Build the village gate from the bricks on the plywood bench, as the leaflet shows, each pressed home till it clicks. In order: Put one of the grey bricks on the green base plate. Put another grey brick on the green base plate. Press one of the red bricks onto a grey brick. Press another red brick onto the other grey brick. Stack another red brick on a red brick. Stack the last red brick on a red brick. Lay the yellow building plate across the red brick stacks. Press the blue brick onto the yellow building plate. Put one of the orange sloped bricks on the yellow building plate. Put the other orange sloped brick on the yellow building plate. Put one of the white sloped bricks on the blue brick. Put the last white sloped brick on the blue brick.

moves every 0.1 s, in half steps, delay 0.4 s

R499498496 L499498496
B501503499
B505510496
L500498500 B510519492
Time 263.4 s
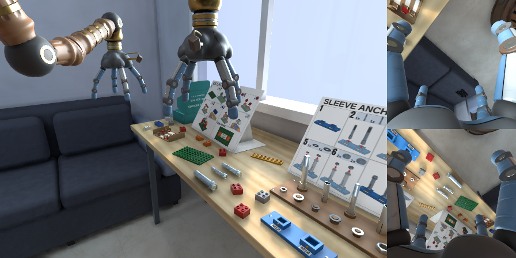C520 R504534396500600500449500586196t500390679i609500679m500609679r391500679e521469293 L415544501500600500551500414196t500610679i610500679m500390679r390500679e392502403

B515528488
B520537484
B524543482
B526548480
B527551478
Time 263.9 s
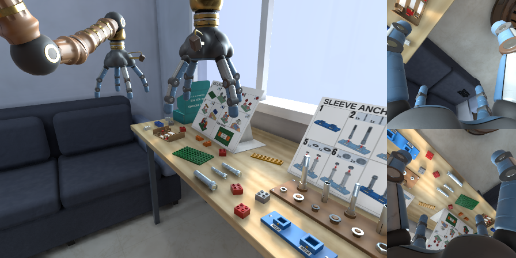C520 R505534399500600500450500587196t500390679i609500679m500609679r391500679e520469296 L418543507500600500550500413196t500610679i610500679m500390679r390500679e393501408

B528552477
B528550478
B526548480
B524544482
B521538484
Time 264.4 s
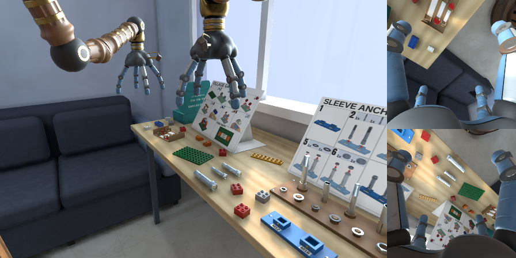C520 R512534421500600500457500590196t500390679i609500679m500609679r391500679e519469315 L434544535500600500543500410196t500610679i610500679m500390679r390500679e400501436

B516530486
B511522490
B507513495
hold
hold
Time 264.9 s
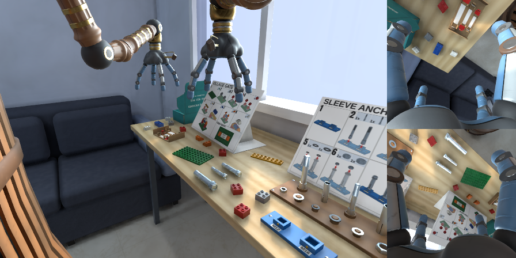C520 R520534440500600499464500593196t500390679i609500679m500609679r391500679e520469334 L450544559500600499536500407196t500610679i610500679m500390679r390500679e410502463

hold
hold
hold
hold
hold
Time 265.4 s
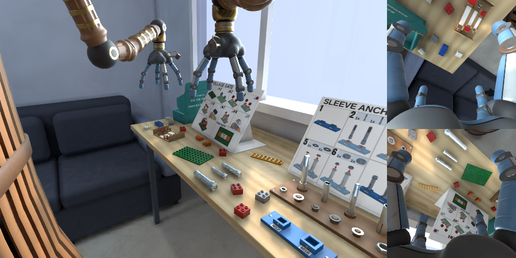C520 R521534442500600500465500594196t500390679i609500679m500609679r391500679e520470338 L453544562500600500535500406196t500610679i610500679m500390679r390500679e413502470

hold
hold
R499496496
Re503502507 L499496498e506504509
R499498498e507510506 Le506514510
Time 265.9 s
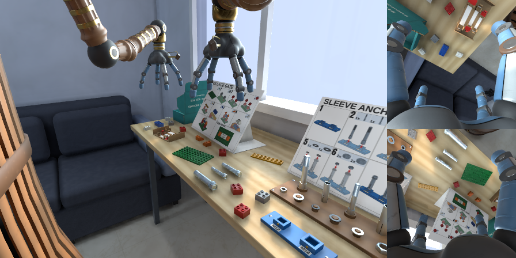C520 R521534443500600500465500594196t500390679i609500679m500609679r391500679e520469339 L453544563500600500535500406196t500610679i610500679m500390679r390500679e413501470

Re507516506 Le506522510
Re507516506 Le506520510
R497500497e505512507 L499498496e506516509
Re502506506 Le505508507
R499498496
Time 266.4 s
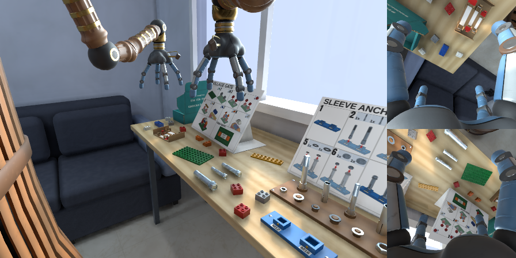C520 R522534443500600500465500594196t500390679i609500679m500609679r391500679e521472339 L453544563500600500535500406196t500610679i610500679m500390679r390500679e413505471

hold
hold
R500504494t500501500i499500500m500499500r501500500 L499490498502500499500e523496497
R503506490t500507500i494500500m500494500r506500500 L500486496e542496485
R504506488t500512500i488500500m500488500r512500500 L499490487e547496479
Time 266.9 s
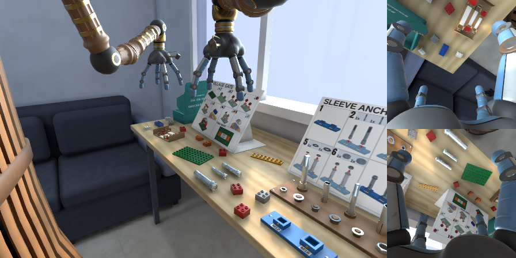C520 R521534443500600500465500594196t500390679i609500679m500609679r391500679e521474339 L453544563500600500535500406196t500610679i610500679m500390679r390500679e414507472

R502506488t500511500i489500500m500489500r511500500 L494496481e549496476
R501508491500498500500t500508500i489500500m500489500r511500500 L494494485e547494479
R501508491t500505500i489500500m500489500r511500500 L496492491e548492485
R501506491t500505500i489500500m500489500r511500500 L496492489e548490485
R503506490t500506500i489500500m500489500r511500500 L495496483499500503500e544490480
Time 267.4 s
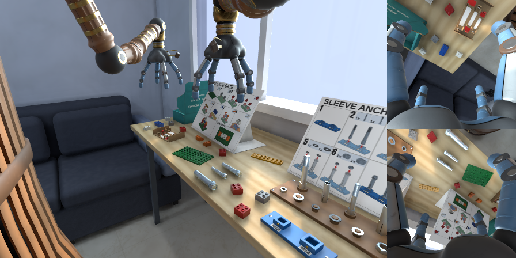C520 R522535442500600500465500594180t500400679i600500679m500600679r400500679e521474338 L453542562501600500535500406196t500610679i610500679m500390679r390500679e420507468

R503506490t500507500i489500500m500489500r511500500 L495496483e534492484
R502506488t500508500i489500500m500489500r511500500 L496494484e523494488
R502506488500498500500t500509500i489500500m500489500r511500500 L497492486e519494493
R504506490t500509500i489500500m500489500r511500500 L497492486e520494492
R507514484500498500500t500509500i488500500m500488500r512500500 L494488479e539490480
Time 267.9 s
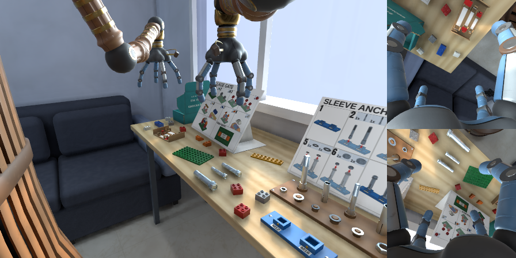C520 R523538440500600500464500593149t500412679i581500679m500581679r419500679e521475336 L452541558500600500535500406196t500610679i610500679m500390679r390500679e433505461

R510522477500496500500t500509500i488500500m500488500r512500500 L491482467e554484468
R512526471502496499500t500509500i488500500m500488500r512500500 L492478458e554482463
R514526471502496499500t500511500i487500500m500487500r513500500 L492478458e551480466
R511530470500494500500t500512500i487500500m500487500r513500500 L490478459e551478466
R517542461500492500500t500512500i487500500m500487500r513500500 L485472446e559472455
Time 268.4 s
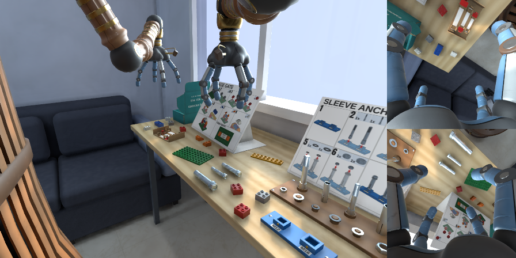C520 R525541437499600499462500593120t500425679i565500679m500565679r435500679e521476333 L451539554500600500535500406196t500610679i610500679m500390679r390500679e438504457

R525554449500490500500t500513500i487500500m500487500r513500500 L480462428e569466442
R529562439500488500500t500513499i487500499m500487499r513500499 L483462425e562466445
R531566433501486497500t500513499i493500499m500493499r507500499 L485468437e547470457
R532568435501484497500t500513500i494500500m500494500r506500500 L491480461e530480477
R531570438500486500500t500512500i496500500m500496500r504500500 Le513490495
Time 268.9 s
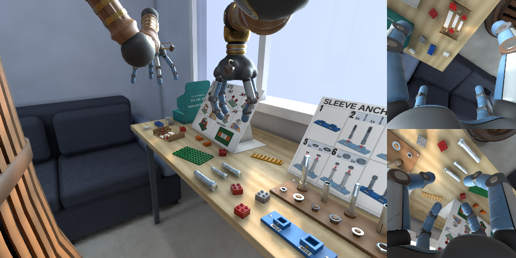C520 R529551428499600500457500590083t500443679i546500679m500546679r454500679e519479325 L447533541501600501535500406196t500610679i610500679m500390679r390500679e451500445

R531570438500486500500t500501499i497500499m500497499r503500499 L497498499
R531568438500486500500t500506497i487500495m500487495r513500495
R531566438499488498500t500504500i499500500m500499500r501500500
R531566438499488498500t500505499i494500498m500494498r506500498
R523560450500492500500t500511496i485500493m500485493r515500493
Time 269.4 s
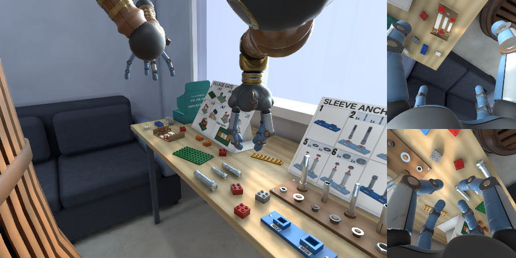C520 R540573409500600500443500582051t500464679i534500679m500534679r466500679e515483309 L445528530500600500535500406196t500610679i610500679m500390679r390500679e461494434

R513550469500496500500t500500501i504500502m500504502r496500502
R505530485t500496503
R500510496t500494503
Rt500498501
hold
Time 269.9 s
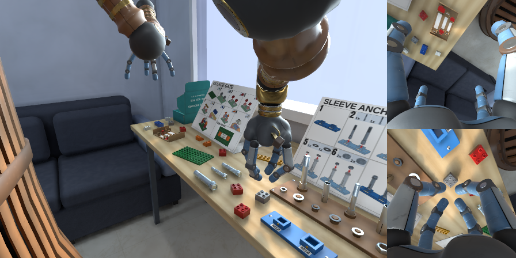C520 R547589396499600500436500577028t500473675i520500673m500520673r480500673e512485303 L445528530500600500535500406196t500610679i610500679m500390679r390500679e461494434

L497498499
hold
Re507494501
R497496499 L497498497
hold
L496498500
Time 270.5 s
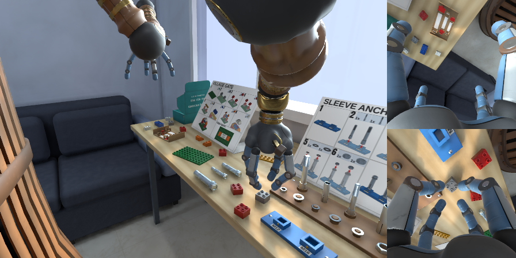C520 R547592395500600500436500577046t500467679i532500679m500532679r468500679e511486303 L445528530500600500535500406196t500610679i610500679m500390679r390500679e461494434

hold
hold
R497518499
R498540501502498499500 L499498498
R498546501
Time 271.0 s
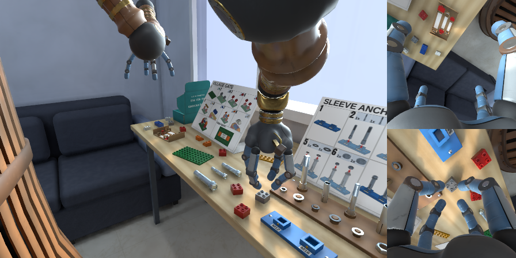C520 R547592395500600500436500577046t500467679i532500679m500532679r468500679e511486303 L444527530500600500535500406196t500610679i610500679m500390679r390500679e461494435

R497540499
R496528500
R497516499
R499506498
hold
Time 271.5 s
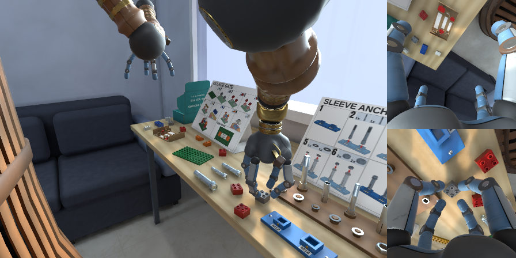C520 R547601395500600500435500576046t500467679i532500679m500532679r468500679e509488307 L445527530500600500535500406196t500610679i610500679m500390679r390500679e461494434

hold
Rt500503500i497500500m500497500r503500500
Rt500508500i491500500m500491500r509500500
Rt500512500i488500500m500488500r512500500
Rt500504499i494500498m500494498r506500498
Rt500510495i485500492m500485492r515500492
Rt500517490i475500485m500475485r525500485
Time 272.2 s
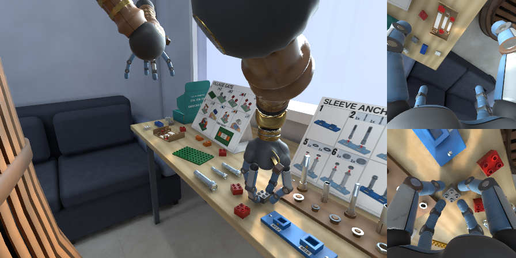C520 R547603395500600500435500576043t500469679i531500679m500531679r469500679e509489308 L445527530500600500535500406196t500610679i610500679m500390679r390500679e461494434

Rt500521488i470500482m500471482r530500482
hold
hold
R494472507e513488501
R487448516500498500500
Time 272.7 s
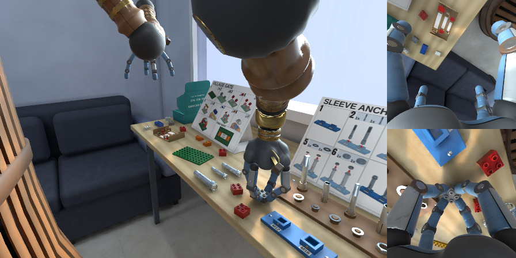C520 R547603395500600500435500576025t500477678i522500678m500522678r478500678e509489308 L445527530500600500535500406196t500610679i610500679m500390679r390500679e461494434

R472452542
R454470568498496501500
R445484583
R443496583499496498500
R443500583500496500500
R445500583500496500500e499496578
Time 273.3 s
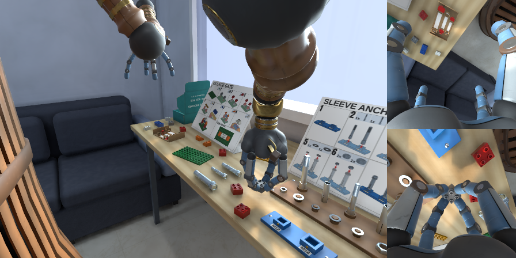C520 R543595402500600500434500575025t500478678i522500678m500522678r478500678e511487311 L445527530500600500535500406196t500610679i610500679m500390679r390500679e461494434

R444500581501494497500e497494579
R444500581e491496579
R445500583502496499500
R447500582502496499500
R446500580502494499500
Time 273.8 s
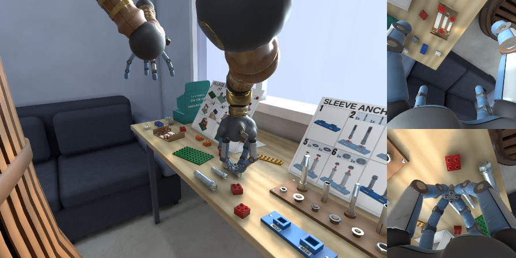C520 R529594423500600499432501573025t500478678i522500678m500522678r478500678e510488327 L445527530500600500535500406196t500610679i610500679m500390679r390500679e461494434

R444500581
R446500580502496499500
R448504575e467478589
R463514554502498499500
R479522528
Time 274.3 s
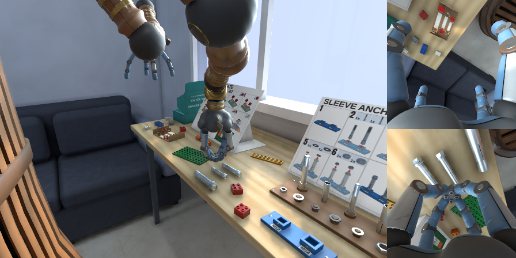C520 R514595446501600499428502570025t500478678i522500678m500522678r478500678e506486350 L445527530500600500535500406196t500610679i610500679m500390679r390500679e461494434

R490516508
R497504499
hold
hold
hold
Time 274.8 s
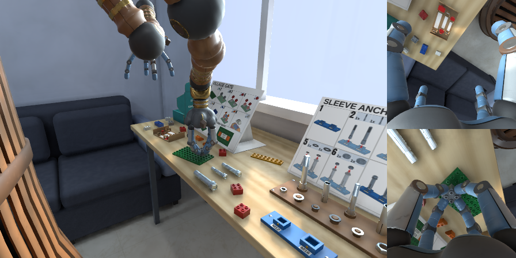C520 R503599464501600498427502568025t500478678i522500678m500522678r478500678e496482371 L444528531500600500535500406196t500610679i610500679m500390679r390500679e461494434

hold
R497504497499498498500
R499510496
hold
hold
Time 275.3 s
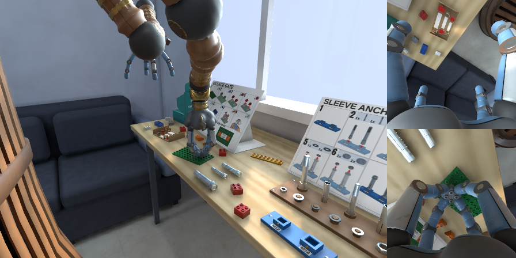C520 R503599464501600499427502568025t500478678i522500678m500522678r478500678e496483371 L445527530500600500535500406196t500610679i610500679m500390679r390500679e461494434

R497498499
hold
hold
R499502498
R499508496
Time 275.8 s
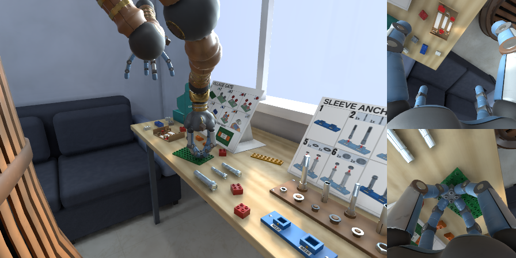C520 R503601464502600499426502567025t500478678i522500678m500522678r478500678e495483372 L445527530500600500535500406196t500610679i610500679m500390679r390500679e461494434

R499512496
R499514496
R499516496
R499518496
R499520496
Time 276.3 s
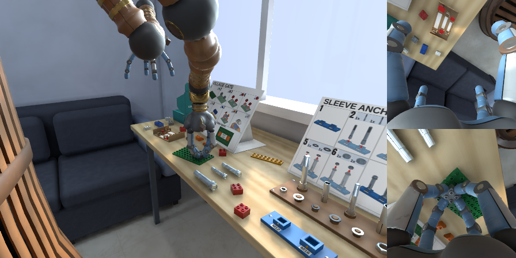C520 R503602464502600499426502567025t500478678i522500678m500522677r478500678e494483373 L445527530500600500535500406196t500610679i610500679m500390679r390500679e461494434

hold
R498520494
hold
hold
hold
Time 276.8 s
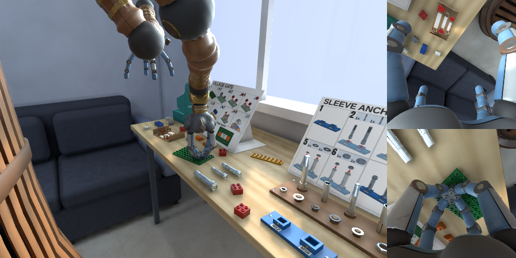C520 R503603464502600499426502568025t500478678i523500678m500522677r478500677e493482374 L444527530500600500535500406196t500610679i610500679m500390679r390500679e461494434

R498516494t500510495i484500492m500485492r515500492
R498510494t500499500i499500500m500499500r501500500
R498506494i501500500m500501500r499500500
R498502494t500499500i501500500m500501500r499500500
R498500494t500499500i502500500m500502500r499500500
R498496494t500498500i502500500m500502500r498500500
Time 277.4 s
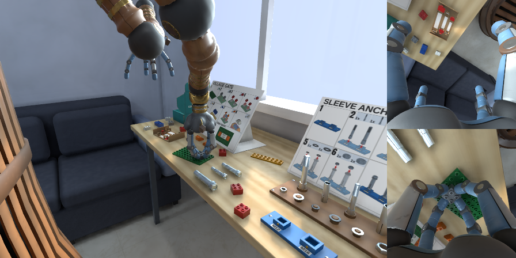C520 R503603464502600499426502568026t500477678i523500678m500522677r478500678e494483374 L444527530500600500535500406196t500610679i610500679m500390679r390500679e461494434

R499486496t500492500i509500500m500509500r491500500
R500474494i508500501m500508501r491500501
R502456484
R502444467500502500500t500498501m500503501
R507448441500504500500
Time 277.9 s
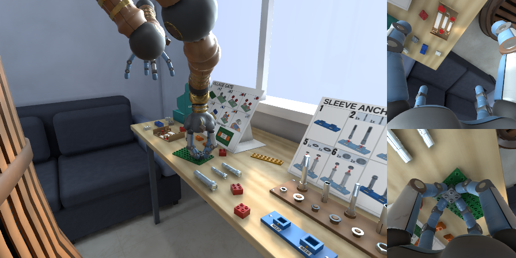C520 R503602464502600498426502567033t500473678i526499678m500525677r474500678e494483373 L445527531500600500535500406196t500610679i610500679m500390679r390500679e461494434

R511458420498506501500
R514462410499508503500
R512464407499510503500
R511464405498510501500e522510405
R512464402498510501500e520504406
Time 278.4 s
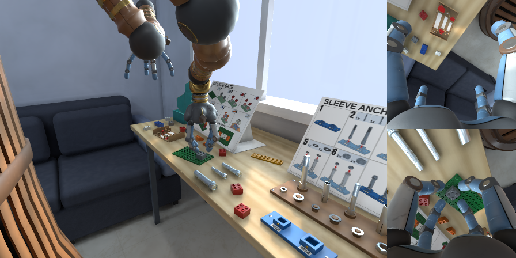C520 R504590455503600499428502569047t500466679i533499679m500533678r466500679e502485359 L445527530500600500535500406196t500610679i610500679m500390679r390500679e461494434

R513462400498510501500e511504405
R513462398496510501500e504502403
R514462395496510501500e500498405
R516462394496512501500e498494404
R514462395496512501500e496490405
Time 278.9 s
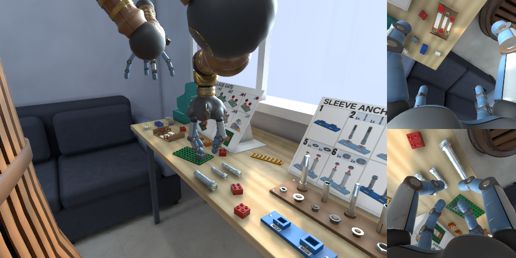C520 R508579430502600501434501576048t500466679i533499679m500533678r466500679e507490330 L445527530500600500535500406196t500610679i610500679m500390679r390500679e461494435

R514460395498512501500e496486405
R515460397498512501500e494480405
R515462397497512503500
R512462396497512503500
R512460396496512501500
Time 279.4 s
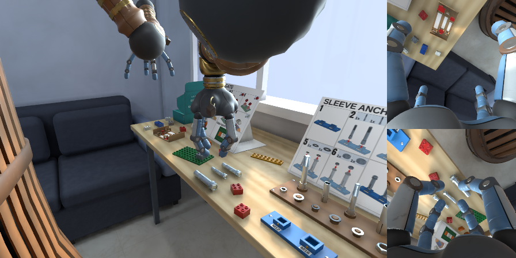C520 R511569402502600500443501582048t500466679i533499679m500533678r466500679e506490301 L445527530500600500535500406196t500610679i610500679m500390679r390500679e461494435

R514460395496514501500
R515460397499514503500
R513460398499512503500
R513460398498510501500
R512462396498510501500
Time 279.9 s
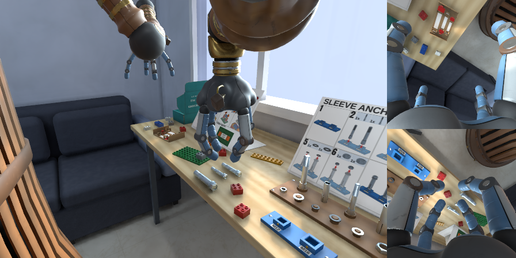C520 R515558374501600500453500588048t500466679i533499679m500533678r466500679e502483273 L445527530500600500535500406196t500610679i610500679m500390679r390500679e461494435

R515462397499512503500e456456423
R513460400499512503500e451456427
R513458400498510501500e451450431
R512460400498508501500e449448437
R512462400498508501500
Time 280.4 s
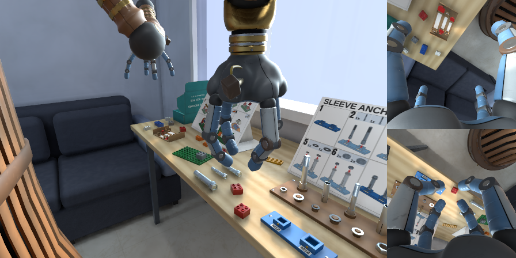C520 R520546343501600501464500593048t500466679i533499679m500533678r466500679e489469243 L445527530500600500535500406196t500610679i610500679m500390679r390500679e461494435

R509464410498508501500
R508470428
R505480453
R501490480
hold
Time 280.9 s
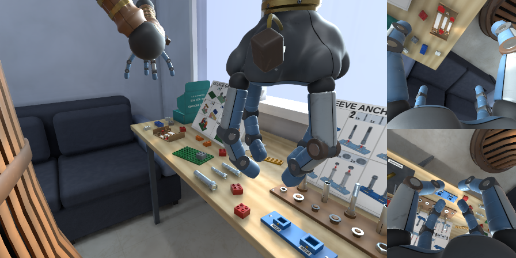C520 R524535316500600500473500596048t500466679i533499679m500533678r466500679e473454225 L445527530500600500535500406196t500610679i610500679m500390679r390500679e461494434

R499498503
R498498501500500500500
hold
hold
hold
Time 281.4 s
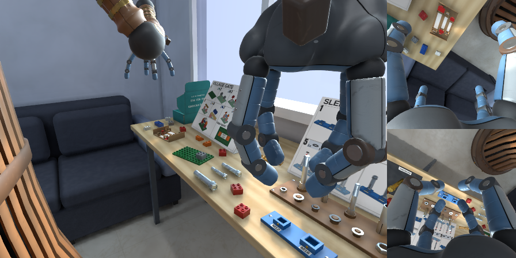C520 R525532309500600500473500596048t500466679i533499679m500533678r466500679e470450221 L445527530500600500535500406196t500610679i610500679m500390679r390500679e461494435

hold
R496498506
hold
hold
hold
B502503502
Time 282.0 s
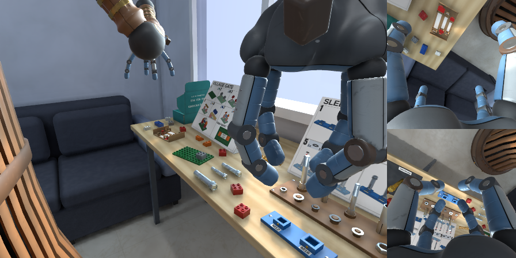C520 R525532309500600500473500596048t500466679i533499679m500533678r466500679e470450221 L445527530500600500535500406196t500610679i610500679m500390679r390500679e461494434

B506511508
B513524516
B519536523
B524546529
B526550533
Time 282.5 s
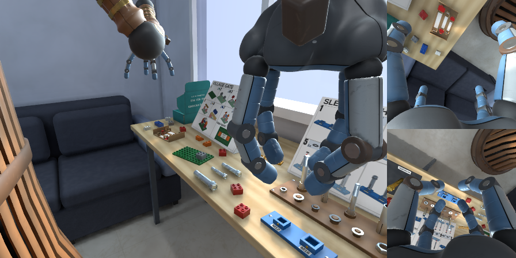C520 R525533312500600501472499596048t500466679i533499679m500533678r466500679e472451225 L443526532500600501536501407196t500610679i610500679m500390679r390500679e461494437

B527550533
B524546530
B520538525
B514527518
L498494490 B507513510
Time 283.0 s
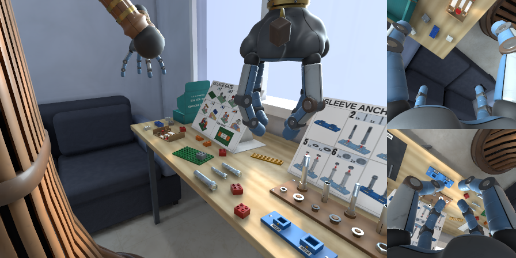C520 R533532352500600500463500593048t500466679i533499679m500533678r466500679e487451253 L430528562500600500545500411196t500610679i610500679m500390679r390500679e457494465

hold
hold
hold
hold
hold
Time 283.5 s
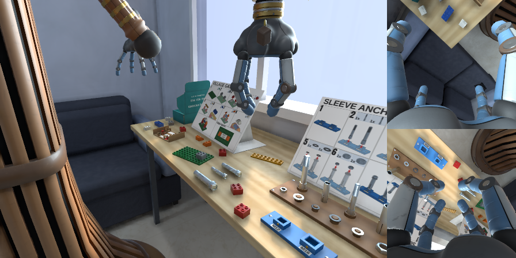C520 R535532378500600499456501590048t500466679i533499679m500533678r466500679e497450280 L417528580500600500551500414196t500610679i610500679m500390679r390500679e451494488

R497498508
hold
hold
hold
hold
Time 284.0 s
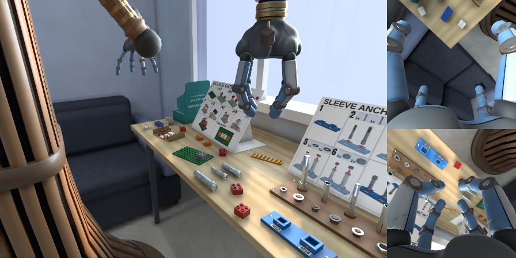C520 R536532377500600500456500590048t500466679i533499679m500533678r466500679e498451280 L418527579500600500551500414196t500610679i610500679m500390679r390500679e451494488

Lt500491504i495500502m500505502r505500502
Lt500455512i483498507m500517507r517499507
Lt500418508i445496512m499555512r555498512
Lt500394486i434495509m499566509r566497509
Lt500413472i440497502m499560502r560497502
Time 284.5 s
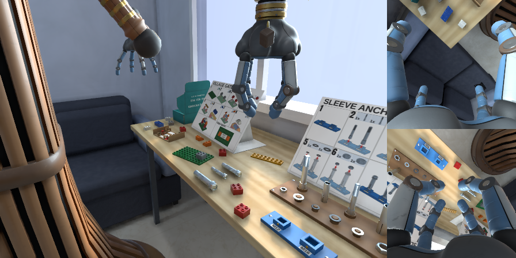C520 R536533376500600500456500590048t500466679i533499679m500533678r466500679e497451280 L418527579500600500551500414196t500607680i609500679m500391679r391500679e451494488

Lt500452476i468499498m500532498r532498498
Li491500499m500508499r508499499
Lt500494496i500500499m500500499r500500499
Lt500504503i495502490m500504490r504502490
Lt500512509i491503469m501507470r508503470
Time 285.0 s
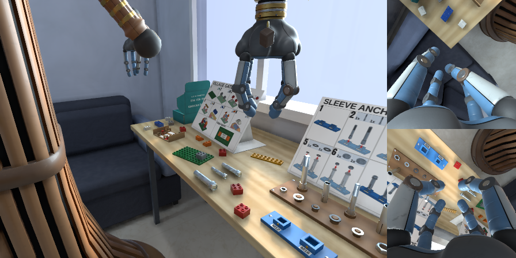C520 R536533377500600500456500590048t500466679i533499679m500533678r466500679e497451280 L418527580500600500551500414004t500485670i539495691m499461691r461497691e451494488

Lt500519512i500504451m501499451r500503451
Lt500516510i508503459m501496457r493502459
Lt500516510i512502476m501503469r489501475
Lt500510505i505501491m500495493r495500491
Lt500506503i504500496m500498496r497500496
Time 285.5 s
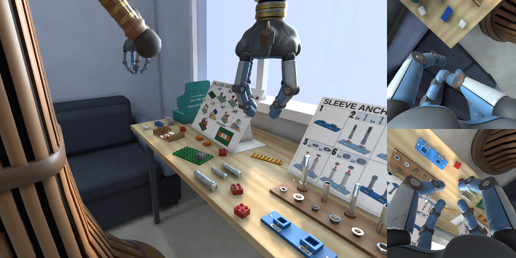C520 R536533377500600500456500590048t500466679i533499679m500533678r466500679e497451280 L418527579500600500551500414000t500478665i522498657m499464667r477499658e451494488

Lm500499495
L509518501499498498500t500501501e520484496
L527544502498496494500r499500500e550462491
L545568504496492489500e575438498
L555582504493486483500e577426510
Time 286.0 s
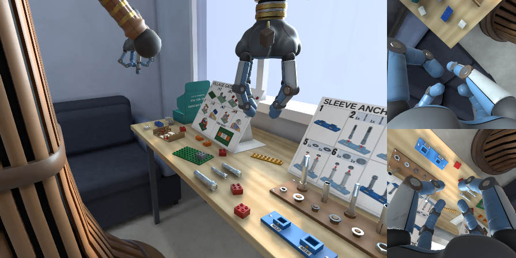C520 R536533377500600500456500590048t500466679i533499679m500533678r466500679e497451280 L418527579500600500551500414014t500499678i533500632m500466635r467500632e451494488

L560588504492482480500e551444518
L560590504489482478500e523470521
L555590504489482478500e508484525
L555588504488480477500
L557588503488480477500
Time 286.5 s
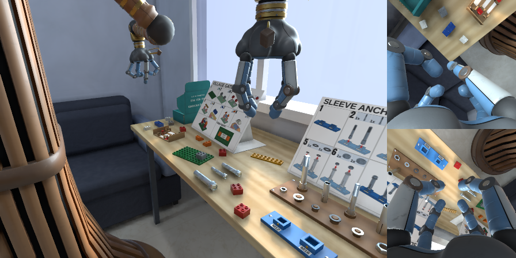C520 R536533377500600500456500590048t500466679i533499679m500533678r466500679e497451280 L430544580511599496558490419015t500500679i534500632m500466632r466500632e465482489

L559590502487482477500
L560590504487484479500
L556590505488484481500e474514536
L545580504490486485500e471520529
L529566501494492490500
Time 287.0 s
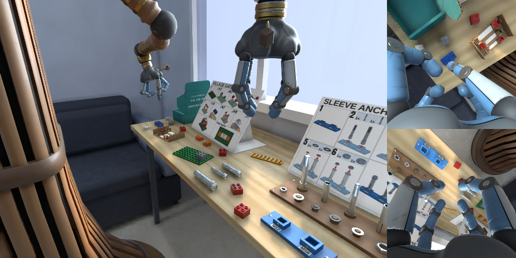C520 R536533377500600500456500590048t500466679i533499679m500533678r466500679e497450280 L449571580534593486567465434015t500500679i535500632m500466632r466500632e466477500

L513542499498496494500
hold
L496502500
hold
hold
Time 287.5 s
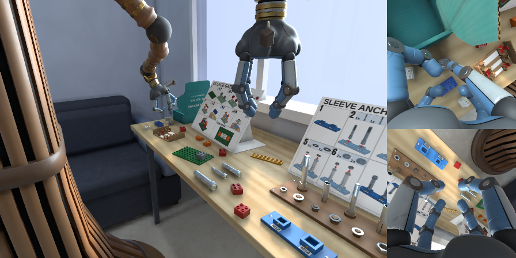C520 R536533377500600500456500590048t500466679i533499679m500533678r466500679e497451280 L461590581546587482568452444015t500500679i535500632m500466632r466500632e460480507

hold
hold
L495500504
L495500504
hold
L498500501
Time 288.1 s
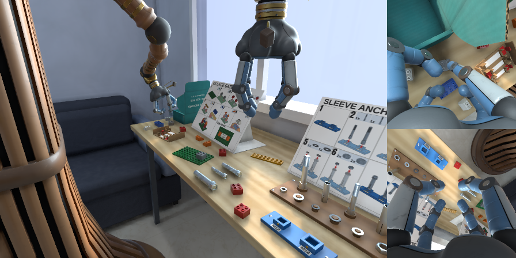C520 R536533377500600500456500590048t500466679i533499679m500533678r466500679e497451280 L461591581547587482568452444015t500500679i535500632m500466632r466500632e460481507

hold
L498502501
L494514502
L491528506
L491536506
L496534501
L498524501
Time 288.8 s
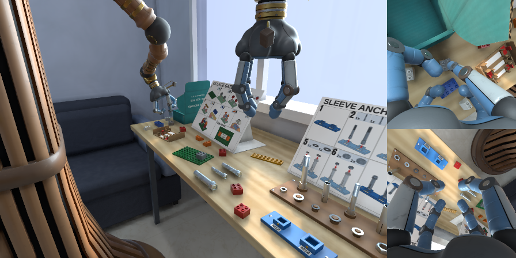C520 R536533377500600500456500590048t500466679i533499679m500533678r466500679e497451280 L461591582546587482568452444015t500500679i535500632m500466632r466500632e459481508

L498514501
L498506501
hold
hold
hold
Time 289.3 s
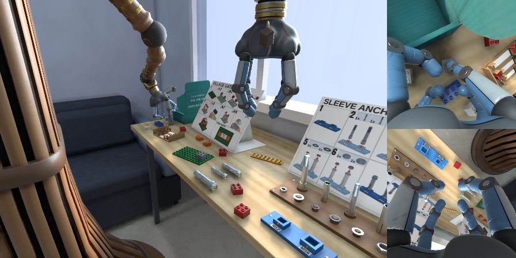C520 R536533377500600500456500590048t500466679i533499679m500533678r466500679e497451280 L460600582547587482568452444015t500500679i535500632m500466632r466500632e454484511

hold
hold
L499500498
hold
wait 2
L490500508
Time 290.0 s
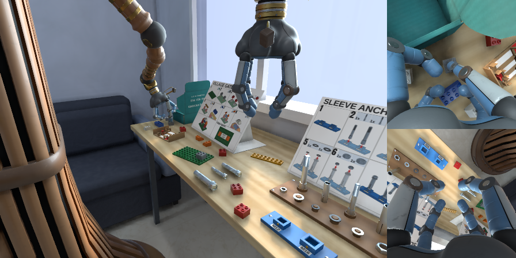C520 R536533377500600500456500590048t500466679i533499679m500533678r466500679e497451280 L460601582546587483568452444015t500500679i535500632m500466632r466500632e454485510

L480500515t500501500
L471500520
L469500525
L466500529e480498532
L464500529e479498534
L467500526t500499500e478500531
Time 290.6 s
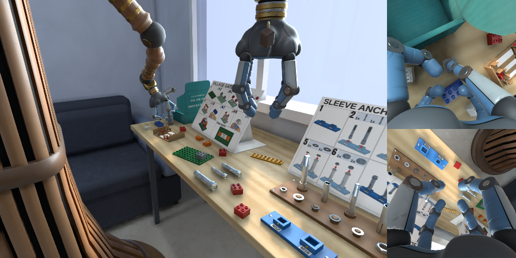C520 R536533377500600500456500590048t500466679i533499679m500533678r466500679e497451280 L458601584546587482568452444015t500500679i535500632m500466632r466500632e453485512

L467500524e478500526
L472500522
L478500515t500499499
L486496508
L494490502
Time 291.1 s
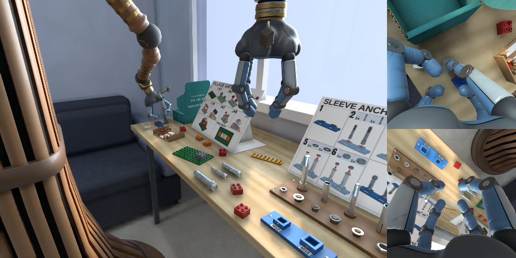C520 R536533377500600500456500590048t500466679i533499679m500533678r466500679e497451280 L450601591547587482568452444016t500501679i535500632m500466632r466500632e447485520

L500476500
L500466500
L500476500
Lt500500501
hold
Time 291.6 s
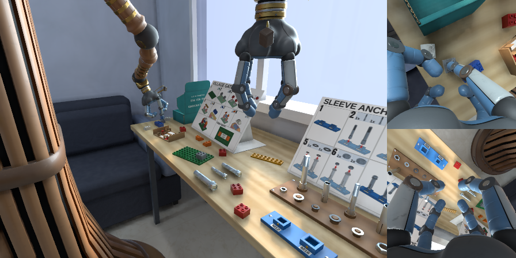C520 R536533377500600500456500590048t500466679i533499679m500533678r466500679e497451280 L445600595547587482568452444014t500500678i535500632m500466632r466500632e444485524

hold
L498482501
L498466501t500501500
L499464498
L499472496t500500499
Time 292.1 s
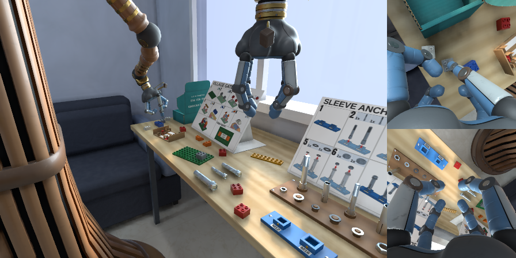C520 R536533377500600500456500590048t500466679i533499679m500533678r466500679e497451280 L445595595546587483568452444015t500500679i535500632m500466632r466500632e447484522

L499484498
L500494500
hold
Lt500500501
Lt500501501i500500501m500500501r500500501
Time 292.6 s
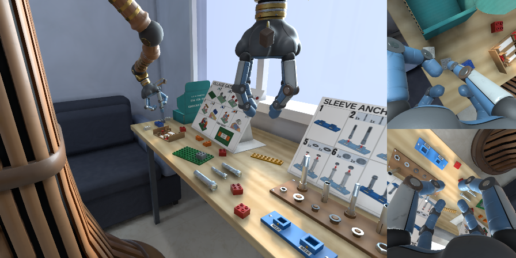C520 R536533377500600500456500590048t500466679i533499679m500533678r466500679e497451280 L445588594546587483568453444015t500500679i535500632m500466632r466500632e450483521

Lt500516506i504500513m500496513r496500513
Lt500551512i524500537m500476537r476500537
Lt500578507i555500544m500445544r445500544
Lt500584494i567500529m500433529r433500529
Lt500554490
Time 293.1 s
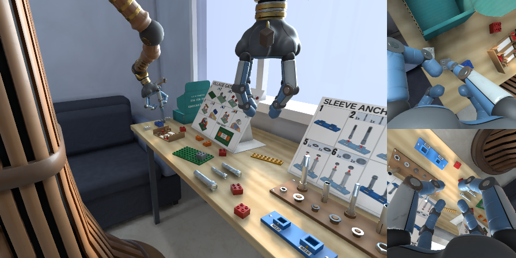C520 R536533377500600500456500590048t500466679i533499679m500533678r466500679e497451280 L446588594547587482568452444016t500501679i535500633m500466633r466500633e451482521

Lt500528491i522500499m500478499r477500499
Lt500511496i507500499m500493499
Lt500505498m500497499r498500499
hold
L497500499502502499500t500493500i497500500m500502500r503500500
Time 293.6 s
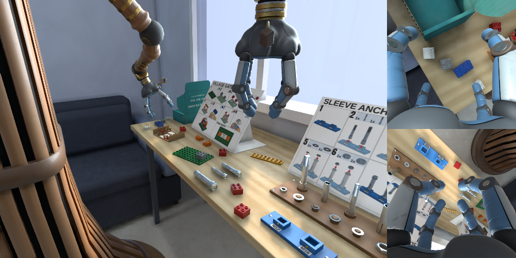C520 R536533377500600500456500590048t500466679i533499679m500533678r466500679e497451280 L446588594547587482568452444189t500603682i606500680m500395680r394500680e451482521

L498496501509512501500t500487500i491500500m500508500r508500500
L498492501516526502500i489500500m500512500r511500500e506504483
L497490499520536503500t500493499i490500499m500511499r511500499
L499492498524542501500t500495499i490500499m500511499r510500499
L499492498525544503500t500495500i489500500m500512500r511500500
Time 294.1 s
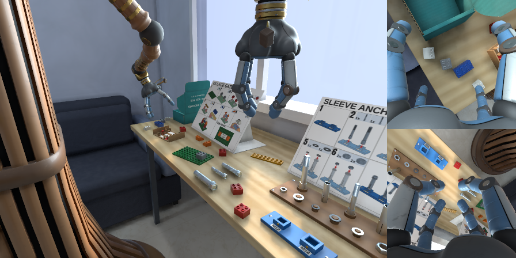C520 R536533377500600500456500590048t500466679i533499679m500533678r466500679e497451280 L446588594546587483567453442193t500605680i608500679m500392679r393500679e451483519

L499494498523546504500t500495500i488500500m500513500r512500500
L500498500521546504500t500494500i488500500m500513500r512500500
L500502500521546504500t500493500i489500500m500512500r512500500
L500504500521546504500t500492500i488500500m500513500r512500500e486520471
L500506500519546505500t500491500i488500500m500512500r512500500
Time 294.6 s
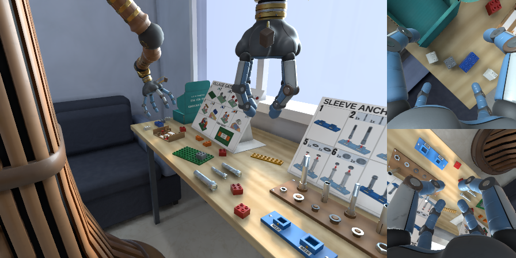C520 R536533377500600500456500590048t500466679i533499679m500533678r466500679e497451280 L446585594538592486540470413161t500592679i589500679m500412679r411500679e450488510

L499506498517546506500t500491500i488500500m500512500r512500500
L497506499517548506500t500491500i488500500m500512500r512500500
L498504501517548504500t500491500i488500500m500512500r512500500
L500504500515548505500t500489500i488500500m500512500r512500500e480520482
L499506498514548507500t500488500i488500500m500512500r512500500
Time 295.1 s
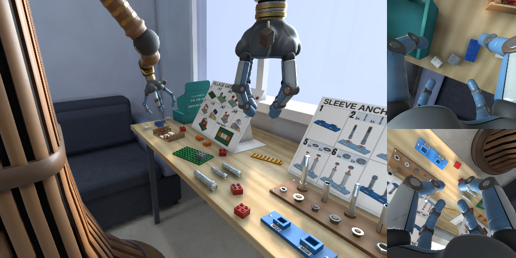C520 R536533377500600500456500590048t500466679i533499679m500533678r466500679e497450280 L446586594528595489502488401132t500581679i573500679m500430679r428500679e447493503

L500506500514548507500t500488500i488500500m500512500r512500500
L498506501512548508500t500488500i488500500m500512500r512500500
L499506498510548509500t500488500i488500500m500512500r512500500
L499506498509550507500t500488500i487500500m500512500r512500500e479512491
L498506501507550508500t500488500i493500500m500505500r505500500
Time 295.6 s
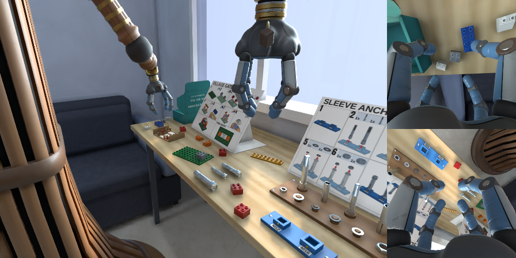C520 R536533377500600500456500590048t500466679i533499679m500533678r466500679e497451280 L446588594518598493456502410097t500564679i554500679m500448679r447500679e440500497

L498506501508546510500t500488500i494500500m500504500r506500500
L498506501507544508500t500491500i499500500m500501500r501500500
L498506501505538507500t500496498i489500497m500511497r511500497
L498506501502528506500t500498500i498500500m500501500r502500500
L497504499501514504500t500497500i497500499m500503499r503500499
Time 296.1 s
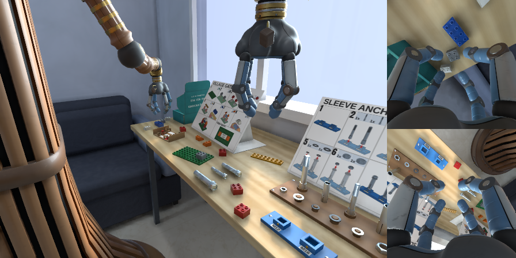C520 R536533377500600500456500590048t500466679i533499679m500533678r466500679e497451280 L446590594506600497417503445058t500542679i536500679m500465679r464500679e431505493

Lt500490497i489500495m500510495r510500495
Lt500498501i502500501m500497501r498500501
L498500501t500501501i505500502
hold
Lm500497501
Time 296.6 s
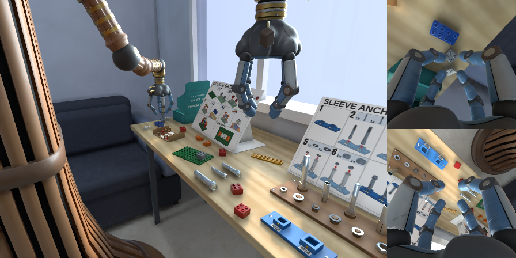C520 R536533377500600500456500590048t500466679i533499679m500533678r466500679e497451280 L446591594500600500405500468044t500534678i530500678m500470678r470500678e428507492

hold
hold
L500520500
L500540500500502500500
L500548500e506496510
L498544501
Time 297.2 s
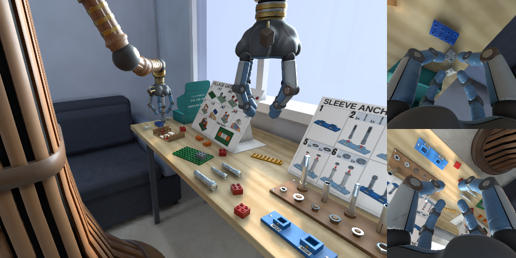C520 R536533377500600500456500590048t500466679i533499679m500533678r466500679e497451280 L446591594500600500405500468046t500533679i532500679m500467679r468500679e428507492

L497530499
L497516499
hold
L496502500
L496500500
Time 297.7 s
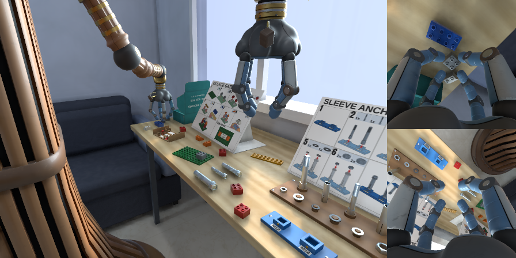C520 R536533377500600500456500590048t500466679i533499679m500533678r466500679e497451280 L446601594500600500405500469046t500533679i532500679m500467679r468500679e428506495

hold
hold
L498500501
Lt500495500i495500500m500505500r506500500
Lt500489500i489500500m500511500r512500500
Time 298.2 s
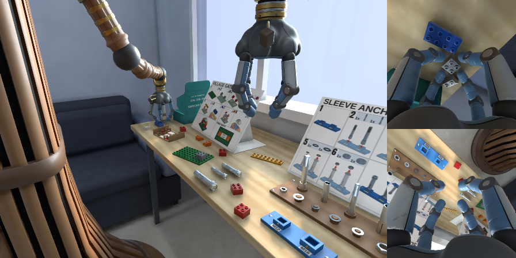C520 R536533377500600500456500590048t500466679i533499679m500533678r466500679e497451280 L446603594500600500405500469046t500533679i532500679m500467679r468500679e428506495

Lt500488500i488500500m500512500
Lt500495498i492500497m500508497r509500496
Lt500489493i481500489m500518489r519500489
Lt500482488i472500482m500528482r528500482
Lt500481489i471500482m500528483r529500482
Lt500481489i471500482m500528483r529500482
hold
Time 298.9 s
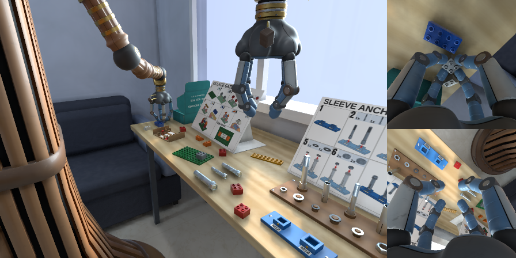C520 R536533377500600500456500590048t500466679i533499679m500533678r466500679e497451280 L446603594500600500405500469028t500523679i524500680m500476680r477500680e428506495

Lm500529482
Lr529500482
L498484494
L498456484499498498500
L498448464499496498500
L498464442500494500500e436530453
L497480428498492501500e397536458
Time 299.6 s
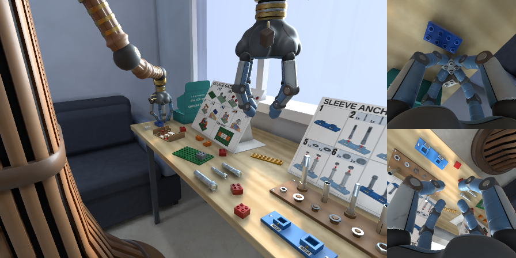C520 R536533377500600500456500590048t500466679i533499679m500533678r466500679e497451280 L446603594500600500405500469025t500522677i523500678m500477678r478500678e428506495

L495490424497492499500e380532471
L496496426497492499500e377522485
L496500426497492497500
L498500419497490497500
L498500408497490497500e387498503
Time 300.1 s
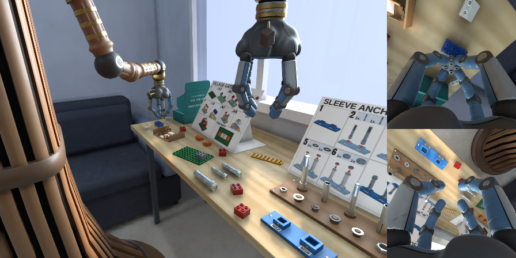C520 R536533377500600500456500590048t500466679i533499679m500533678r466500679e497451280 L446593578499600501407500463025t500522677i523500678m500477678r478500678e405515482

L498500399497488497500e399494500
L500500392495486498500e413490498
L507498389495486498500e432488497
L516498390495486498500e450490494
L526500393496486500500i470499481m499528483
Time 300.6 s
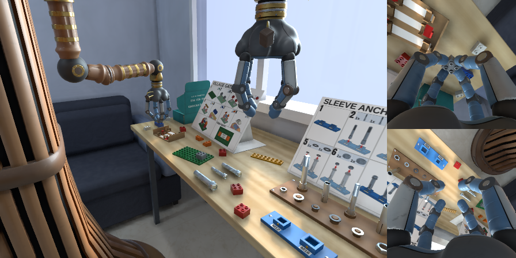C520 R536533377500600500456500590048t500466679i533499679m500533678r466500679e498451281 L446592554499600502411500454025t500522677i523500678m500477678r478500678e371515482

L534500396497486499500
L541498399497486499500
L549498403496486500500
L558496408497486499500
L564496414497488499500
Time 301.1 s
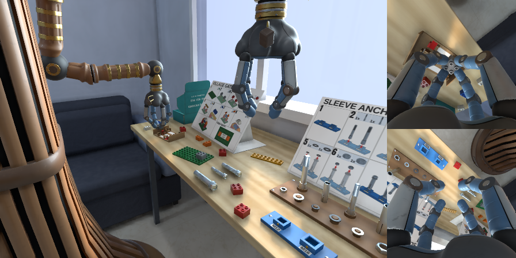C520 R536533377500600500456500590048t500466679i533499679m500533678r466500679e498451281 L451592527500600501417500444025t500522677i523500678m500477678r478500678e359513481

L568498417497488499500
L568498417498488501500
L568502418500488500500
L567512419499490498500
L552526436497492499500
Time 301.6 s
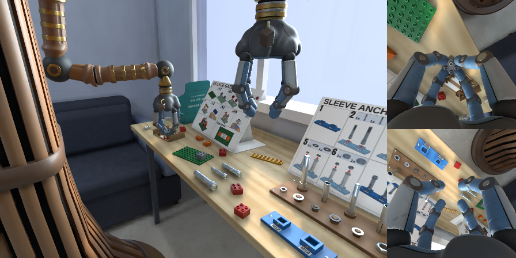C520 R536533377500600500456500590048t500466679i533499679m500533678r466500679e498451281 L467591501500600500425500433025t500522677i523500678m500477678r478500678e364515479

L529540465
L510538487
L499518496499500498500
hold
L496498501
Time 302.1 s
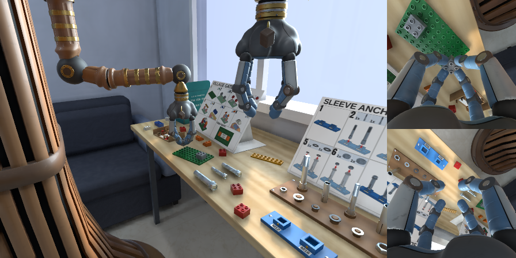C520 R536533377500600500456500590048t500466679i533499679m500533678r466500679e498451281 L485597481499600499432499426025t500522677i523500678m500477678r478500678e382517475

hold
L498502501
L498508501499502498500
L498508501
L496504501
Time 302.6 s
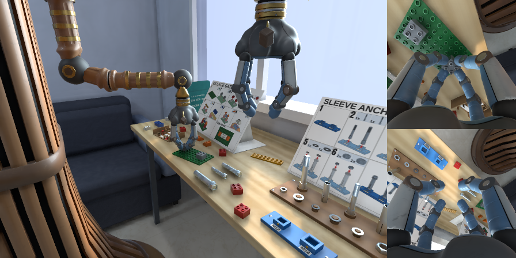C520 R536533377500600500456500590048t500466679i533499679m500533678r466500679e498451281 L485599480500600499432499426025t500522677i523500678m500477678r478500678e382517475

hold
hold
hold
L497502499
L498508501
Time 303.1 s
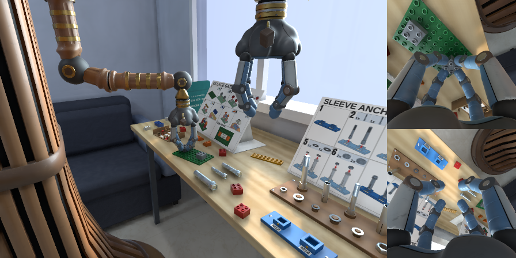C520 R536533377500600500456500590048t500466679i533499679m500533678r466500679e498451281 L485601480501600499432500427025t500522677i523500678m500477678r478500678e382517475

L498512501
L498514501
L498516501
L496516501
L496520501t500481489i471500482m500529482r530500481
L496522501
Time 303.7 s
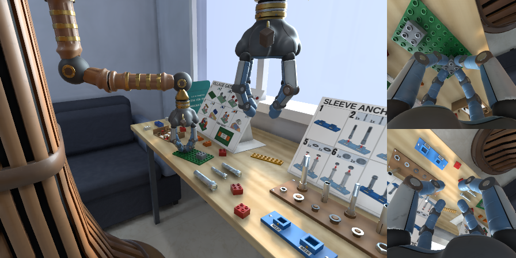C520 R536533377500600500456500590048t500466679i533499679m500533678r466500679e498451281 L485602480501600499432500427025t500522677i523500678m500477678r478500678e382517475

hold
hold
L496516501t500490495i484500492m500515492r516500492
L496510501t500499500i499500500m500501500r501500500
L496506501t500501500i501500500m500499500r499500500
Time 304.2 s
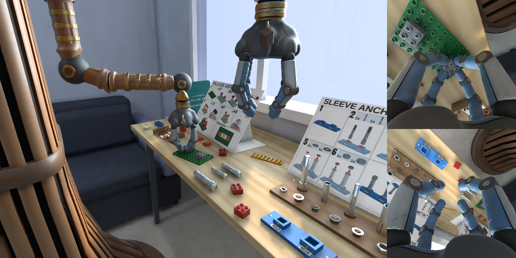C520 R535533377500600500456500590048t500466679i533499679m500533678r466500679e498451281 L485603480501600499432500427025t500522677i522500677m500478677r478500677e382517475

L496502501t500501500i501500500m500499500r499500500
L496500501t500501499i501500499m500498499r498500499
L498498501t500502500i502500500m500498500r498500500
L497488499t500507500i507500500m500493500r492500500
L497476503t500508501i507500501m500493501r492500501
L495468526500492500500t500505501
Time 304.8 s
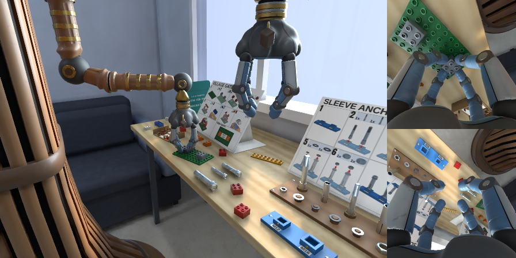C520 R536533377500600500456500590048t500466679i533499679m500533678r466500679e498451281 L485603480501600499432499427029t500524678i525500678m500476678r476500678e382517475

L495466552501484502500
L493474578500472504500m500499501
L491484601500460504500
L490490610500454504500
L490490610500452506500
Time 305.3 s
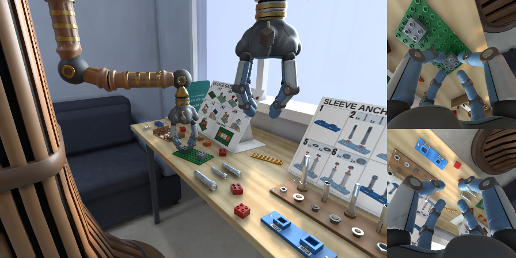C520 R536533377500600500456500590048t500466679i533499679m500533678r466500679e498451281 L485598482501600499434500425044t500532678i532500678m500469678r468500678e381517475

L490490610503450507500
L492490609503450507500
L490490610502450506500
L490488610504452505500
L490488610505456507500
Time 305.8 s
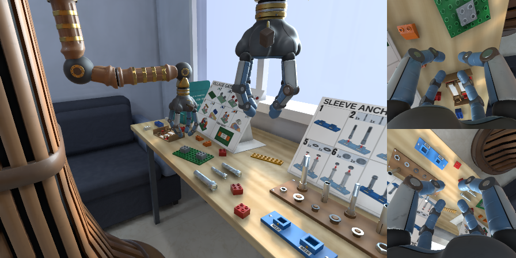C520 R536533377500600500456500590048t500466679i533499679m500533678r466500679e498451281 L483593512496600498470497405046t500533679i532500679m500467679r467500678e390517477

L492492603505460507500
L494504580506472504500
L494514554505484502500
L495510526
hold
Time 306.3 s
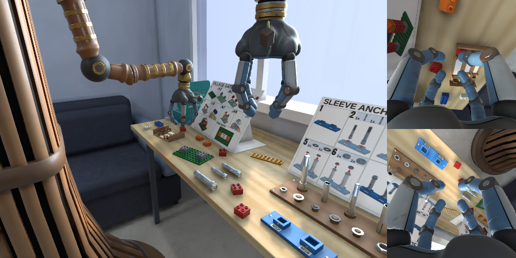C520 R536533377500600500456500590048t500466679i533499679m500533678r466500679e498451281 L481591539492600496512497401046t500533679i532500679m500467679r467500678e402515481

L497500499
hold
L498504501501500497500
L497520499503500490500
L496538500504502483500
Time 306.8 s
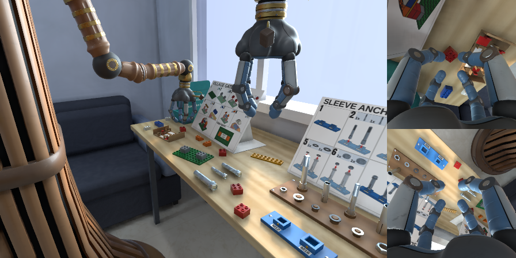C520 R536533377500600500456500590048t500466679i533499679m500533678r466500679e497451280 L480592552490599497526500403046t500533679i532500679m500467679r467500678e410513484

L494544500503502486500
L494542500501500493500
L498530501500500496500
L500518500501500497500
hold
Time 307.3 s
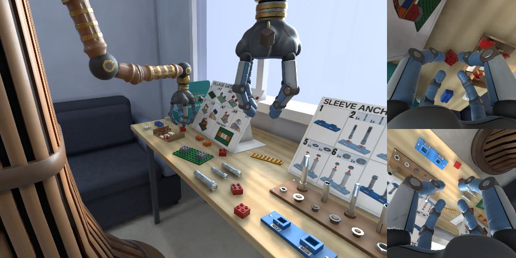C520 R536533377500600500456500590048t500466679i533499679m500533678r466500679e497451280 L480598552497600499525500403046t500533679i532500679m500467679r467500678e405515483

hold
hold
hold
L498500501t500498500i498500500m500503500r502500500
Lt500492500i492500500m500509500r507500500
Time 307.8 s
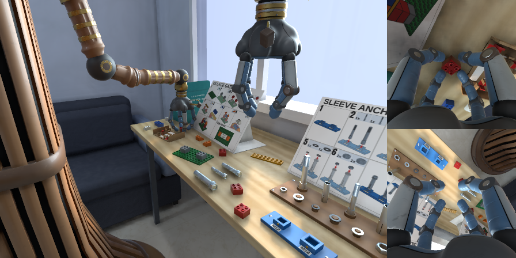C520 R536533377500600500456500590048t500466679i533499679m500533678r466500679e497451280 L480604552500600500526500403046t500533679i532500679m500467679r467500678e404515483

Lt500488500i488500500m500512500r511500500
Lt500493500m500506499r511500500
Lt500495500m500506499r505500500
Lt500495498i494500497m500507497r505500498
Lt500488493i482500490m500519490r516500491
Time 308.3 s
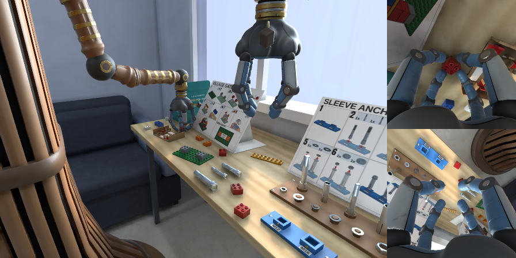C520 R536533377500600500456500590048t500466679i533499679m500533678r466500679e497451280 L480604552500600500526500403035t500527679i528500679m500473679r471500679e404515483

Lt500481489i473500483m500528483r525500484
Lt500483490i475500485m500526485r523500486
Li475500485m500527485r524500486
Lt500482489i473500483m501528483r525500484
Lt500481489i472500483m501529482r526500484
hold
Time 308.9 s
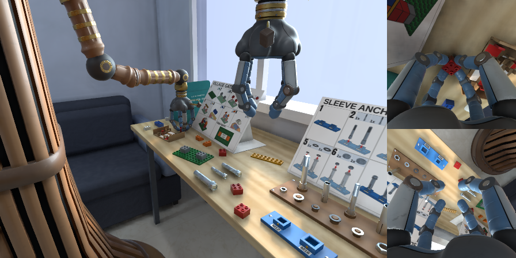C520 R536533377500600500456500590048t500466679i533499679m500533678r466500679e497451280 L480604552500600500526500403026t500522679i522500679m500477679r477500678e404515483

L497494499t500480489i470500482m500531481r528500483
L497470493500506500500
L498448479500512500500
L501448448500522500500
L503460417500532500500i471500482m501530482r527500483
L505476399500540500500
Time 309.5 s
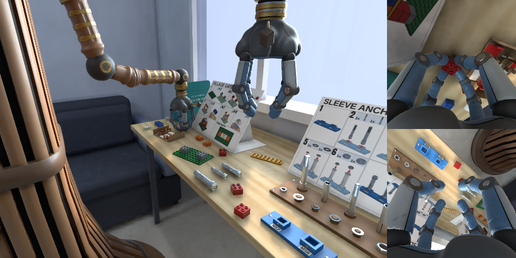C520 R536533377500600500456500590048t500466679i533499679m500533678r466500679e497451280 L480603552500600500525500403025t500522678i522500679m500477679r478500678e404515483

L505484395498542501500
L506488396498542501500
L506490396498544501500
L505490395497544499500
L505490395497544499500t500481489i472500482m500529482r526500484
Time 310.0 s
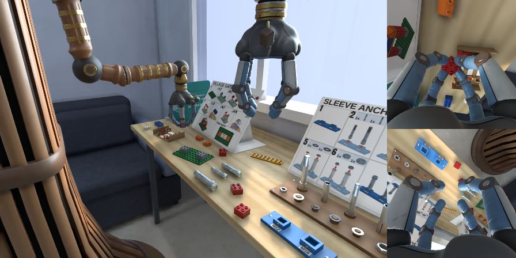C520 R536533377500600500456500590048t500466679i533499679m500533678r466500679e497451280 L482592532500600501497501400025t500522678i522500679m500477679r478500678e393516478

L504490397498542501500
L506490398500540500500
L506500398500538500500e491500504
L503514406498534501500
L502530436498524501500i471500482m501530482r527500483
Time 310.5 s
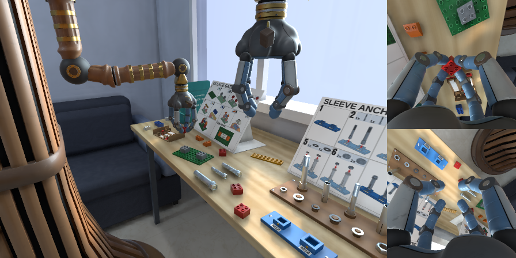C520 R536533377500600500456500590048t500466679i533499679m500533678r466500679e498451281 L484589503501600501457501410025t500522678i522500679m500477679r478500678e383517475

L500540472497512499500
L498528490
L497508499
hold
hold
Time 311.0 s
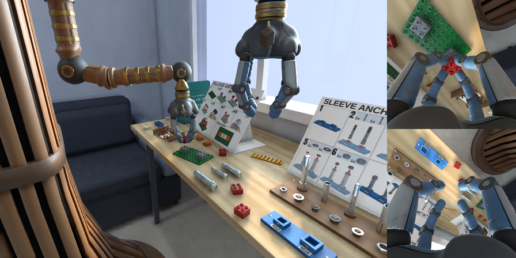C520 R536533377500600500456500590048t500466679i533499679m500533678r466500679e498451281 L485593480501600502432502427025t500522678i522500679m500477679r478500678e381517475

L497504503
L497508503
L497506503
hold
hold
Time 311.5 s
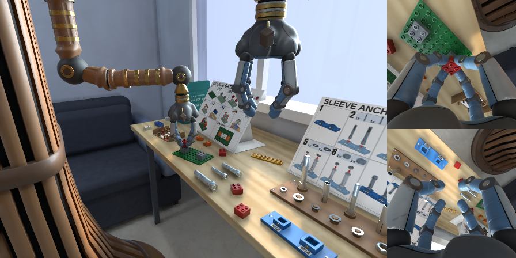C520 R536533377500600500456500590048t500466679i533499679m500533678r466500679e498451281 L485596480501600500432501427025t500522678i522500679m500477679r478500678e381517475

hold
L498500501499500498500
hold
hold
hold
L497498499
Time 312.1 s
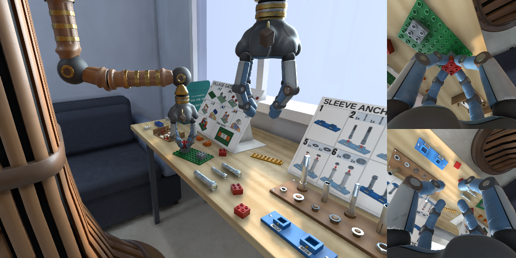C520 R536533377500600500456500590048t500466679i533499679m500533678r466500679e498451281 L485597480501600500432501427025t500522678i522500679m500477679r478500678e380517475

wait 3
L498502501
L498508501
L498512501
L498512501
L498516501
L498518501
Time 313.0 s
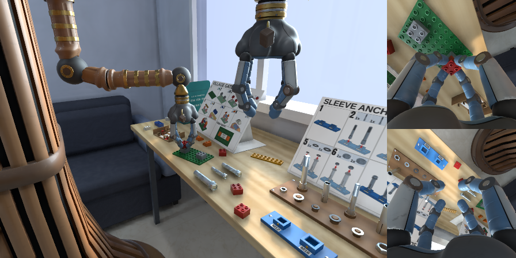C520 R536533377500600500456500590048t500466679i533499679m500533678r466500679e498451281 L485597480502600500432501427025t500522678i522500679m500477679r478500678e380517475

L498518501
L498520501t500479488i470500481m500532480r529500482
L498522501
hold
Li470500481
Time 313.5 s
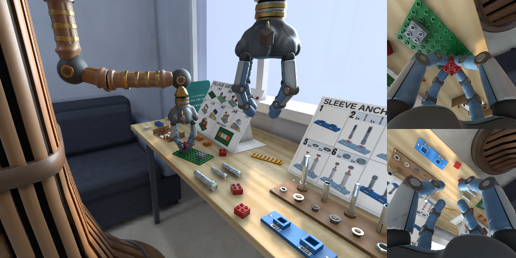C520 R535533377500600500456500590048t500466679i533499679m500533678r466500679e498451281 L485599480502600500432501427025t500522678i522500678m500477679r477500678e381517475

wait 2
L496516501498500501500t500489494i484500491m500517491r516500492
L496510501t500499500i499500500m500501500r501500500
L496506501500500500500t500501500i501500500m500499500r499500500
L496502500t500501500i501500500m500499500r499500500
L496500500t500501499i501500499m500498499r499500499
L497496499t500502499i502500499m500498499r498500499
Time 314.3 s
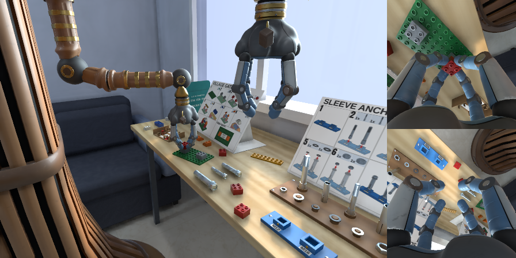C520 R535533377500600500456500590048t500466679i533499679m500533678r466500679e498451281 L486599480502600500432501427025t500522678i522500678m499477679r477500678e381517475

L498486501t500508500i509500500m500492500r491500500
L498474501500502500500t500508501
L504460500500510500500i506500501r495499501
L518452497500520500500
L546462492500532500500
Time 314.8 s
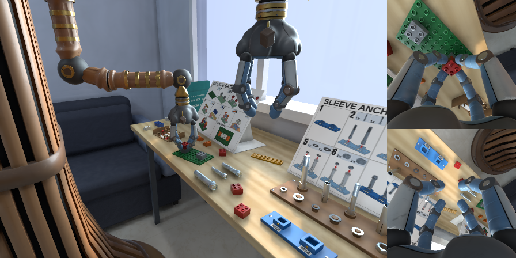C520 R536533377500600500456500590048t500466679i533499679m500533678r466500679e498451281 L486598480501600500432501427033t500526678i525500678m499474678r474501677e381517475

L569480489501544502500
L577494488501548502500
L575500487501548502500
L575502487502548499500
L575502487502548499500
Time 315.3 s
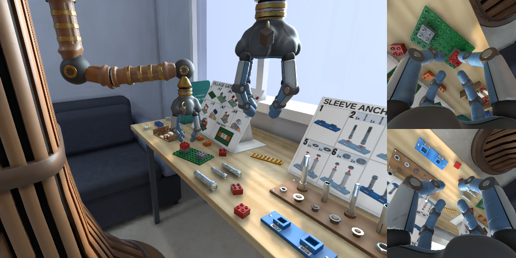C520 R536532377500600500456500590048t500466679i533499679m500533678r466500679e498451281 L491589479502600499421501438047t500533679i533500679m499467679r467500678e385517475

L575502487500546500500
L575504487499542498500
L559512491499532498500
L536518494499520498500
L514514498501510497500
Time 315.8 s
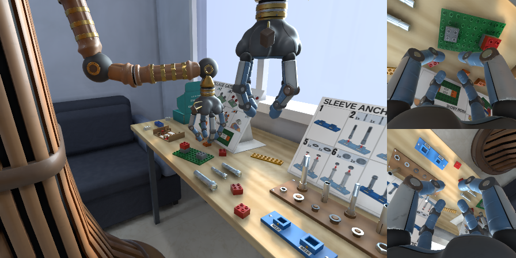C520 R536533377500600500456500590048t500466679i533499679m500533678r466500679e498451281 L515589475499600500401499485047t500533679i533500679m499467679r467500678e413513471

L502502499501502497500
L496498500
hold
L496504501
L498520501
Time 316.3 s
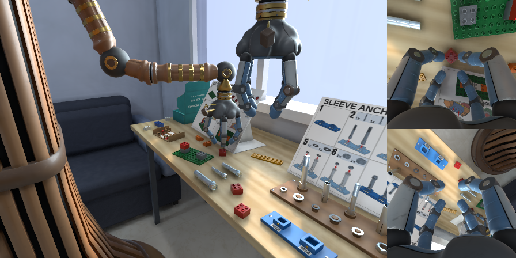C520 R536533377500600500456500590048t500466679i533499679m500533678r466500679e498451281 L527592473500600500400500508047t500533679i533500679m499467679r467500678e423510471

L496538501500498500500
L496546501
L496542501
L498528501
L498516501
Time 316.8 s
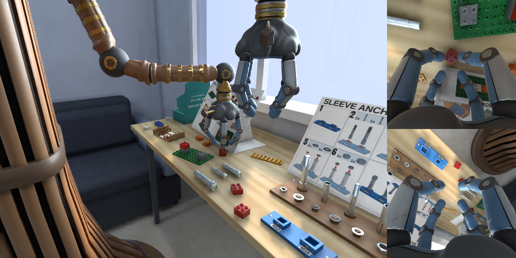C520 R536533377500600500456500590048t500466679i533499679m500533678r466500679e498451281 L527594473500600500400500507047t500533679i533500679m499467679r467500678e423510471

hold
hold
hold
hold
hold
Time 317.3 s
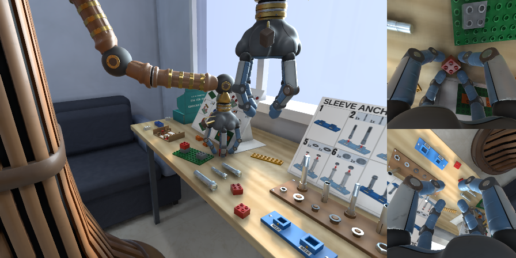C520 R536533377500600500456500590048t500466679i533499679m500533678r466500679e498451281 L526604473500600500400500506047t500533679i533500679m499467679r467500678e425509471

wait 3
Lt500493499i495500500m501506500r505500500
Lt500488499i489500500m501511500r510500500
Lt500489500i488500500m500512500r511500500
Lt500496500i494500500m500506500r505500500
Lt500501500i500500499m500500499r505500500
Lt500492495i487500493m500513493r510500494
Lt500484491i477500487m500523487r520500488
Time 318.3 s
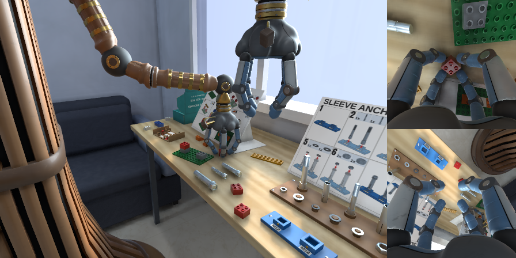C520 R536533377500600500456500590048t500466679i533499679m500533678r466500679e498451281 L527604473500600500400500506035t500526679i528500679m500472679r471500679e425510471

L498498501t500484492i477499488m500523488r520500488
Li477499487m500523487
Li477500487r520500489
Lt500485492m501524487
hold
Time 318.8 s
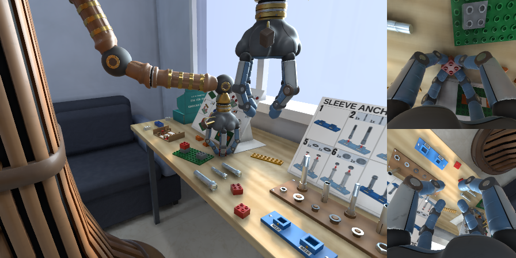C520 R536533377500600500456500590048t500466679i533499679m500533678r466500679e498451281 L527604473500600500400500506026t500522678i523500679m500476679r478500678e425510471

hold
L488478498500510500500
L477460492500522500500
L460462486500534500500t500484491i475500486m501525486r522500487
L445472481498542501500t500482490i472500484m501528484r525500486
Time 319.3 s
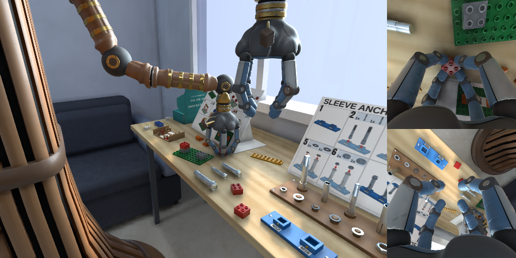C520 R536533377500600500456500590048t500466679i533499679m500533678r466500679e498451281 L527604473500600500400500506026t500522678i523500679m500476679r478500678e425510471

L440478479498546501500t500480488i470500481m501531481r527500483
L440480479500546500500t500479487i468500480m501532480r529500482
L439482477501544502500
L442488478499542503500t500479488
L455504484499534503500
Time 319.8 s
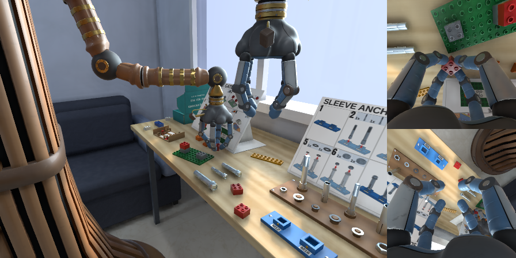C520 R536533377500600500456500590048t500466679i533499679m500533678r466500679e498451281 L516595469501600500408501538025t500521678i523500679m500477679r478500678e411514471

L470516490498522501500
L485514495500510500500
Lt500481490i472500483m501529483r525501485
Lt500485492i477500487m501523487r520501489
L496498501498500501500
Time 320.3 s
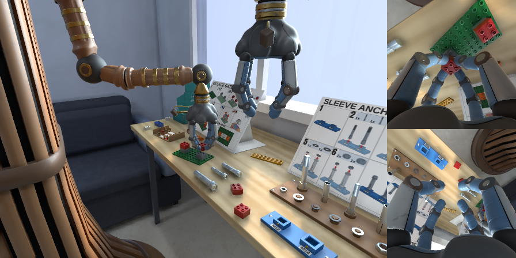C520 R536533377500600500456500590048t500466679i533499679m500533678r466500679e498451281 L503594464500600499426500567025t500521678i523500679m500477679r478500678e399516472

Lm501523488
hold
hold
L499504498
L499510498503498501500
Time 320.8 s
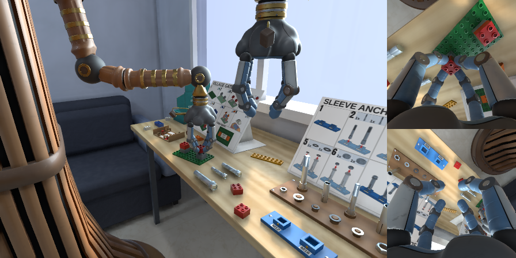C520 R536533377500600500456500590048t500466679i533499679m500533678r466500679e498451281 L503595464500600499426500568026t500522678i523500679m500477679r478500678e399516472

L500506500
Lt500485492i478500488r519501489
hold
hold
L496502501
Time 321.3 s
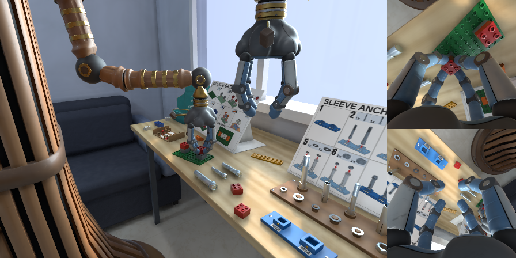C520 R536533377500600500456500590048t500466679i533499679m500533678r466500679e498451281 L503597464499600500426499567026t500521678i523500679m500476679r478500678e400516472

L498508501
L497512499
L497514499t500484491i476499487m501523487r520500488
L498516501
L498516501t500482490i474500485m502526485r523500487
L496520500t500480489i470499482m500530482r527500484
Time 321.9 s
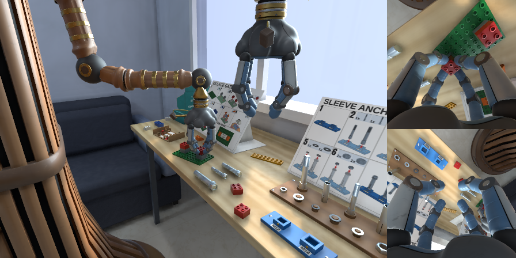C520 R536533377500600500456500590048t500466679i533499679m500533678r466500679e498451281 L503597464499600500426499567026t500522679i523501679m500477679r478500678e400516472

L496522500t500478487i468499480m500531480r529500482
hold
L496522501m500531481
hold
hold
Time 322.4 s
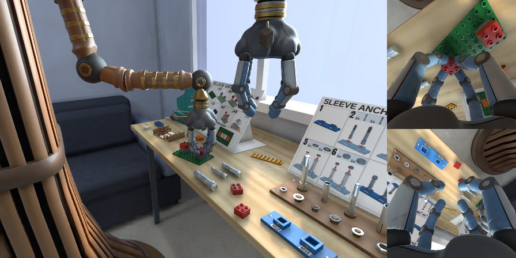C520 R535533377500600500456500590048t500466679i533499679m500533678r466500679e498451281 L503599464499600500426499567025t500522678i523501678m500477678r478500677e401516472

Rt500501500i499501500m500499500r501500500 L496516500t500489494i483500491m500517491r515500492
L496510500t500499500i499500500m500501500r501500500
L496506500t500501500i501500500m500499500r499500500
L496504500t500501500i501500500m500499500r499500500
L496500500t500501499i501500499m500499499r499500499
R494502502 L496494501t500502499i502500499m500498499r498500499
R493522514500502500500 L496486501t500509500i509499500m500491500r491500500
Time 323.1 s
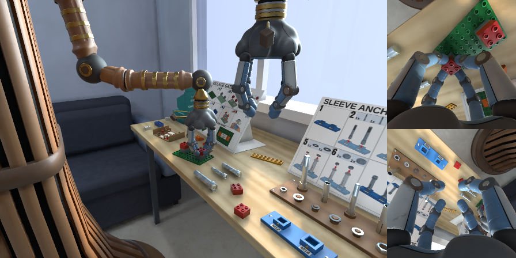C520 R536533377500600500456500590046t500467679i533500679m500532678r467500679e498451281 L503599464499600500426499567028t500524679i524501679m500476679r477500678e401516472

R491548525500504500500 L496474501t500509500r490500501
R491568536500508500500 L491456510r493500502
R489580543500514500500 L482444525t500502500
R486584545499516498500 L463444547
R485584543499516498500 L448450568
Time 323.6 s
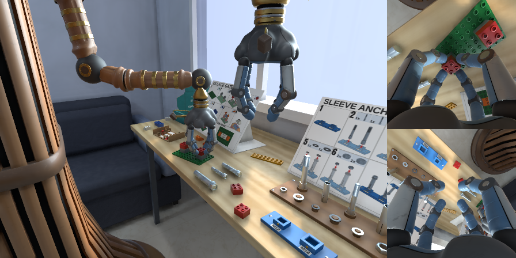C520 R535536379500600500457500590046t500467679i532500679m500532678r467500679e498452282 L503597464499600500426499567041t500530678i530501678m500470678r471500677e400516472

R486582545501516497500e488564546 L437454579
R487582544501516497500e485562547 L438456581
R487584542499514498500e487558548 L438458581
R489584543499514498500 L440458580
R489584543502514499500 L440458580
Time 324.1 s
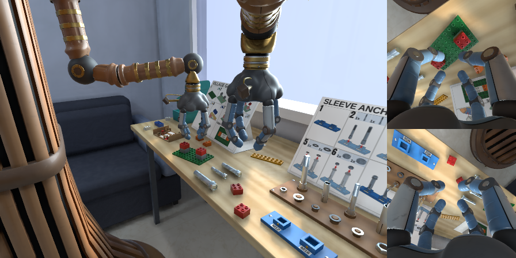C520 R533562391499600500471500596046t500467679i532500679m500532678r467500679e498472295 L492581478500600500426500567049t500534678i534500679m500466679r466500679e388517474

R490578539502514499500 L438456581
R492564527501510497500 L438456581
R493548516 L438458581
R496526506 L438458581
L437458579
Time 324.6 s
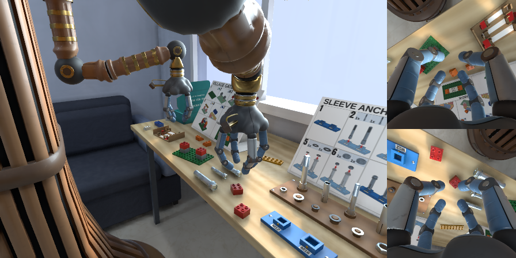C520 R530583402499600500484500599046t500467679i532500679m500532678r467500679e496484307 L478571498500600500426500567049t500534678i534500679m500466679r466500679e378517474

L437456579
L444458574500500500500
L462474550
L480488525
L490494513
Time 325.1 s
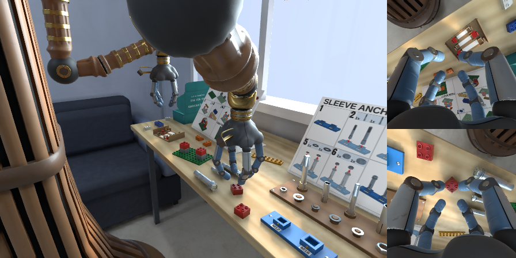C520 R529592405500600500487500599046t500467679i532500679m500532678r467500679e494489313 L461559520500600500426500567049t500534678i534500679m500466679r466500679e372516474

L491494510
L489494511e497500510
L489494511e494498513
L491494510e498498512
L489494509e492498516
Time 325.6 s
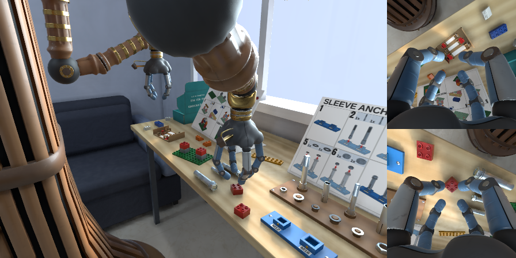C520 R530592405500600500487500599046t500467679i532500679m500532678r467500679e494489313 L454553530500600500426500567049t500534678i534500679m500466679r466500679e372516474

L488496507e482498525
L489496509e477496535
L490492513e479494539
L491492515e484494535
L490494513e485494528
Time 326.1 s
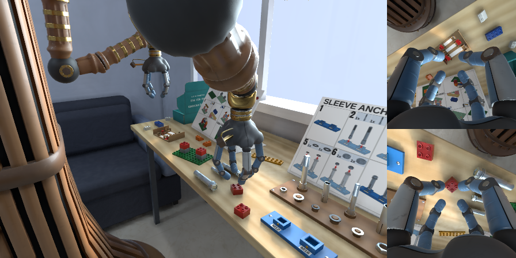C520 R529592405500600500487500599046t500467679i532500679m500532678r467500679e494489313 L451552533500600500426500567049t500534678i534500679m500466679r466500679e369515479

L489494511e486494523
L487490516e482492529
L475484529e471486546
L468478539e464482555
L466476544e463480554
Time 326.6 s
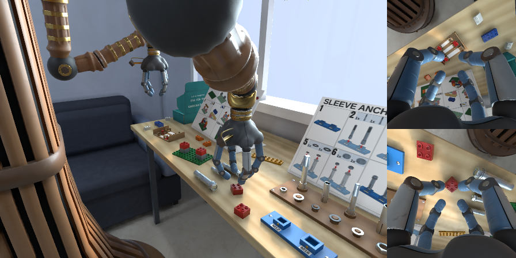C520 R529592405500600500487500599046t500467679i532500679m500532678r467500679e494489312 L449550536500600500426500567049t500534678i534500679m500466679r466500679e364514488

L459470553e460474557
L448462568e454468564
L440458576e448460568
L437458579e433444579
L439458579e422426590
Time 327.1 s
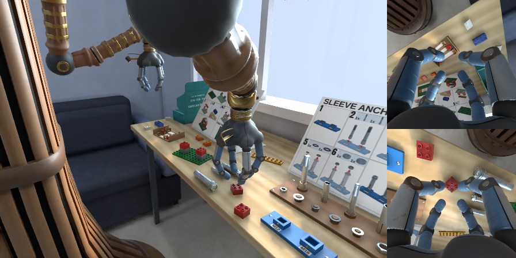C520 R529592405500600500487500599046t500467679i532500679m500532678r467500679e494489312 L441544547499600500426500567049t500534678i534500679m500466679r466500679e354508502

L442458575e423418587
L449462566e435424569
L458468551e444428555
L472478533e458442541
L486490512e480472519
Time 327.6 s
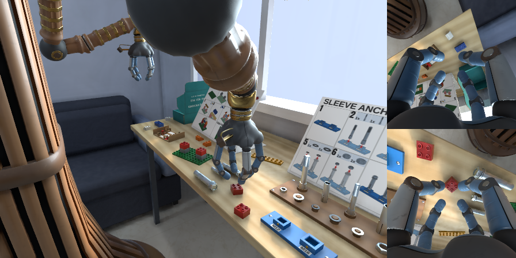C520 R529592405500600500487500599046t500467679i532500679m500532678r467500679e494489313 L425532569499600500426500567049t500534678i534500679m500466679r466500679e336491525

Le494494502
hold
L501498497
hold
hold
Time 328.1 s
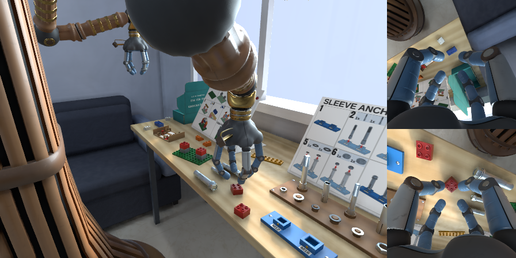C520 R529592405500600500487500599046t500467679i532500679m500532678r467500679e494489313 L419528577500600500426500567049t500534678i534500679m500466679r466500679e327479533

R499500498
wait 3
R499520498500502500500e493512509
R499540498e490518517
R499546498
R499542498
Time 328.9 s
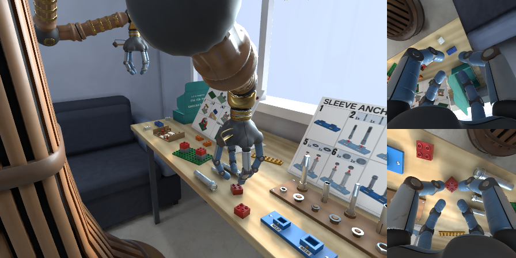C520 R529592405500600500487500599046t500467679i532500679m500532678r467500679e494489313 L419528577500600500426500567049t500534678i534500679m500466679r466500679e327479533

R499530498
R499516498
R499506498
R497502499
hold
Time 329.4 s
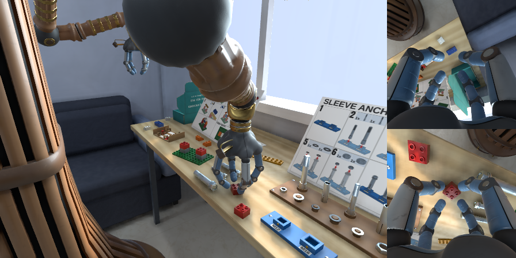C520 R529602405500600500487500599046t500467679i532500679m500532678r467500679e492492316 L419528577500600500426500567049t500534678i534500679m500466679r466500679e327479533

hold
Rt500503500i498500500m500498500r503500500
Rt500509500i492500500m500493500r508500500
Rt500512500i488500500m500489500r512500500
Rt500502499i498500499m500498499r502500499
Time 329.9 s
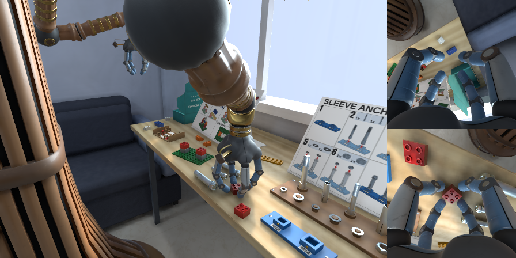C520 R529604405500600500487500599045t500467679i532500679m500532678r467500679e492493317 L419528577500600500426500567049t500534678i534500679m500466679r466500679e327479533

Rt500507497i490500496m500490496r511500496
Rt500514492i480500489m500480489r520501489
Rt500521488i470500482m500470483r530501482
Rt500520488m500471482r529500481
Ri471500482
Rr529500482
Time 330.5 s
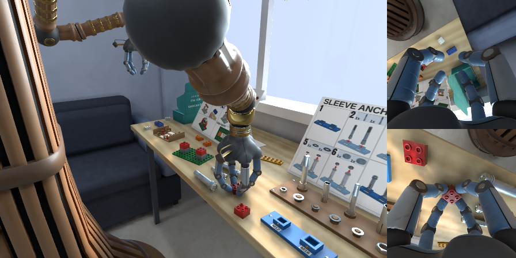C520 R529604405500600500487500599029t500476678i524500678m500525678r476499678e492493317 L419528577500600500426500567049t500534678i534500679m500466679r466500679e327479533

hold
hold
R496470506500494500500
R490442519500488500500
R478444548500480500500
R465460574500474500500e528510543
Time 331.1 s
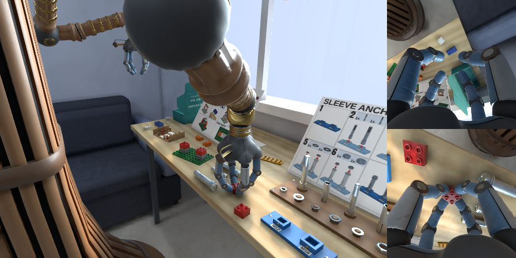C520 R529604405500600500487500599025t500478677i523500678m500523677r478500677e492493317 L419528577500600500426500567049t500534678i534500679m500466679r466500679e327479533

R458474593500470500500e527518562
R456482595498466501500e529518572
R456486595500464500500
R456486593500466500500
R456486593500466500500
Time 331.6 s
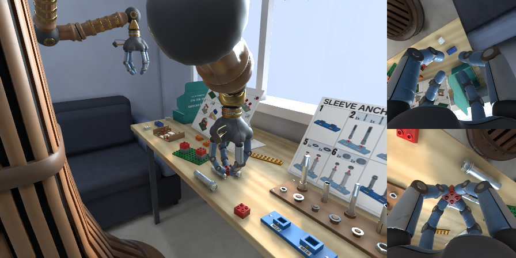C520 R524593418500600500471500596025t500478677i523500678m500523677r478499677e497492320 L419528577500600500426500567049t500534678i534500679m500466679r466500679e327479533

R456486593502466499500
R455488591502470499500
R459492586502474499500e503514583
R470506564502480499500e496512564
R481518538503488501500
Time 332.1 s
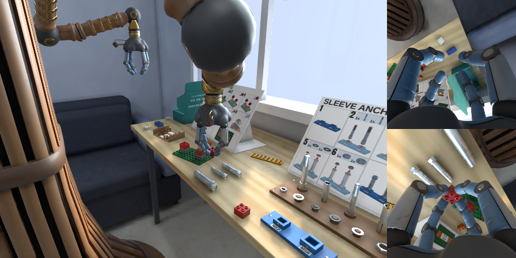C520 R510589448500600499438501578025t500478677i523500678m500523677r478499677e506497346 L419528577500600500426500567049t500534678i534500679m500466679r466500679e327479533

R493514516
hold
hold
hold
hold
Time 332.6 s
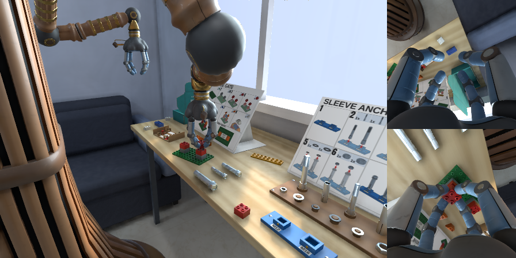C520 R503590463499600499426500568025t500478677i523500678m500523677r478499677e506499361 L419528578500600500426500567049t500534678i534500679m500466679r466500679e327479533

hold
R497506499501502497500
R496512501
R496508500
R497500499
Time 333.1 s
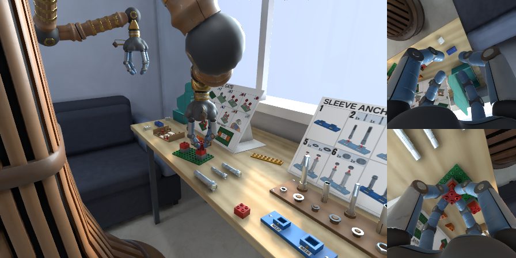C520 R503590463499600500426500568025t500478677i523500678m500523677r478499677e506499361 L419528577500600500426500567049t500534678i534500679m500466679r466500679e327479533

hold
hold
hold
hold
hold
R500498496
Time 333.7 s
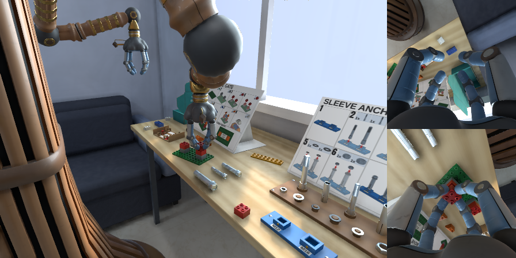C520 R503592464500600500427500568025t500478677i523500678m500523677r478499677e505500362 L419528577500600500426500567049t500534678i534500679m500466679r466500679e327479533

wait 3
R499502498
R499508498
R499512496
R499514496
R499518496
R499516496
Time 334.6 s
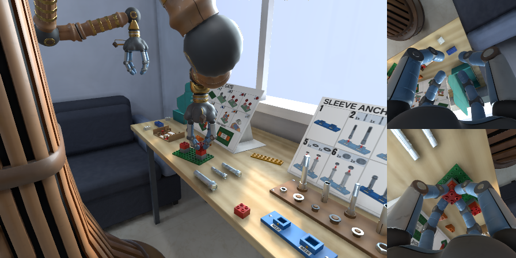C520 R503593464500600500427500568025t500478677i523500678m500523677r478499677e505500362 L419528577500600500426500567049t500534678i534500679m500466679r466500679e327479533

R499518496
R499520496
hold
hold
R499514496t500510495i485500492m500485493r515500492
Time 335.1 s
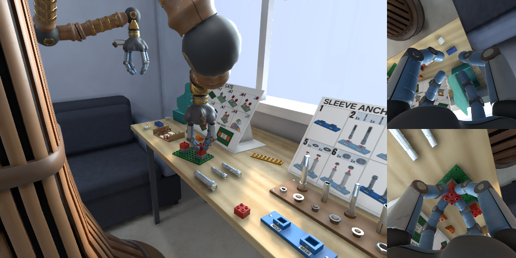C520 R503594464501600500427500568025t500479677i522500677m500523677r478500677e505500362 L419528577500600500426500567049t500534678i534500679m500466679r466500679e327479533

R499510496t500501500i499500500m500499500r501500500
R499506496t500499500i501500500m500501500r499500500
R499502496t500499500i501500500m500501500r499500500
R499500496t500498499i501500499m500501499r499500499
R499494496t500498499i502500499m500502499r498500499
R499486496t500493500i507500500m500507500r493500500
R500474496t500493501i507500501m500507501r492500501
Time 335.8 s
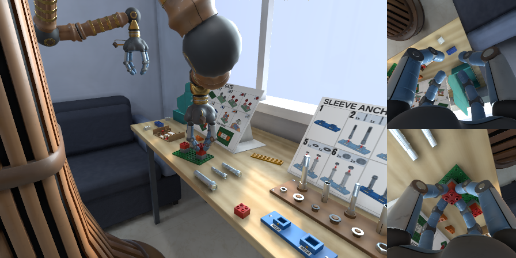C520 R503594464500600500427500568029t500477678i525500678m501525677r476499678e505500362 L419528577500600500426500567049t500534678i534500679m500466679r466500679e328479533

R503458486m500505502
R508448471500502500500t500498501i502500501
R517464441t500499501i501500501
R527486412500504500500
R530500397
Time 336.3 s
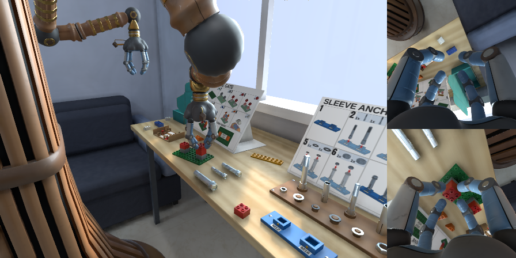C520 R503590463501600500427500568043t500469678i531500678m501532677r469499678e506499361 L419528577500600500426500567049t500534678i534500679m500466679r466500679e327479533

R532506397498504501500r500501501
R532508397498506501500
R531508399499506503500e497468417
R531508399499504503500e491468419
R530508397498504501500
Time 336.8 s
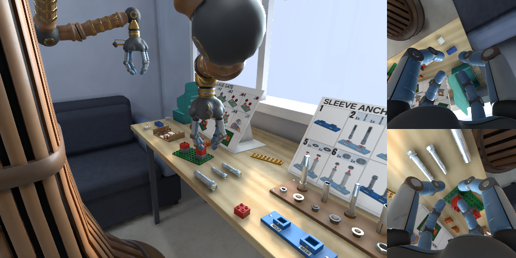C520 R509584443501600501429500570046t500468679i533500679m501533679r467499678e509494343 L419527577500600500426500567049t500534678i534500679m500466679r466500679e327479533

R530508397498506501500
R530508397500506500500
R530508397501504502500e482458429
R530508397499504503500
R531508399500504500500
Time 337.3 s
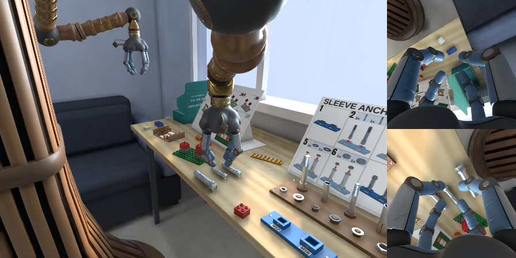C520 R518586416501600500433500574046t500468679i533500679m501533679r467500679e508484319 L419528577500600500426500567049t500534678i534500679m500466679r466500679e327479533

R526510405500504500500
R520516427
R512522454
R504516479
R502504495
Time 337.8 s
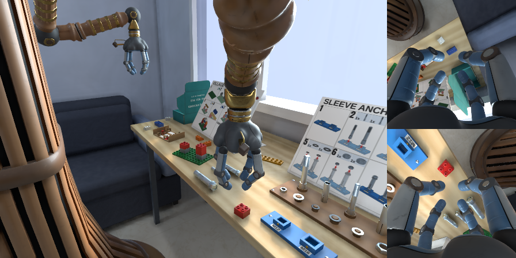C520 R526589388500600500436500577046t500468679i533500679m501533679r467500679e503471300 L419527577500600500426500567049t500534678i534500679m500466679r466500679e327479533

hold
hold
R497498499500502500500
Re494506500
R499500498
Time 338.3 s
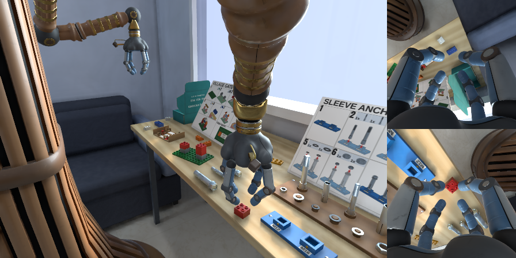C520 R529592380500600500436500577046t500468679i533500679m501533679r467500679e502468295 L419528577500600500426500567049t500534678i534500679m500466679r466500679e327479533

hold
R498510501
R497530503500498500500
R496544501
R497546499
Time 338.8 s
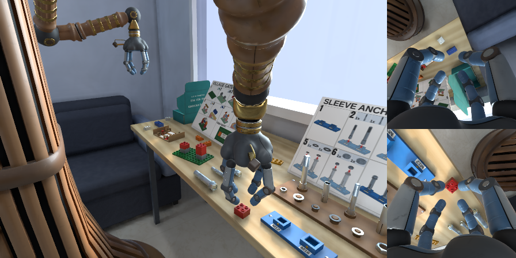C520 R529592379500600500437500578046t500468679i533500679m501533679r467500679e501468294 L419527577500600500426500567049t500534678i534500679m500466679r466500679e327479533

R497538499
R497524499
R499510498
hold
R499500498
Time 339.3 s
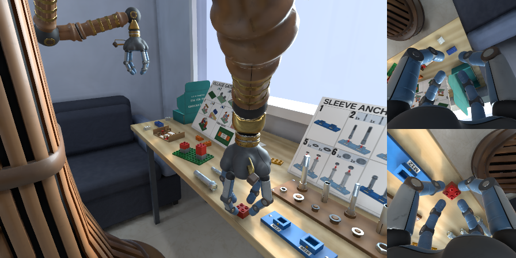C520 R528603380499600500436500577046t500468679i533500679m501533679r467500679e501473299 L419528577500600500426500567049t500534678i534500679m500466679r466500679e327479533

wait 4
R498500501
hold
hold
hold
Rt500506500i495500500m499495500r506500500
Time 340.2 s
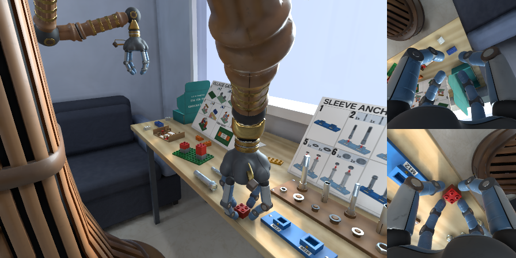C520 R528604380500600500436500577046t500468679i533500679m501533679r467500679e501474299 L419528577500600500426500567049t500534678i534500679m500466679r466500679e327479533

Rt500512500i489500500m499489500r512500500
Rt500511500i488500500m500488500r512500500
Rt500504498i494500498m500495498r507500497
Rt500510494i486500492m500485492r514500492
Rt500516490i477500486m500477486r522500486
Rt500513493i480500489m500480489r519500489
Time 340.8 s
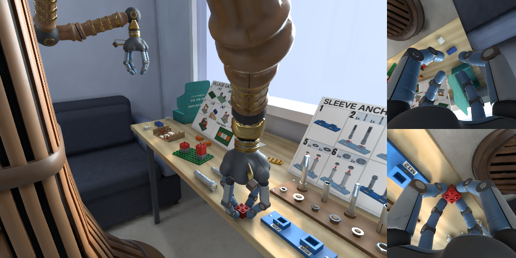C520 R528604380500600500436500577029t500477680i525500680m500525680r476500680e501474300 L419528577500600500426500567049t500534678i534500679m500466679r466500679e327479533

Rt500514493i480500489m501479489r520500489
Ri479500489
hold
Ri479500488
R497482503
R494454511e500488489
R484444535500498500500
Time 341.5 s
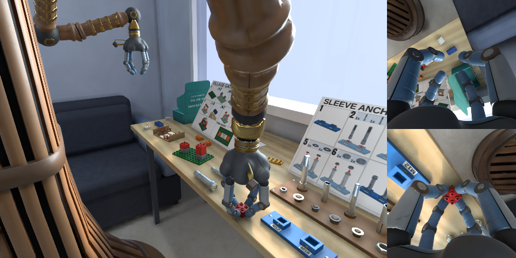C520 R528604380500600500436500577026t500478678i523500678m500524678r478500678e501474300 L419528577500600500426500567049t500534678i534500679m500466679r466500679e327479533

R470454564t500515491i478500487m500478487r521500488
R462468587500496500500t500517490i475500485m500475485r524500486
R459480596t500519489i472500483m501472483r527500484e514542557
R457486597498496501500t500517490i474500484m501473484r525499485e511548565
R455486598498496501500t500513493i479500489m501479489r519499490e511546569
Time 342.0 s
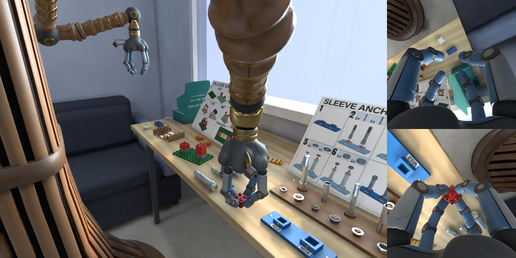C520 R527597384500600500436500577026t500478678i523500678m500524678r478500678e501472298 L419527577500600500426500567049t500534678i534500679m500466679r466500679e327479533

R457486597500496500500e509544572
R456488595500496500500e505544576
R456488595500496500500i479500488m501479488e502542579
R458488594502496499500e498540581
R458488594502496499500e494540582
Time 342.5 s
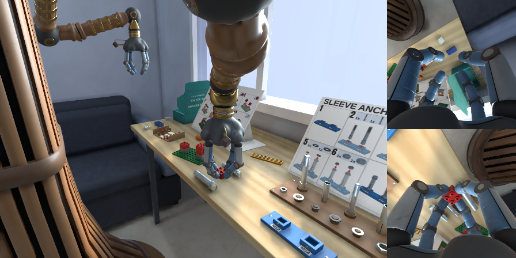C520 R516591410499600499433500575025t500479678i523500678m500524678r478500678e505483314 L419528577500600500426500567049t500534678i534500679m500466679r466500679e327479533

R456486595500496500500e489540586
R456486595500496500500e485538590
R458488594502496499500t500515492i478500487m501477487r521500488e480534590
R460488594502496499500e476530590
R461488591502496499500t500517490i475500485m501474485r523500486e474526590
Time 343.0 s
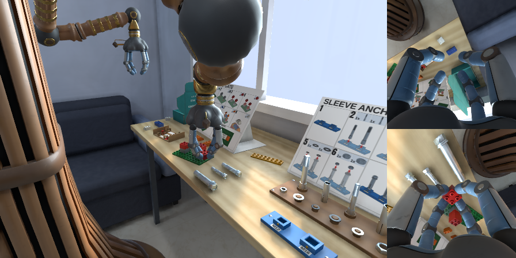C520 R504587437499600499431500572026t500479678i523500678m500524678r478500678e505494336 L419528577500600500426500567049t500534678i534500679m500466679r466500679e327479533

R460492587502496499500t500520488i470500481m501470481r528500483e472522587 L499498496
R462500582e450526580
R469510573e430530571
R478530548504498499500e446520548
R489542522
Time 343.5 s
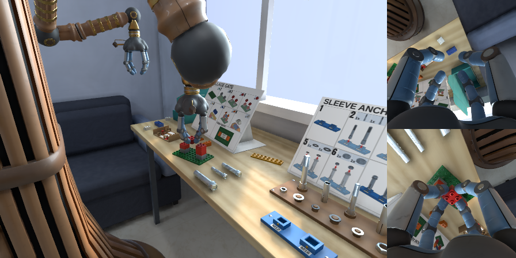C520 R492584466498600498428500569025t500479678i523500678m500524678r478500678e498505366 L419528577500600500426500567049t500534678i534500679m500466679r466500679e327479533

R499526507
R502508499
Rt500517490i474500484m501473484r524499486
Rt500513492i479500488m501479488r518499490
hold
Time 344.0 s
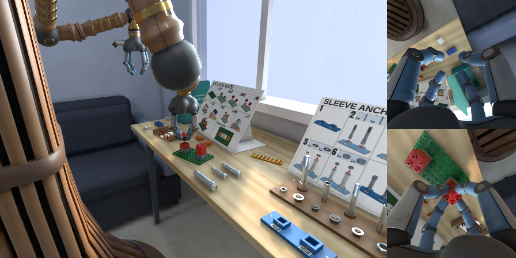C520 R485591481498600498426500568025t500479678i523500678m500523678r478500678e487509378 L419528578500600500426500567049t500534678i534500679m500466679r466500679e327479533

R499504496499500498500r518500490
R500508494
hold
hold
hold
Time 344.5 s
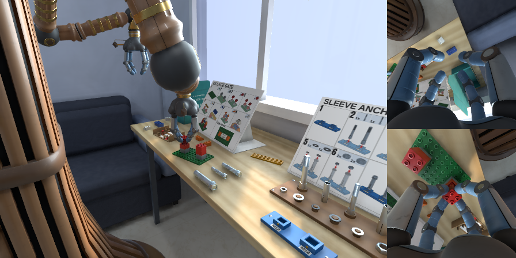C520 R485591481499600499427499568026t500478678i523500678m500523678r478500678e487509377 L419528577500600500426500567049t500534678i534500679m500466679r466500679e327479533

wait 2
R501500497
R501506497
R499510496
R499512496
R499516496t500516491i476500486m501477486r521500488
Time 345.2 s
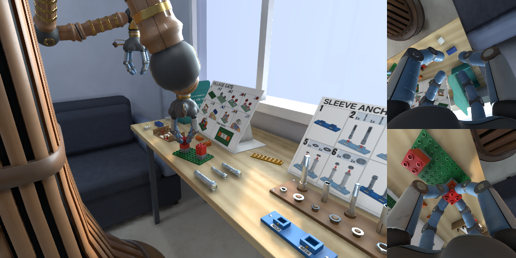C520 R486592480499600499427500568026t500478678i523500678m500523678r478500678e486509377 L419528577500600500426500567049t500534678i534500679m500466679r466500679e327479533

R499518496t500518490i474500484m500474485r526500484
R499520496t500520489i471500483m500472483r529500482
R499522496
hold
R499522496
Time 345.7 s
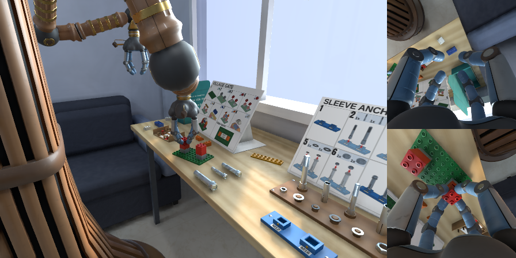C520 R486593480499600499427500568025t500478677i523500677m500523677r478500677e486509377 L419528577500600500426500567049t500534678i534500679m500466679r466500679e327479533

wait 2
R499512496
R499502496
R497498497
R496498495
R496498495
Rt500515492i478500488m500478489r522500488
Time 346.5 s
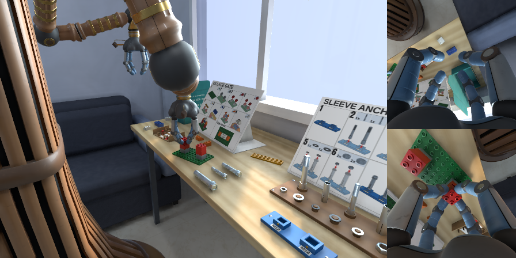C520 R486593480499600499427500568025t500478678i523500677m500523677r478500677e487509378 L419528577500600500426500567049t500534678i534500679m500466679r466500679e328479533

Rt500514493i479500489m500480490r520500489
Rm500480489
hold
hold
hold
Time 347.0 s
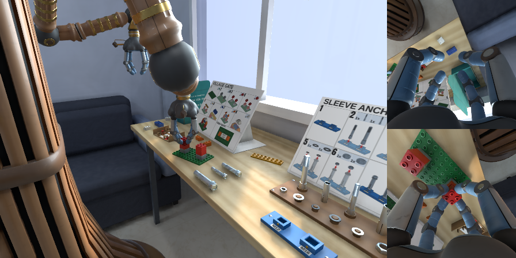C520 R485593480499600499427500568026t500478678i523500678m500523678r478500678e486509377 L419527577500600500426500567049t500534678i534500679m500466679r466500679e327479533

R500498496
hold
hold
hold
R499498498499498498500
R497498499
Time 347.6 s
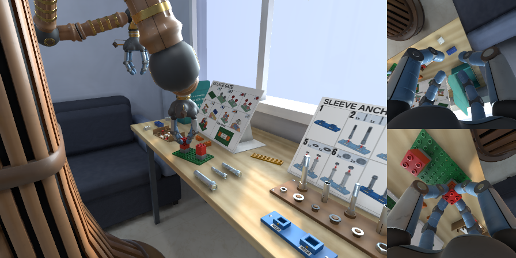C520 R485593480499600499427500568026t500478678i523500678m500523678r478500678e486509377 L419528577500600500426500567049t500534678i534500679m500466679r466500679e327479533

hold
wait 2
R499502496502500499500
R499508498
R501512497
R501514497t500517491i476500486m500476487r523500487
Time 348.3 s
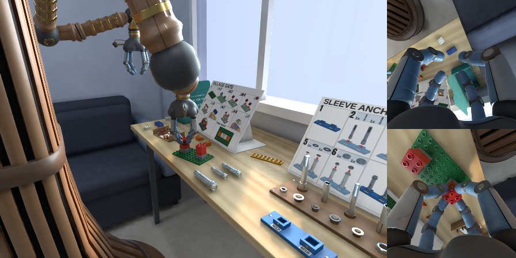C520 R485593480500600498426501567026t500478678i523500678m500523678r478500678e486509377 L419528577500600500426500567049t500534678i534500679m500466679r466500679e327479533

R501518497t500519489i473500483m500474484r526500484
R501516497t500521488i470500482m500471482r529500482
R501518497t500520488i471500482
R501520497
hold
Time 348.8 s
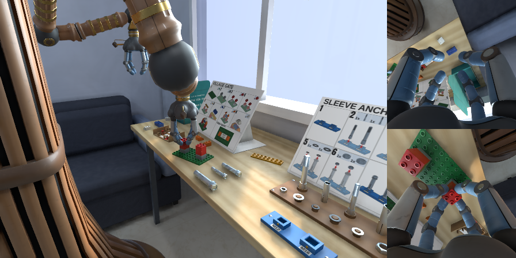C520 R485594480500600499426501567025t500478678i523500677m500523677r478500677e486509377 L419528577500600500426500567049t500534678i534500679m500466679r466500679e327479533

R501520497
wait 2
R501516497t500510494i484500492m500485492r515500492
R501510497t500500501i499500500m500499500r501500500
R500506496t500499500i501500500m500501500r499500500
R500502496t500499500i501500500m500501500r499500500
Rt500499499i501500499m500501499r498500499
R499496496t500498499i502500499m500502499r498500499
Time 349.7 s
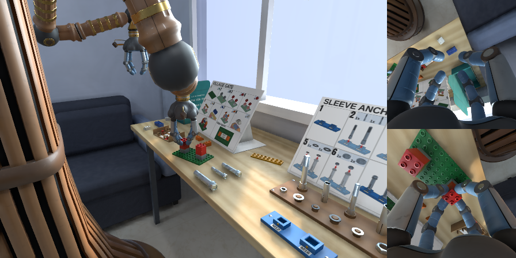C520 R485594480500600499426501567025t500478678i523499677m500523677r478500677e486509378 L419528577500600500426500567049t500534678i534500679m500466679r466500679e328479533

R499486496t500491500i508500500m500509500r491500500
R501474497m500509501r491500501
R511464496t500494501i505501501m500506502r493500502
R524462490
R550472484
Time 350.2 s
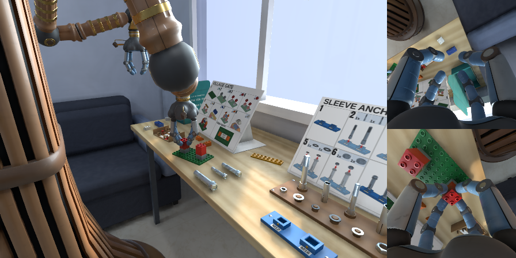C520 R485594480500600499426501567031t500475678i526499677m500526677r476500677e486509377 L419528578500600500426500567049t500534678i534500679m500466679r466500679e327479533

R573482479
R584488477i500500501
R577492478
R563492481
R544494487
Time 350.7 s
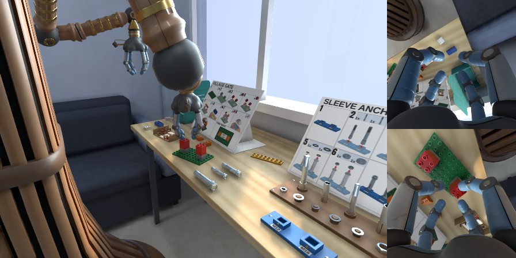C520 R491586479501600499426501567048t500467679i533500678m500534679r467500679e489508375 L419528577500600500426500567049t500534678i534500679m500466679r466500679e327479533

R522496491
R507498495
hold
hold
hold
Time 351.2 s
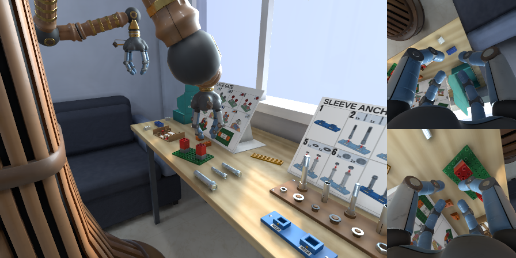C520 R510584474500600499426501567048t500466679i533500679m500534679r467500679e497505371 L419528577500600500426500567049t500534678i534500679m500466679r466500679e327479533

Rt500509501i500501502m500499502r500501502
Rt500529498i497502504m500498506r503502504
Rt500551487i498504508m499498509r502503508
Rt500549481i498504508m499504509r501503508
Rt500531483i497503504m499496503r503502504
Rt500513491i494501500m500494500r505501500
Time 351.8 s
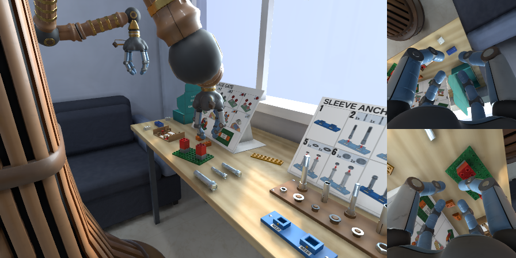C520 R511584474500600499426501567036t500478680i534501682m500534682r466501681e497504371 L419528577500600500426500567049t500534678i534500679m500466679r466500679e327479533

Ri498500500m500496499r502500500
Rt500498502i498499497m500495496r502499497
Rt500490507i496497483m500492483r505498484
Rt500484511i498496461m501494461r502497461
Rt500481513i508496452m501505451r492498452
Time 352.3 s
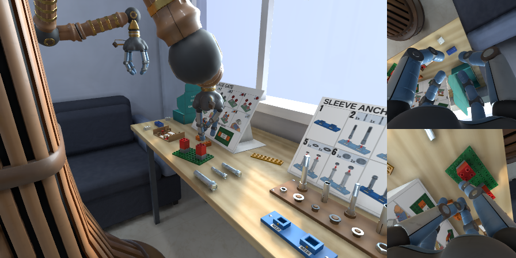C520 R511584474500600499426501567000t500526662i530505689m499534690r469503689e497504371 L419528577500600500426500567049t500534678i534500679m500466679r466500679e327479533

Ri513498464m501503458r488499464
Rt500488507
Rt500493503i505500494r495500495
Rt500495502m500502498
R500498494m500501499
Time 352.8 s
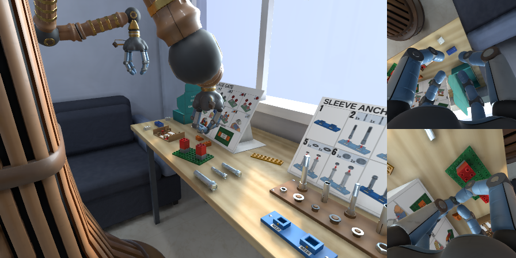C520 R511584474500600499426501567004t500507675i529500638m500531639r470500638e497504371 L419528577500600500426500567049t500534678i534500679m500466679r466500679e327479533

R509486479
R521476461
R539482441500498500500
R553494429500496500500
R572500439500496500500
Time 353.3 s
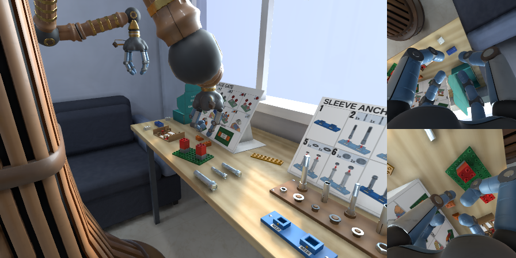C520 R511583473500600499426501567015t500500678i534500632m500534632r466500633e497504371 L419528577500600500426500567049t500534678i534500679m500466679r466500679e327479533

R587500459498496501500
R594500477499496503500
R598500491501496502500
R597500500500496500500
R596500502502496499500
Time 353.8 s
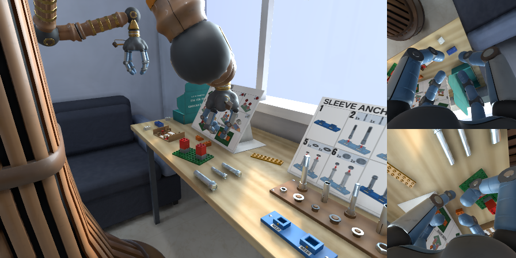C520 R526580458501600500424501565015t500500678i534500632m500534632r466500633e500503358 L419527577500600500426500567049t500534678i534500679m500466679r466500679e327479533

R597504504502496499500
R595514505
R584532505501496497500
R570548502503496497500
R540554499
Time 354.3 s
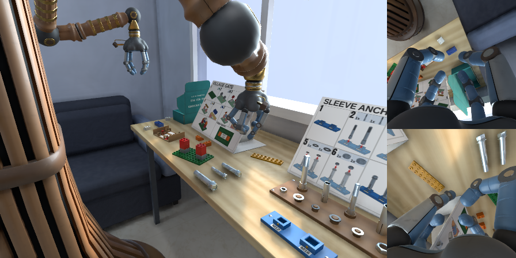C520 R553581457499600499422500562015t500500678i534500632m500534632r466500633e513495362 L419528578500600500426500567049t500534678i534500679m500466679r466500679e327479533

R514548497
R500528496501500497500
R499508496
hold
hold
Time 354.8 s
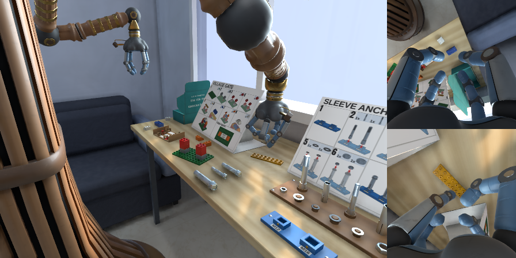C520 R572594459499600500420499560015t500500678i534500632m500534632r466500633e521488375 L419528578500600500426500567049t500534678i534500679m500466679r466500679e327479533

R496514501
R491530504
R492534501e500498522
R497530499
R499520498
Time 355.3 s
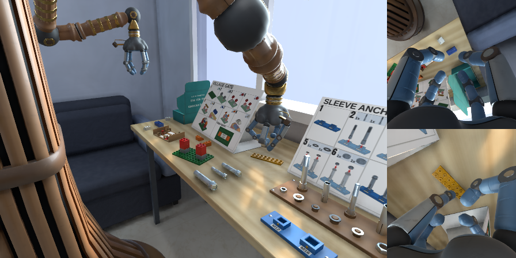C520 R571596459500600500420500560015t500500678i534500632m500534632r466500633e520489376 L419528577500600500426500567049t500534678i534500679m500466679r466500679e327479533

R499512496
hold
hold
hold
R488500496t500498501
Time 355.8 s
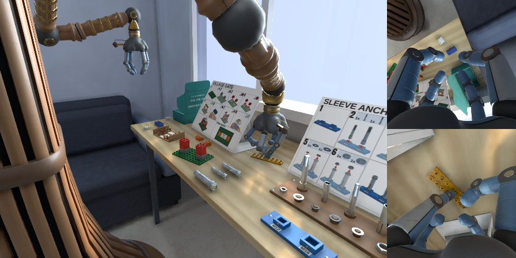C520 R571603460500600500420500560015t500500678i534500632m500534632r466500633e520489379 L419528577500600500426500567049t500534678i534500679m500466679r466500679e327479533

R479500496
R469500493t500499501
R465502493t500499501
R462502492
R460502492
R458502491
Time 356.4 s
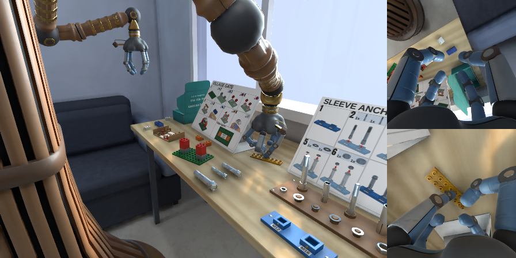C520 R569604460500600500420500560015t500500678i534500632m500534632r466500633e519490378 L419528577500600500426500567049t500534678i534500679m500466679r466500679e327479533

R458502491
R460502492
R462502492t500498501
R469502493
R474502495
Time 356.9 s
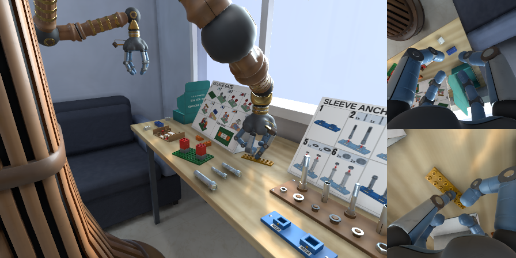C520 R557603458500600500420500560015t500500679i534500632m500534632r466500633e512496370 L419528577500600500426500567049t500534678i534500679m500466679r466500679e327479533

R485498495
R494492496
R499478496e510494494
R499468496t500501500
R499476496t500501499
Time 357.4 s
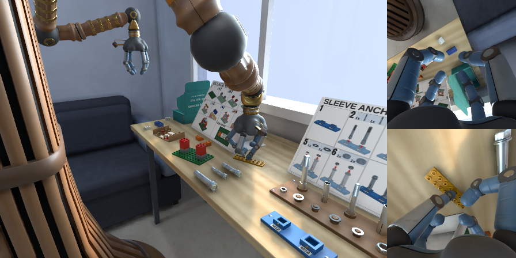C520 R550603457501600500420500560015t500500679i534500632m500534632r466500633e508498367 L419528577500600500426500567049t500534678i534500679m500466679r466500679e327479533

hold
R501498497
hold
hold
hold
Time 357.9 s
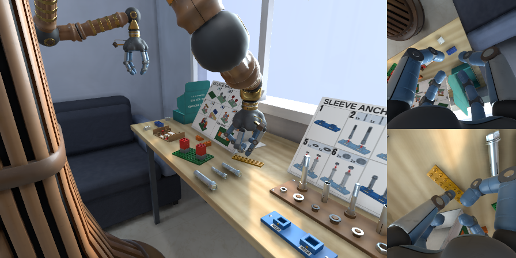C520 R549598457500600500420500560015t500500679i534500632m500534632r466500633e509498365 L419528577500600500426500567049t500534678i534500679m500466679r466500679e327479533

R499484496
R499472496
R499480498
R497492499
hold
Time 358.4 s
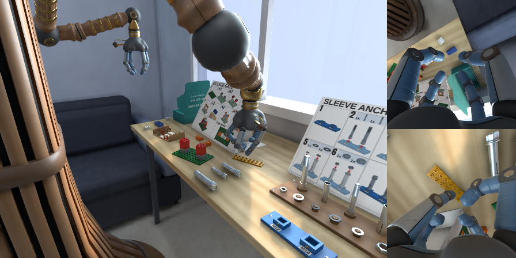C520 R549598457500600500420500560015t500500678i534500632m500534632r466500633e509498364 L419528577500600500426500567049t500534678i534500679m500466679r466500679e327479533

R499500498
Rt500499501i500500501
Rt500484507i508500517m500504513r493500516
Rt500449513i540500541m500524537r460500540
Rt500422507i579500538m500555544r421500538
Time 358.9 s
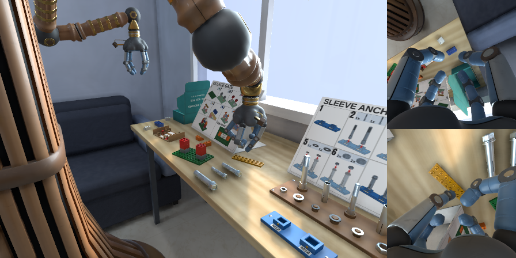C520 R549594457500600500420500560015t500500678i534500632m500534632r466500633e509497364 L419528577500600500426500567049t500534678i534500679m500466679r466500679e327479533

Rt500416493i591500510m500567528r409499511
Rt500447489i565500488r433499486
Rt500472491i530500485m500523499r467500483
Rt500490496i512500491r486500489
Ri508500493
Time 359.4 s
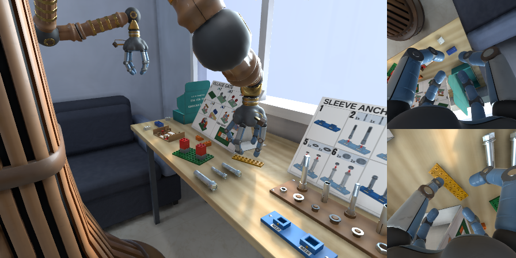C520 R549595457500600500420500560093t500448692i575500674m500560671r425501674e509497364 L419528577500600500426500567049t500534678i534500679m500466679r466500679e327479533

R502494495t500505499m500497500
R518476486t500512499m500491500
R538454476t500512500m500488500
R554438468t500508500i501500500m500489500
R562428462t500505500m500489500
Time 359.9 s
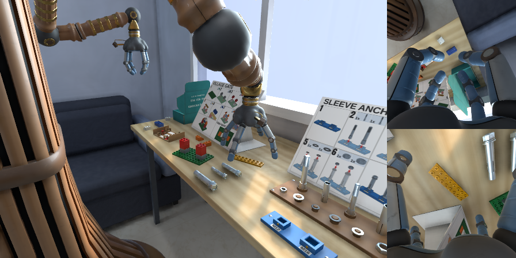C520 R549595457500600500420500560196t500391679i643500660m500610679r355500658e509497364 L419528577500600500426500567049t500534678i534500679m500466679r466500679e327479533

R559424463501508502500t500504500m500489500
R552424468500518500500t500505500m500489500
R536426477498532501500t500507500m500489500e520482490
R522428485498546501500t500508500m500489500e512490497
R503434497500550500500t500508500m500489500e500500504
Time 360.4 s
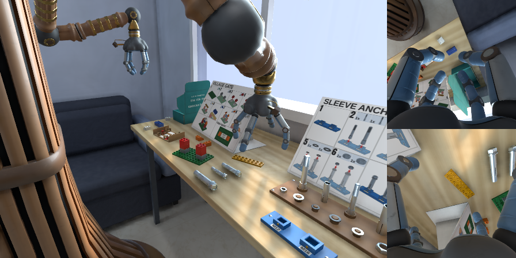C520 R560582451500600500420500560168t500406679i647500657m500594679r354500658e514493358 L419528577500600500426500567049t500534678i534500679m500466679r466500679e327479533

R485440506500550500500t500507500m500488500
R471450514498552501500t500507500m500488500
R461460520499552503500t500508500m500488500
R452472526500552500500t500508500m500488500
R450484527500552500500t500508500m500488500
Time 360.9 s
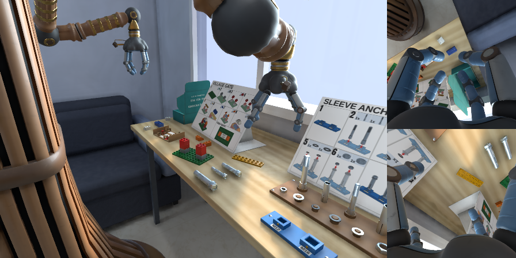C520 R568560446501600501449500586137t500418679i646500657m500574679r354500658e516491355 L419528577500600500426500567049t500534678i534500679m500466679r466500679e327479533

R450506525500550500500t500511500m500488500
R455526522500550500500t500512500m500487499
R466544516498550501500t500512500m500487494
R478556509500550500500t500513500m500488490e465522521
R487564505500550500500t500513500m500489487
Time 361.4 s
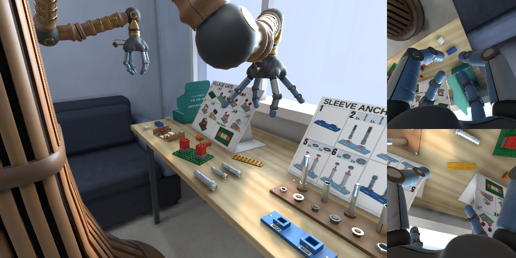C520 R557551453500600501497499600106t500431679i646500657m500556679r354500658e507499362 L419528577500600500426500567049t500534678i534500679m500466679r466500679e327479533

R492568501500550500500t500513494m500495493
R495578498502544499500t500513489m500496494
R497586497501534497500t500511487m500496497
R497594499501518497500t500509493m500497498
R501594497t500505500i497500502m500491495r504500504e497500510
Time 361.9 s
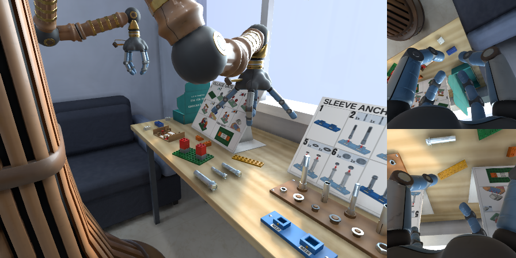C520 R551564456500600500540501591068t500450679i646500657m500537669r354500658e498504367 L419528577500600500426500567049t500534678i534500679m500466679r466500679e327479533

R499580498t500498501i500499500m500499500r499500500
R501560497t500500496i501500499
R499532496t500501495
Rt500503498i498500502m500495497r501500501
Rt500499500i500500499m500501500r499500499
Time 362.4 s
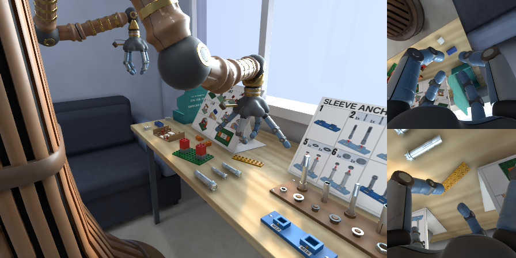C520 R550589457500600499563501578044t500467667i645500659m500530662r355500658e492507371 L419528577500600500426500567049t500534678i534500679m500466679r466500679e327479533

Rt500501500r499500499
Ri501500499
Ri505500496
Ri505500496
Ri502500498
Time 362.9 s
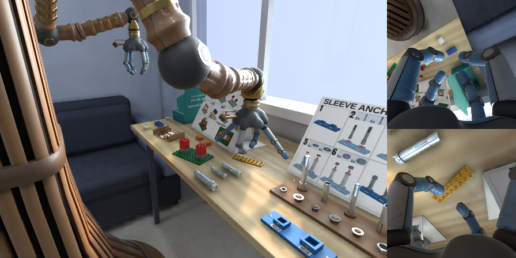C520 R550597457500600500563500578043t500467663i644500659m500529662r355500659e491507372 L419528577500600500426500567049t500534678i534500679m500466679r466500679e327479533

hold
Ri501500499
Ri503500497
R499502498
R499520498
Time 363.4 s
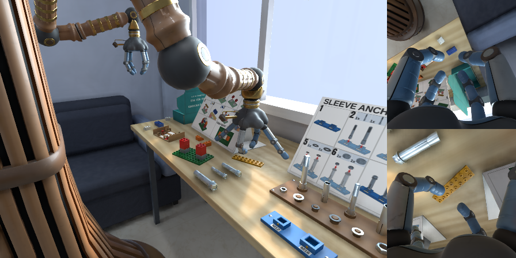C520 R550597457500600500563500578043t500469663i645500658m500531663r355500659e491507372 L419528577500600500426500567049t500534678i534500679m500466679r466500679e327479533

R499538496
R499546496
R499542498
R499530498
R499516498
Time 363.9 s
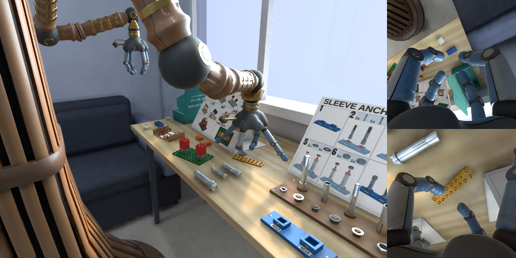C520 R550600457500600500563500578043t500469663i644500660m500531663r356500659e492507372 L419528577500600500426500567049t500534678i534500679m500466679r466500679e327479533

hold
hold
R500498496
hold
Rt500504500i502500498m500497500
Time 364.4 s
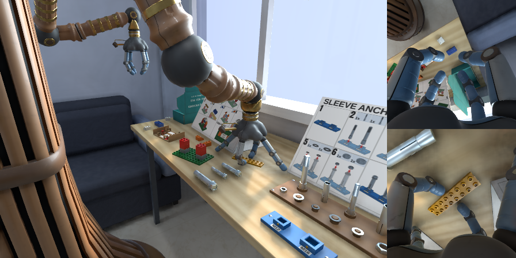C520 R550609457500600500563500578043t500469663i644500660m500532663r356500659e493506375 L419528577500600500426500567049t500534678i534500679m500466679r466500679e327479533

Rt500509500m500492500
Rt500502500m500498500
Rt500504498i502500499m500494497r500501500
Rt500503500i503500497m500498500r498500498
Rt500504500m500496501
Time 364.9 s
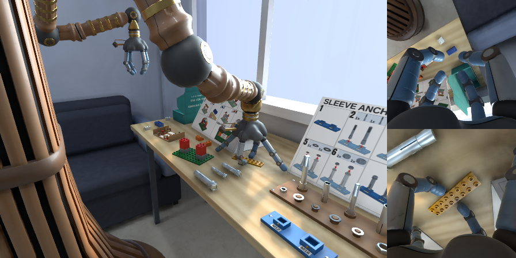C520 R550609457500600500563500578039t500471663i643500660m500530663r356500659e493507375 L419528577500600500426500567049t500534678i534500679m500466679r466500679e327479533

Rt500504500m500497501r498500498
Rt500500501m500499500
Rt500503498i498500502m500495497r499500499
Ri495500504r501500500
Rt500504498i494500505m500495497r501500501
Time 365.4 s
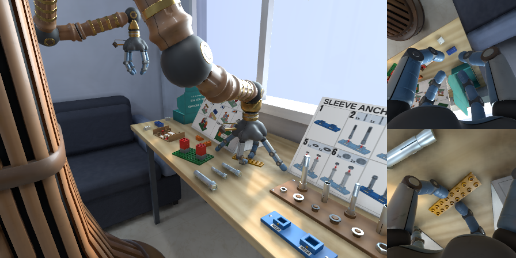C520 R550609457500600500563500578027t500478663i645500658m500524663r356500659e493507375 L419528577500600500426500567049t500534678i534500679m500466679r466500679e327479533

Ri494500504r501500500
Ri496500503r499500499
Rm500495497
Ri499500501r504500503
R499496498
R496470500
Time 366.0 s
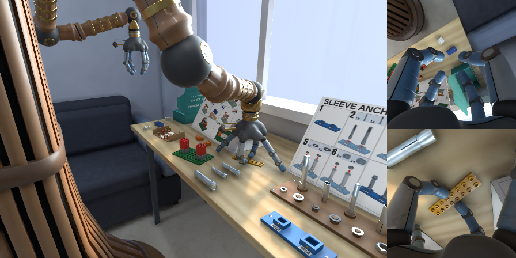C520 R550609457500600500563500578025t500479663i639500663m500523663r360500663e493507375 L419528577500600500426500567049t500534678i534500679m500466679r466500679e327479533

R487442501
R462432507500502500500t500504497i498500502m500493496r502500501e477512486
R434436514t500505497i496500503m500492496r503500502
R415450519498504501500t500505496i495500503m500492495r504500503
R406464523498504501500t500506496i496500503m500491495r504500503
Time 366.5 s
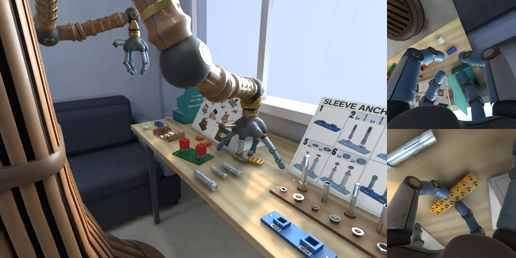C520 R549604457500600500563499578025t500479663i637500665m500523663r363500665e492507374 L419528577500600500426500567049t500534678i534500679m500466679r466500679e327479533

R400476525500504500500i496500503m500490494r505500503
R400484525500504500500t500507495i495500503m500489493r505500503
R398488524498504501500m500488493r505500503
R399488523t500508494i496500502m500487492r505500503
R399488523500502500500t500509494i495500503r505500503
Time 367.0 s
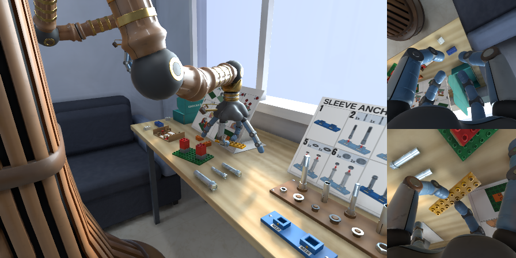C520 R527590463501600501565499576025t500479663i632500669m500523663r369500669e472514373 L419528577500600500426500567049t500534678i534500679m500466679r466500679e327479533

R405492521500504500500i494500503m500486491r506500503
R429506516i493500503m500485490r506500503e435498522
R456520509i494500503r506500503e466498512
R483516500i496500502m500486491e490500502
R495504498i497500502m500487491r503500502e502500499
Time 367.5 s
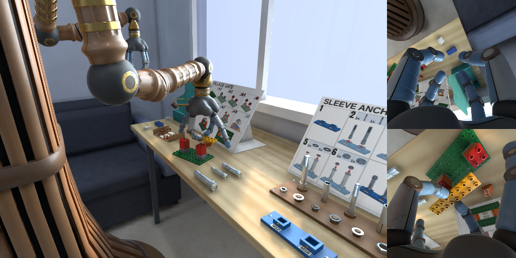C520 R502587470500600501567499574025t500479663i625500673m500523663r376500673e452516378 L419528577500600500426500567049t500534678i534500679m500466679r466500679e327479533

Rr502500501e506500498
Rt500508494i498500501m500487492r502500501
hold
R496504495
R498508494499500503500
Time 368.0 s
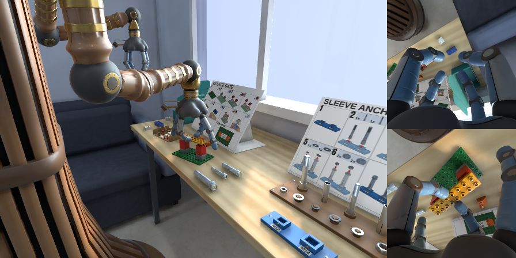C520 R494590472501600500568499574025t500479663i617500676m500523663r383500677e441516382 L419528577500600500426500567049t500534678i534500679m500466679r466500679e328479534

hold
Rm500488492
hold
hold
hold
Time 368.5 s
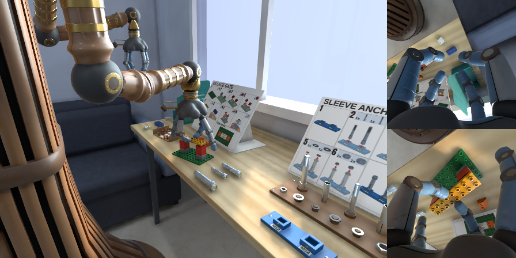C520 R494591472500600500568501574025t500479663i615500677m500523663r384500677e443516381 L419528577500600500426500567049t500534678i534500679m500466679r466500679e327479533

hold
hold
R498500494
hold
R497498497
hold
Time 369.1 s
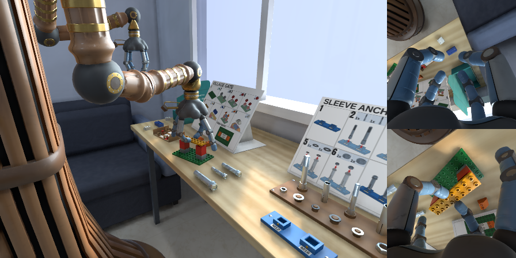C520 R494591472499600500568501574025t500479663i615500677m500523663r384500677e443516381 L419528577500600500426500567049t500534678i534500679m500466679r466500679e327479533

hold
hold
R499498496499498498500
hold
R499498498
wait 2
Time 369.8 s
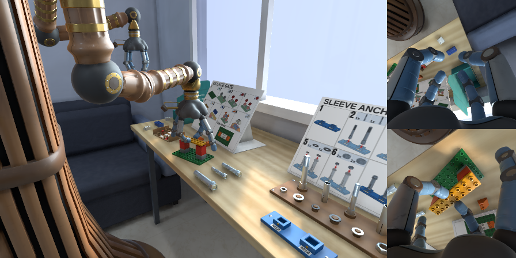C520 R494591472500600500568501574025t500479663i615500677m500523663r384500677e442516381 L419528577500600500426500567049t500534678i534500679m500466679r466500679e327479533

R500500496
R500500496503502501500
hold
hold
R499500496
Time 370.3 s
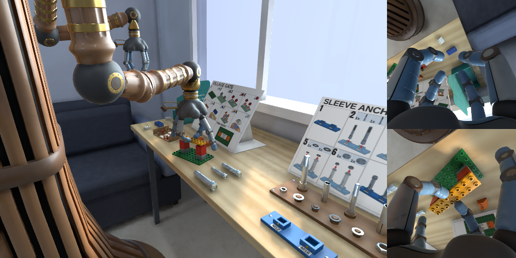C520 R494591472500600499567500574025t500479663i615500677m500523663r384500677e443516381 L419528577500600500426500567049t500534678i534500679m500466679r466500679e327479533

R499504496
R499510496
R499512496
R499516496m500487492
R499516496t500511493m500484489
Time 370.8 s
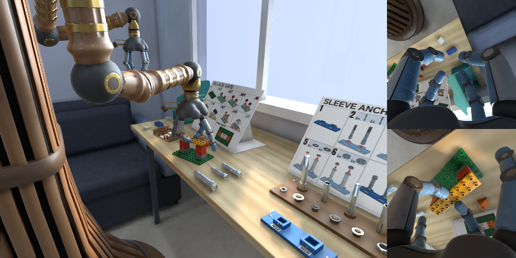C520 R494591472500600500568500574025t500479663i615500677m500523663r384500677e442516381 L419528577500600500426500567049t500534678i534500679m500466679r466500679e327479533

R499518496t500513492m500481488
R499518496m500480488
R499516496
hold
hold
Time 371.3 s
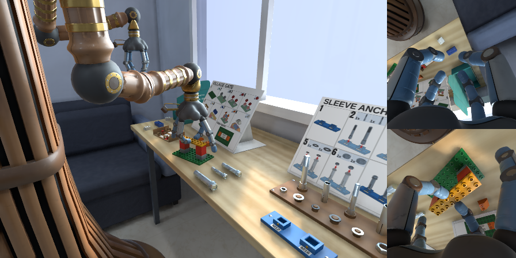C520 R494593472500600500568500574025t500479662i615500677m500524662r384500677e443516381 L419528577500600500426500567049t500534678i534500679m500466679r466500679e328479533

hold
Re516502491
hold
Re522500491
hold
hold
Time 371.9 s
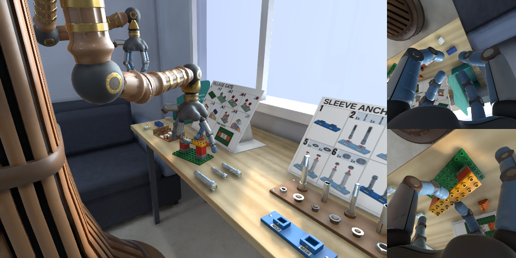C520 R494593472500600500568500574025t500479662i615500677m500524662r384500677e444516381 L419528577500600500426500567049t500534678i534500679m500466679r466500679e328480534

Re515502494
hold
hold
hold
hold
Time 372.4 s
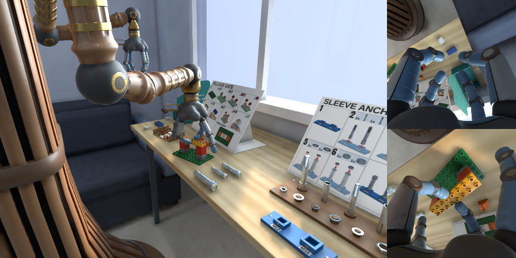C520 R494593472500600500568500574025t500479662i615500677m500524662r384500677e446516379 L419528577500600500426500567049t500534678i534500679m500466679r466500679e328479534

Re514500497
hold
hold
hold
hold
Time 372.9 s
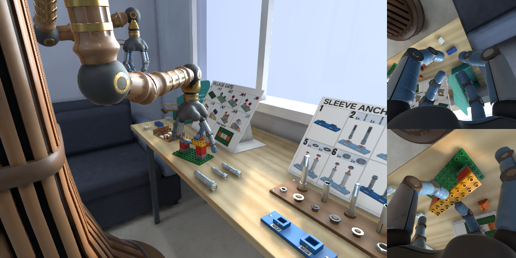C520 R494593472500600500568500574025t500479662i615500677m500524662r384500677e447516378 L419528577500600500426500567049t500534678i534500679m500466679r466500679e328479534

hold
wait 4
Re512500497
hold
hold
hold
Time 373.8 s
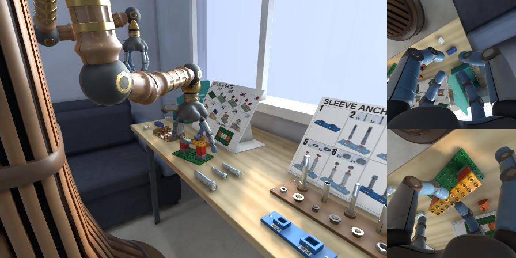C520 R494593472500600500568500574025t500479662i615500677m500524662r384500677e448516378 L419528577500600500426500567049t500534678i534500679m500466679r466500679e328479534

hold
hold
hold
hold
hold
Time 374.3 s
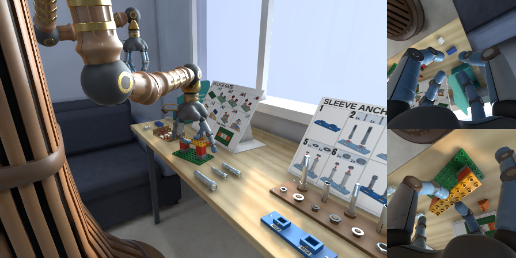C520 R494593472500600500568500574025t500479662i615500677m500524662r384500677e449516378 L419528577500600500426500567049t500534678i534500679m500466679r466500679e328479534

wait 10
Re510500498
hold
hold
hold
hold
hold
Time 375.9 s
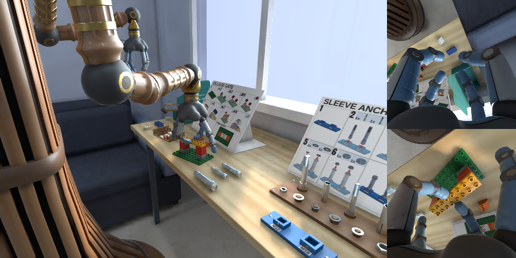C520 R494593472500600500568500574025t500479662i615500677m500524662r384500677e449516378 L419528577500600500426500567049t500534678i534500679m500466679r466500679e328479534

hold
hold
hold
hold
R499512496t500511494m500483490 L510526498t500503500i503500500m500497500r497500499
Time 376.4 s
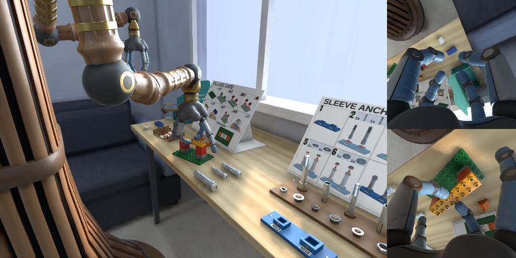C520 R494593472500600500568500574025t500479662i615500677m500524662r384500677e450516377 L419528577500600500426500567049t500534678i534500679m500466679r466500679e328479534

R499506496t500504498m500493497 L523556499500502500500t500508500i508500500m500492500r492500499
R499504496t500499500m500499500 L530576501502506499500t500513500i513500500m500486500r486500500
R499500496t500498500m500501500 L532584500502508499500t500511500i512500500
R499498496t500498500m500502500 L534588499502510499500
R499496496t500497500m500504500 L534590499502512499500i503500500
R497486497t500494500i504500498m500506500r496500498 L534590499502510499500
R499474496t500491500i516500491m500508501r484500491e510500498 L534590499502510499500
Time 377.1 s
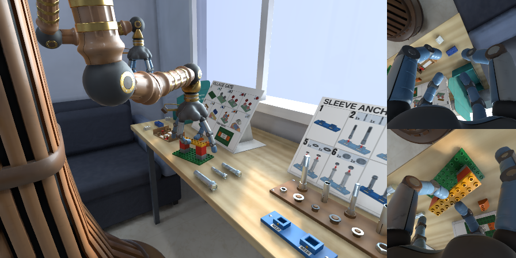C520 R494593472500600500568500574026t500478662i615500677m500523662r384500677e450516377 L425544578500600499428500570073t500546678i546500679m500454678r454500679e332483533

R504458488i517500491r480500488e511500491 L535590501501510497500
R513438473t500496501i516500490m500504501r484500490 L537590500501510497500
R531422442t500498501i514500490r486500490 L536590498504510499500
R548414410i512500491r490500492 L532586500504510499500
R561414385i509500493r493500494 L523570499
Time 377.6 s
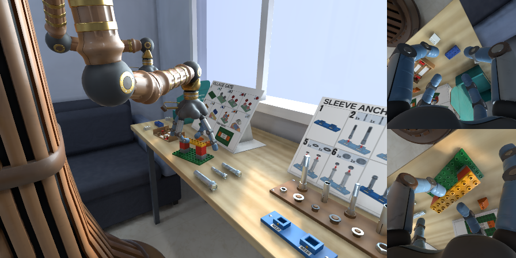C520 R494591471500600500568500574042t500469662i625500672m500531662r374500672e450516377 L434567579499600499435500576077t500549678i549500679m500452679r452500679e340487534

R565426377 L512550497502502499500
R551452397r498500498 L505526496
R544464411i501500499
R540462413r499500499
R541462410
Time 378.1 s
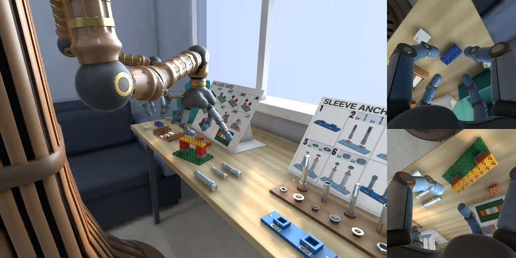C520 R504574452500600501567499574047t500466663i645500658m500533663r355500659e452516361 L442591579499600499441500581078t500549678i549500679m500452679r452500679e353492535

R542462412e500494463
R544462411
R543462409
R541462410
R541462410
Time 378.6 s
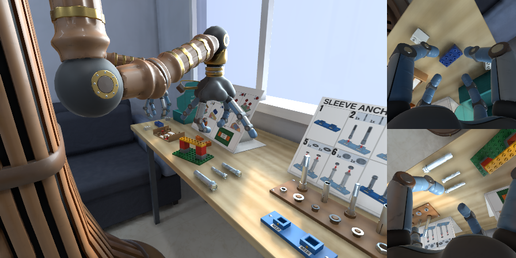C520 R516563428500600501568499574048t500466663i646500658m500533663r354500658e451515348 L442592580500600500441500581078t500549678i549500679m500452679r452500679e353493534

R541462414e502496488
R538464422
R532470431e511496485
R532472431e530486451
R535466421e544472422
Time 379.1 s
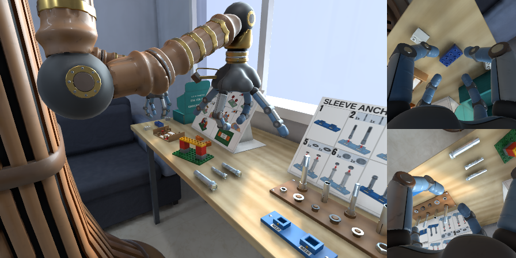C520 R527553406500600501568500574048t500466663i646500658m500533663r354500657e450513342 L442592579500600500441500581078t500549678i549500679m500452679r452500679e353493534

R540462413e548462411
R543462409e549452403
R542462412e551438391
R541462414e549426387
R540462417e544416390
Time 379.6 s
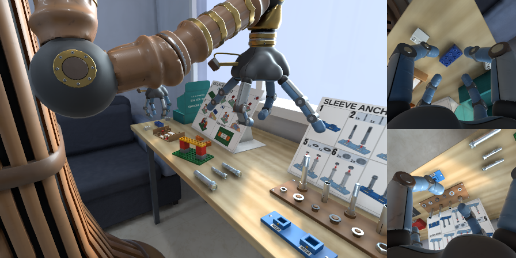C520 R538543383499600500568500574048t500466663i646500657m500533663r354500657e458507326 L442592579500600500441500581078t500549678i549500679m500452679r452500679e353493534

R540462417e529426413
R537464420e517444441
R530470434e514444445
R520478453e514452454
R509488475
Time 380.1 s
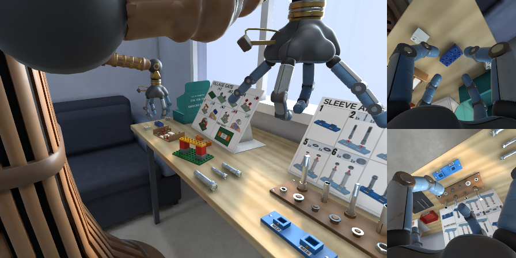C520 R549533362500600500568501574048t500466663i646500657m500533663r354500657e469492302 L443592579500600500441500581078t500549678i549500679m500452679r452500679e353493534

hold
R497498499
hold
hold
hold
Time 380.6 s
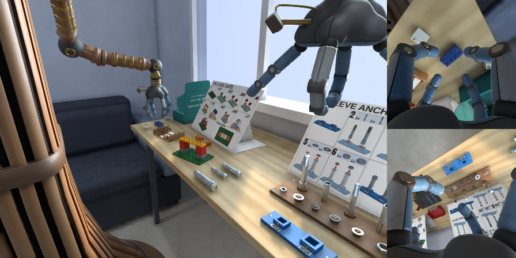C520 R555527349499600500568500574048t500466663i646500657m500533663r354500657e473479289 L443592579500600500441500581078t500549678i549500679m500452679r452500679e353493534

R498500501 L499500498
hold
hold
L497502499
L499518498
L499538498
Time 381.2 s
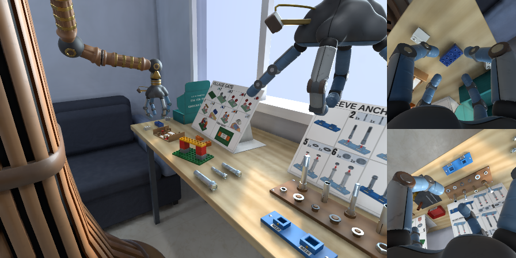C520 R555527349500600500568500574048t500466663i646500657m500533663r354500657e473479289 L443592579500600500441500581078t500549678i549500679m500452679r452500679e353493534

L499544498
L499540498
L499530498
L497516499
L497506499
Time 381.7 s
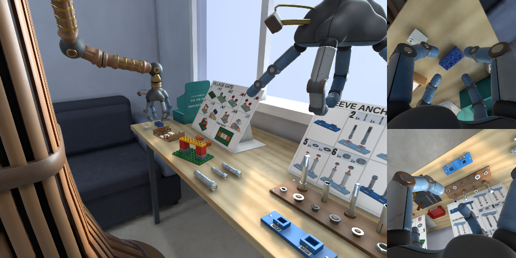C520 R555527349500600500568500574048t500466663i646500657m500533663r354500657e473479289 L443598579500600500441500581078t500549678i549500679m500452679r452500679e355494534

hold
hold
L498498501
hold
hold
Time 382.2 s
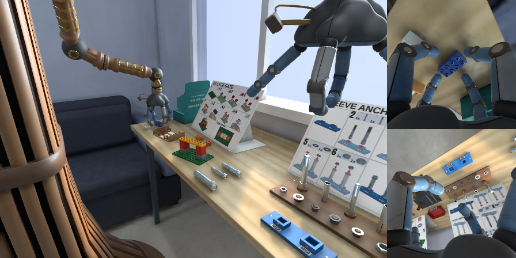C520 R555527349500600500568500574048t500466663i646500657m500533663r354500657e473479289 L443604579500600500441500581078t500549678i549500679m500452679r452500679e357495533

Lt500495500i495500500m500505500r506500500
Lt500490500i489500500m500510500r511500500
Lt500489500i488500500m500511500r512500500
Lt500489500i488500500m500512500r513500500
Lt500501500i488500500m500499500r513500500
Li488500500m500499499r513500500
Li487500500r512500499
Lt500493498i495500497m500510497r505500496
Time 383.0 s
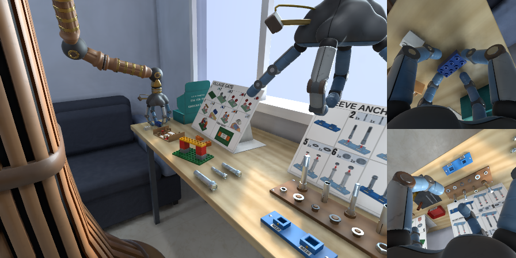C520 R555527349500600500568500574048t500466663i646500657m500533663r354500657e473479289 L443603579500600500441500581060t500539679i538500679m500460679r462500679e357495533

Lt500484494i487500490m500522492r514500490
Lt500477490i477500483m500532485r524500483
Lt500476490i476500484m500533484r525500484
Lt500477490i477500486m500533484r524500485
hold
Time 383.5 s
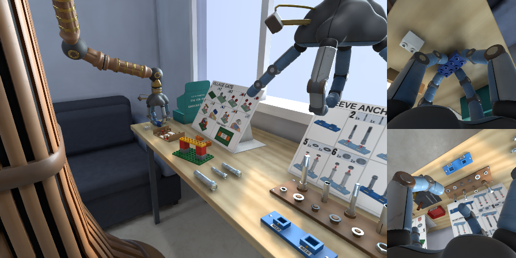C520 R555527349500600500568500574048t500466663i646500657m500533663r354500657e473479289 L443603579500600500441500581061t500540679i525500679m500460679r476500679e357495533

Li478500487
hold
L500484496
L502456488e487498494
L513444469m500534484r523500486
L529454439500498500500
L539468415500496500500
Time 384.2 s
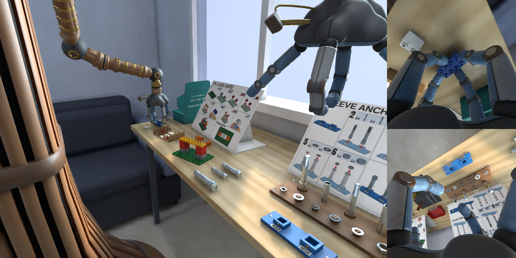C520 R555527349500600500568500574048t500466663i646500657m500533663r354500657e473479289 L443603579500600500441500581057t500538678i523500676m500461678r478500676e357495533

L542478407500494500500
L544484405500494500500
L544488405498496501500t500477489i479500488m500534483r522500487
L542488407498496501500
R496498501 L542488407500494500500
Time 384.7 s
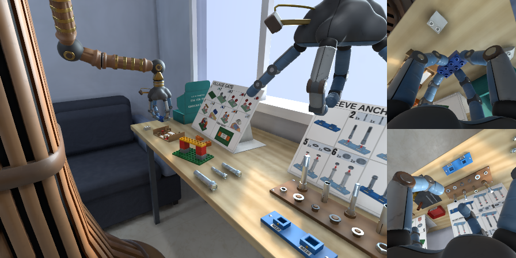C520 R555527349500600500568500574048t500466663i646500657m500533663r354500657e473479289 L450591564500600501440500580057t500538678i523500676m500461678r478500676e354497529

L542488407500494500500
L542488407498494501500
L541486408498494501500
L541486408500496500500e537520468
L541488410500496500500e540520466
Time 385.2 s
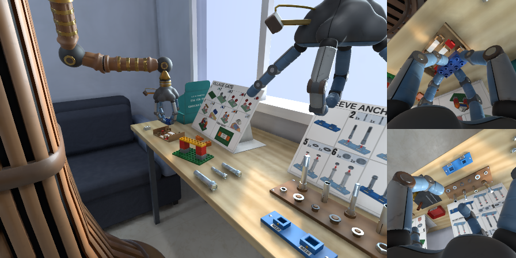C520 R555528349500600500568500574048t500466663i646500657m500533663r354500657e473479289 L463588536500600501435499576057t500538678i523500676m500461678r478500676e361504518

L542488407500494500500t500476489i480500489e544520459
L542488407500494500500e546520453
L542488407500496500500e546520449
L541488408500496500500r521500488e547520445
L541486408500494500500e545520426
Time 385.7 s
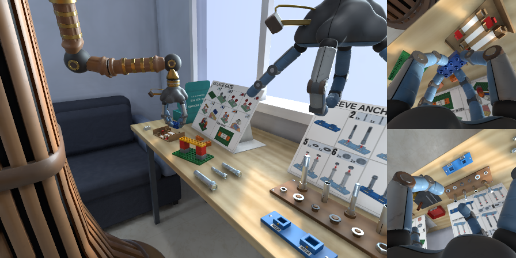C520 R555528349500600500568500574048t500466663i646500657m500533663r354500657e473479289 L474585513500600501431499573057t500538678i523500676m500461678r478500676e369509510

L539486409500494500500e545518413
L541488410499496498500t500476488i481500489m499535482
L535498426
L521514451500498500500
L509520475
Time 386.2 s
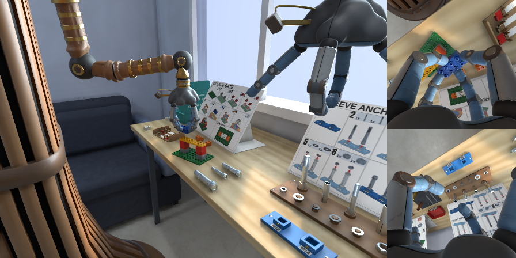C520 R555528349500600500568500574048t500466663i646500657m500533663r354500657e473479289 L487581487499600501427499569057t500538678i523500676m500461678r478500676e382515495

L503510490
hold
hold
Li482500490r520500489
hold
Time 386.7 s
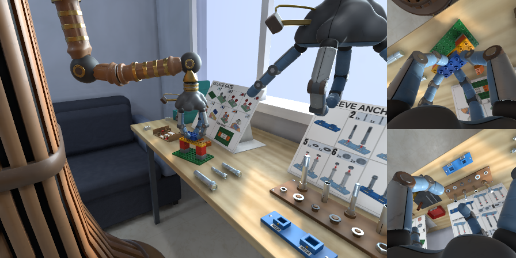C520 R555528349500600500568500574048t500466663i646500657m500533663r354500657e473479289 L494583472499600501426499567057t500537678i523500676m500461678r478500676e390516480

hold
L497498503
Lm500536481
hold
hold
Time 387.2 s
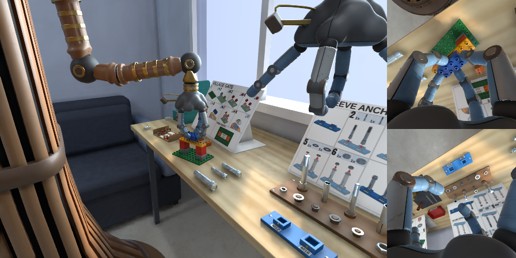C520 R555528349500600500568500574048t500466663i646500657m500533663r354500657e473479289 L494583472500600501426499567057t500537678i523500676m500461678r478500677e390516480

L498506501
L500512500t500475488i483500491r519500489
hold
L497502499
hold
hold
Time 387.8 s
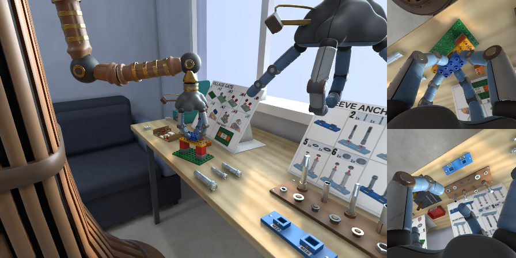C520 R555528349500600500568500574048t500466663i646500657m500533663r354500657e473479289 L494584472499600501426499567057t500537678i523500676m500461678r478500677e390516480

hold
L498504501
L498510501
L496512501
L496516501
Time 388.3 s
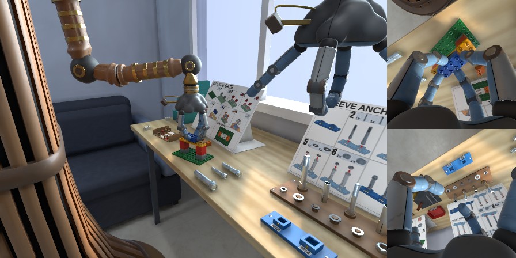C520 R555528349500600500568500574048t500466663i646500657m500533663r354500657e473479289 L494585472500600501426499567057t500537678i523500677m500461678r478500677e390516480

L496518501t500474487i484500492m499536480r518500490
L496518501
R498498501 L496518501t500478490i477500485m500533485r524500485
hold
L496518501
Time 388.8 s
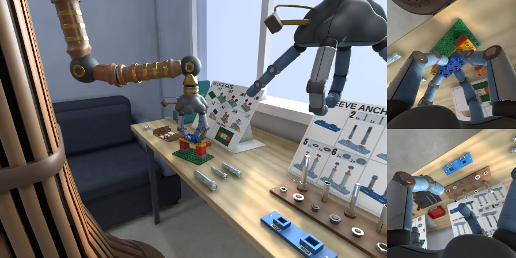C520 R555528349500600500568500574048t500466663i646500657m500533663r354500657e473479289 L494586472500600501426499567057t500537678i523500676m500461678r478500676e390516480

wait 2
L496514501t500488496i488500494m500517494r512500493
L496510501t500499500i499500500m500501500r501500500
L496506501t500501500i501500500m500499500r499500500
L496502501t500501500i501500500m500499500r499500500
Lt500502500i501500500m500499500r498500500
L496498501t500502500i502500500m500498500r498500500
L496488501t500510500i516500501m500490501r485500501
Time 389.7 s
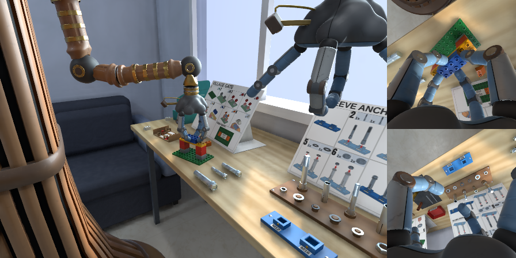C520 R555528349500600500568500574048t500466663i646500657m500533663r354500657e473479289 L494587472500600501426499567059t500539678i524500676m500460678r477500676e390516480

L496478500t500512500i523500502m500485501r477500502
L497470499t500508500m500490501r479500502
L498470501t500501500m500497500
L498482501m500503500
Lm500504500r498500500
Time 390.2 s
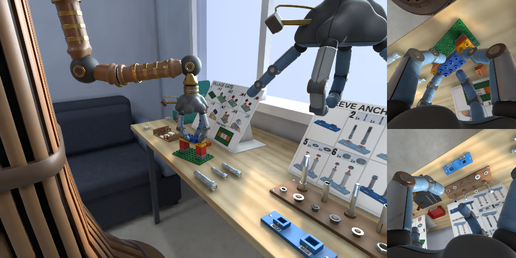C520 R555528349500600500568500574048t500466663i646500657m500533663r354500657e473479289 L494585472500600501426499567074t500546678i534500677m500453678r468500677e390516480

hold
Lr499500500
L497496503t500498500i498500500m500502500r503500500
L499488520501502497500t500492500i492500500m500508500r508500500
L505484539501506497500t500489500i489500500m500512500r512500500
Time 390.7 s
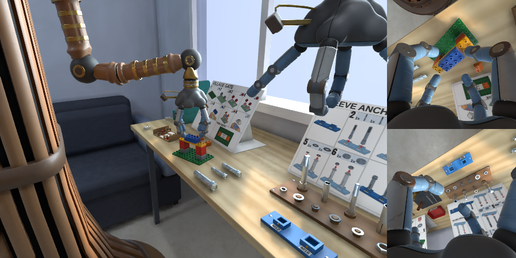C520 R555528349500600500568500574048t500466663i646500657m500533663r354500657e473479289 L494580472500600501426499567081t500550679i549500678m500449679r451500679e390516480

L509494565501510497500t500489500i489500500m500512500r512500500
L515508585501512497500t500489500i489500500m500512500r512500500
L516514593503514497500t500498500i496500499m500504499r504500499
L515516591502516495500t500491496i486500494m500515494r514500494
L515516591504516494500t500497500i497500500m500503500r502500500
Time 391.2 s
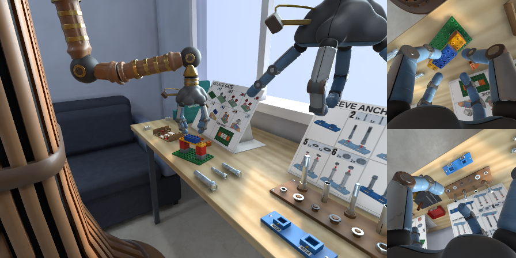C520 R555528349500600500568500574048t500466663i646500657m500533663r354500657e473479289 L496578481501600501429500571059t500539679i539500679m500461679r462500679e391516479

L515518591505516496500t500495498i493500498m500508497r508500497
L514526587505516496500t500489495i485500493m500515492r516500492
L512534579505514496500t500502501i502500501m500498501r498500501e546492469
L506542552505508496500t500498500i497500499m500503500r502500500e532494478
L502542521505504496500t500507504i510500506m500489506r488500506
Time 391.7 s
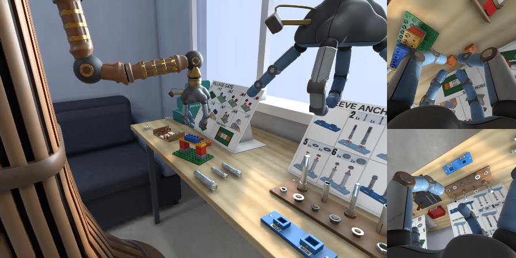C520 R555528349500600500568500574048t500466663i646500657m500533663r354500657e473479289 L500582504504600502439501580039t500530677i529500677m500472677r472500677e396516475

L499526507t500500501i500500501m500499501r500500501
Lt500503502i506500503m500493503r493500503
Li504500502
Lt500502501
L500500500500500500500r498500501
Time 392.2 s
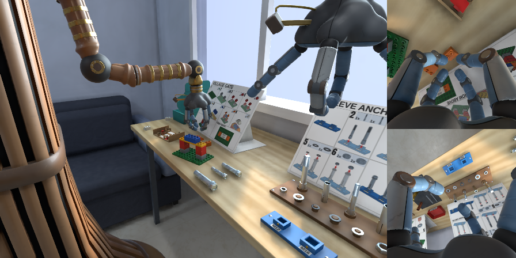C520 R555528349500600500568500574048t500466663i646500657m500533663r354500657e473479289 L503593518507600503447501585035t500529677i526500677m500474677r474500677e405515468

hold
L497498499
hold
hold
hold
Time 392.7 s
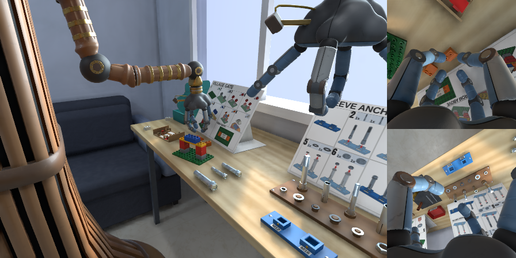C520 R555528349500600500568500574048t500466663i646500657m500533663r354500657e473479289 L503593518507600504447500585041t500531679i530500679m500470678r469500679e405515468

L496520501504502494500
L496540500508502488500
L496544500506500489500
L496540501
L498528501
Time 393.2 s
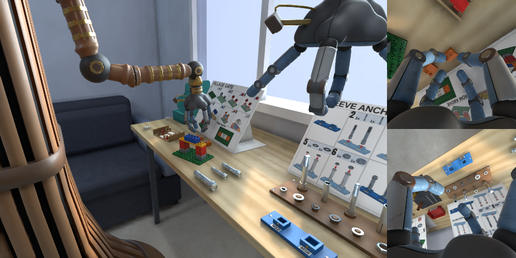C520 R555528349500600500568500574048t500466663i646500657m500533663r354500657e473479289 L503595518508599506447500585042t500531679i530500679m500470678r469500679e403515470

L497516499
L497506499
hold
Li501500500
hold
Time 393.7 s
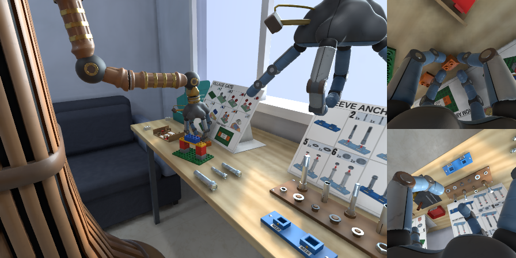C520 R555528349500600500568500574048t500466663i646500657m500533663r354500657e473479289 L503604518513599508447500585042t500531679i530500679m500470679r469500679e399516473

Lt500497500i498500500m500502500r503500500
L498500501t500492500i492500500m500508500r508500500
Lt500498499i498500499m500502499r503500499
Lt500492496i488500495m500513494r513500494
Lt500484492i478500488m500523488r524500487
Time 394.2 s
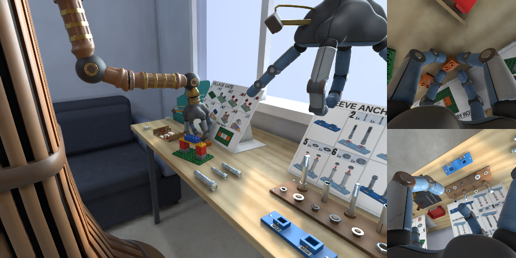C520 R555528349500600500568500574048t500466663i646500657m500533663r354500657e473479289 L503604518513599508447500585042t500531679i530500678m500470679r469500679e399516473

Lt500479489i471500483m500529483r529500483
Li475500485r520500488
Lm501528483r518500489
Lr517500490
hold
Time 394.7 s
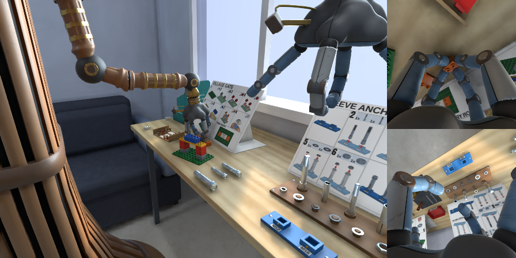C520 R555528349500600500568500574048t500466663i646500657m500533663r354500657e473479289 L503604518513599508447500585026t500523677i520500676m500478677r485500673e399516473

hold
L495476487500510500500
L495452472498522501500t500480489i476500486m502528482
L498446451498536501500t500482490i479500488m503525484r513500492
L497450434497546499500t500480488i476500486m503528482r516500490
L498456430496550500500
L496460432496550500500r515500491
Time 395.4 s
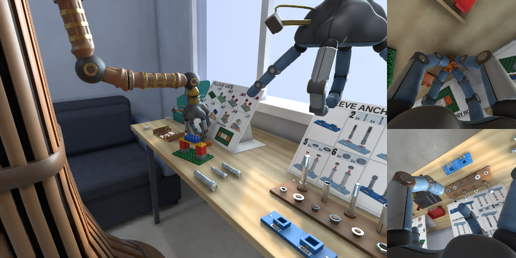C520 R555528349500600500568500574048t500466663i646500657m500533663r354500657e473479289 L503600516514599508452500588026t500523677i520500675m499478677r486500673e395516476

L499462434497552497500
L499462434497552497500e490498519
L497462434497550497500
L498462436498550494500m504529481
L496462437498550494500
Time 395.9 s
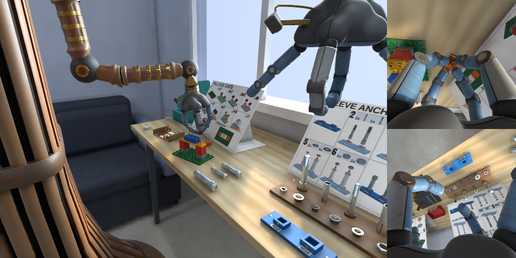C520 R555528349500600500568500574048t500466663i646500657m500533663r354500657e473479289 L503588498516599500494501600025t500523677i520500676m500478677r486500673e388516483

L496460432497550493500
L497458428497548493500
L497462428497546493500r514501492e506502487
L498482442498534494500e504502483
L498504464499520496500
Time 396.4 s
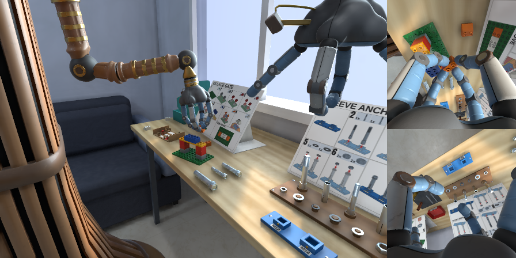C520 R555528349500600500568500574048t500466663i646500657m500533663r354500657e473479289 L503579481518598492537501593025t500523677i520500676m500478677r486500673e386516487

L497508482
L496502495499502498500
hold
Lm505529481r513501493
Lt500479487i499500497r494500500
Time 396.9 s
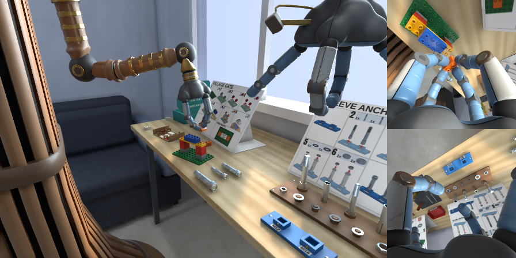C520 R555528349500600500568500574048t500466663i646500657m500533663r354500657e473479289 L503572465519597484567499574025t500523678i520500676m500478677r486500674e386516486

Li505500500
Li506500500
Lt500480488i512499505m501530481r488500506
Li512499505m497529481r488500506
Li513500504m494529481r488500505
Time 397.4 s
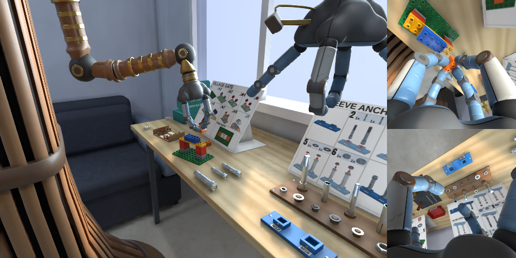C520 R555528349500600500568500574048t500466663i646500657m500533663r354500657e473479289 L503573464520597483568499573025t500522677i522500676m502478677r485500673e386516487

Li513500503r487500504
Li513500503r487500504
Li513500503r487500504
Lt501481488i513500502m495529481r487500503
Lt501481489i514500502r487500503
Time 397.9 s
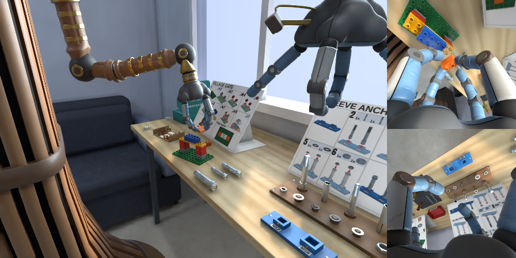C520 R555528349500600500568500574048t500466663i646500657m500533663r354500657e473479289 L503573464520597483568499573025t500522677i537500681m506478677r470500679e386516487

Lt501481488i514500501m495529481r486500502
hold
Li505500498r495500498
Li514500500r486500501
Li514500500m498529481r486500501
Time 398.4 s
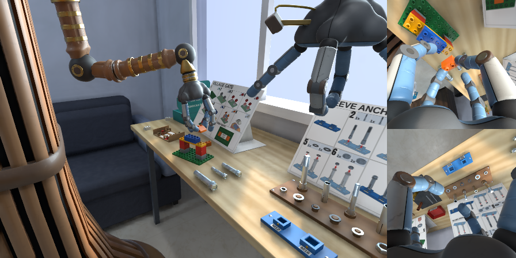C520 R555528349500600500568500574048t500466663i646500657m500533663r354500657e473479289 L503573464520597483568499573025t500522677i560500685m504478677r448500685e386516487

Li514500499r486500500
Li514500498m499529481r486500499
Li514500498r486500499
Li514500498r486500499
Li514500497r486500498
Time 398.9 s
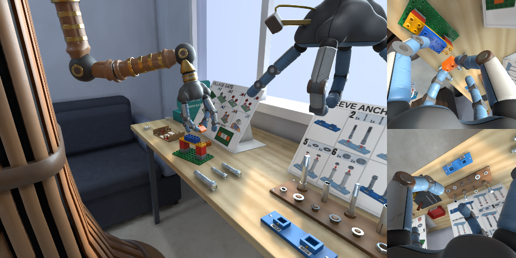C520 R555528349500600500568500574048t500466663i646500657m500533663r354500657e473479289 L503573464520597483568499573025t500522677i576500685m502478677r431500686e386516487

Li514500496r486500497
Li514500496r486500497
hold
hold
hold
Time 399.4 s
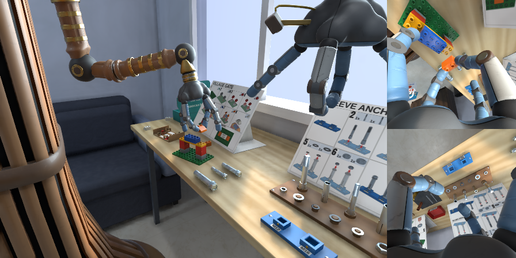C520 R555528349500600500568500574048t500466663i646500657m500533663r354500657e473479289 L503573464520597483568499573025t500522677i597500682m503478677r411500685e386516487

Li512500494r490500496
Li513500494r488500495
Li513500494r488500495
Li513500493r489500495
Li510500493r490500494
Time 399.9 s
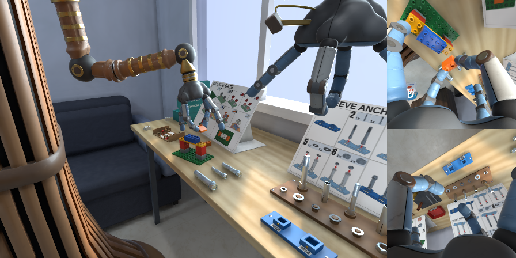C520 R555528349500600500568500574048t500466663i646500657m500533663r354500657e473479289 L503573464520597483568499573025t500522677i611500678m503478677r397500682e386516487

Li508500494r491500495
Li508500494r491500494
Li508500494r490500494
hold
hold
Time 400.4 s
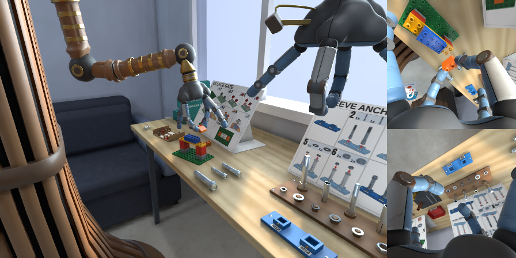C520 R555528349500600500568500574048t500466663i646500657m500533663r354500657e473479289 L503573464520597483568499573025t500522677i631500667m503478677r379500673e386516487

L498514501500496504500
L500528500500494506500
L499532498500492506500
L499530498500492506500
L498530501501494504500
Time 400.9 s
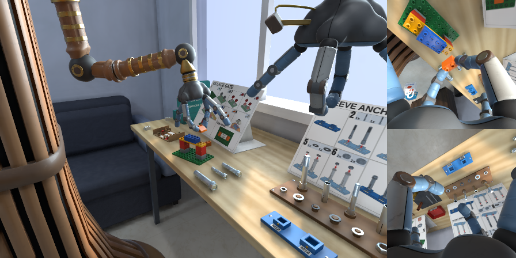C520 R555528349500600500568500574048t500466663i646500657m500533663r354500657e473479289 L503573464519597484568499574025t500522677i639500661m503478677r368500667e386516486

L498528501501498502500
L497516499
L498504501
hold
hold
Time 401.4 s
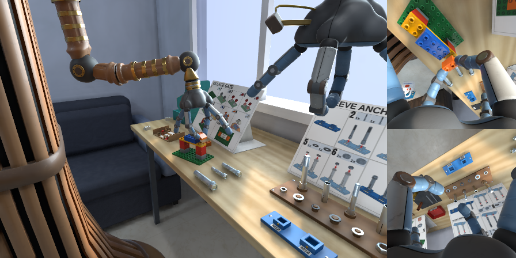C520 R555528349500600500568500574048t500466663i646500657m500533663r354500657e473479289 L503582464515598485563502578025t500522677i639500661m503478677r368500667e389516482

L494504502
L491508504
L493506503
hold
hold
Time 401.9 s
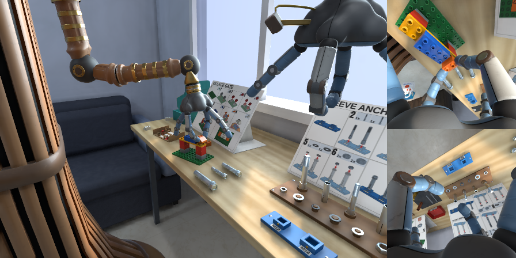C520 R555528349500600500568500574048t500466663i646500657m500533663r354500657e473479289 L503584464514598485563503577025t500522677i639500661m503478677r368500667e389516482

hold
L498502501
L498508501
L496512501
L496512501
L496516501
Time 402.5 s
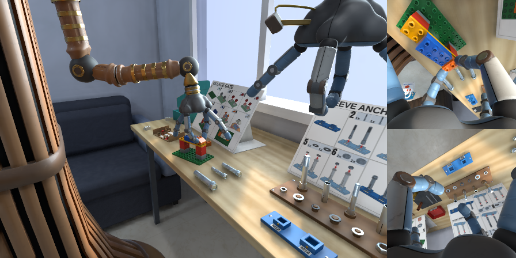C520 R555528349500600500568500574048t500466663i646500657m500533663r354500657e473479289 L502585464514598485563503577025t500522677i639500661m503478677r368500667e388516483

L498516501
L496518501
L496520501
L496520501
L496520501
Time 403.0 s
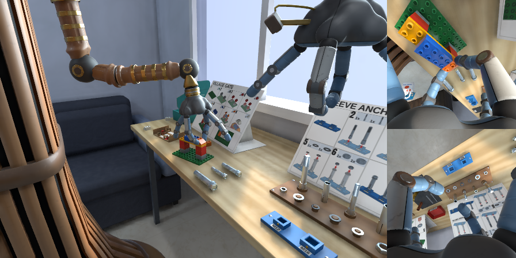C520 R555528349500600500568500574048t500466663i646500657m500533663r354500657e473479289 L503587464515598485563503577025t500522676i639500661m503478676r368500667e388516483

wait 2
L496514500
L496508500
L496504501
L496502501
L496502500
hold
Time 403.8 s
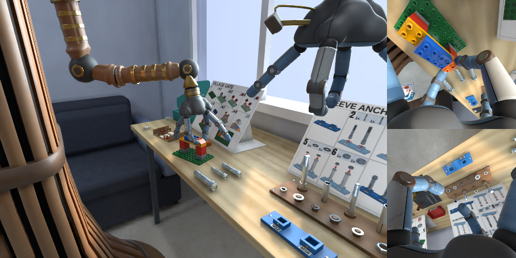C520 R555528349500600500568500574048t500466663i646500657m500533663r354500657e473479289 L503588464515598485563502577025t500522676i639500661m502478676r368500667e388516483

hold
Lt500508499m500495500r493500495
Lt500507498
Lt500508499r494500495
Lt500507500m500494499
L498498501t500505503m499493500
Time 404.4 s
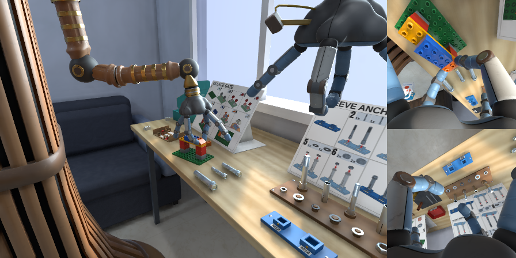C520 R555528349500600500568500574048t500466663i646500657m500533663r354500657e473479289 L503587464515598485563502577025t500522676i639500661m503478676r367500667e388516483

Lt500502503m498492502
Lt500501503m498495503
hold
Lm499499502
hold
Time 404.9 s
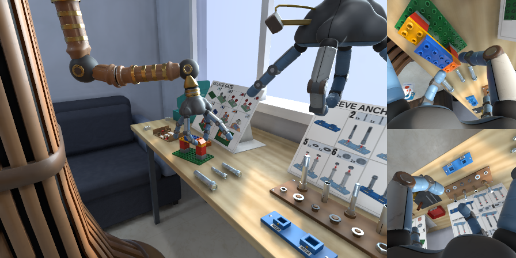C520 R555528349500600500568500574048t500466663i646500657m500533663r354500657e473479289 L503588464514598485563503577046t500534676i639500661m502469675r360500661e388516483

hold
L496484501
L496466501
L498454501
L498454501
L498470501
hold
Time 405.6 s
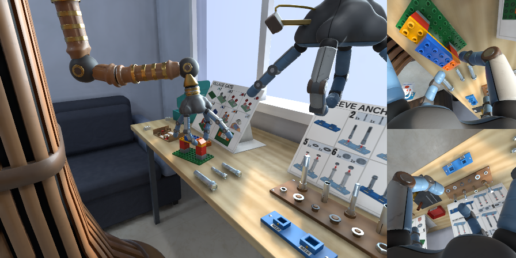C520 R555528349500600500568500574048t500466663i646500657m500533663r354500657e473479289 L502584464515598485563503578051t500535678i639500661m500465679r360500661e388516483

hold
hold
L496486500t500498501i470500517m500502500r529500517
L496476501500498500500i462500518r539500518
L499474509499488503500i464500513m500502500r536500513
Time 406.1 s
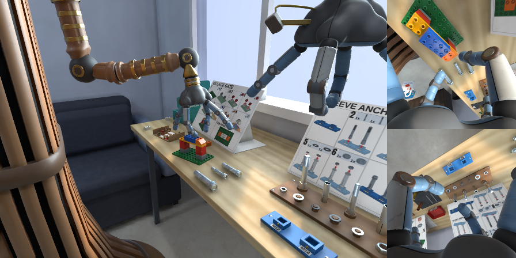C520 R555528349500600500568500574048t500466663i646500657m500533663r354500657e473479289 L503578464515598485563503577050t500535678i639500661m500465679r360500661e388516482

L504476516498476505500i478500505r522500505
L505486522497464508500i485500501r515500501
L506498530497454508500i487500500r513500500
L505504533497450508500i489500500r512500500
L503504529499450507500i488500500r512500500
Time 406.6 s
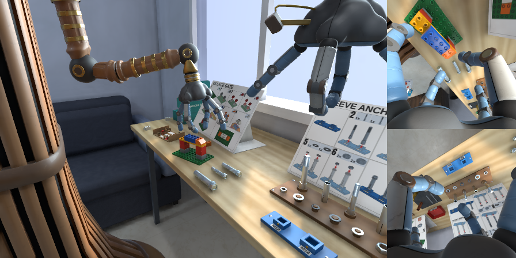C520 R555528349500600500568500574048t500466663i646500657m500533663r354500657e473479289 L503573465514598485558504581047t500533679i601500678m500467679r399500678e389516482

L505504528499450507500i488500500r513500500
L504504526499450507500i488500500r512500500
L504504526498450505500i488500500r512500500
L504504526498450505500i488500500r512500500
L504504526498450505500i488500500r512500500
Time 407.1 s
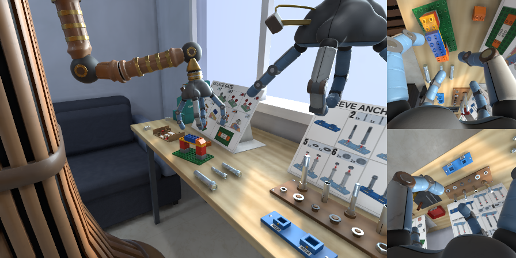C520 R555528349500600500568500574048t500466663i646500657m500533663r354500657e473479289 L505573473513598488516510598046t500533679i581500679m500467679r419500679e392516478

L504504526498450505500i488500500r512500500
L503504525498450505500i488500500r512500500
L503506525498450505500i488500500r512500500
L503506525500450504500i488500500r512500500
L503504525500450504500i488500500r512500500
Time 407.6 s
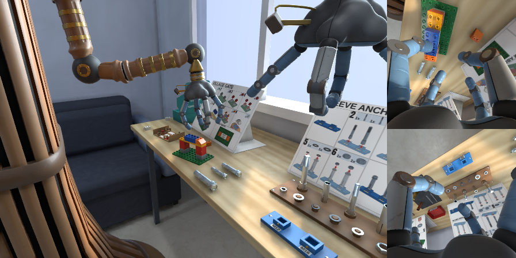C520 R555528349500600500568500574048t500466663i646500657m500533663r354500657e473479289 L507575481512599492462512592046t500533679i561500679m500467679r440500679e396516474

L503506525500450504500i488500500r512500500e518498480
L503508525499448503500i488500500r512500500e518498480
L505508522499450503500t500497499i498500499m500504499r502500499
L503510525499450503500t500493497i493500497m500510496r507500497
L503512523501450502500t500501500i496500500m500499500r504500500
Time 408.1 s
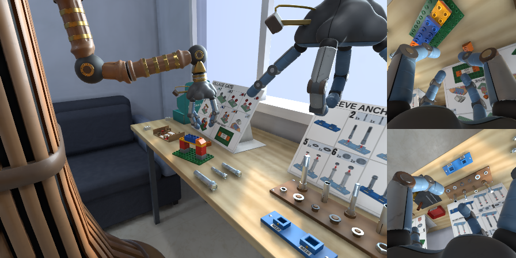C520 R555528349500600500568500574048t500466663i646500657m500533663r354500657e473479289 L509577488510599495423510563046t500533679i542500679m500467679r458500679e400516471

L503514523501450502500m500496501
L503516523500450500500
L504518520500450500500
L500522517500448500500e520496479
L502524514500448500500
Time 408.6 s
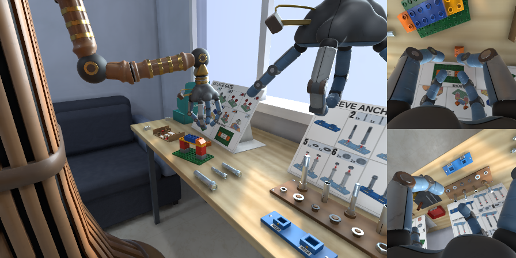C520 R555528349500600500568500574048t500466663i646500657m500533663r354500657e473479289 L510580494508600499403509523040t500530678i534500678m500471678r466500678e403515467

L502526510500450500500
L499528509502454499500
L498530505502464499500
L496530501500476500500
L498516501
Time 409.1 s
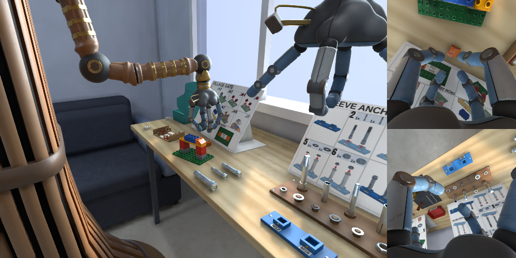C520 R555528349500600500568500574048t500466663i646500657m500533663r354500657e473479289 L512586499507600502404508474046t500533679i533500679m500468679r467500679e407514463

L497504499
hold
hold
L496518501499498498500
L496538501
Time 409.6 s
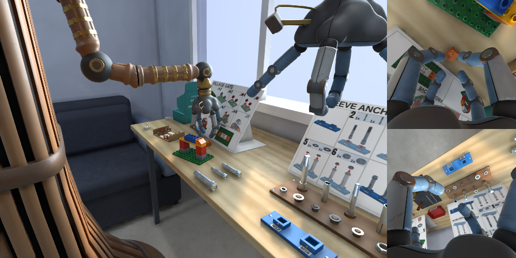C520 R555528349500600500568500574048t500466663i646500657m500533663r354500657e473479289 L512593500506600504413507451046t500533679i533500679m500468679r467500679e409514461

L494546502
L496542501
L498528501
L498514501502500499500
L496506500
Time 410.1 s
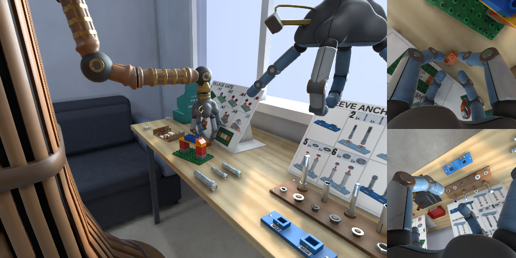C520 R555528349500600500568500574048t500466663i646500657m500533663r354500657e473479289 L511599500507600504413508450046t500533679i533500679m500467679r467500679e409514462

hold
hold
hold
Lt500495500i495500500m500505500r505500500
Lt500489500i489500500m500511500r511500500
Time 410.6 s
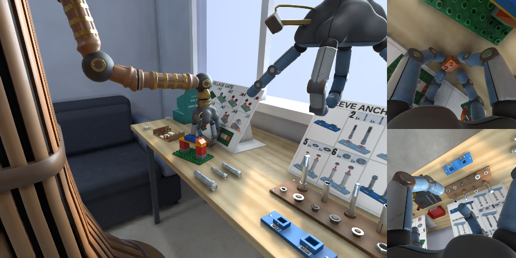C520 R555528349500600500568500574048t500466663i646500657m500533663r354500657e473479289 L511604500507600504413508451045t500532679i533500679m500467679r467500679e411513461

Lt500489500i488500500m500512500r512500500
Lt500497499i494500498m500505498r505500498
Lt500492495i486500492m500515492r514500492
L498500501t500484490i477500485m501524485r521500486
Lt500486492i481500489m502520488r515500491
Li482500491m502520489
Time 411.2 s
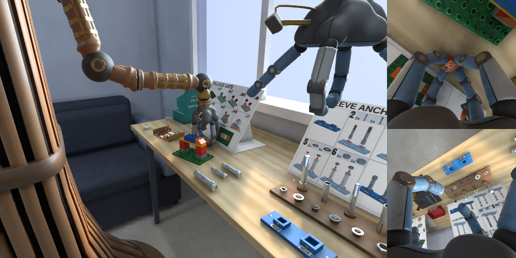C520 R555528349500600500568500574048t500466663i646500657m500533663r354500657e473479289 L511604500507600504413508451029t500523679i524500680m500475680r477500679e410513462

Li483500491m502519490r514500492
hold
hold
L496466500500496500500e501498491
L490432496501492502500e490502496
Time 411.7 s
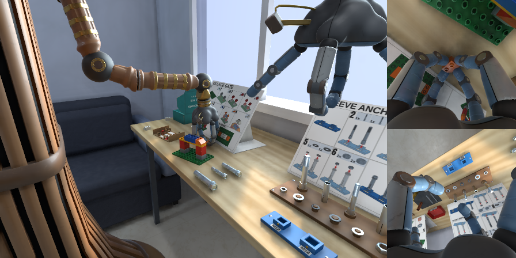C520 R555528349500600500568500574048t500466663i646500657m500533663r354500657e473479289 L511605500507600504413508451026t500523678i522500677m499477677r481500676e410513462

L473416481500486504500t500485492i481500490m503521489r515501492
L455414469500482504500t500483490i478500487m503524486r518501489
L443428460500482504500t500481488i475500485m503526484r521501487
L438444458500482504500t500480488i474500484m503528483r522501486
L432452454498482505500e443502579
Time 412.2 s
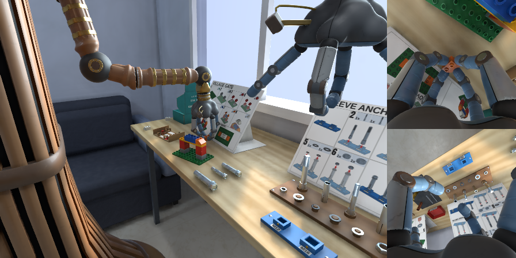C520 R555528349500600500568500574048t500466663i646500657m500533663r354500657e473479289 L509593498506600505417507445026t500522678i522500677m499477677r482500676e406514463

L424454446499482507500e447496562
L430472450499484507500e459496547
L448496463498490505500
L468508480
L486504493
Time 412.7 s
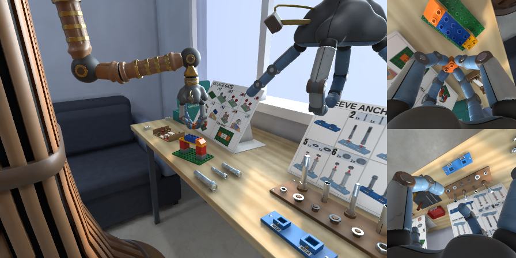C520 R555527349500600500568500574048t500466663i646500657m500533663r354500657e473479289 L492576486502600507427506432025t500522678i522501677m499478677r482500676e387516486

hold
hold
Lt500479487i479500488m503527483r516501490
Li505500500r494500500
hold
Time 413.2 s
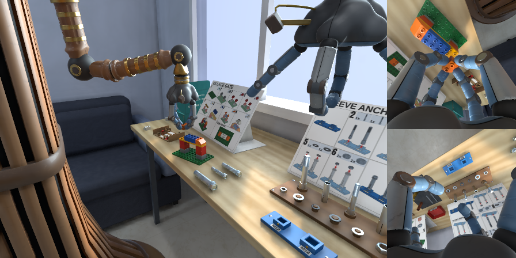C520 R555528349500600500568500574048t500466663i646500657m500533663r354500657e473479289 L485576480500600507430505428025t500522678i522501677m499478677r482500676e382515491

Li513500505r488500506
Li513500504r488500505
Lt500480488i513500505m500527484r487500505
Li513500504m498527484r487500504
Li513500503r487500504
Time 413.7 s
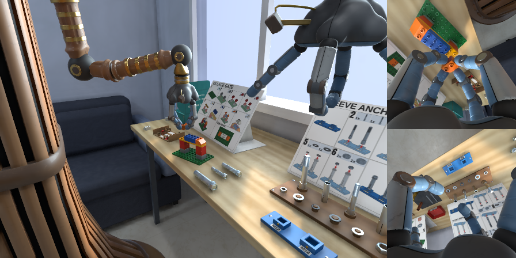C520 R555528349500600500568500574048t500466663i646500657m500533663r354500657e473479289 L485576480499600506430504428025t500522677i526501677m501478677r478500675e383515491

Li514500503r487500503
Li514500502r487500503
Li514500501r486500502
Li514500501r486500502
hold
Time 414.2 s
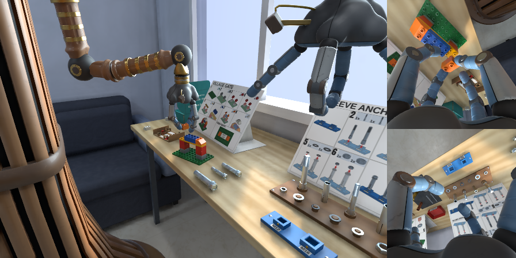C520 R555528349500600500568500574048t500466663i646500657m500533663r354500657e473479289 L485576480499600506430504428025t500522677i550501685m502477677r456500684e383515491

Li505499498r495500498
Li514499500r486500500
Li514499499r486500500
Li514500499r486500500
Li514500498r486500499
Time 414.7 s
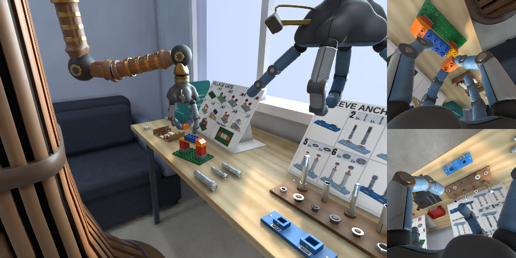C520 R555528349500600500568500574048t500466663i646500657m500533663r354500657e473479289 L485576480499600506430504428025t500522677i567501687m502477677r439500687e383515491

Li514500498r486500498
Li514500497r486500498
Li514500496r486500497
Li514500496r486500497
Li514500495r486500496
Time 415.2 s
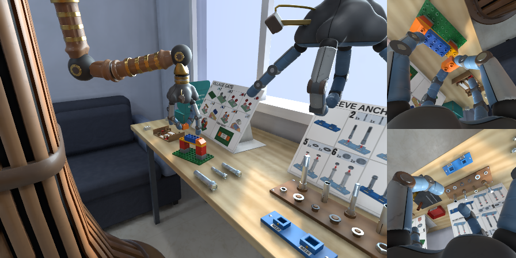C520 R555528349500600500568500574048t500466663i646500657m500533663r354500657e473479289 L485576480499600506430504428025t500522677i587500685m502477677r419500686e383515491

hold
hold
Li512500494r488500495
Li513500494r487500495
Li513500494r487500494
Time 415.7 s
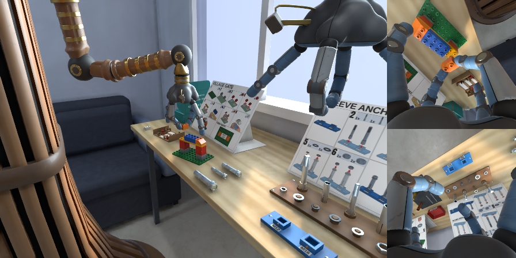C520 R555528349500600500568500574048t500466663i646500657m500533663r354500657e473479289 L485576480499600506430504428025t500522677i608500679m502477677r397500681e383515491

Li512500493r488500494
Li510500494r489500494
Li509500494r490500494
Li508500494r491500494
Li507500494r492500494
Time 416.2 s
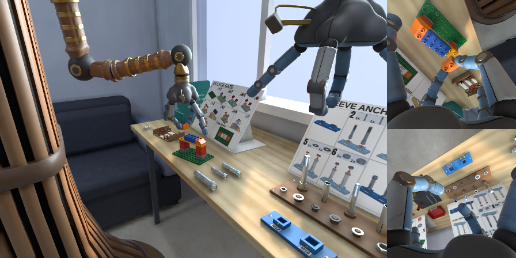C520 R555528349500600500568500574048t500466663i646500657m500533663r354500657e473479289 L485576480499600506430504428025t500522677i625500672m502477677r381500675e383515491

hold
hold
L496516501500490500500
L494532502501484497500
L494536502501488497500
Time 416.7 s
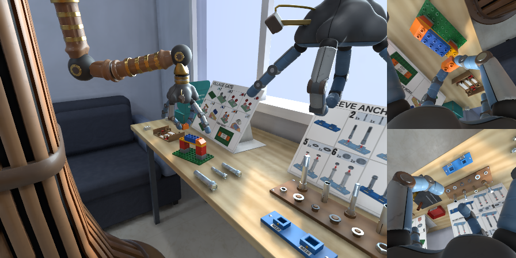C520 R555528349500600500568500574048t500466663i646500657m500533663r354500657e473479289 L485576480499600506430504428025t500522677i638500662m502477677r366500665e383515491

L496534501499492498500
L498520501
hold
hold
L499504498502502499500
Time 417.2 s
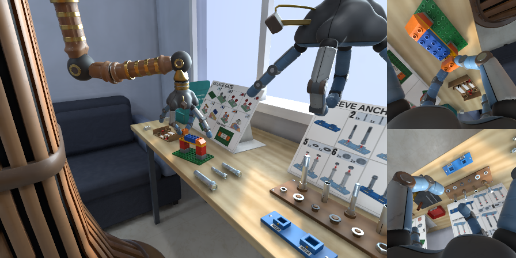C520 R555528349500600500568500574048t500466663i646500657m500533663r354500657e473479289 L485584481499600507438505422025t500522677i639500661m502477677r365500664e382515491

L501508497
L499506498
hold
hold
hold
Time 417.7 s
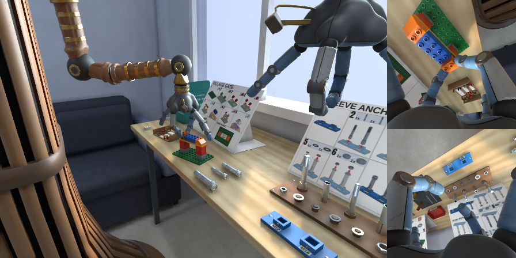C520 R555528349500600500568500574048t500466663i646500657m500533663r354500657e473479289 L485586480500600507437505422025t500522677i639500661m502477677r365500664e382515491

L498502501
L498508501
L498512501
L498512501
L498516501
L498514501
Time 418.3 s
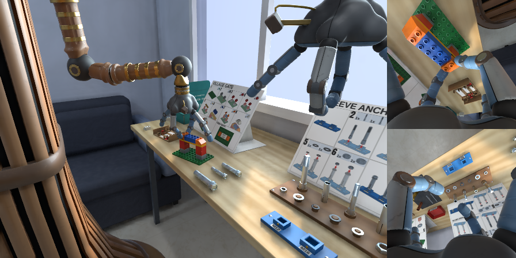C520 R555528349500600500568500574048t500466663i646500657m500533663r354500657e473479289 L485587480500600507437505422025t500522677i639500661m502477677r365500664e382515490

L498518501
L498520501
hold
Li501500499r495500496
hold
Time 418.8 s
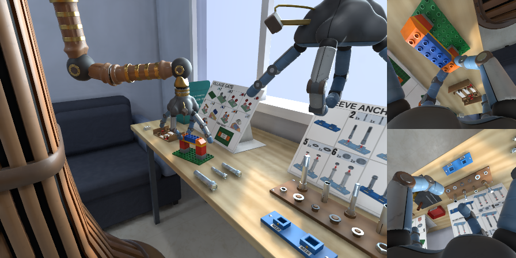C520 R555528349500600500568500574048t500466663i646500657m500533663r354500657e473479289 L485588480500600507437506422025t500521677i639500661m501477677r365500664e382515490

hold
L496512501
L496506501
L498504501
L498500501
hold
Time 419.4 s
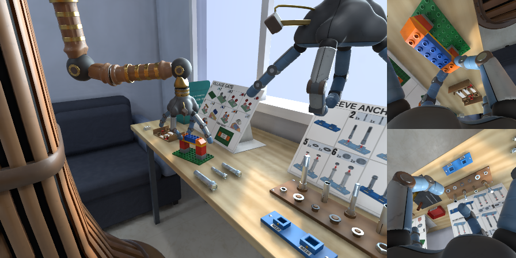C520 R555528349500600500568500574048t500466663i646500657m500533663r354500657e473479289 L485588480500600507437506423025t500521676i639500661m501477677r361500661e382515490

hold
Lt500500497m500504496
Lt500507498m500495500
Lt500508498
Lt500508498m500494499
Lt500507502m499494499
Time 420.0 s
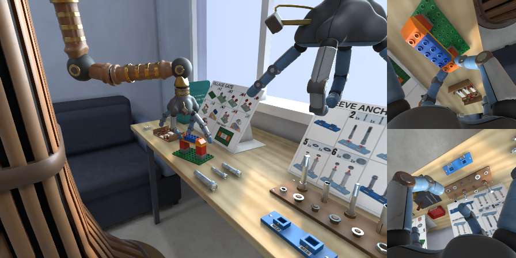C520 R555528349500600500568500574048t500466663i646500657m500533663r354500657e473479289 L485588480500600507437506422026t500522677i639500661m501477677r361500661e382515490

Lt500504504m499492502
Lm499494503
hold
hold
hold
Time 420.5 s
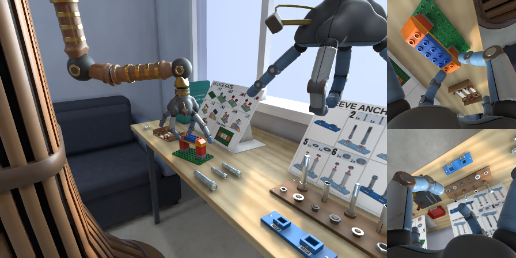C520 R555528349500600500568500574048t500466663i646500657m500533663r354500657e473479289 L485588480500600507437505422045t500534676i639500661m501470676r361500661e382515490

L496486501
L496472501
L498464501
L498464501
L498476501
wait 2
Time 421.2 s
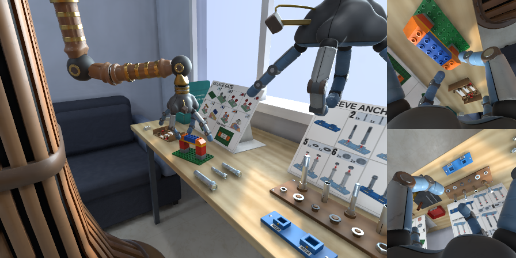C520 R555528349500600500568500574048t500466663i646500657m500533663r354500657e473479289 L485585480500600507437506422050t500534678i639500661m500465678r361500661e382515490

hold
L496488500t500502501i470500517m500498501r530500517
L496472501i462500518r539500518
L491456510t500502500i464500513m500499500r537500513
L482446525i479500504r522500504e492496518
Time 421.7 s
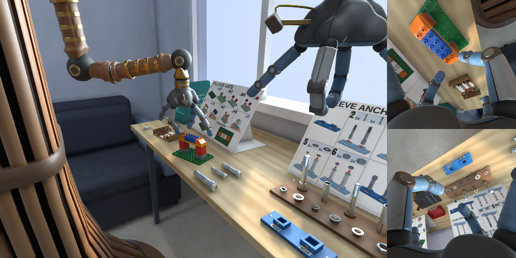C520 R555528349500600500568500574048t500466663i646500657m500533663r354500657e473479289 L485580480500600507437506422050t500534678i639500661m500465678r361500661e382515490

L462456554500502500500i486500501r515500501
L444474581498504501500i487500500r514500500
L436488593498506501500i488500500r513500500e439480561
L436492593498506501500i488500500r513500500e438476560
L436494593498506501500i487500500r513500500e439474553
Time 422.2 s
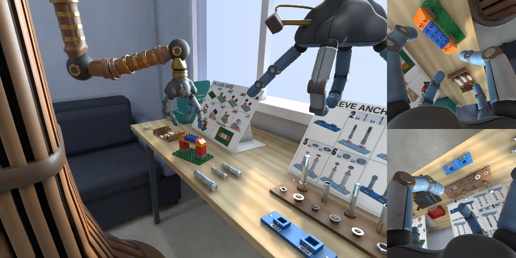C520 R555528349500600500568500574048t500466663i646500657m500533663r354500657e473479289 L482570484500600507437506423053t500537679i596500679m500464679r404500678e381515492

L438496592498506501500i487500500r513500500e439472546
L442494592498506501500i488500500r513500500e445472540
L446494597498506501500i488500500r512500500e451472535
L455496602498506501500i488500500r512500500e463474530
L460496604498506501500i488500500r512500500e473478530
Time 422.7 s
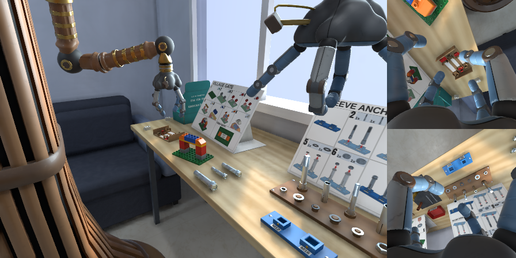C520 R555528349500600500568500574048t500466663i646500657m500533663r354500657e473479289 L464567511501600506432505427054t500537679i574500679m500464679r427500678e360507511

L469494605498506501500i488500500r512500500e484482530
L476494607500506500500i488500500r511500500e494482533
L485496607500506500500i488500500r511500500e505482535
L493496611500506500500i488500500r511500500e515482542
L499494610500506500500i488500500r511500500e521480547
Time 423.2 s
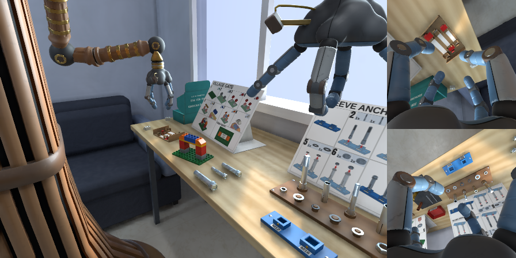C520 R555528349500600500568500574048t500466663i646500657m500533663r354500657e473479289 L453565539500600503428502431054t500537679i556500679m500464679r446500679e350500520

L503494609500506500500t500495498i495500498m500507497r505500498e523478551
L503496609501506497500t500500501i499500500m500499500r501500500e524472555
L502498607501506497500t500499500i498500500m500501500r502500500
L500506608502506499500t500495498i489500497m500507497r510500497
L503522604500506500500t500501500i497500501m500498501r502500501
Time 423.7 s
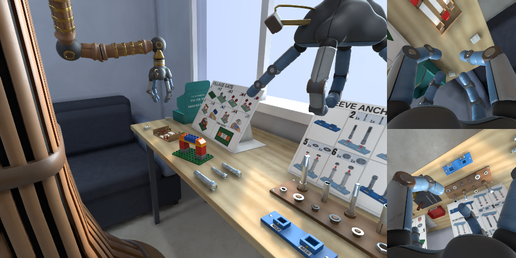C520 R555528349500600500568500574048t500466663i646500657m500533663r354500657e473479289 L451564567499600502424500435053t500536679i540500679m500464679r461500679e353496529

L502546592499506498500i501500501
L501568577501504497500
L500586554504504499500
L498594533504504499500t500501500
L499584513
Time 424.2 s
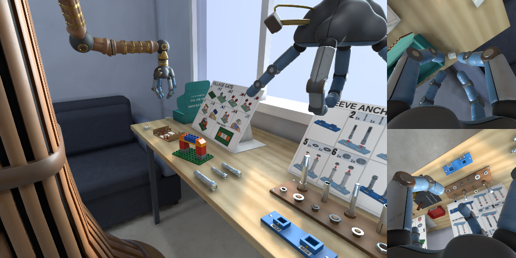C520 R555527349500600500568500574048t500466663i646500657m500533663r354500657e472479289 L453569599499600499420499440050t500535678i535500678m500466678r465500678e364486547

L497564503
L497536497
hold
hold
L497498499500502500500
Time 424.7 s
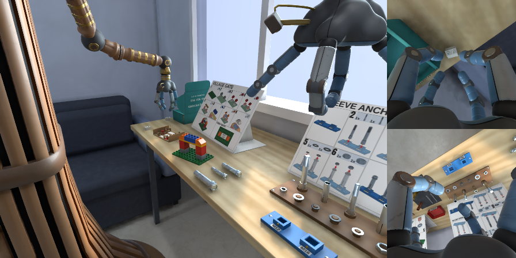C520 R555527349500600500568500574048t500466663i646500657m500533663r354500657e472479289 L453592608500600499419500442054t500537679i537500679m500464679r464500679e375487549

hold
L499500498500500500500
L499502498
L496508500
L493512503
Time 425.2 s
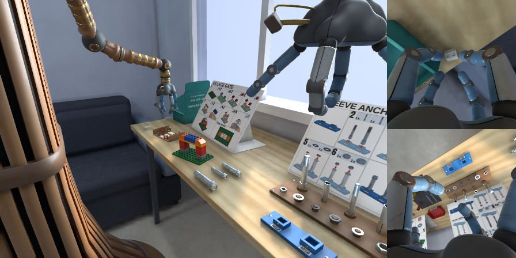C520 R555527349500600500568500574048t500466663i646500657m500533663r354500657e472479289 L453593608500600500418500443054t500537679i537500679m500464679r464500679e375487548

L494510500
hold
hold
hold
hold
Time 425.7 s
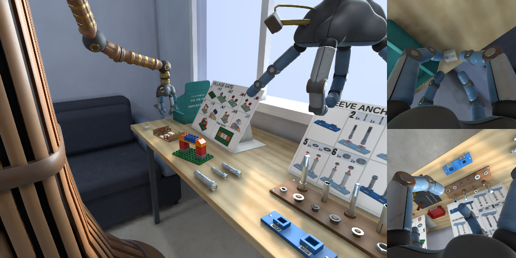C520 R555527349500600500568500574048t500466663i646500657m500533663r354500657e472479289 L452595608500600500418500442054t500537679i537500679m500464679r464500679e375487548

hold
L499498498
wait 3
R497504499 L499504498
R497516499e503518501 L499516498e506520498
R497532499e504534500 L497532499e504536499
R497540499e504542500 L497540499e503542501
R499536498e504540500 L498534501e501538504
R497524499e504528500 L500522500e501528502
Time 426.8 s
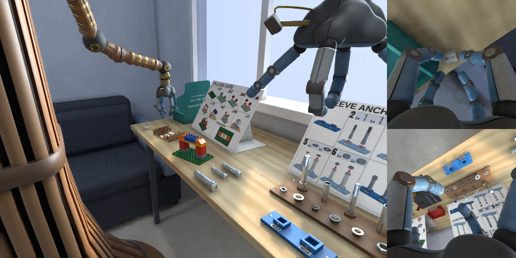C520 R555529349500600500568500574048t500466663i646500657m500533663r354500657e472480289 L453597608500600500418500442054t500537679i537500679m500464679r464500679e376489548

hold
hold
L497500499
R500500500
hold
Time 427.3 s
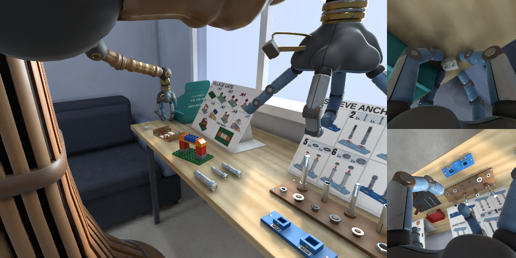C520 R555537349500600500568500574048t500466663i646500657m500533663r354500657e472488289 L453605608500600500418500442054t500537679i537500679m500464679r464500679e375498548

Lt500496500i496500500m500504500r505500500
Lt500491500i490500500m500510500r511500500
Lt500489500i488500500m500512500r513500500
Lt500488500i488500500m500513500r512500500
Lt500496498i494500497m500506497r507500497
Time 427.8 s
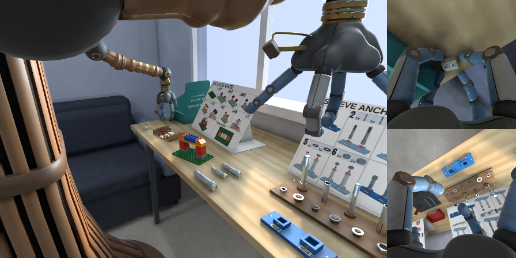C520 R555537349500600500568500574048t500466663i646500657m500533663r354500657e473488289 L453605608500600500418500442053t500537679i537500679m500464679r464500679e376497548

Lt500489494i483500491m500517491r517500491
Lt500482489i474500484m500527483r527500483
Lt500480489i472500483m500530482r528500483
Lm501529482r525500484
Li474502484m503529481
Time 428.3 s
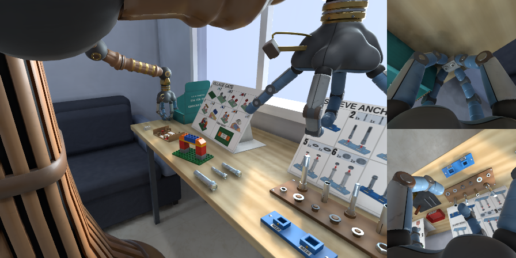C520 R555537349500600500568500574048t500466663i646500657m500533663r354500657e473488289 L453605608500600500418500442030t500525678i524500678m500476679r478500678e376497548

Li475502485
Lm504529482
hold
L491492493
L472470479
L460450460t500481489i475503485m505529482r525498484
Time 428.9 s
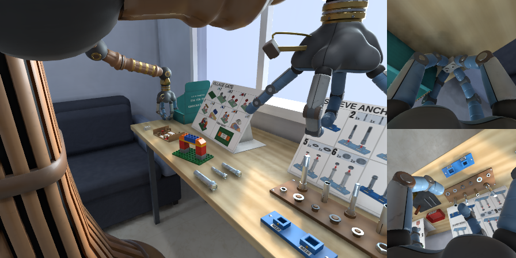C520 R555537349500600500568500574048t500466663i646500657m500533663r354500657e473488289 L453605608500600500418500443026t500523677i521499676m498477678r480501677e376497548

L459444437
L467448414
L482458402i475503485m506529481
L492468395
L500476392
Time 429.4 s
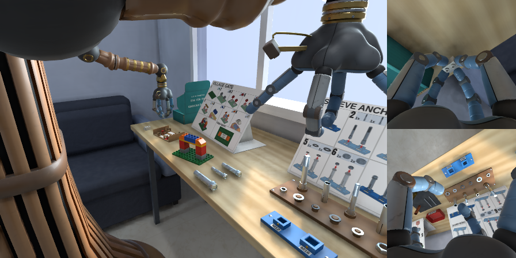C520 R555537349500600500568500574048t500466663i646500657m500533663r354500657e473488289 L447597601500600501418501442026t500523677i521499676m498477678r480500677e366499544

L504480393
L506482392
L505482390e484512466
L505482390i475504485m507529481e486508471
L510482392e493510473
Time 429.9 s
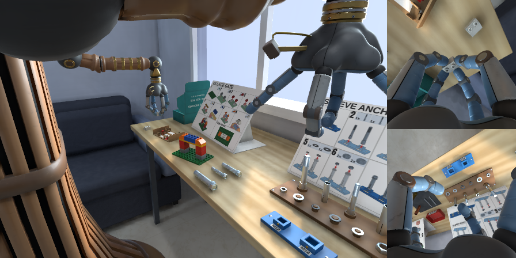C520 R555537349500600500568500574048t500466663i646500657m500533663r354500657e473488289 L444588574501600501418501442026t500523677i522499677m499477678r481500677e351505529

L518482394e504514477
L524480393e513516480
L532480397e524518480
L539480400e536522481
L547480403i477504487m507528483r522499487e547526479
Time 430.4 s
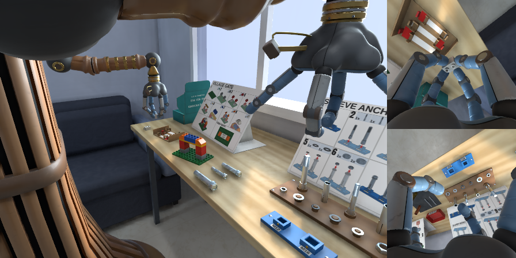C520 R555537349500600500568500574048t500466663i646500657m500533663r354500657e473488289 L447582541501600501418501442026t500523677i522500677m499477678r481500677e345509517

L551480408498498501500t500486492i484504492m508521488r515498492e559530470
L559480411501494502500e570534461
L564480414501490504500r515499492e583536449
L565480416502482506500m501520488r514501492e591536431
L568480417504476505500e596534416
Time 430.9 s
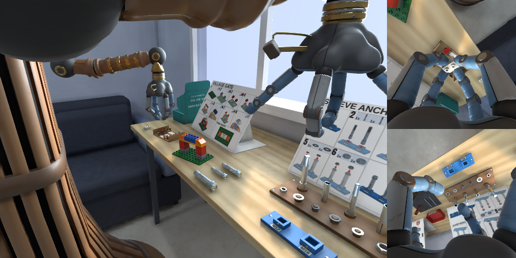C520 R555537349500600500568500574048t500466663i646500657m500533663r354500657e473488289 L458577516500600500418500442026t500523677i522500677m500477678r481500677e352514513

L568480418507472506500t500484491i482500490m499522487r515503491e597528405
L568484418507472506500t500482490i479500488m499524486r518503489e596520396
L567492419506476504500t500480488i476500486m499527483r521503487
L558508429506480504500t500479488i476500486m499528482r523502486
L536530455
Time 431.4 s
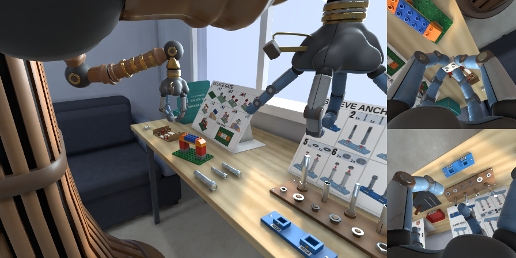C520 R555537349500600500568500574048t500466663i646500657m500533663r354500657e473488289 L478571490495600503431499428026t500523677i522502677m504478677r481499677e380525491

L514538481502498499500r523502485
L501522497501500497500
L496506501
hold
hold
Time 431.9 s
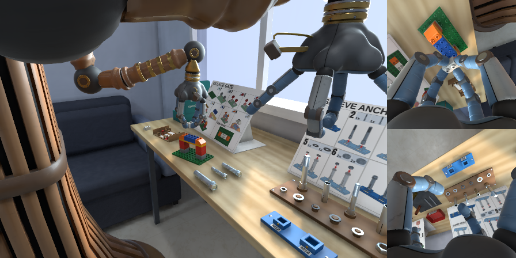C520 R555537349500600500568500574048t500466663i646500657m500533663r354500657e473488289 L492575475490599506442499418025t500523677i520500676m502478677r481500677e396526472

Lt500479487i505500500r494500500
hold
Li512500505r487500505
Li513500505m499529482r487500505
Li513500505r487500505
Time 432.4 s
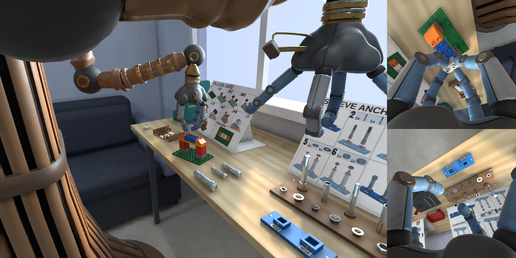C520 R555537349500600500568500574048t500466663i646500657m500533663r354500657e473488289 L491576475491599506442500418025t500523677i521500676m502478677r481500677e395526473

Li513500504r487500504
Lt500480488i513500504r487500504
Li513500503r486500503
Li514500502r486500502
Li514500502m498529482r486500502
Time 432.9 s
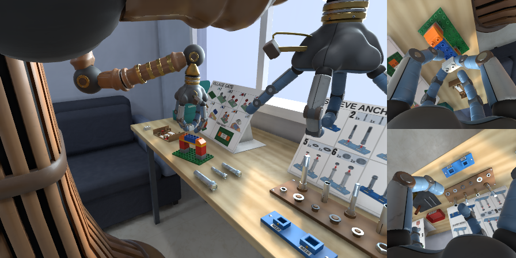C520 R555537349500600500568500574048t500466663i646500657m500533663r354500657e473488289 L491576475491599506442500418025t500523677i537500682m503478677r464500682e395526473

Li514500501r486500501
hold
hold
hold
hold
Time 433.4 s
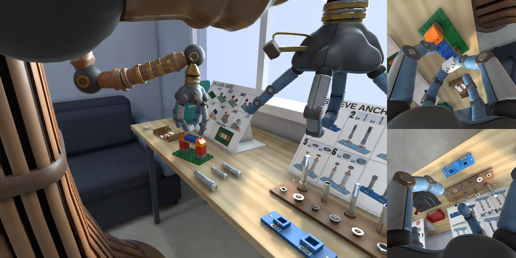C520 R555537349500600500568500574048t500466663i646500657m500533663r354500657e473488289 L491576475491599506442500418025t500523677i561500687m502478677r440500687e395526473

L497498503
hold
hold
hold
Li509500499r493500499
Li514500500r486500500
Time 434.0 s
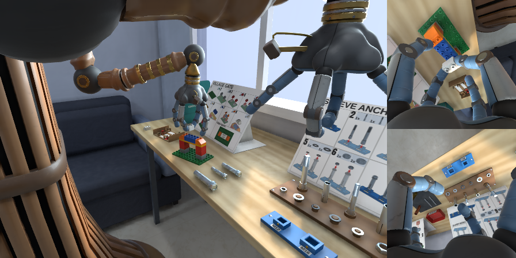C520 R555537349500600500568500574048t500466663i646500657m500533663r354500657e473488289 L491576475491599506442500418025t500523677i565500687m502478677r435500687e395526473

Li514500499r486500499
Li514500499r486500499
Li514500498r486500498
Li514500498r486500498
Li514500497r486500497
Li514500496r486500496
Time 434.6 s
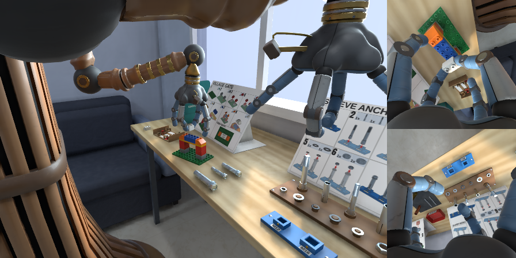C520 R555537349500600500568500574048t500466663i646500657m500533663r354500657e473488289 L491576475491599506442500418025t500523677i579500686m502478677r422500687e395526473

Li514500496r486500496
hold
hold
Li508500496r491500496
Li509500496r490500496
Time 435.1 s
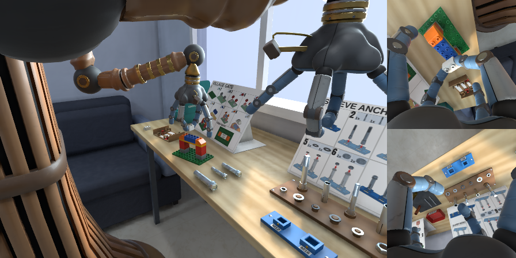C520 R555537349500600500568500574048t500466663i646500657m500533663r354500657e473488289 L491576475491599506442500418025t500522677i603500681m502478677r398500682e395526473

Li511500495r489500495
Li511500494r490500495
Li509500495r491500495
Li509500495r491500495
Li509500494r492500495
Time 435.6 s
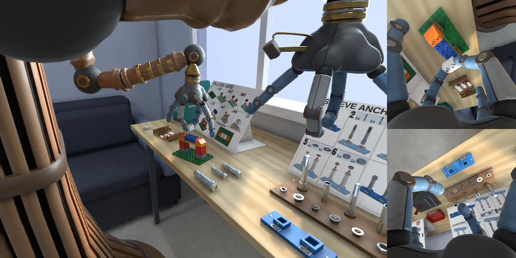C520 R555537349500600500568500574048t500466663i646500657m500533663r354500657e473488289 L491576475491599506442500418025t500522677i615500677m502478677r386500677e395526473

Li508500495r492500495
Li507500495r493500495
hold
hold
L496508500502502499500
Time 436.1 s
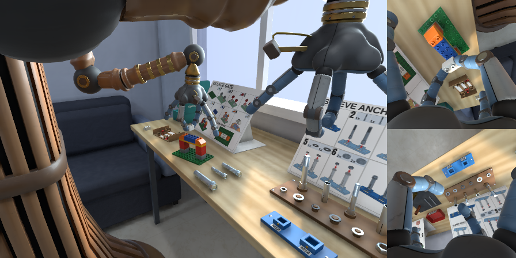C520 R555537349500600500568500574048t500466663i646500657m500533663r354500657e473488289 L491576475491599506442500418025t500522677i631500668m502478677r371500669e395526473

L493516499506504500500
L494516500
L496514500502502499500
L496510501
hold
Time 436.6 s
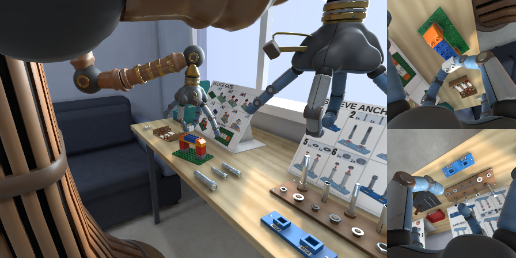C520 R555537349500600500568500574048t500466663i646500657m500533663r354500657e473488289 L491578475491599508441502419025t500522677i635500665m502478677r366500666e394526474

hold
L498498501
hold
L501504497
L502510495
hold
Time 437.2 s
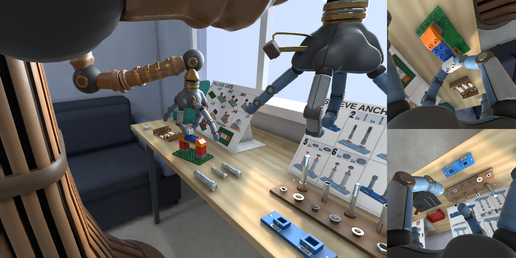C520 R555537349500600500568500574048t500466663i646500657m500533663r354500657e473488289 L491580475492599509440502420025t500522677i635500665m502478677r366500666e394526475

hold
hold
L498502501
L498508501
L498512501
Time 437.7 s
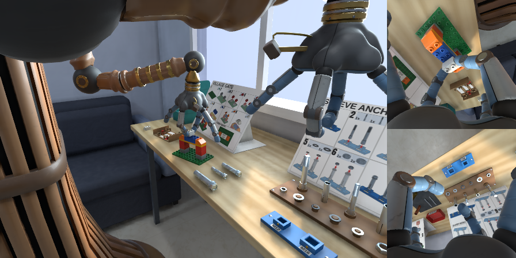C520 R555537349500600500568500574048t500466663i646500657m500533663r354500657e473488289 L492582474492599509440502420025t500522677i635500665m502478677r366500666e394526474

L496514501
L496516501
L498516501
L498518501
L496520501
R498498501
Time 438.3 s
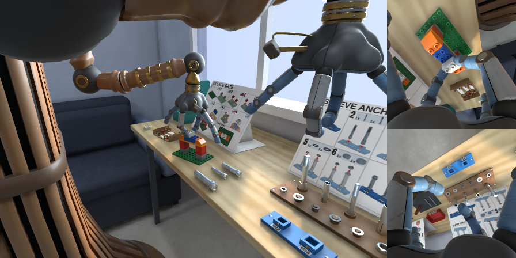C520 R555537349500600500568500574048t500466663i646500657m500533663r354500657e473488289 L492583474492599509440503420025t500522677i635500665m502478677r366500666e394526474

L496520501500500500500
hold
Li505500496r494500495
hold
L496516501
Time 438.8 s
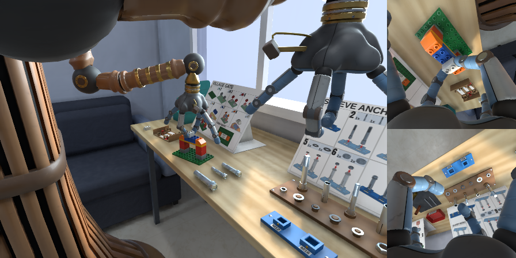C520 R555537349500600500568500574048t500466663i646500657m500533663r354500657e473488289 L492583474492599509440503420025t500522676i635500665m501478677r366500666e394526474

L496510501
L496506501
L496502501
L496500501
hold
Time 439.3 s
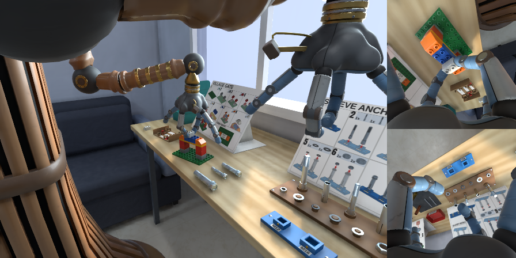C520 R555537349500600500568500574048t500466663i646500657m500533663r354500657e473488289 L492583474492599509440503420025t500522676i640500661m501478677r361500661e394526474

hold
Lt500507499m500495500
L498502501
Lt500508498
Lt500510500m500494500
Lt500506502m499493500
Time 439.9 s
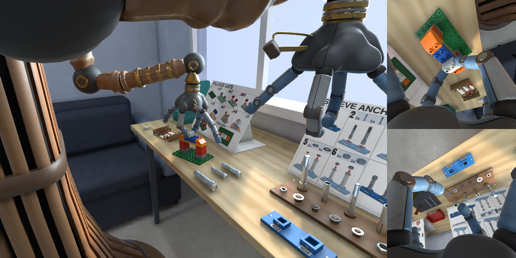C520 R555537349500600500568500574048t500466663i646500657m500533663r354500657e473488289 L492583474492599509440503420025t500522677i640500661m502478677r360500661e394526474

Lt500502503m499492501
Lm499495502
hold
Lt500500501
hold
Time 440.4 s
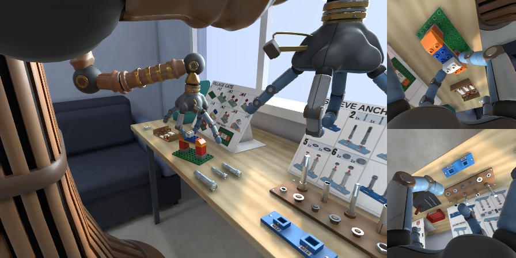C520 R555537349500600500568500574048t500466663i646500657m500533663r354500657e473488289 L492583474492599509440503420046t500535676i640500661m502470677r360500661e394526474

hold
hold
L496494501
L496492501
L498494501m499500500
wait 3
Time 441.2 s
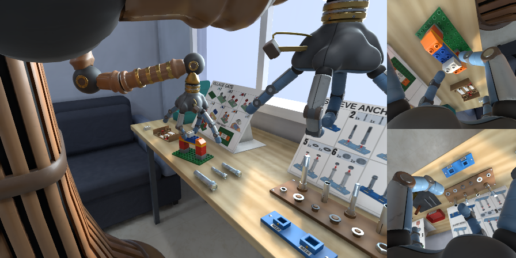C520 R555537349500600500568500574048t500466663i646500657m500533663r354500657e473488289 L492583474492599509440503420050t500535679i640500661m501465679r360500661e394526474

L496490501t500498500i464500518m500502500r536500518
L496480500i459500518r541500518
L497470499i465500512r535500512
L496464501i480500503r520500503
L491454510i486500501r515500501
L482450525500502500500i487500500r514500500
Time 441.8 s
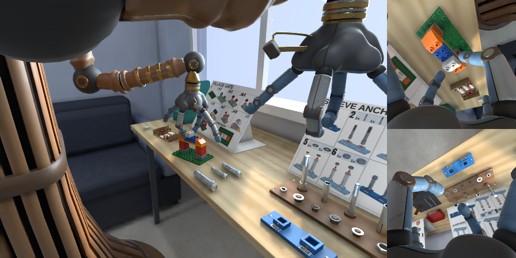C520 R555537349500600500568500574048t500466663i646500657m500533663r354500657e473488289 L492581474492599509440503420049t500534679i632500666m500465679r369500666e394526474

L462472550500504500500i487500500r513500500
L444498574497506499500i488500500r513500500
L436514586497506499500i487500500r513500500e436496577
L436520586497506499500i487500500r513500500e434490576
L439520583496506500500i488500500r512500500e433486568
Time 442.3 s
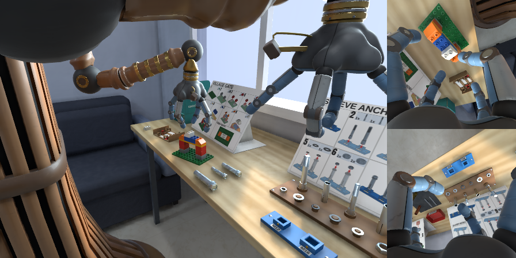C520 R555537349500600500568500574048t500466663i646500657m500533663r354500657e473488289 L489570478493599509439503421047t500533679i586500679m500467678r415500678e392526477

L438520581496506500500i488500500r512500500
L438520581497508497500i488500500r512500500
L439520583497508497500i488500500r512500500e430476550
L437522584496506500500i488500500r511500500e434474546
L437522584496508500500i488500500r511500500
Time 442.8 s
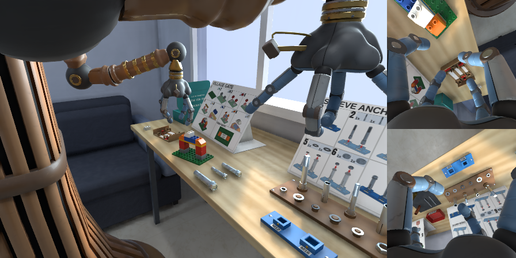C520 R555537349500600500568500574048t500466663i646500657m500533663r354500657e473488289 L472574501494600507435502424046t500533679i567500679m500467678r434500678e372523497

L437520584497508497500i488500500r511500500
L437520584497506497500i488500500r511500500e440470528
L437520584497506497500i488500500r511500500e445470529
L439520583497508497500t500499500i496500500r504500500e450472525
L439520583499508496500t500494497i494500497m500509497r506500497e454472521
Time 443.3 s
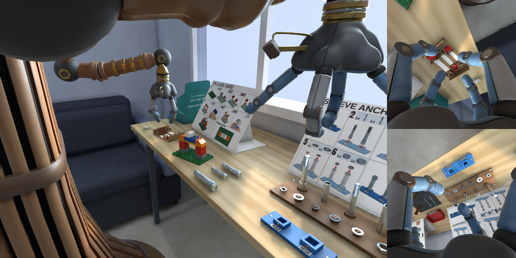C520 R555537349500600500568500574048t500466663i646500657m500533663r354500657e473488289 L457580521496600504429500429046t500533679i551500679m500467678r450500679e357517508

L439520583499506498500t500501500i498500500m500500501r502500500e458472519
L438520581497506499500t500502501i497500501m500498501r503500501e464474519
L441522578497506499500e470476516
L455526559499502498500t500499500i499500500m500500499r500501500e480484510
L471528535t500501500i498500500m500499500r502500500
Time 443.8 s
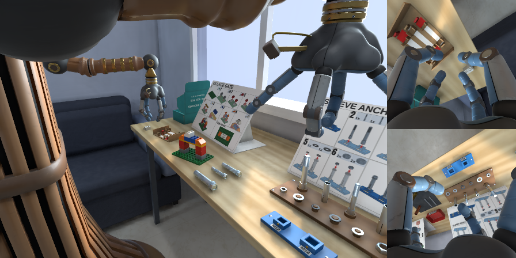C520 R555537349500600500568500574048t500466663i646500657m500533663r354500657e473488289 L439586547499600502424500435039t500529677i536500677m500471677r464500677e340507516

L486518514t500501500r502500500
L495504504t500501500m500499501
hold
hold
hold
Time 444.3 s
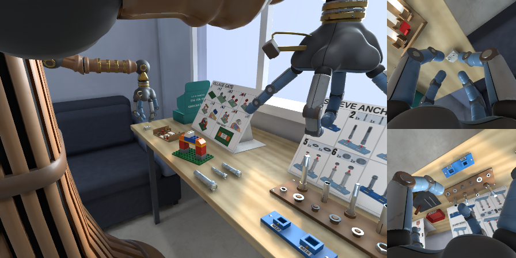C520 R555537349500600500568500574048t500466663i646500657m500533663r354500657e473488289 L428593562500600499422500437045t500532679i534500679m500468678r465500679e336504518

hold
L496520500
L496542500
L497548497
L499542498
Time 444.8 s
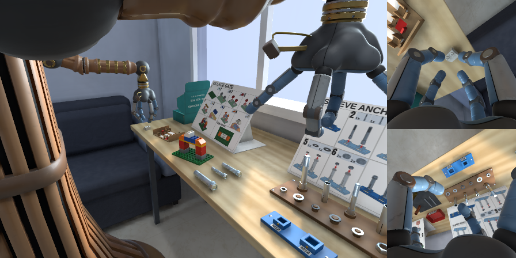C520 R555537349500600500568500574048t500466663i646500657m500533663r354500657e473488289 L428593562500600500423500437047t500533679i533500679m500467679r467500679e335504518

L497530499
L497518499
hold
hold
hold
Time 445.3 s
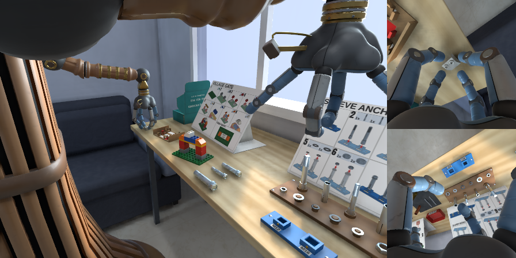C520 R555537349500600500568500574048t500466663i646500657m500533663r354500657e473488289 L427604562500600500423500437047t500533679i533500679m500467679r467500679e338506516

L498500501500502500500t500495500i495500500m500506500r505500500
Lt500489500i489500500m500511500r511500500
Lt500488500i488500500m500512500r512500500
Lt500497499i494500498m500506498r505500498
Lt500491495i486500492m501515492r514500492
Lt500483490i476500485m501526484r522500486
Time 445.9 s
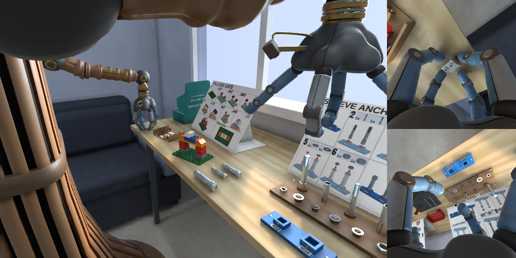C520 R555537349500600500568500574048t500466663i646500657m500533663r354500657e473488289 L427605562500600500422500437044t500532679i532500679m500468679r468500679e338506516

Lt500485492i480499489m501522488r517500491
Lm501521488r513500493
hold
Lm502521488
hold
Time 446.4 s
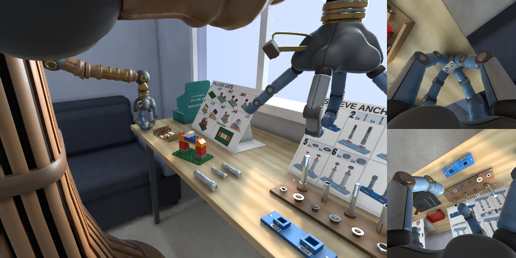C520 R555537349500600500568500574048t500466663i646500657m500533663r354500657e473488289 L427605562500600500422500437026t500523678i522501677m499477678r481500676e338506516

hold
L503472492499506498500r513501494e490490513
L510444483499516498500
L524444464500532500500t500485491i480500489m503523487r514501493
L538456446500546500500t500482489i477500486m503526484r517501490
L544468439498554501500t500480488i474500484m503529482r519501488
L546478438497554499500i473500483m503530480r521501487e518484545
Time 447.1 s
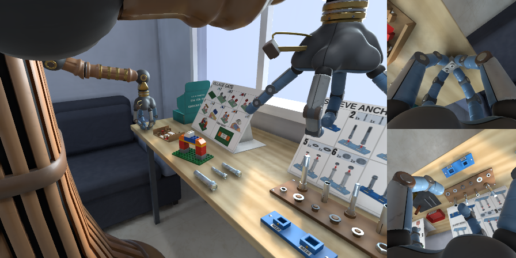C520 R555537349500600500568500574048t500466663i646500657m500533663r354500657e473488289 L428601561500600500420500440026t500523678i522500677m499478678r481500676e336504518

L544484439497554499500t500480488i473500484e522484545
L541484442499554498500m503530481e525486542
L540484443499552498500e529488540
L540484443497552499500e534488540
L538484446497554499500e538488541
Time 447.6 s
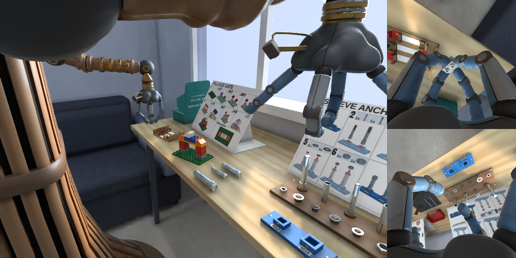C520 R555537349500600500568500574048t500466663i646500657m500533663r354500657e473488289 L438591548500600500403500477025t500523678i521501677m499478678r481500676e338501527

L537486448499554496500e542488539
L537486448499552496500e543488537
L537486448499552498500t500479487i474500484m504530480r520501488e543504517
L537486448499554498500e539524489
L537486448500554496500e533536469
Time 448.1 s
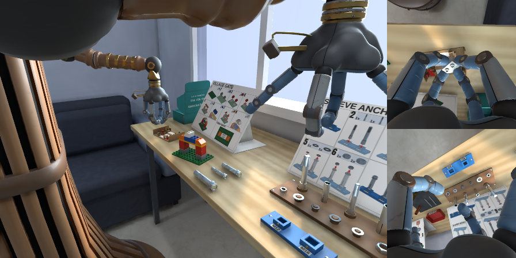C520 R555537349500600500568500574048t500466663i646500657m500533663r354500657e473488289 L450587532501600499404501528025t500523678i521501677m499478678r481500676e347497538

L536486449500552496500e533536465
L535486447501552497500e536538462
L537486448501552497500e537538459
L537486448501552497500e539536458
L537486448501554497500e540536456
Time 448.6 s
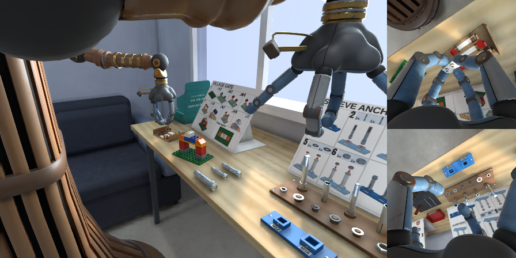C520 R555537349500600500568500574048t500466663i646500657m500533663r354500657e473488289 L461584518503600498431503572025t500522678i521501677m499478678r481500676e357500540

L537486448501554497500m505530480r519502489e541536451
L537486448501552497500e541534447
L538486444503552497500e541532442
L540486443502552495500e544532437
L541484442500552496500e543532431
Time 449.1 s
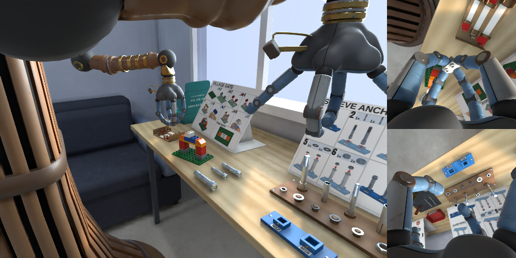C520 R555537349500600500568500574048t500466663i646500657m500533663r354500657e473488289 L472580503503600497476504597025t500522678i521501677m499478678r481500676e368510529

L541482442503554497500e546532421
L543484440503554497500e547530408
L546484436502552495500e548528390
L547484434502548495500r518502490e548522390
L537500446503532497500e537512410
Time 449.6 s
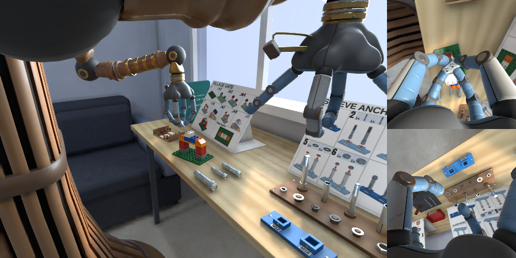C520 R555537349500600500568500574048t500466663i646500657m500533663r354500657e473488289 L483576488504600495527503596025t500522678i521501677m500478678r481500676e379519512

L523518465502516499500e521506433
L509514485e508502467
L501504497501500497500t501480488i476499486m505528482r514502492e501500491
Lt501482489i479499488m506525484r511502494
L496498501t501484491i482499491m506522487r508502496
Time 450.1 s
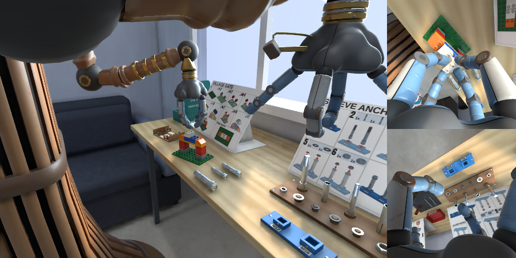C520 R555537349500600500568500574048t500466663i646500657m500533663r354500657e473488289 L497574470504600495567501574025t500522678i521501677m500478678r481500676e392526482

Li505500500r494500500
hold
Li509500503r493500501
Li513499505m500523487r488500505
Li513499504m496522487r487500505
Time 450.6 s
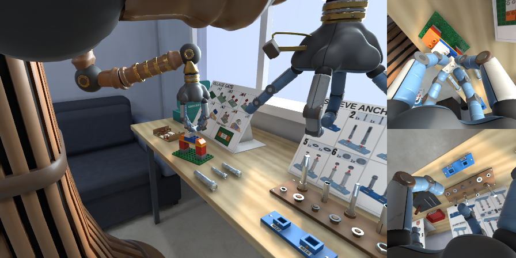C520 R555537349500600500568500574048t500466663i646500657m500533663r354500657e473488289 L497575469505600495568500573026t500523678i522501677m500478678r481500676e392526482

Lt500485491i513500504m494522487r487500504
Li513500503r487500504
Lt501485491i513500503r487500503
Lt501485491i514500502r487500503
Lt501485492i514500502r486500503
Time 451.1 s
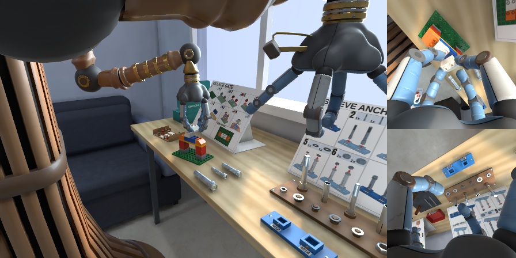C520 R555537349500600500568500574048t500466663i646500657m500533663r354500657e473488289 L497575469505600495568500573025t500522678i538501682m505478678r466500681e392526482

Lt501485492i514500501r486500502
Lt501485492i514500501r486500502
hold
Li505499498r495500498
Li514499499r486500500
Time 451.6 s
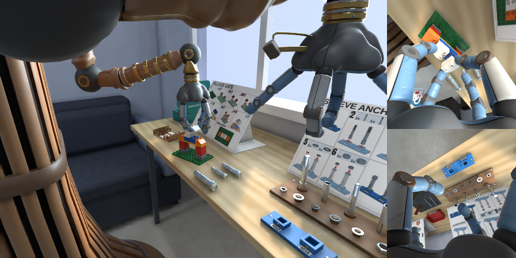C520 R555537349500600500568500574048t500466663i646500657m500533663r354500657e473488289 L498575469505600495568500573026t500522677i557501686m502477678r448500685e392526482

Li514500499r486500500
Li514500499r486500499
Li514500498r486500498
Li514500497r486500498
Li514500497r486500498
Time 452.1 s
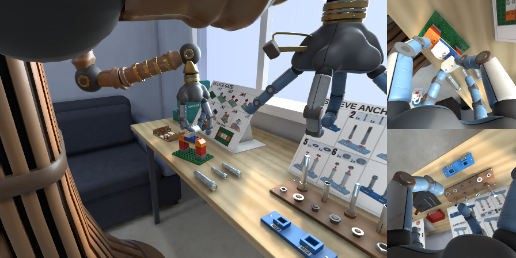C520 R555537349500600500568500574048t500466663i646500657m500533663r354500657e473488289 L497575469505600495568500573026t500523677i573500686m502478678r431500686e392526482

Li514500496r486500497
Li514500496r486500496
Li513500495r486500496
hold
hold
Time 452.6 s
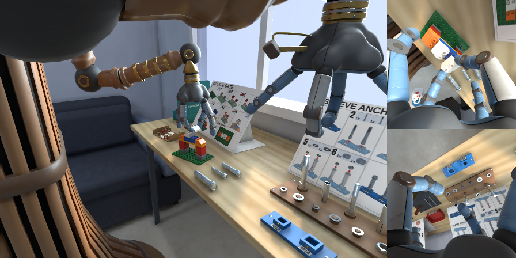C520 R555537349500600500568500574048t500466663i646500657m500533663r354500657e473488289 L497575469505600495568500573026t500522677i599500683m502477678r406500684e392526482

Li509500495r494500497
Li511500495r493500497
Li512500494r492500496
Li510500494r492500496
Li508500495r493500496
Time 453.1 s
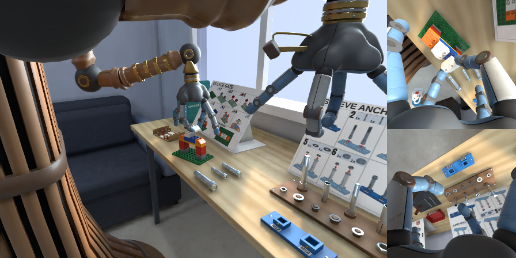C520 R555537349500600500568500574048t500466663i646500657m500533663r354500657e473488289 L497575469505600495568500573026t500523677i613500677m502478678r391500680e392526482

Li507500495r493500496
Li508500495r494500496
Li507500495r494500496
hold
hold
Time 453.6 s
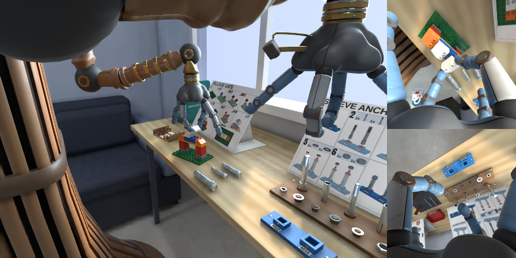C520 R555537349500600500568500574048t500466663i646500657m500533663r354500657e473488289 L497575469505600495568500573026t500523677i629500669m502478678r380500675e392526482

L497508499500492500500
L497518499498486501500e501502487
L497522499498488501500e498502486
L497520499500492500500
L497510499
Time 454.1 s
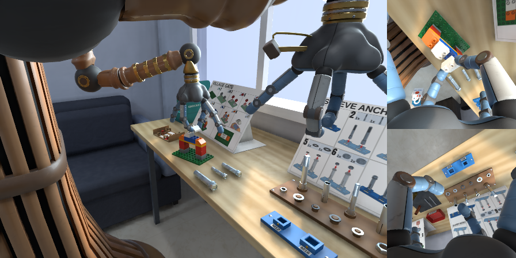C520 R555537349500600500568500574048t500466663i646500657m500533663r354500657e473488289 L497575469505600495568500573026t500523677i638500663m502478678r372500670e392526482

hold
hold
L494506502
L493512505497500499500
L493508505
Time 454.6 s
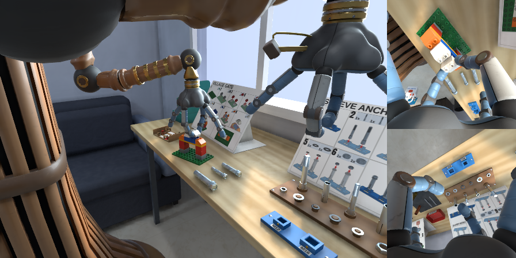C520 R555537349500600500568500574048t500466663i646500657m500533663r354500657e473488289 L498580468505600495561501579026t500523677i638500663m502478678r372500670e391526481

hold
hold
hold
L498502501
L498508501
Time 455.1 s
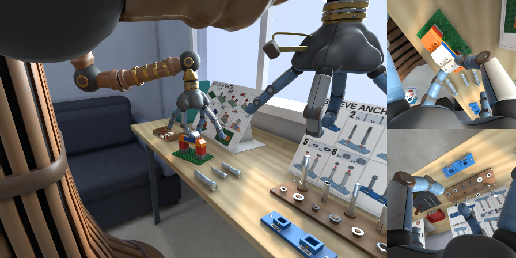C520 R555537349500600500568500574048t500466663i646500657m500533663r354500657e473488289 L497582469505600494561502579026t500523677i638500663m502478678r372500670e390526483

L498512501
L496514501
L496516501
L498516501
L497518499
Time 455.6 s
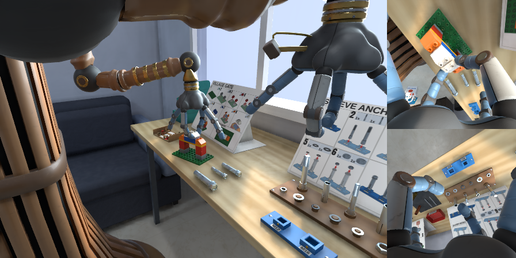C520 R555537349500600500568500574048t500466663i646500657m500533663r354500657e473488289 L497582469505600494561502579025t500522677i638500663m502478678r372500670e390526483

L496520500
Li502500498r493500495
hold
Li502500498r493500494
Lr493500494
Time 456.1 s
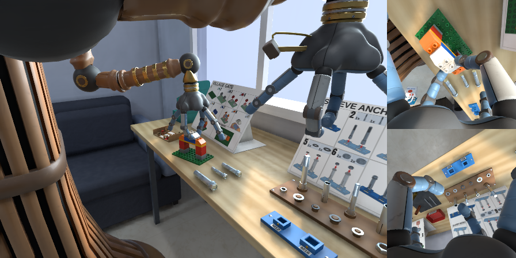C520 R555537349500600500568500574048t500466663i646500657m500533663r354500657e473488289 L497584469506600494561501579025t500522677i638500663m502477677r372500670e390526483

hold
L496516501
L496510501
L496506500
L496504500e502500484
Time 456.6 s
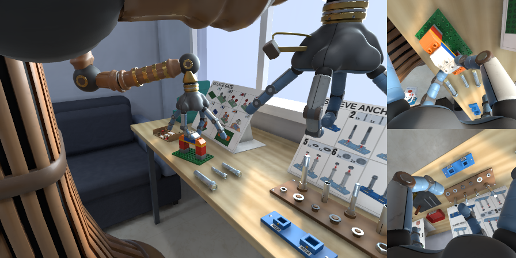C520 R555537349500600500568500574048t500466663i646500657m500533663r354500657e473488289 L497584469506600494561501579025t500522677i640500661m502478676r361500661e390526483

L496502501e503500481
Le505500491
hold
hold
Lt500503499m500499499
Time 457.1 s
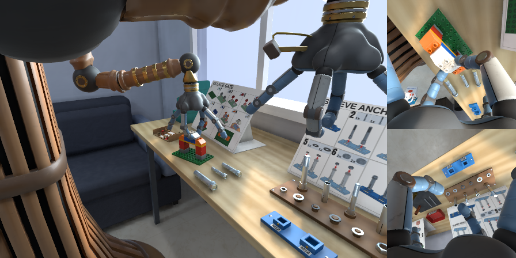C520 R555537349500600500568500574048t500466663i646500657m500533663r354500657e473488289 L497583469505600494561502579026t500522677i640500661m502477677r361500661e390526481

Lt500507499m500495500
Lt500508499m500494500
Lt500508499m500494500
Lt500507501m499494500
L497498499t500504502m499493501
Lm499495502
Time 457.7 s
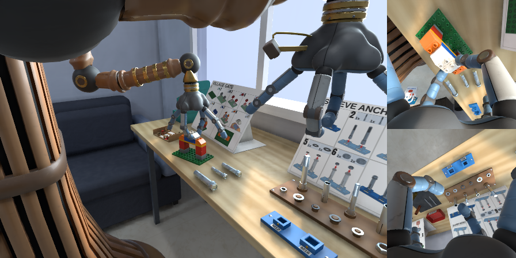C520 R555537349500600500568500574048t500466663i646500657m500533663r354500657e473488289 L497584469505600494561502579033t500527676i640500661m502475677r361500661e390526481

Lt500500502m499497502
hold
hold
hold
L496496501
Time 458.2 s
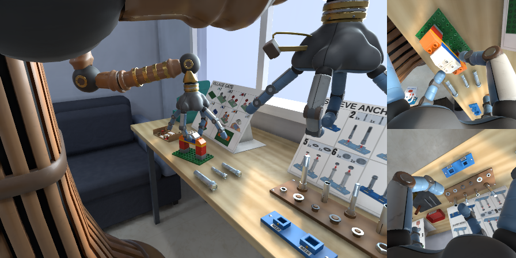C520 R555537349500600500568500574048t500466663i646500657m500533663r354500657e473488289 L497584469505600494561502579050t500535678i640500661m501466678r361500661e390526481

L496492501
hold
hold
hold
hold
Le504502483
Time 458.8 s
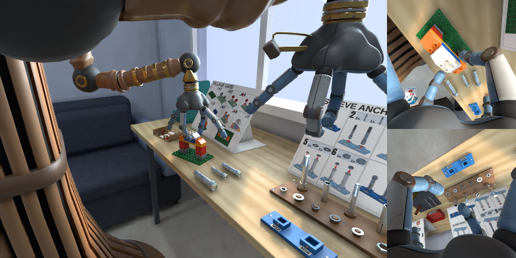C520 R555537349500600500568500574048t500466663i646500657m500533663r354500657e473488289 L497583469505600494561502579051t500535679i640500661m500465679r361500661e390526481

hold
L498498501
hold
Le504500483
hold
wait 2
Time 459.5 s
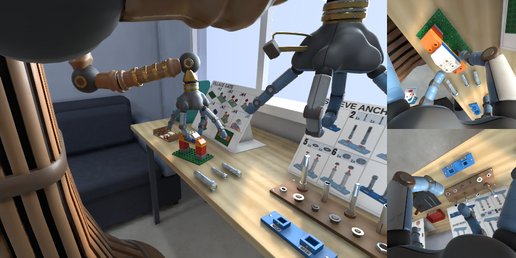C520 R555537349500600500568500574048t500466663i646500657m500533663r354500657e473488289 L497583469505600494561502579051t500535679i640500661m500465679r361500661e390526480

Le504500488
hold
L498498501500500500500
hold
hold
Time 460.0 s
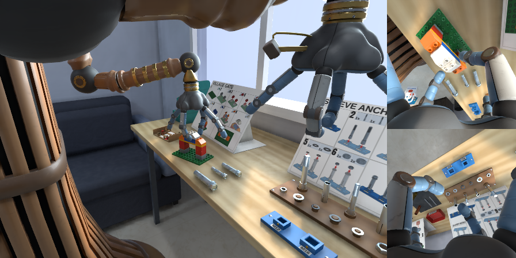C520 R555537349500600500568500574048t500466663i646500657m500533663r354500657e473488289 L497583469505600494561502579051t500535679i640500661m500465679r361500661e390526478

L496500501e504500488
hold
hold
hold
hold
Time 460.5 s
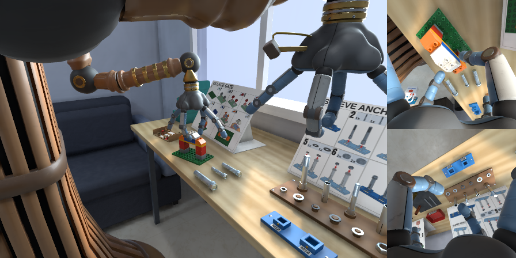C520 R555537349500600500568500574048t500466663i646500657m500533663r354500657e473488289 L497583469505600494561502579051t500535679i640500661m500465679r361500661e390526477

hold
Le504500490
hold
hold
hold
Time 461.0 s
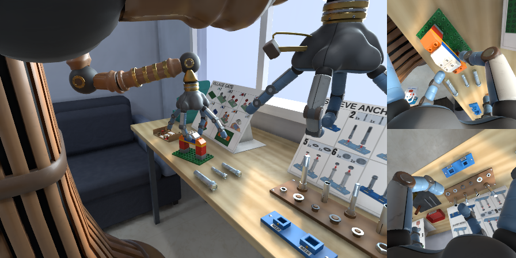C520 R555537349500600500568500574048t500466663i646500657m500533663r354500657e473488289 L497583469505600494561502579051t500535679i640500661m500465679r361500661e390526475

hold
hold
Le504500490
hold
hold
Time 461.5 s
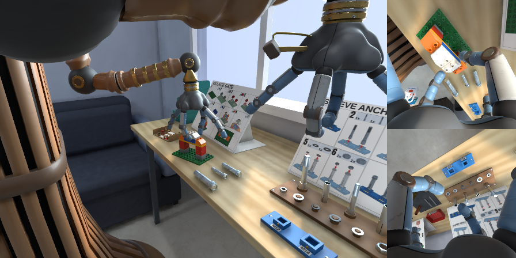C520 R555537349500600500568500574048t500466663i646500657m500533663r354500657e473488289 L497583469505600494561502579051t500535679i640500661m500465679r361500661e390526474

hold
hold
hold
Le503500492
hold
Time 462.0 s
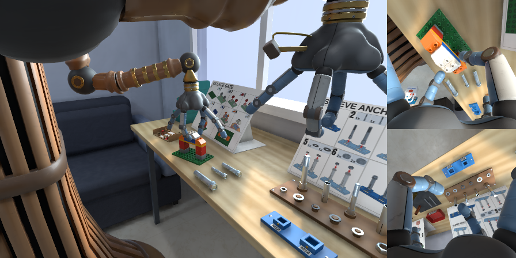C520 R555537349500600500568500574048t500466663i646500657m500533663r354500657e473488289 L497583469505600494561502579051t500535679i640500661m500465679r361500661e390526473

hold
hold
hold
Le503500492
hold
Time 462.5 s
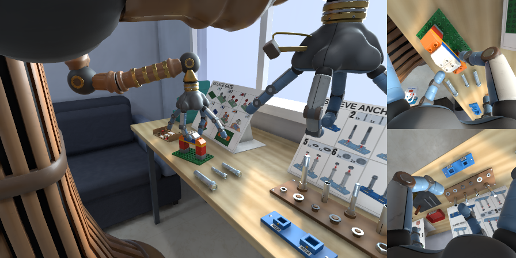C520 R555537349500600500568500574048t500466663i646500657m500533663r354500657e473488289 L497583469505600494561502579051t500535679i640500661m500465679r361500661e390526472

hold
hold
Le503498492
hold
hold
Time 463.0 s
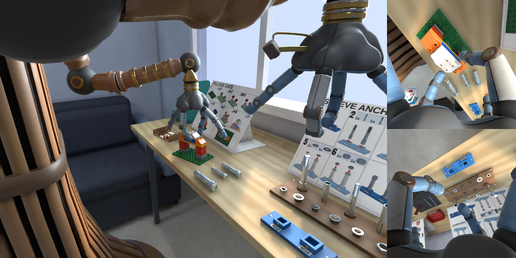C520 R555537349500600500568500574048t500466663i646500657m500533663r354500657e473488289 L497583469505600494561502579051t500535679i640500661m500465679r361500661e390526470

hold
Le503500492
hold
hold
Le503500492
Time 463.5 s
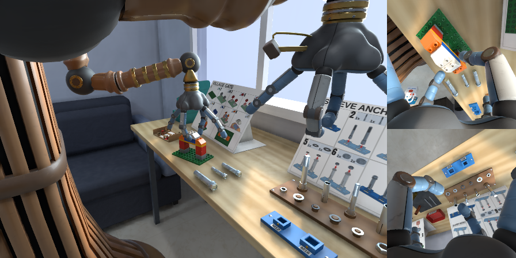C520 R555537349500600500568500574048t500466663i646500657m500533663r354500657e473488289 L497583469505600494561502579051t500535679i640500661m500465679r361500661e390526469

hold
Le503500492
hold
Le503498492
hold
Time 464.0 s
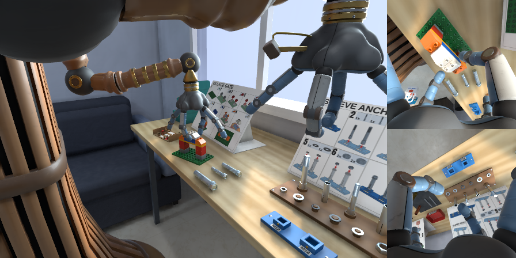C520 R555537349500600500568500574048t500466663i646500657m500533663r354500657e473488289 L497583469505600494561502579051t500535679i640500661m500465679r361500661e390526467

Le504500488
Le504500483
Lt500499500i484500511m500501500r516500511e505498485
L498490501i462500518r537500518
L496482501i461500516r539500516
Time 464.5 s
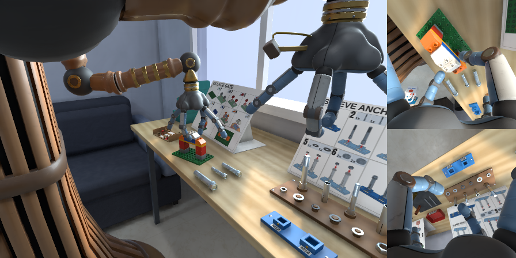C520 R555537349500600500568500574048t500466663i646500657m500533663r354500657e473488289 L497583469505600494561502579051t500535679i640500661m500465679r361500661e390526465

L496472500i472500508r527500508
L497466499i483500502r516500502
L498454501501500502500i487500500r512500500
L498442501i488500500r511500500
L498428501503500503500i488500500r512500500
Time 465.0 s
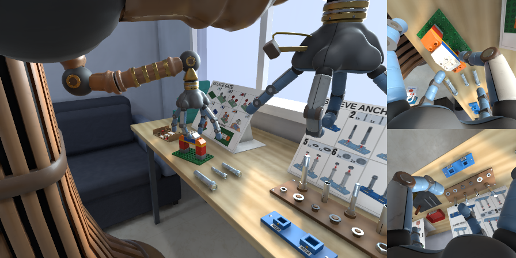C520 R555537349500600500568500574048t500466663i646500657m500533663r354500657e473488289 L497581469505600494561502579049t500534679i608500677m500466679r392500677e391526462

L498416501506500504500i487500500r512500500
L506426498i488500500r512500500e548490619
L502458499i488500500r512500500e541482645
L492482507500500504500i488500500r512500500e530476639
L490484506i488500500r512500500e530472613
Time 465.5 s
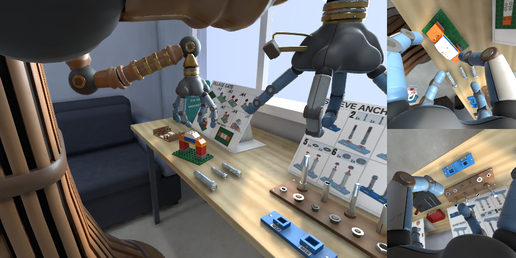C520 R555537349500600500568500574048t500466663i646500657m500533663r354500657e473488289 L497567469504600496561501579049t500534679i584500679m500466679r415500679e394526470

L492478501499500503500i488500500r512500500e531472587
L494478500499500503500i488500500r512500500e530474563
L497478499i488500500r512500500e529476551
L498478501i488500500r512500500e529476546
L499470503501500502500i488500500r512500500e536468557
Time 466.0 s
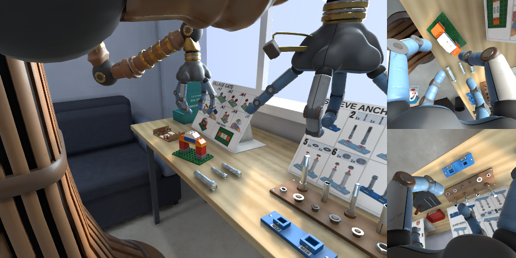C520 R555537349500600500568500574048t500466663i646500657m500533663r354500657e473488289 L497555469502600499561499579049t500534679i565500679m500466679r434500679e403521501

L499460503i488500500r512500500e546458566
L496466501i488500500r512500500e538464552
L496484501t500499499i499500499m500502499r501500499
Lt500494498i494500497m500510497r506500497
Lt500500501i497500500m499500500r503500500
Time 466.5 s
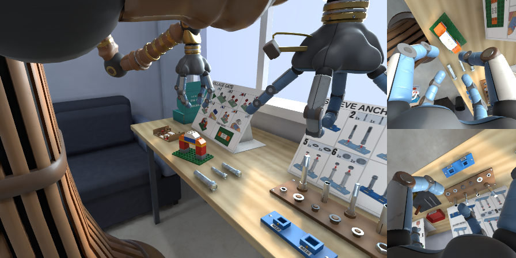C520 R555537349500600500568500574048t500466663i646500657m500533663r354500657e473488289 L497548469501600500561499579049t500534679i547500679m500466679r452500679e411514517

Lt500502501i498500501
Li498500502m500495502r502500502
Lt500499499i498500499m500502499r502500499
Lt500492497i491500496m500510496r509500496
Lt500488494i484500492m500517492r516500492
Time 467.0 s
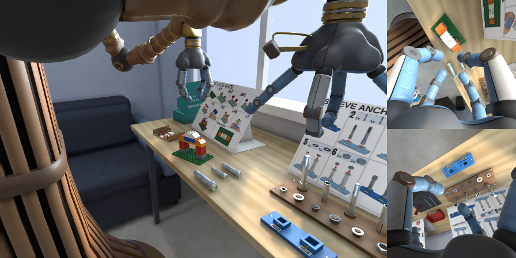C520 R555537349500600500568500574048t500466663i646500657m500533663r354500657e472488289 L497544469500600500561500579040t500531678i536500677m500471677r463500678e416510524

Lt500489495i485500493m500515493r515500493
Lt500494497
Lt500498500i496500499m500503499r504500499
hold
Lt500501500
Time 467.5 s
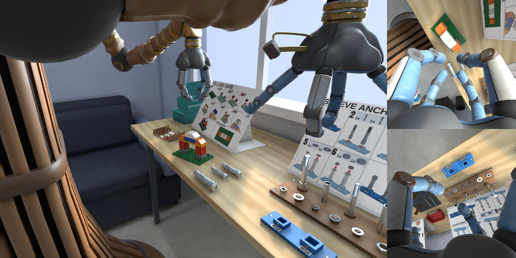C520 R555537349500600500568500574048t500466663i646500657m500533663r354500657e473488289 L497544469500600500561500579030t500526676i527500675m500476674r472500675e416510524

Li498500500r502500500
hold
hold
hold
hold
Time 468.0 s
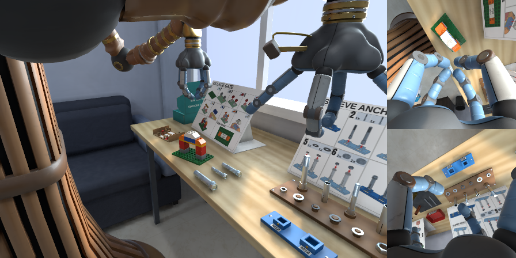C520 R555537349500600500568500574048t500466663i646500657m500533663r354500657e473488289 L497544469500600500561500579017t500521673i517500671m500485671r482500671e416510524

hold
hold
hold
hold
hold
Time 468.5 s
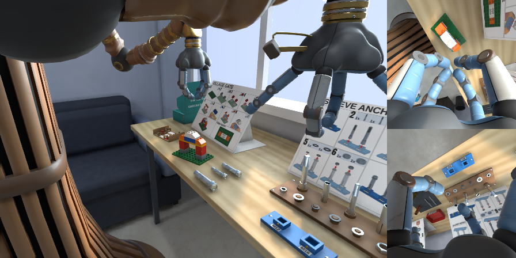C520 R555537349500600500568500574048t500466663i646500657m500533663r354500657e473488289 L497544469500600500561500579017t500521673i517500671m500485671r482500671e416510524

done
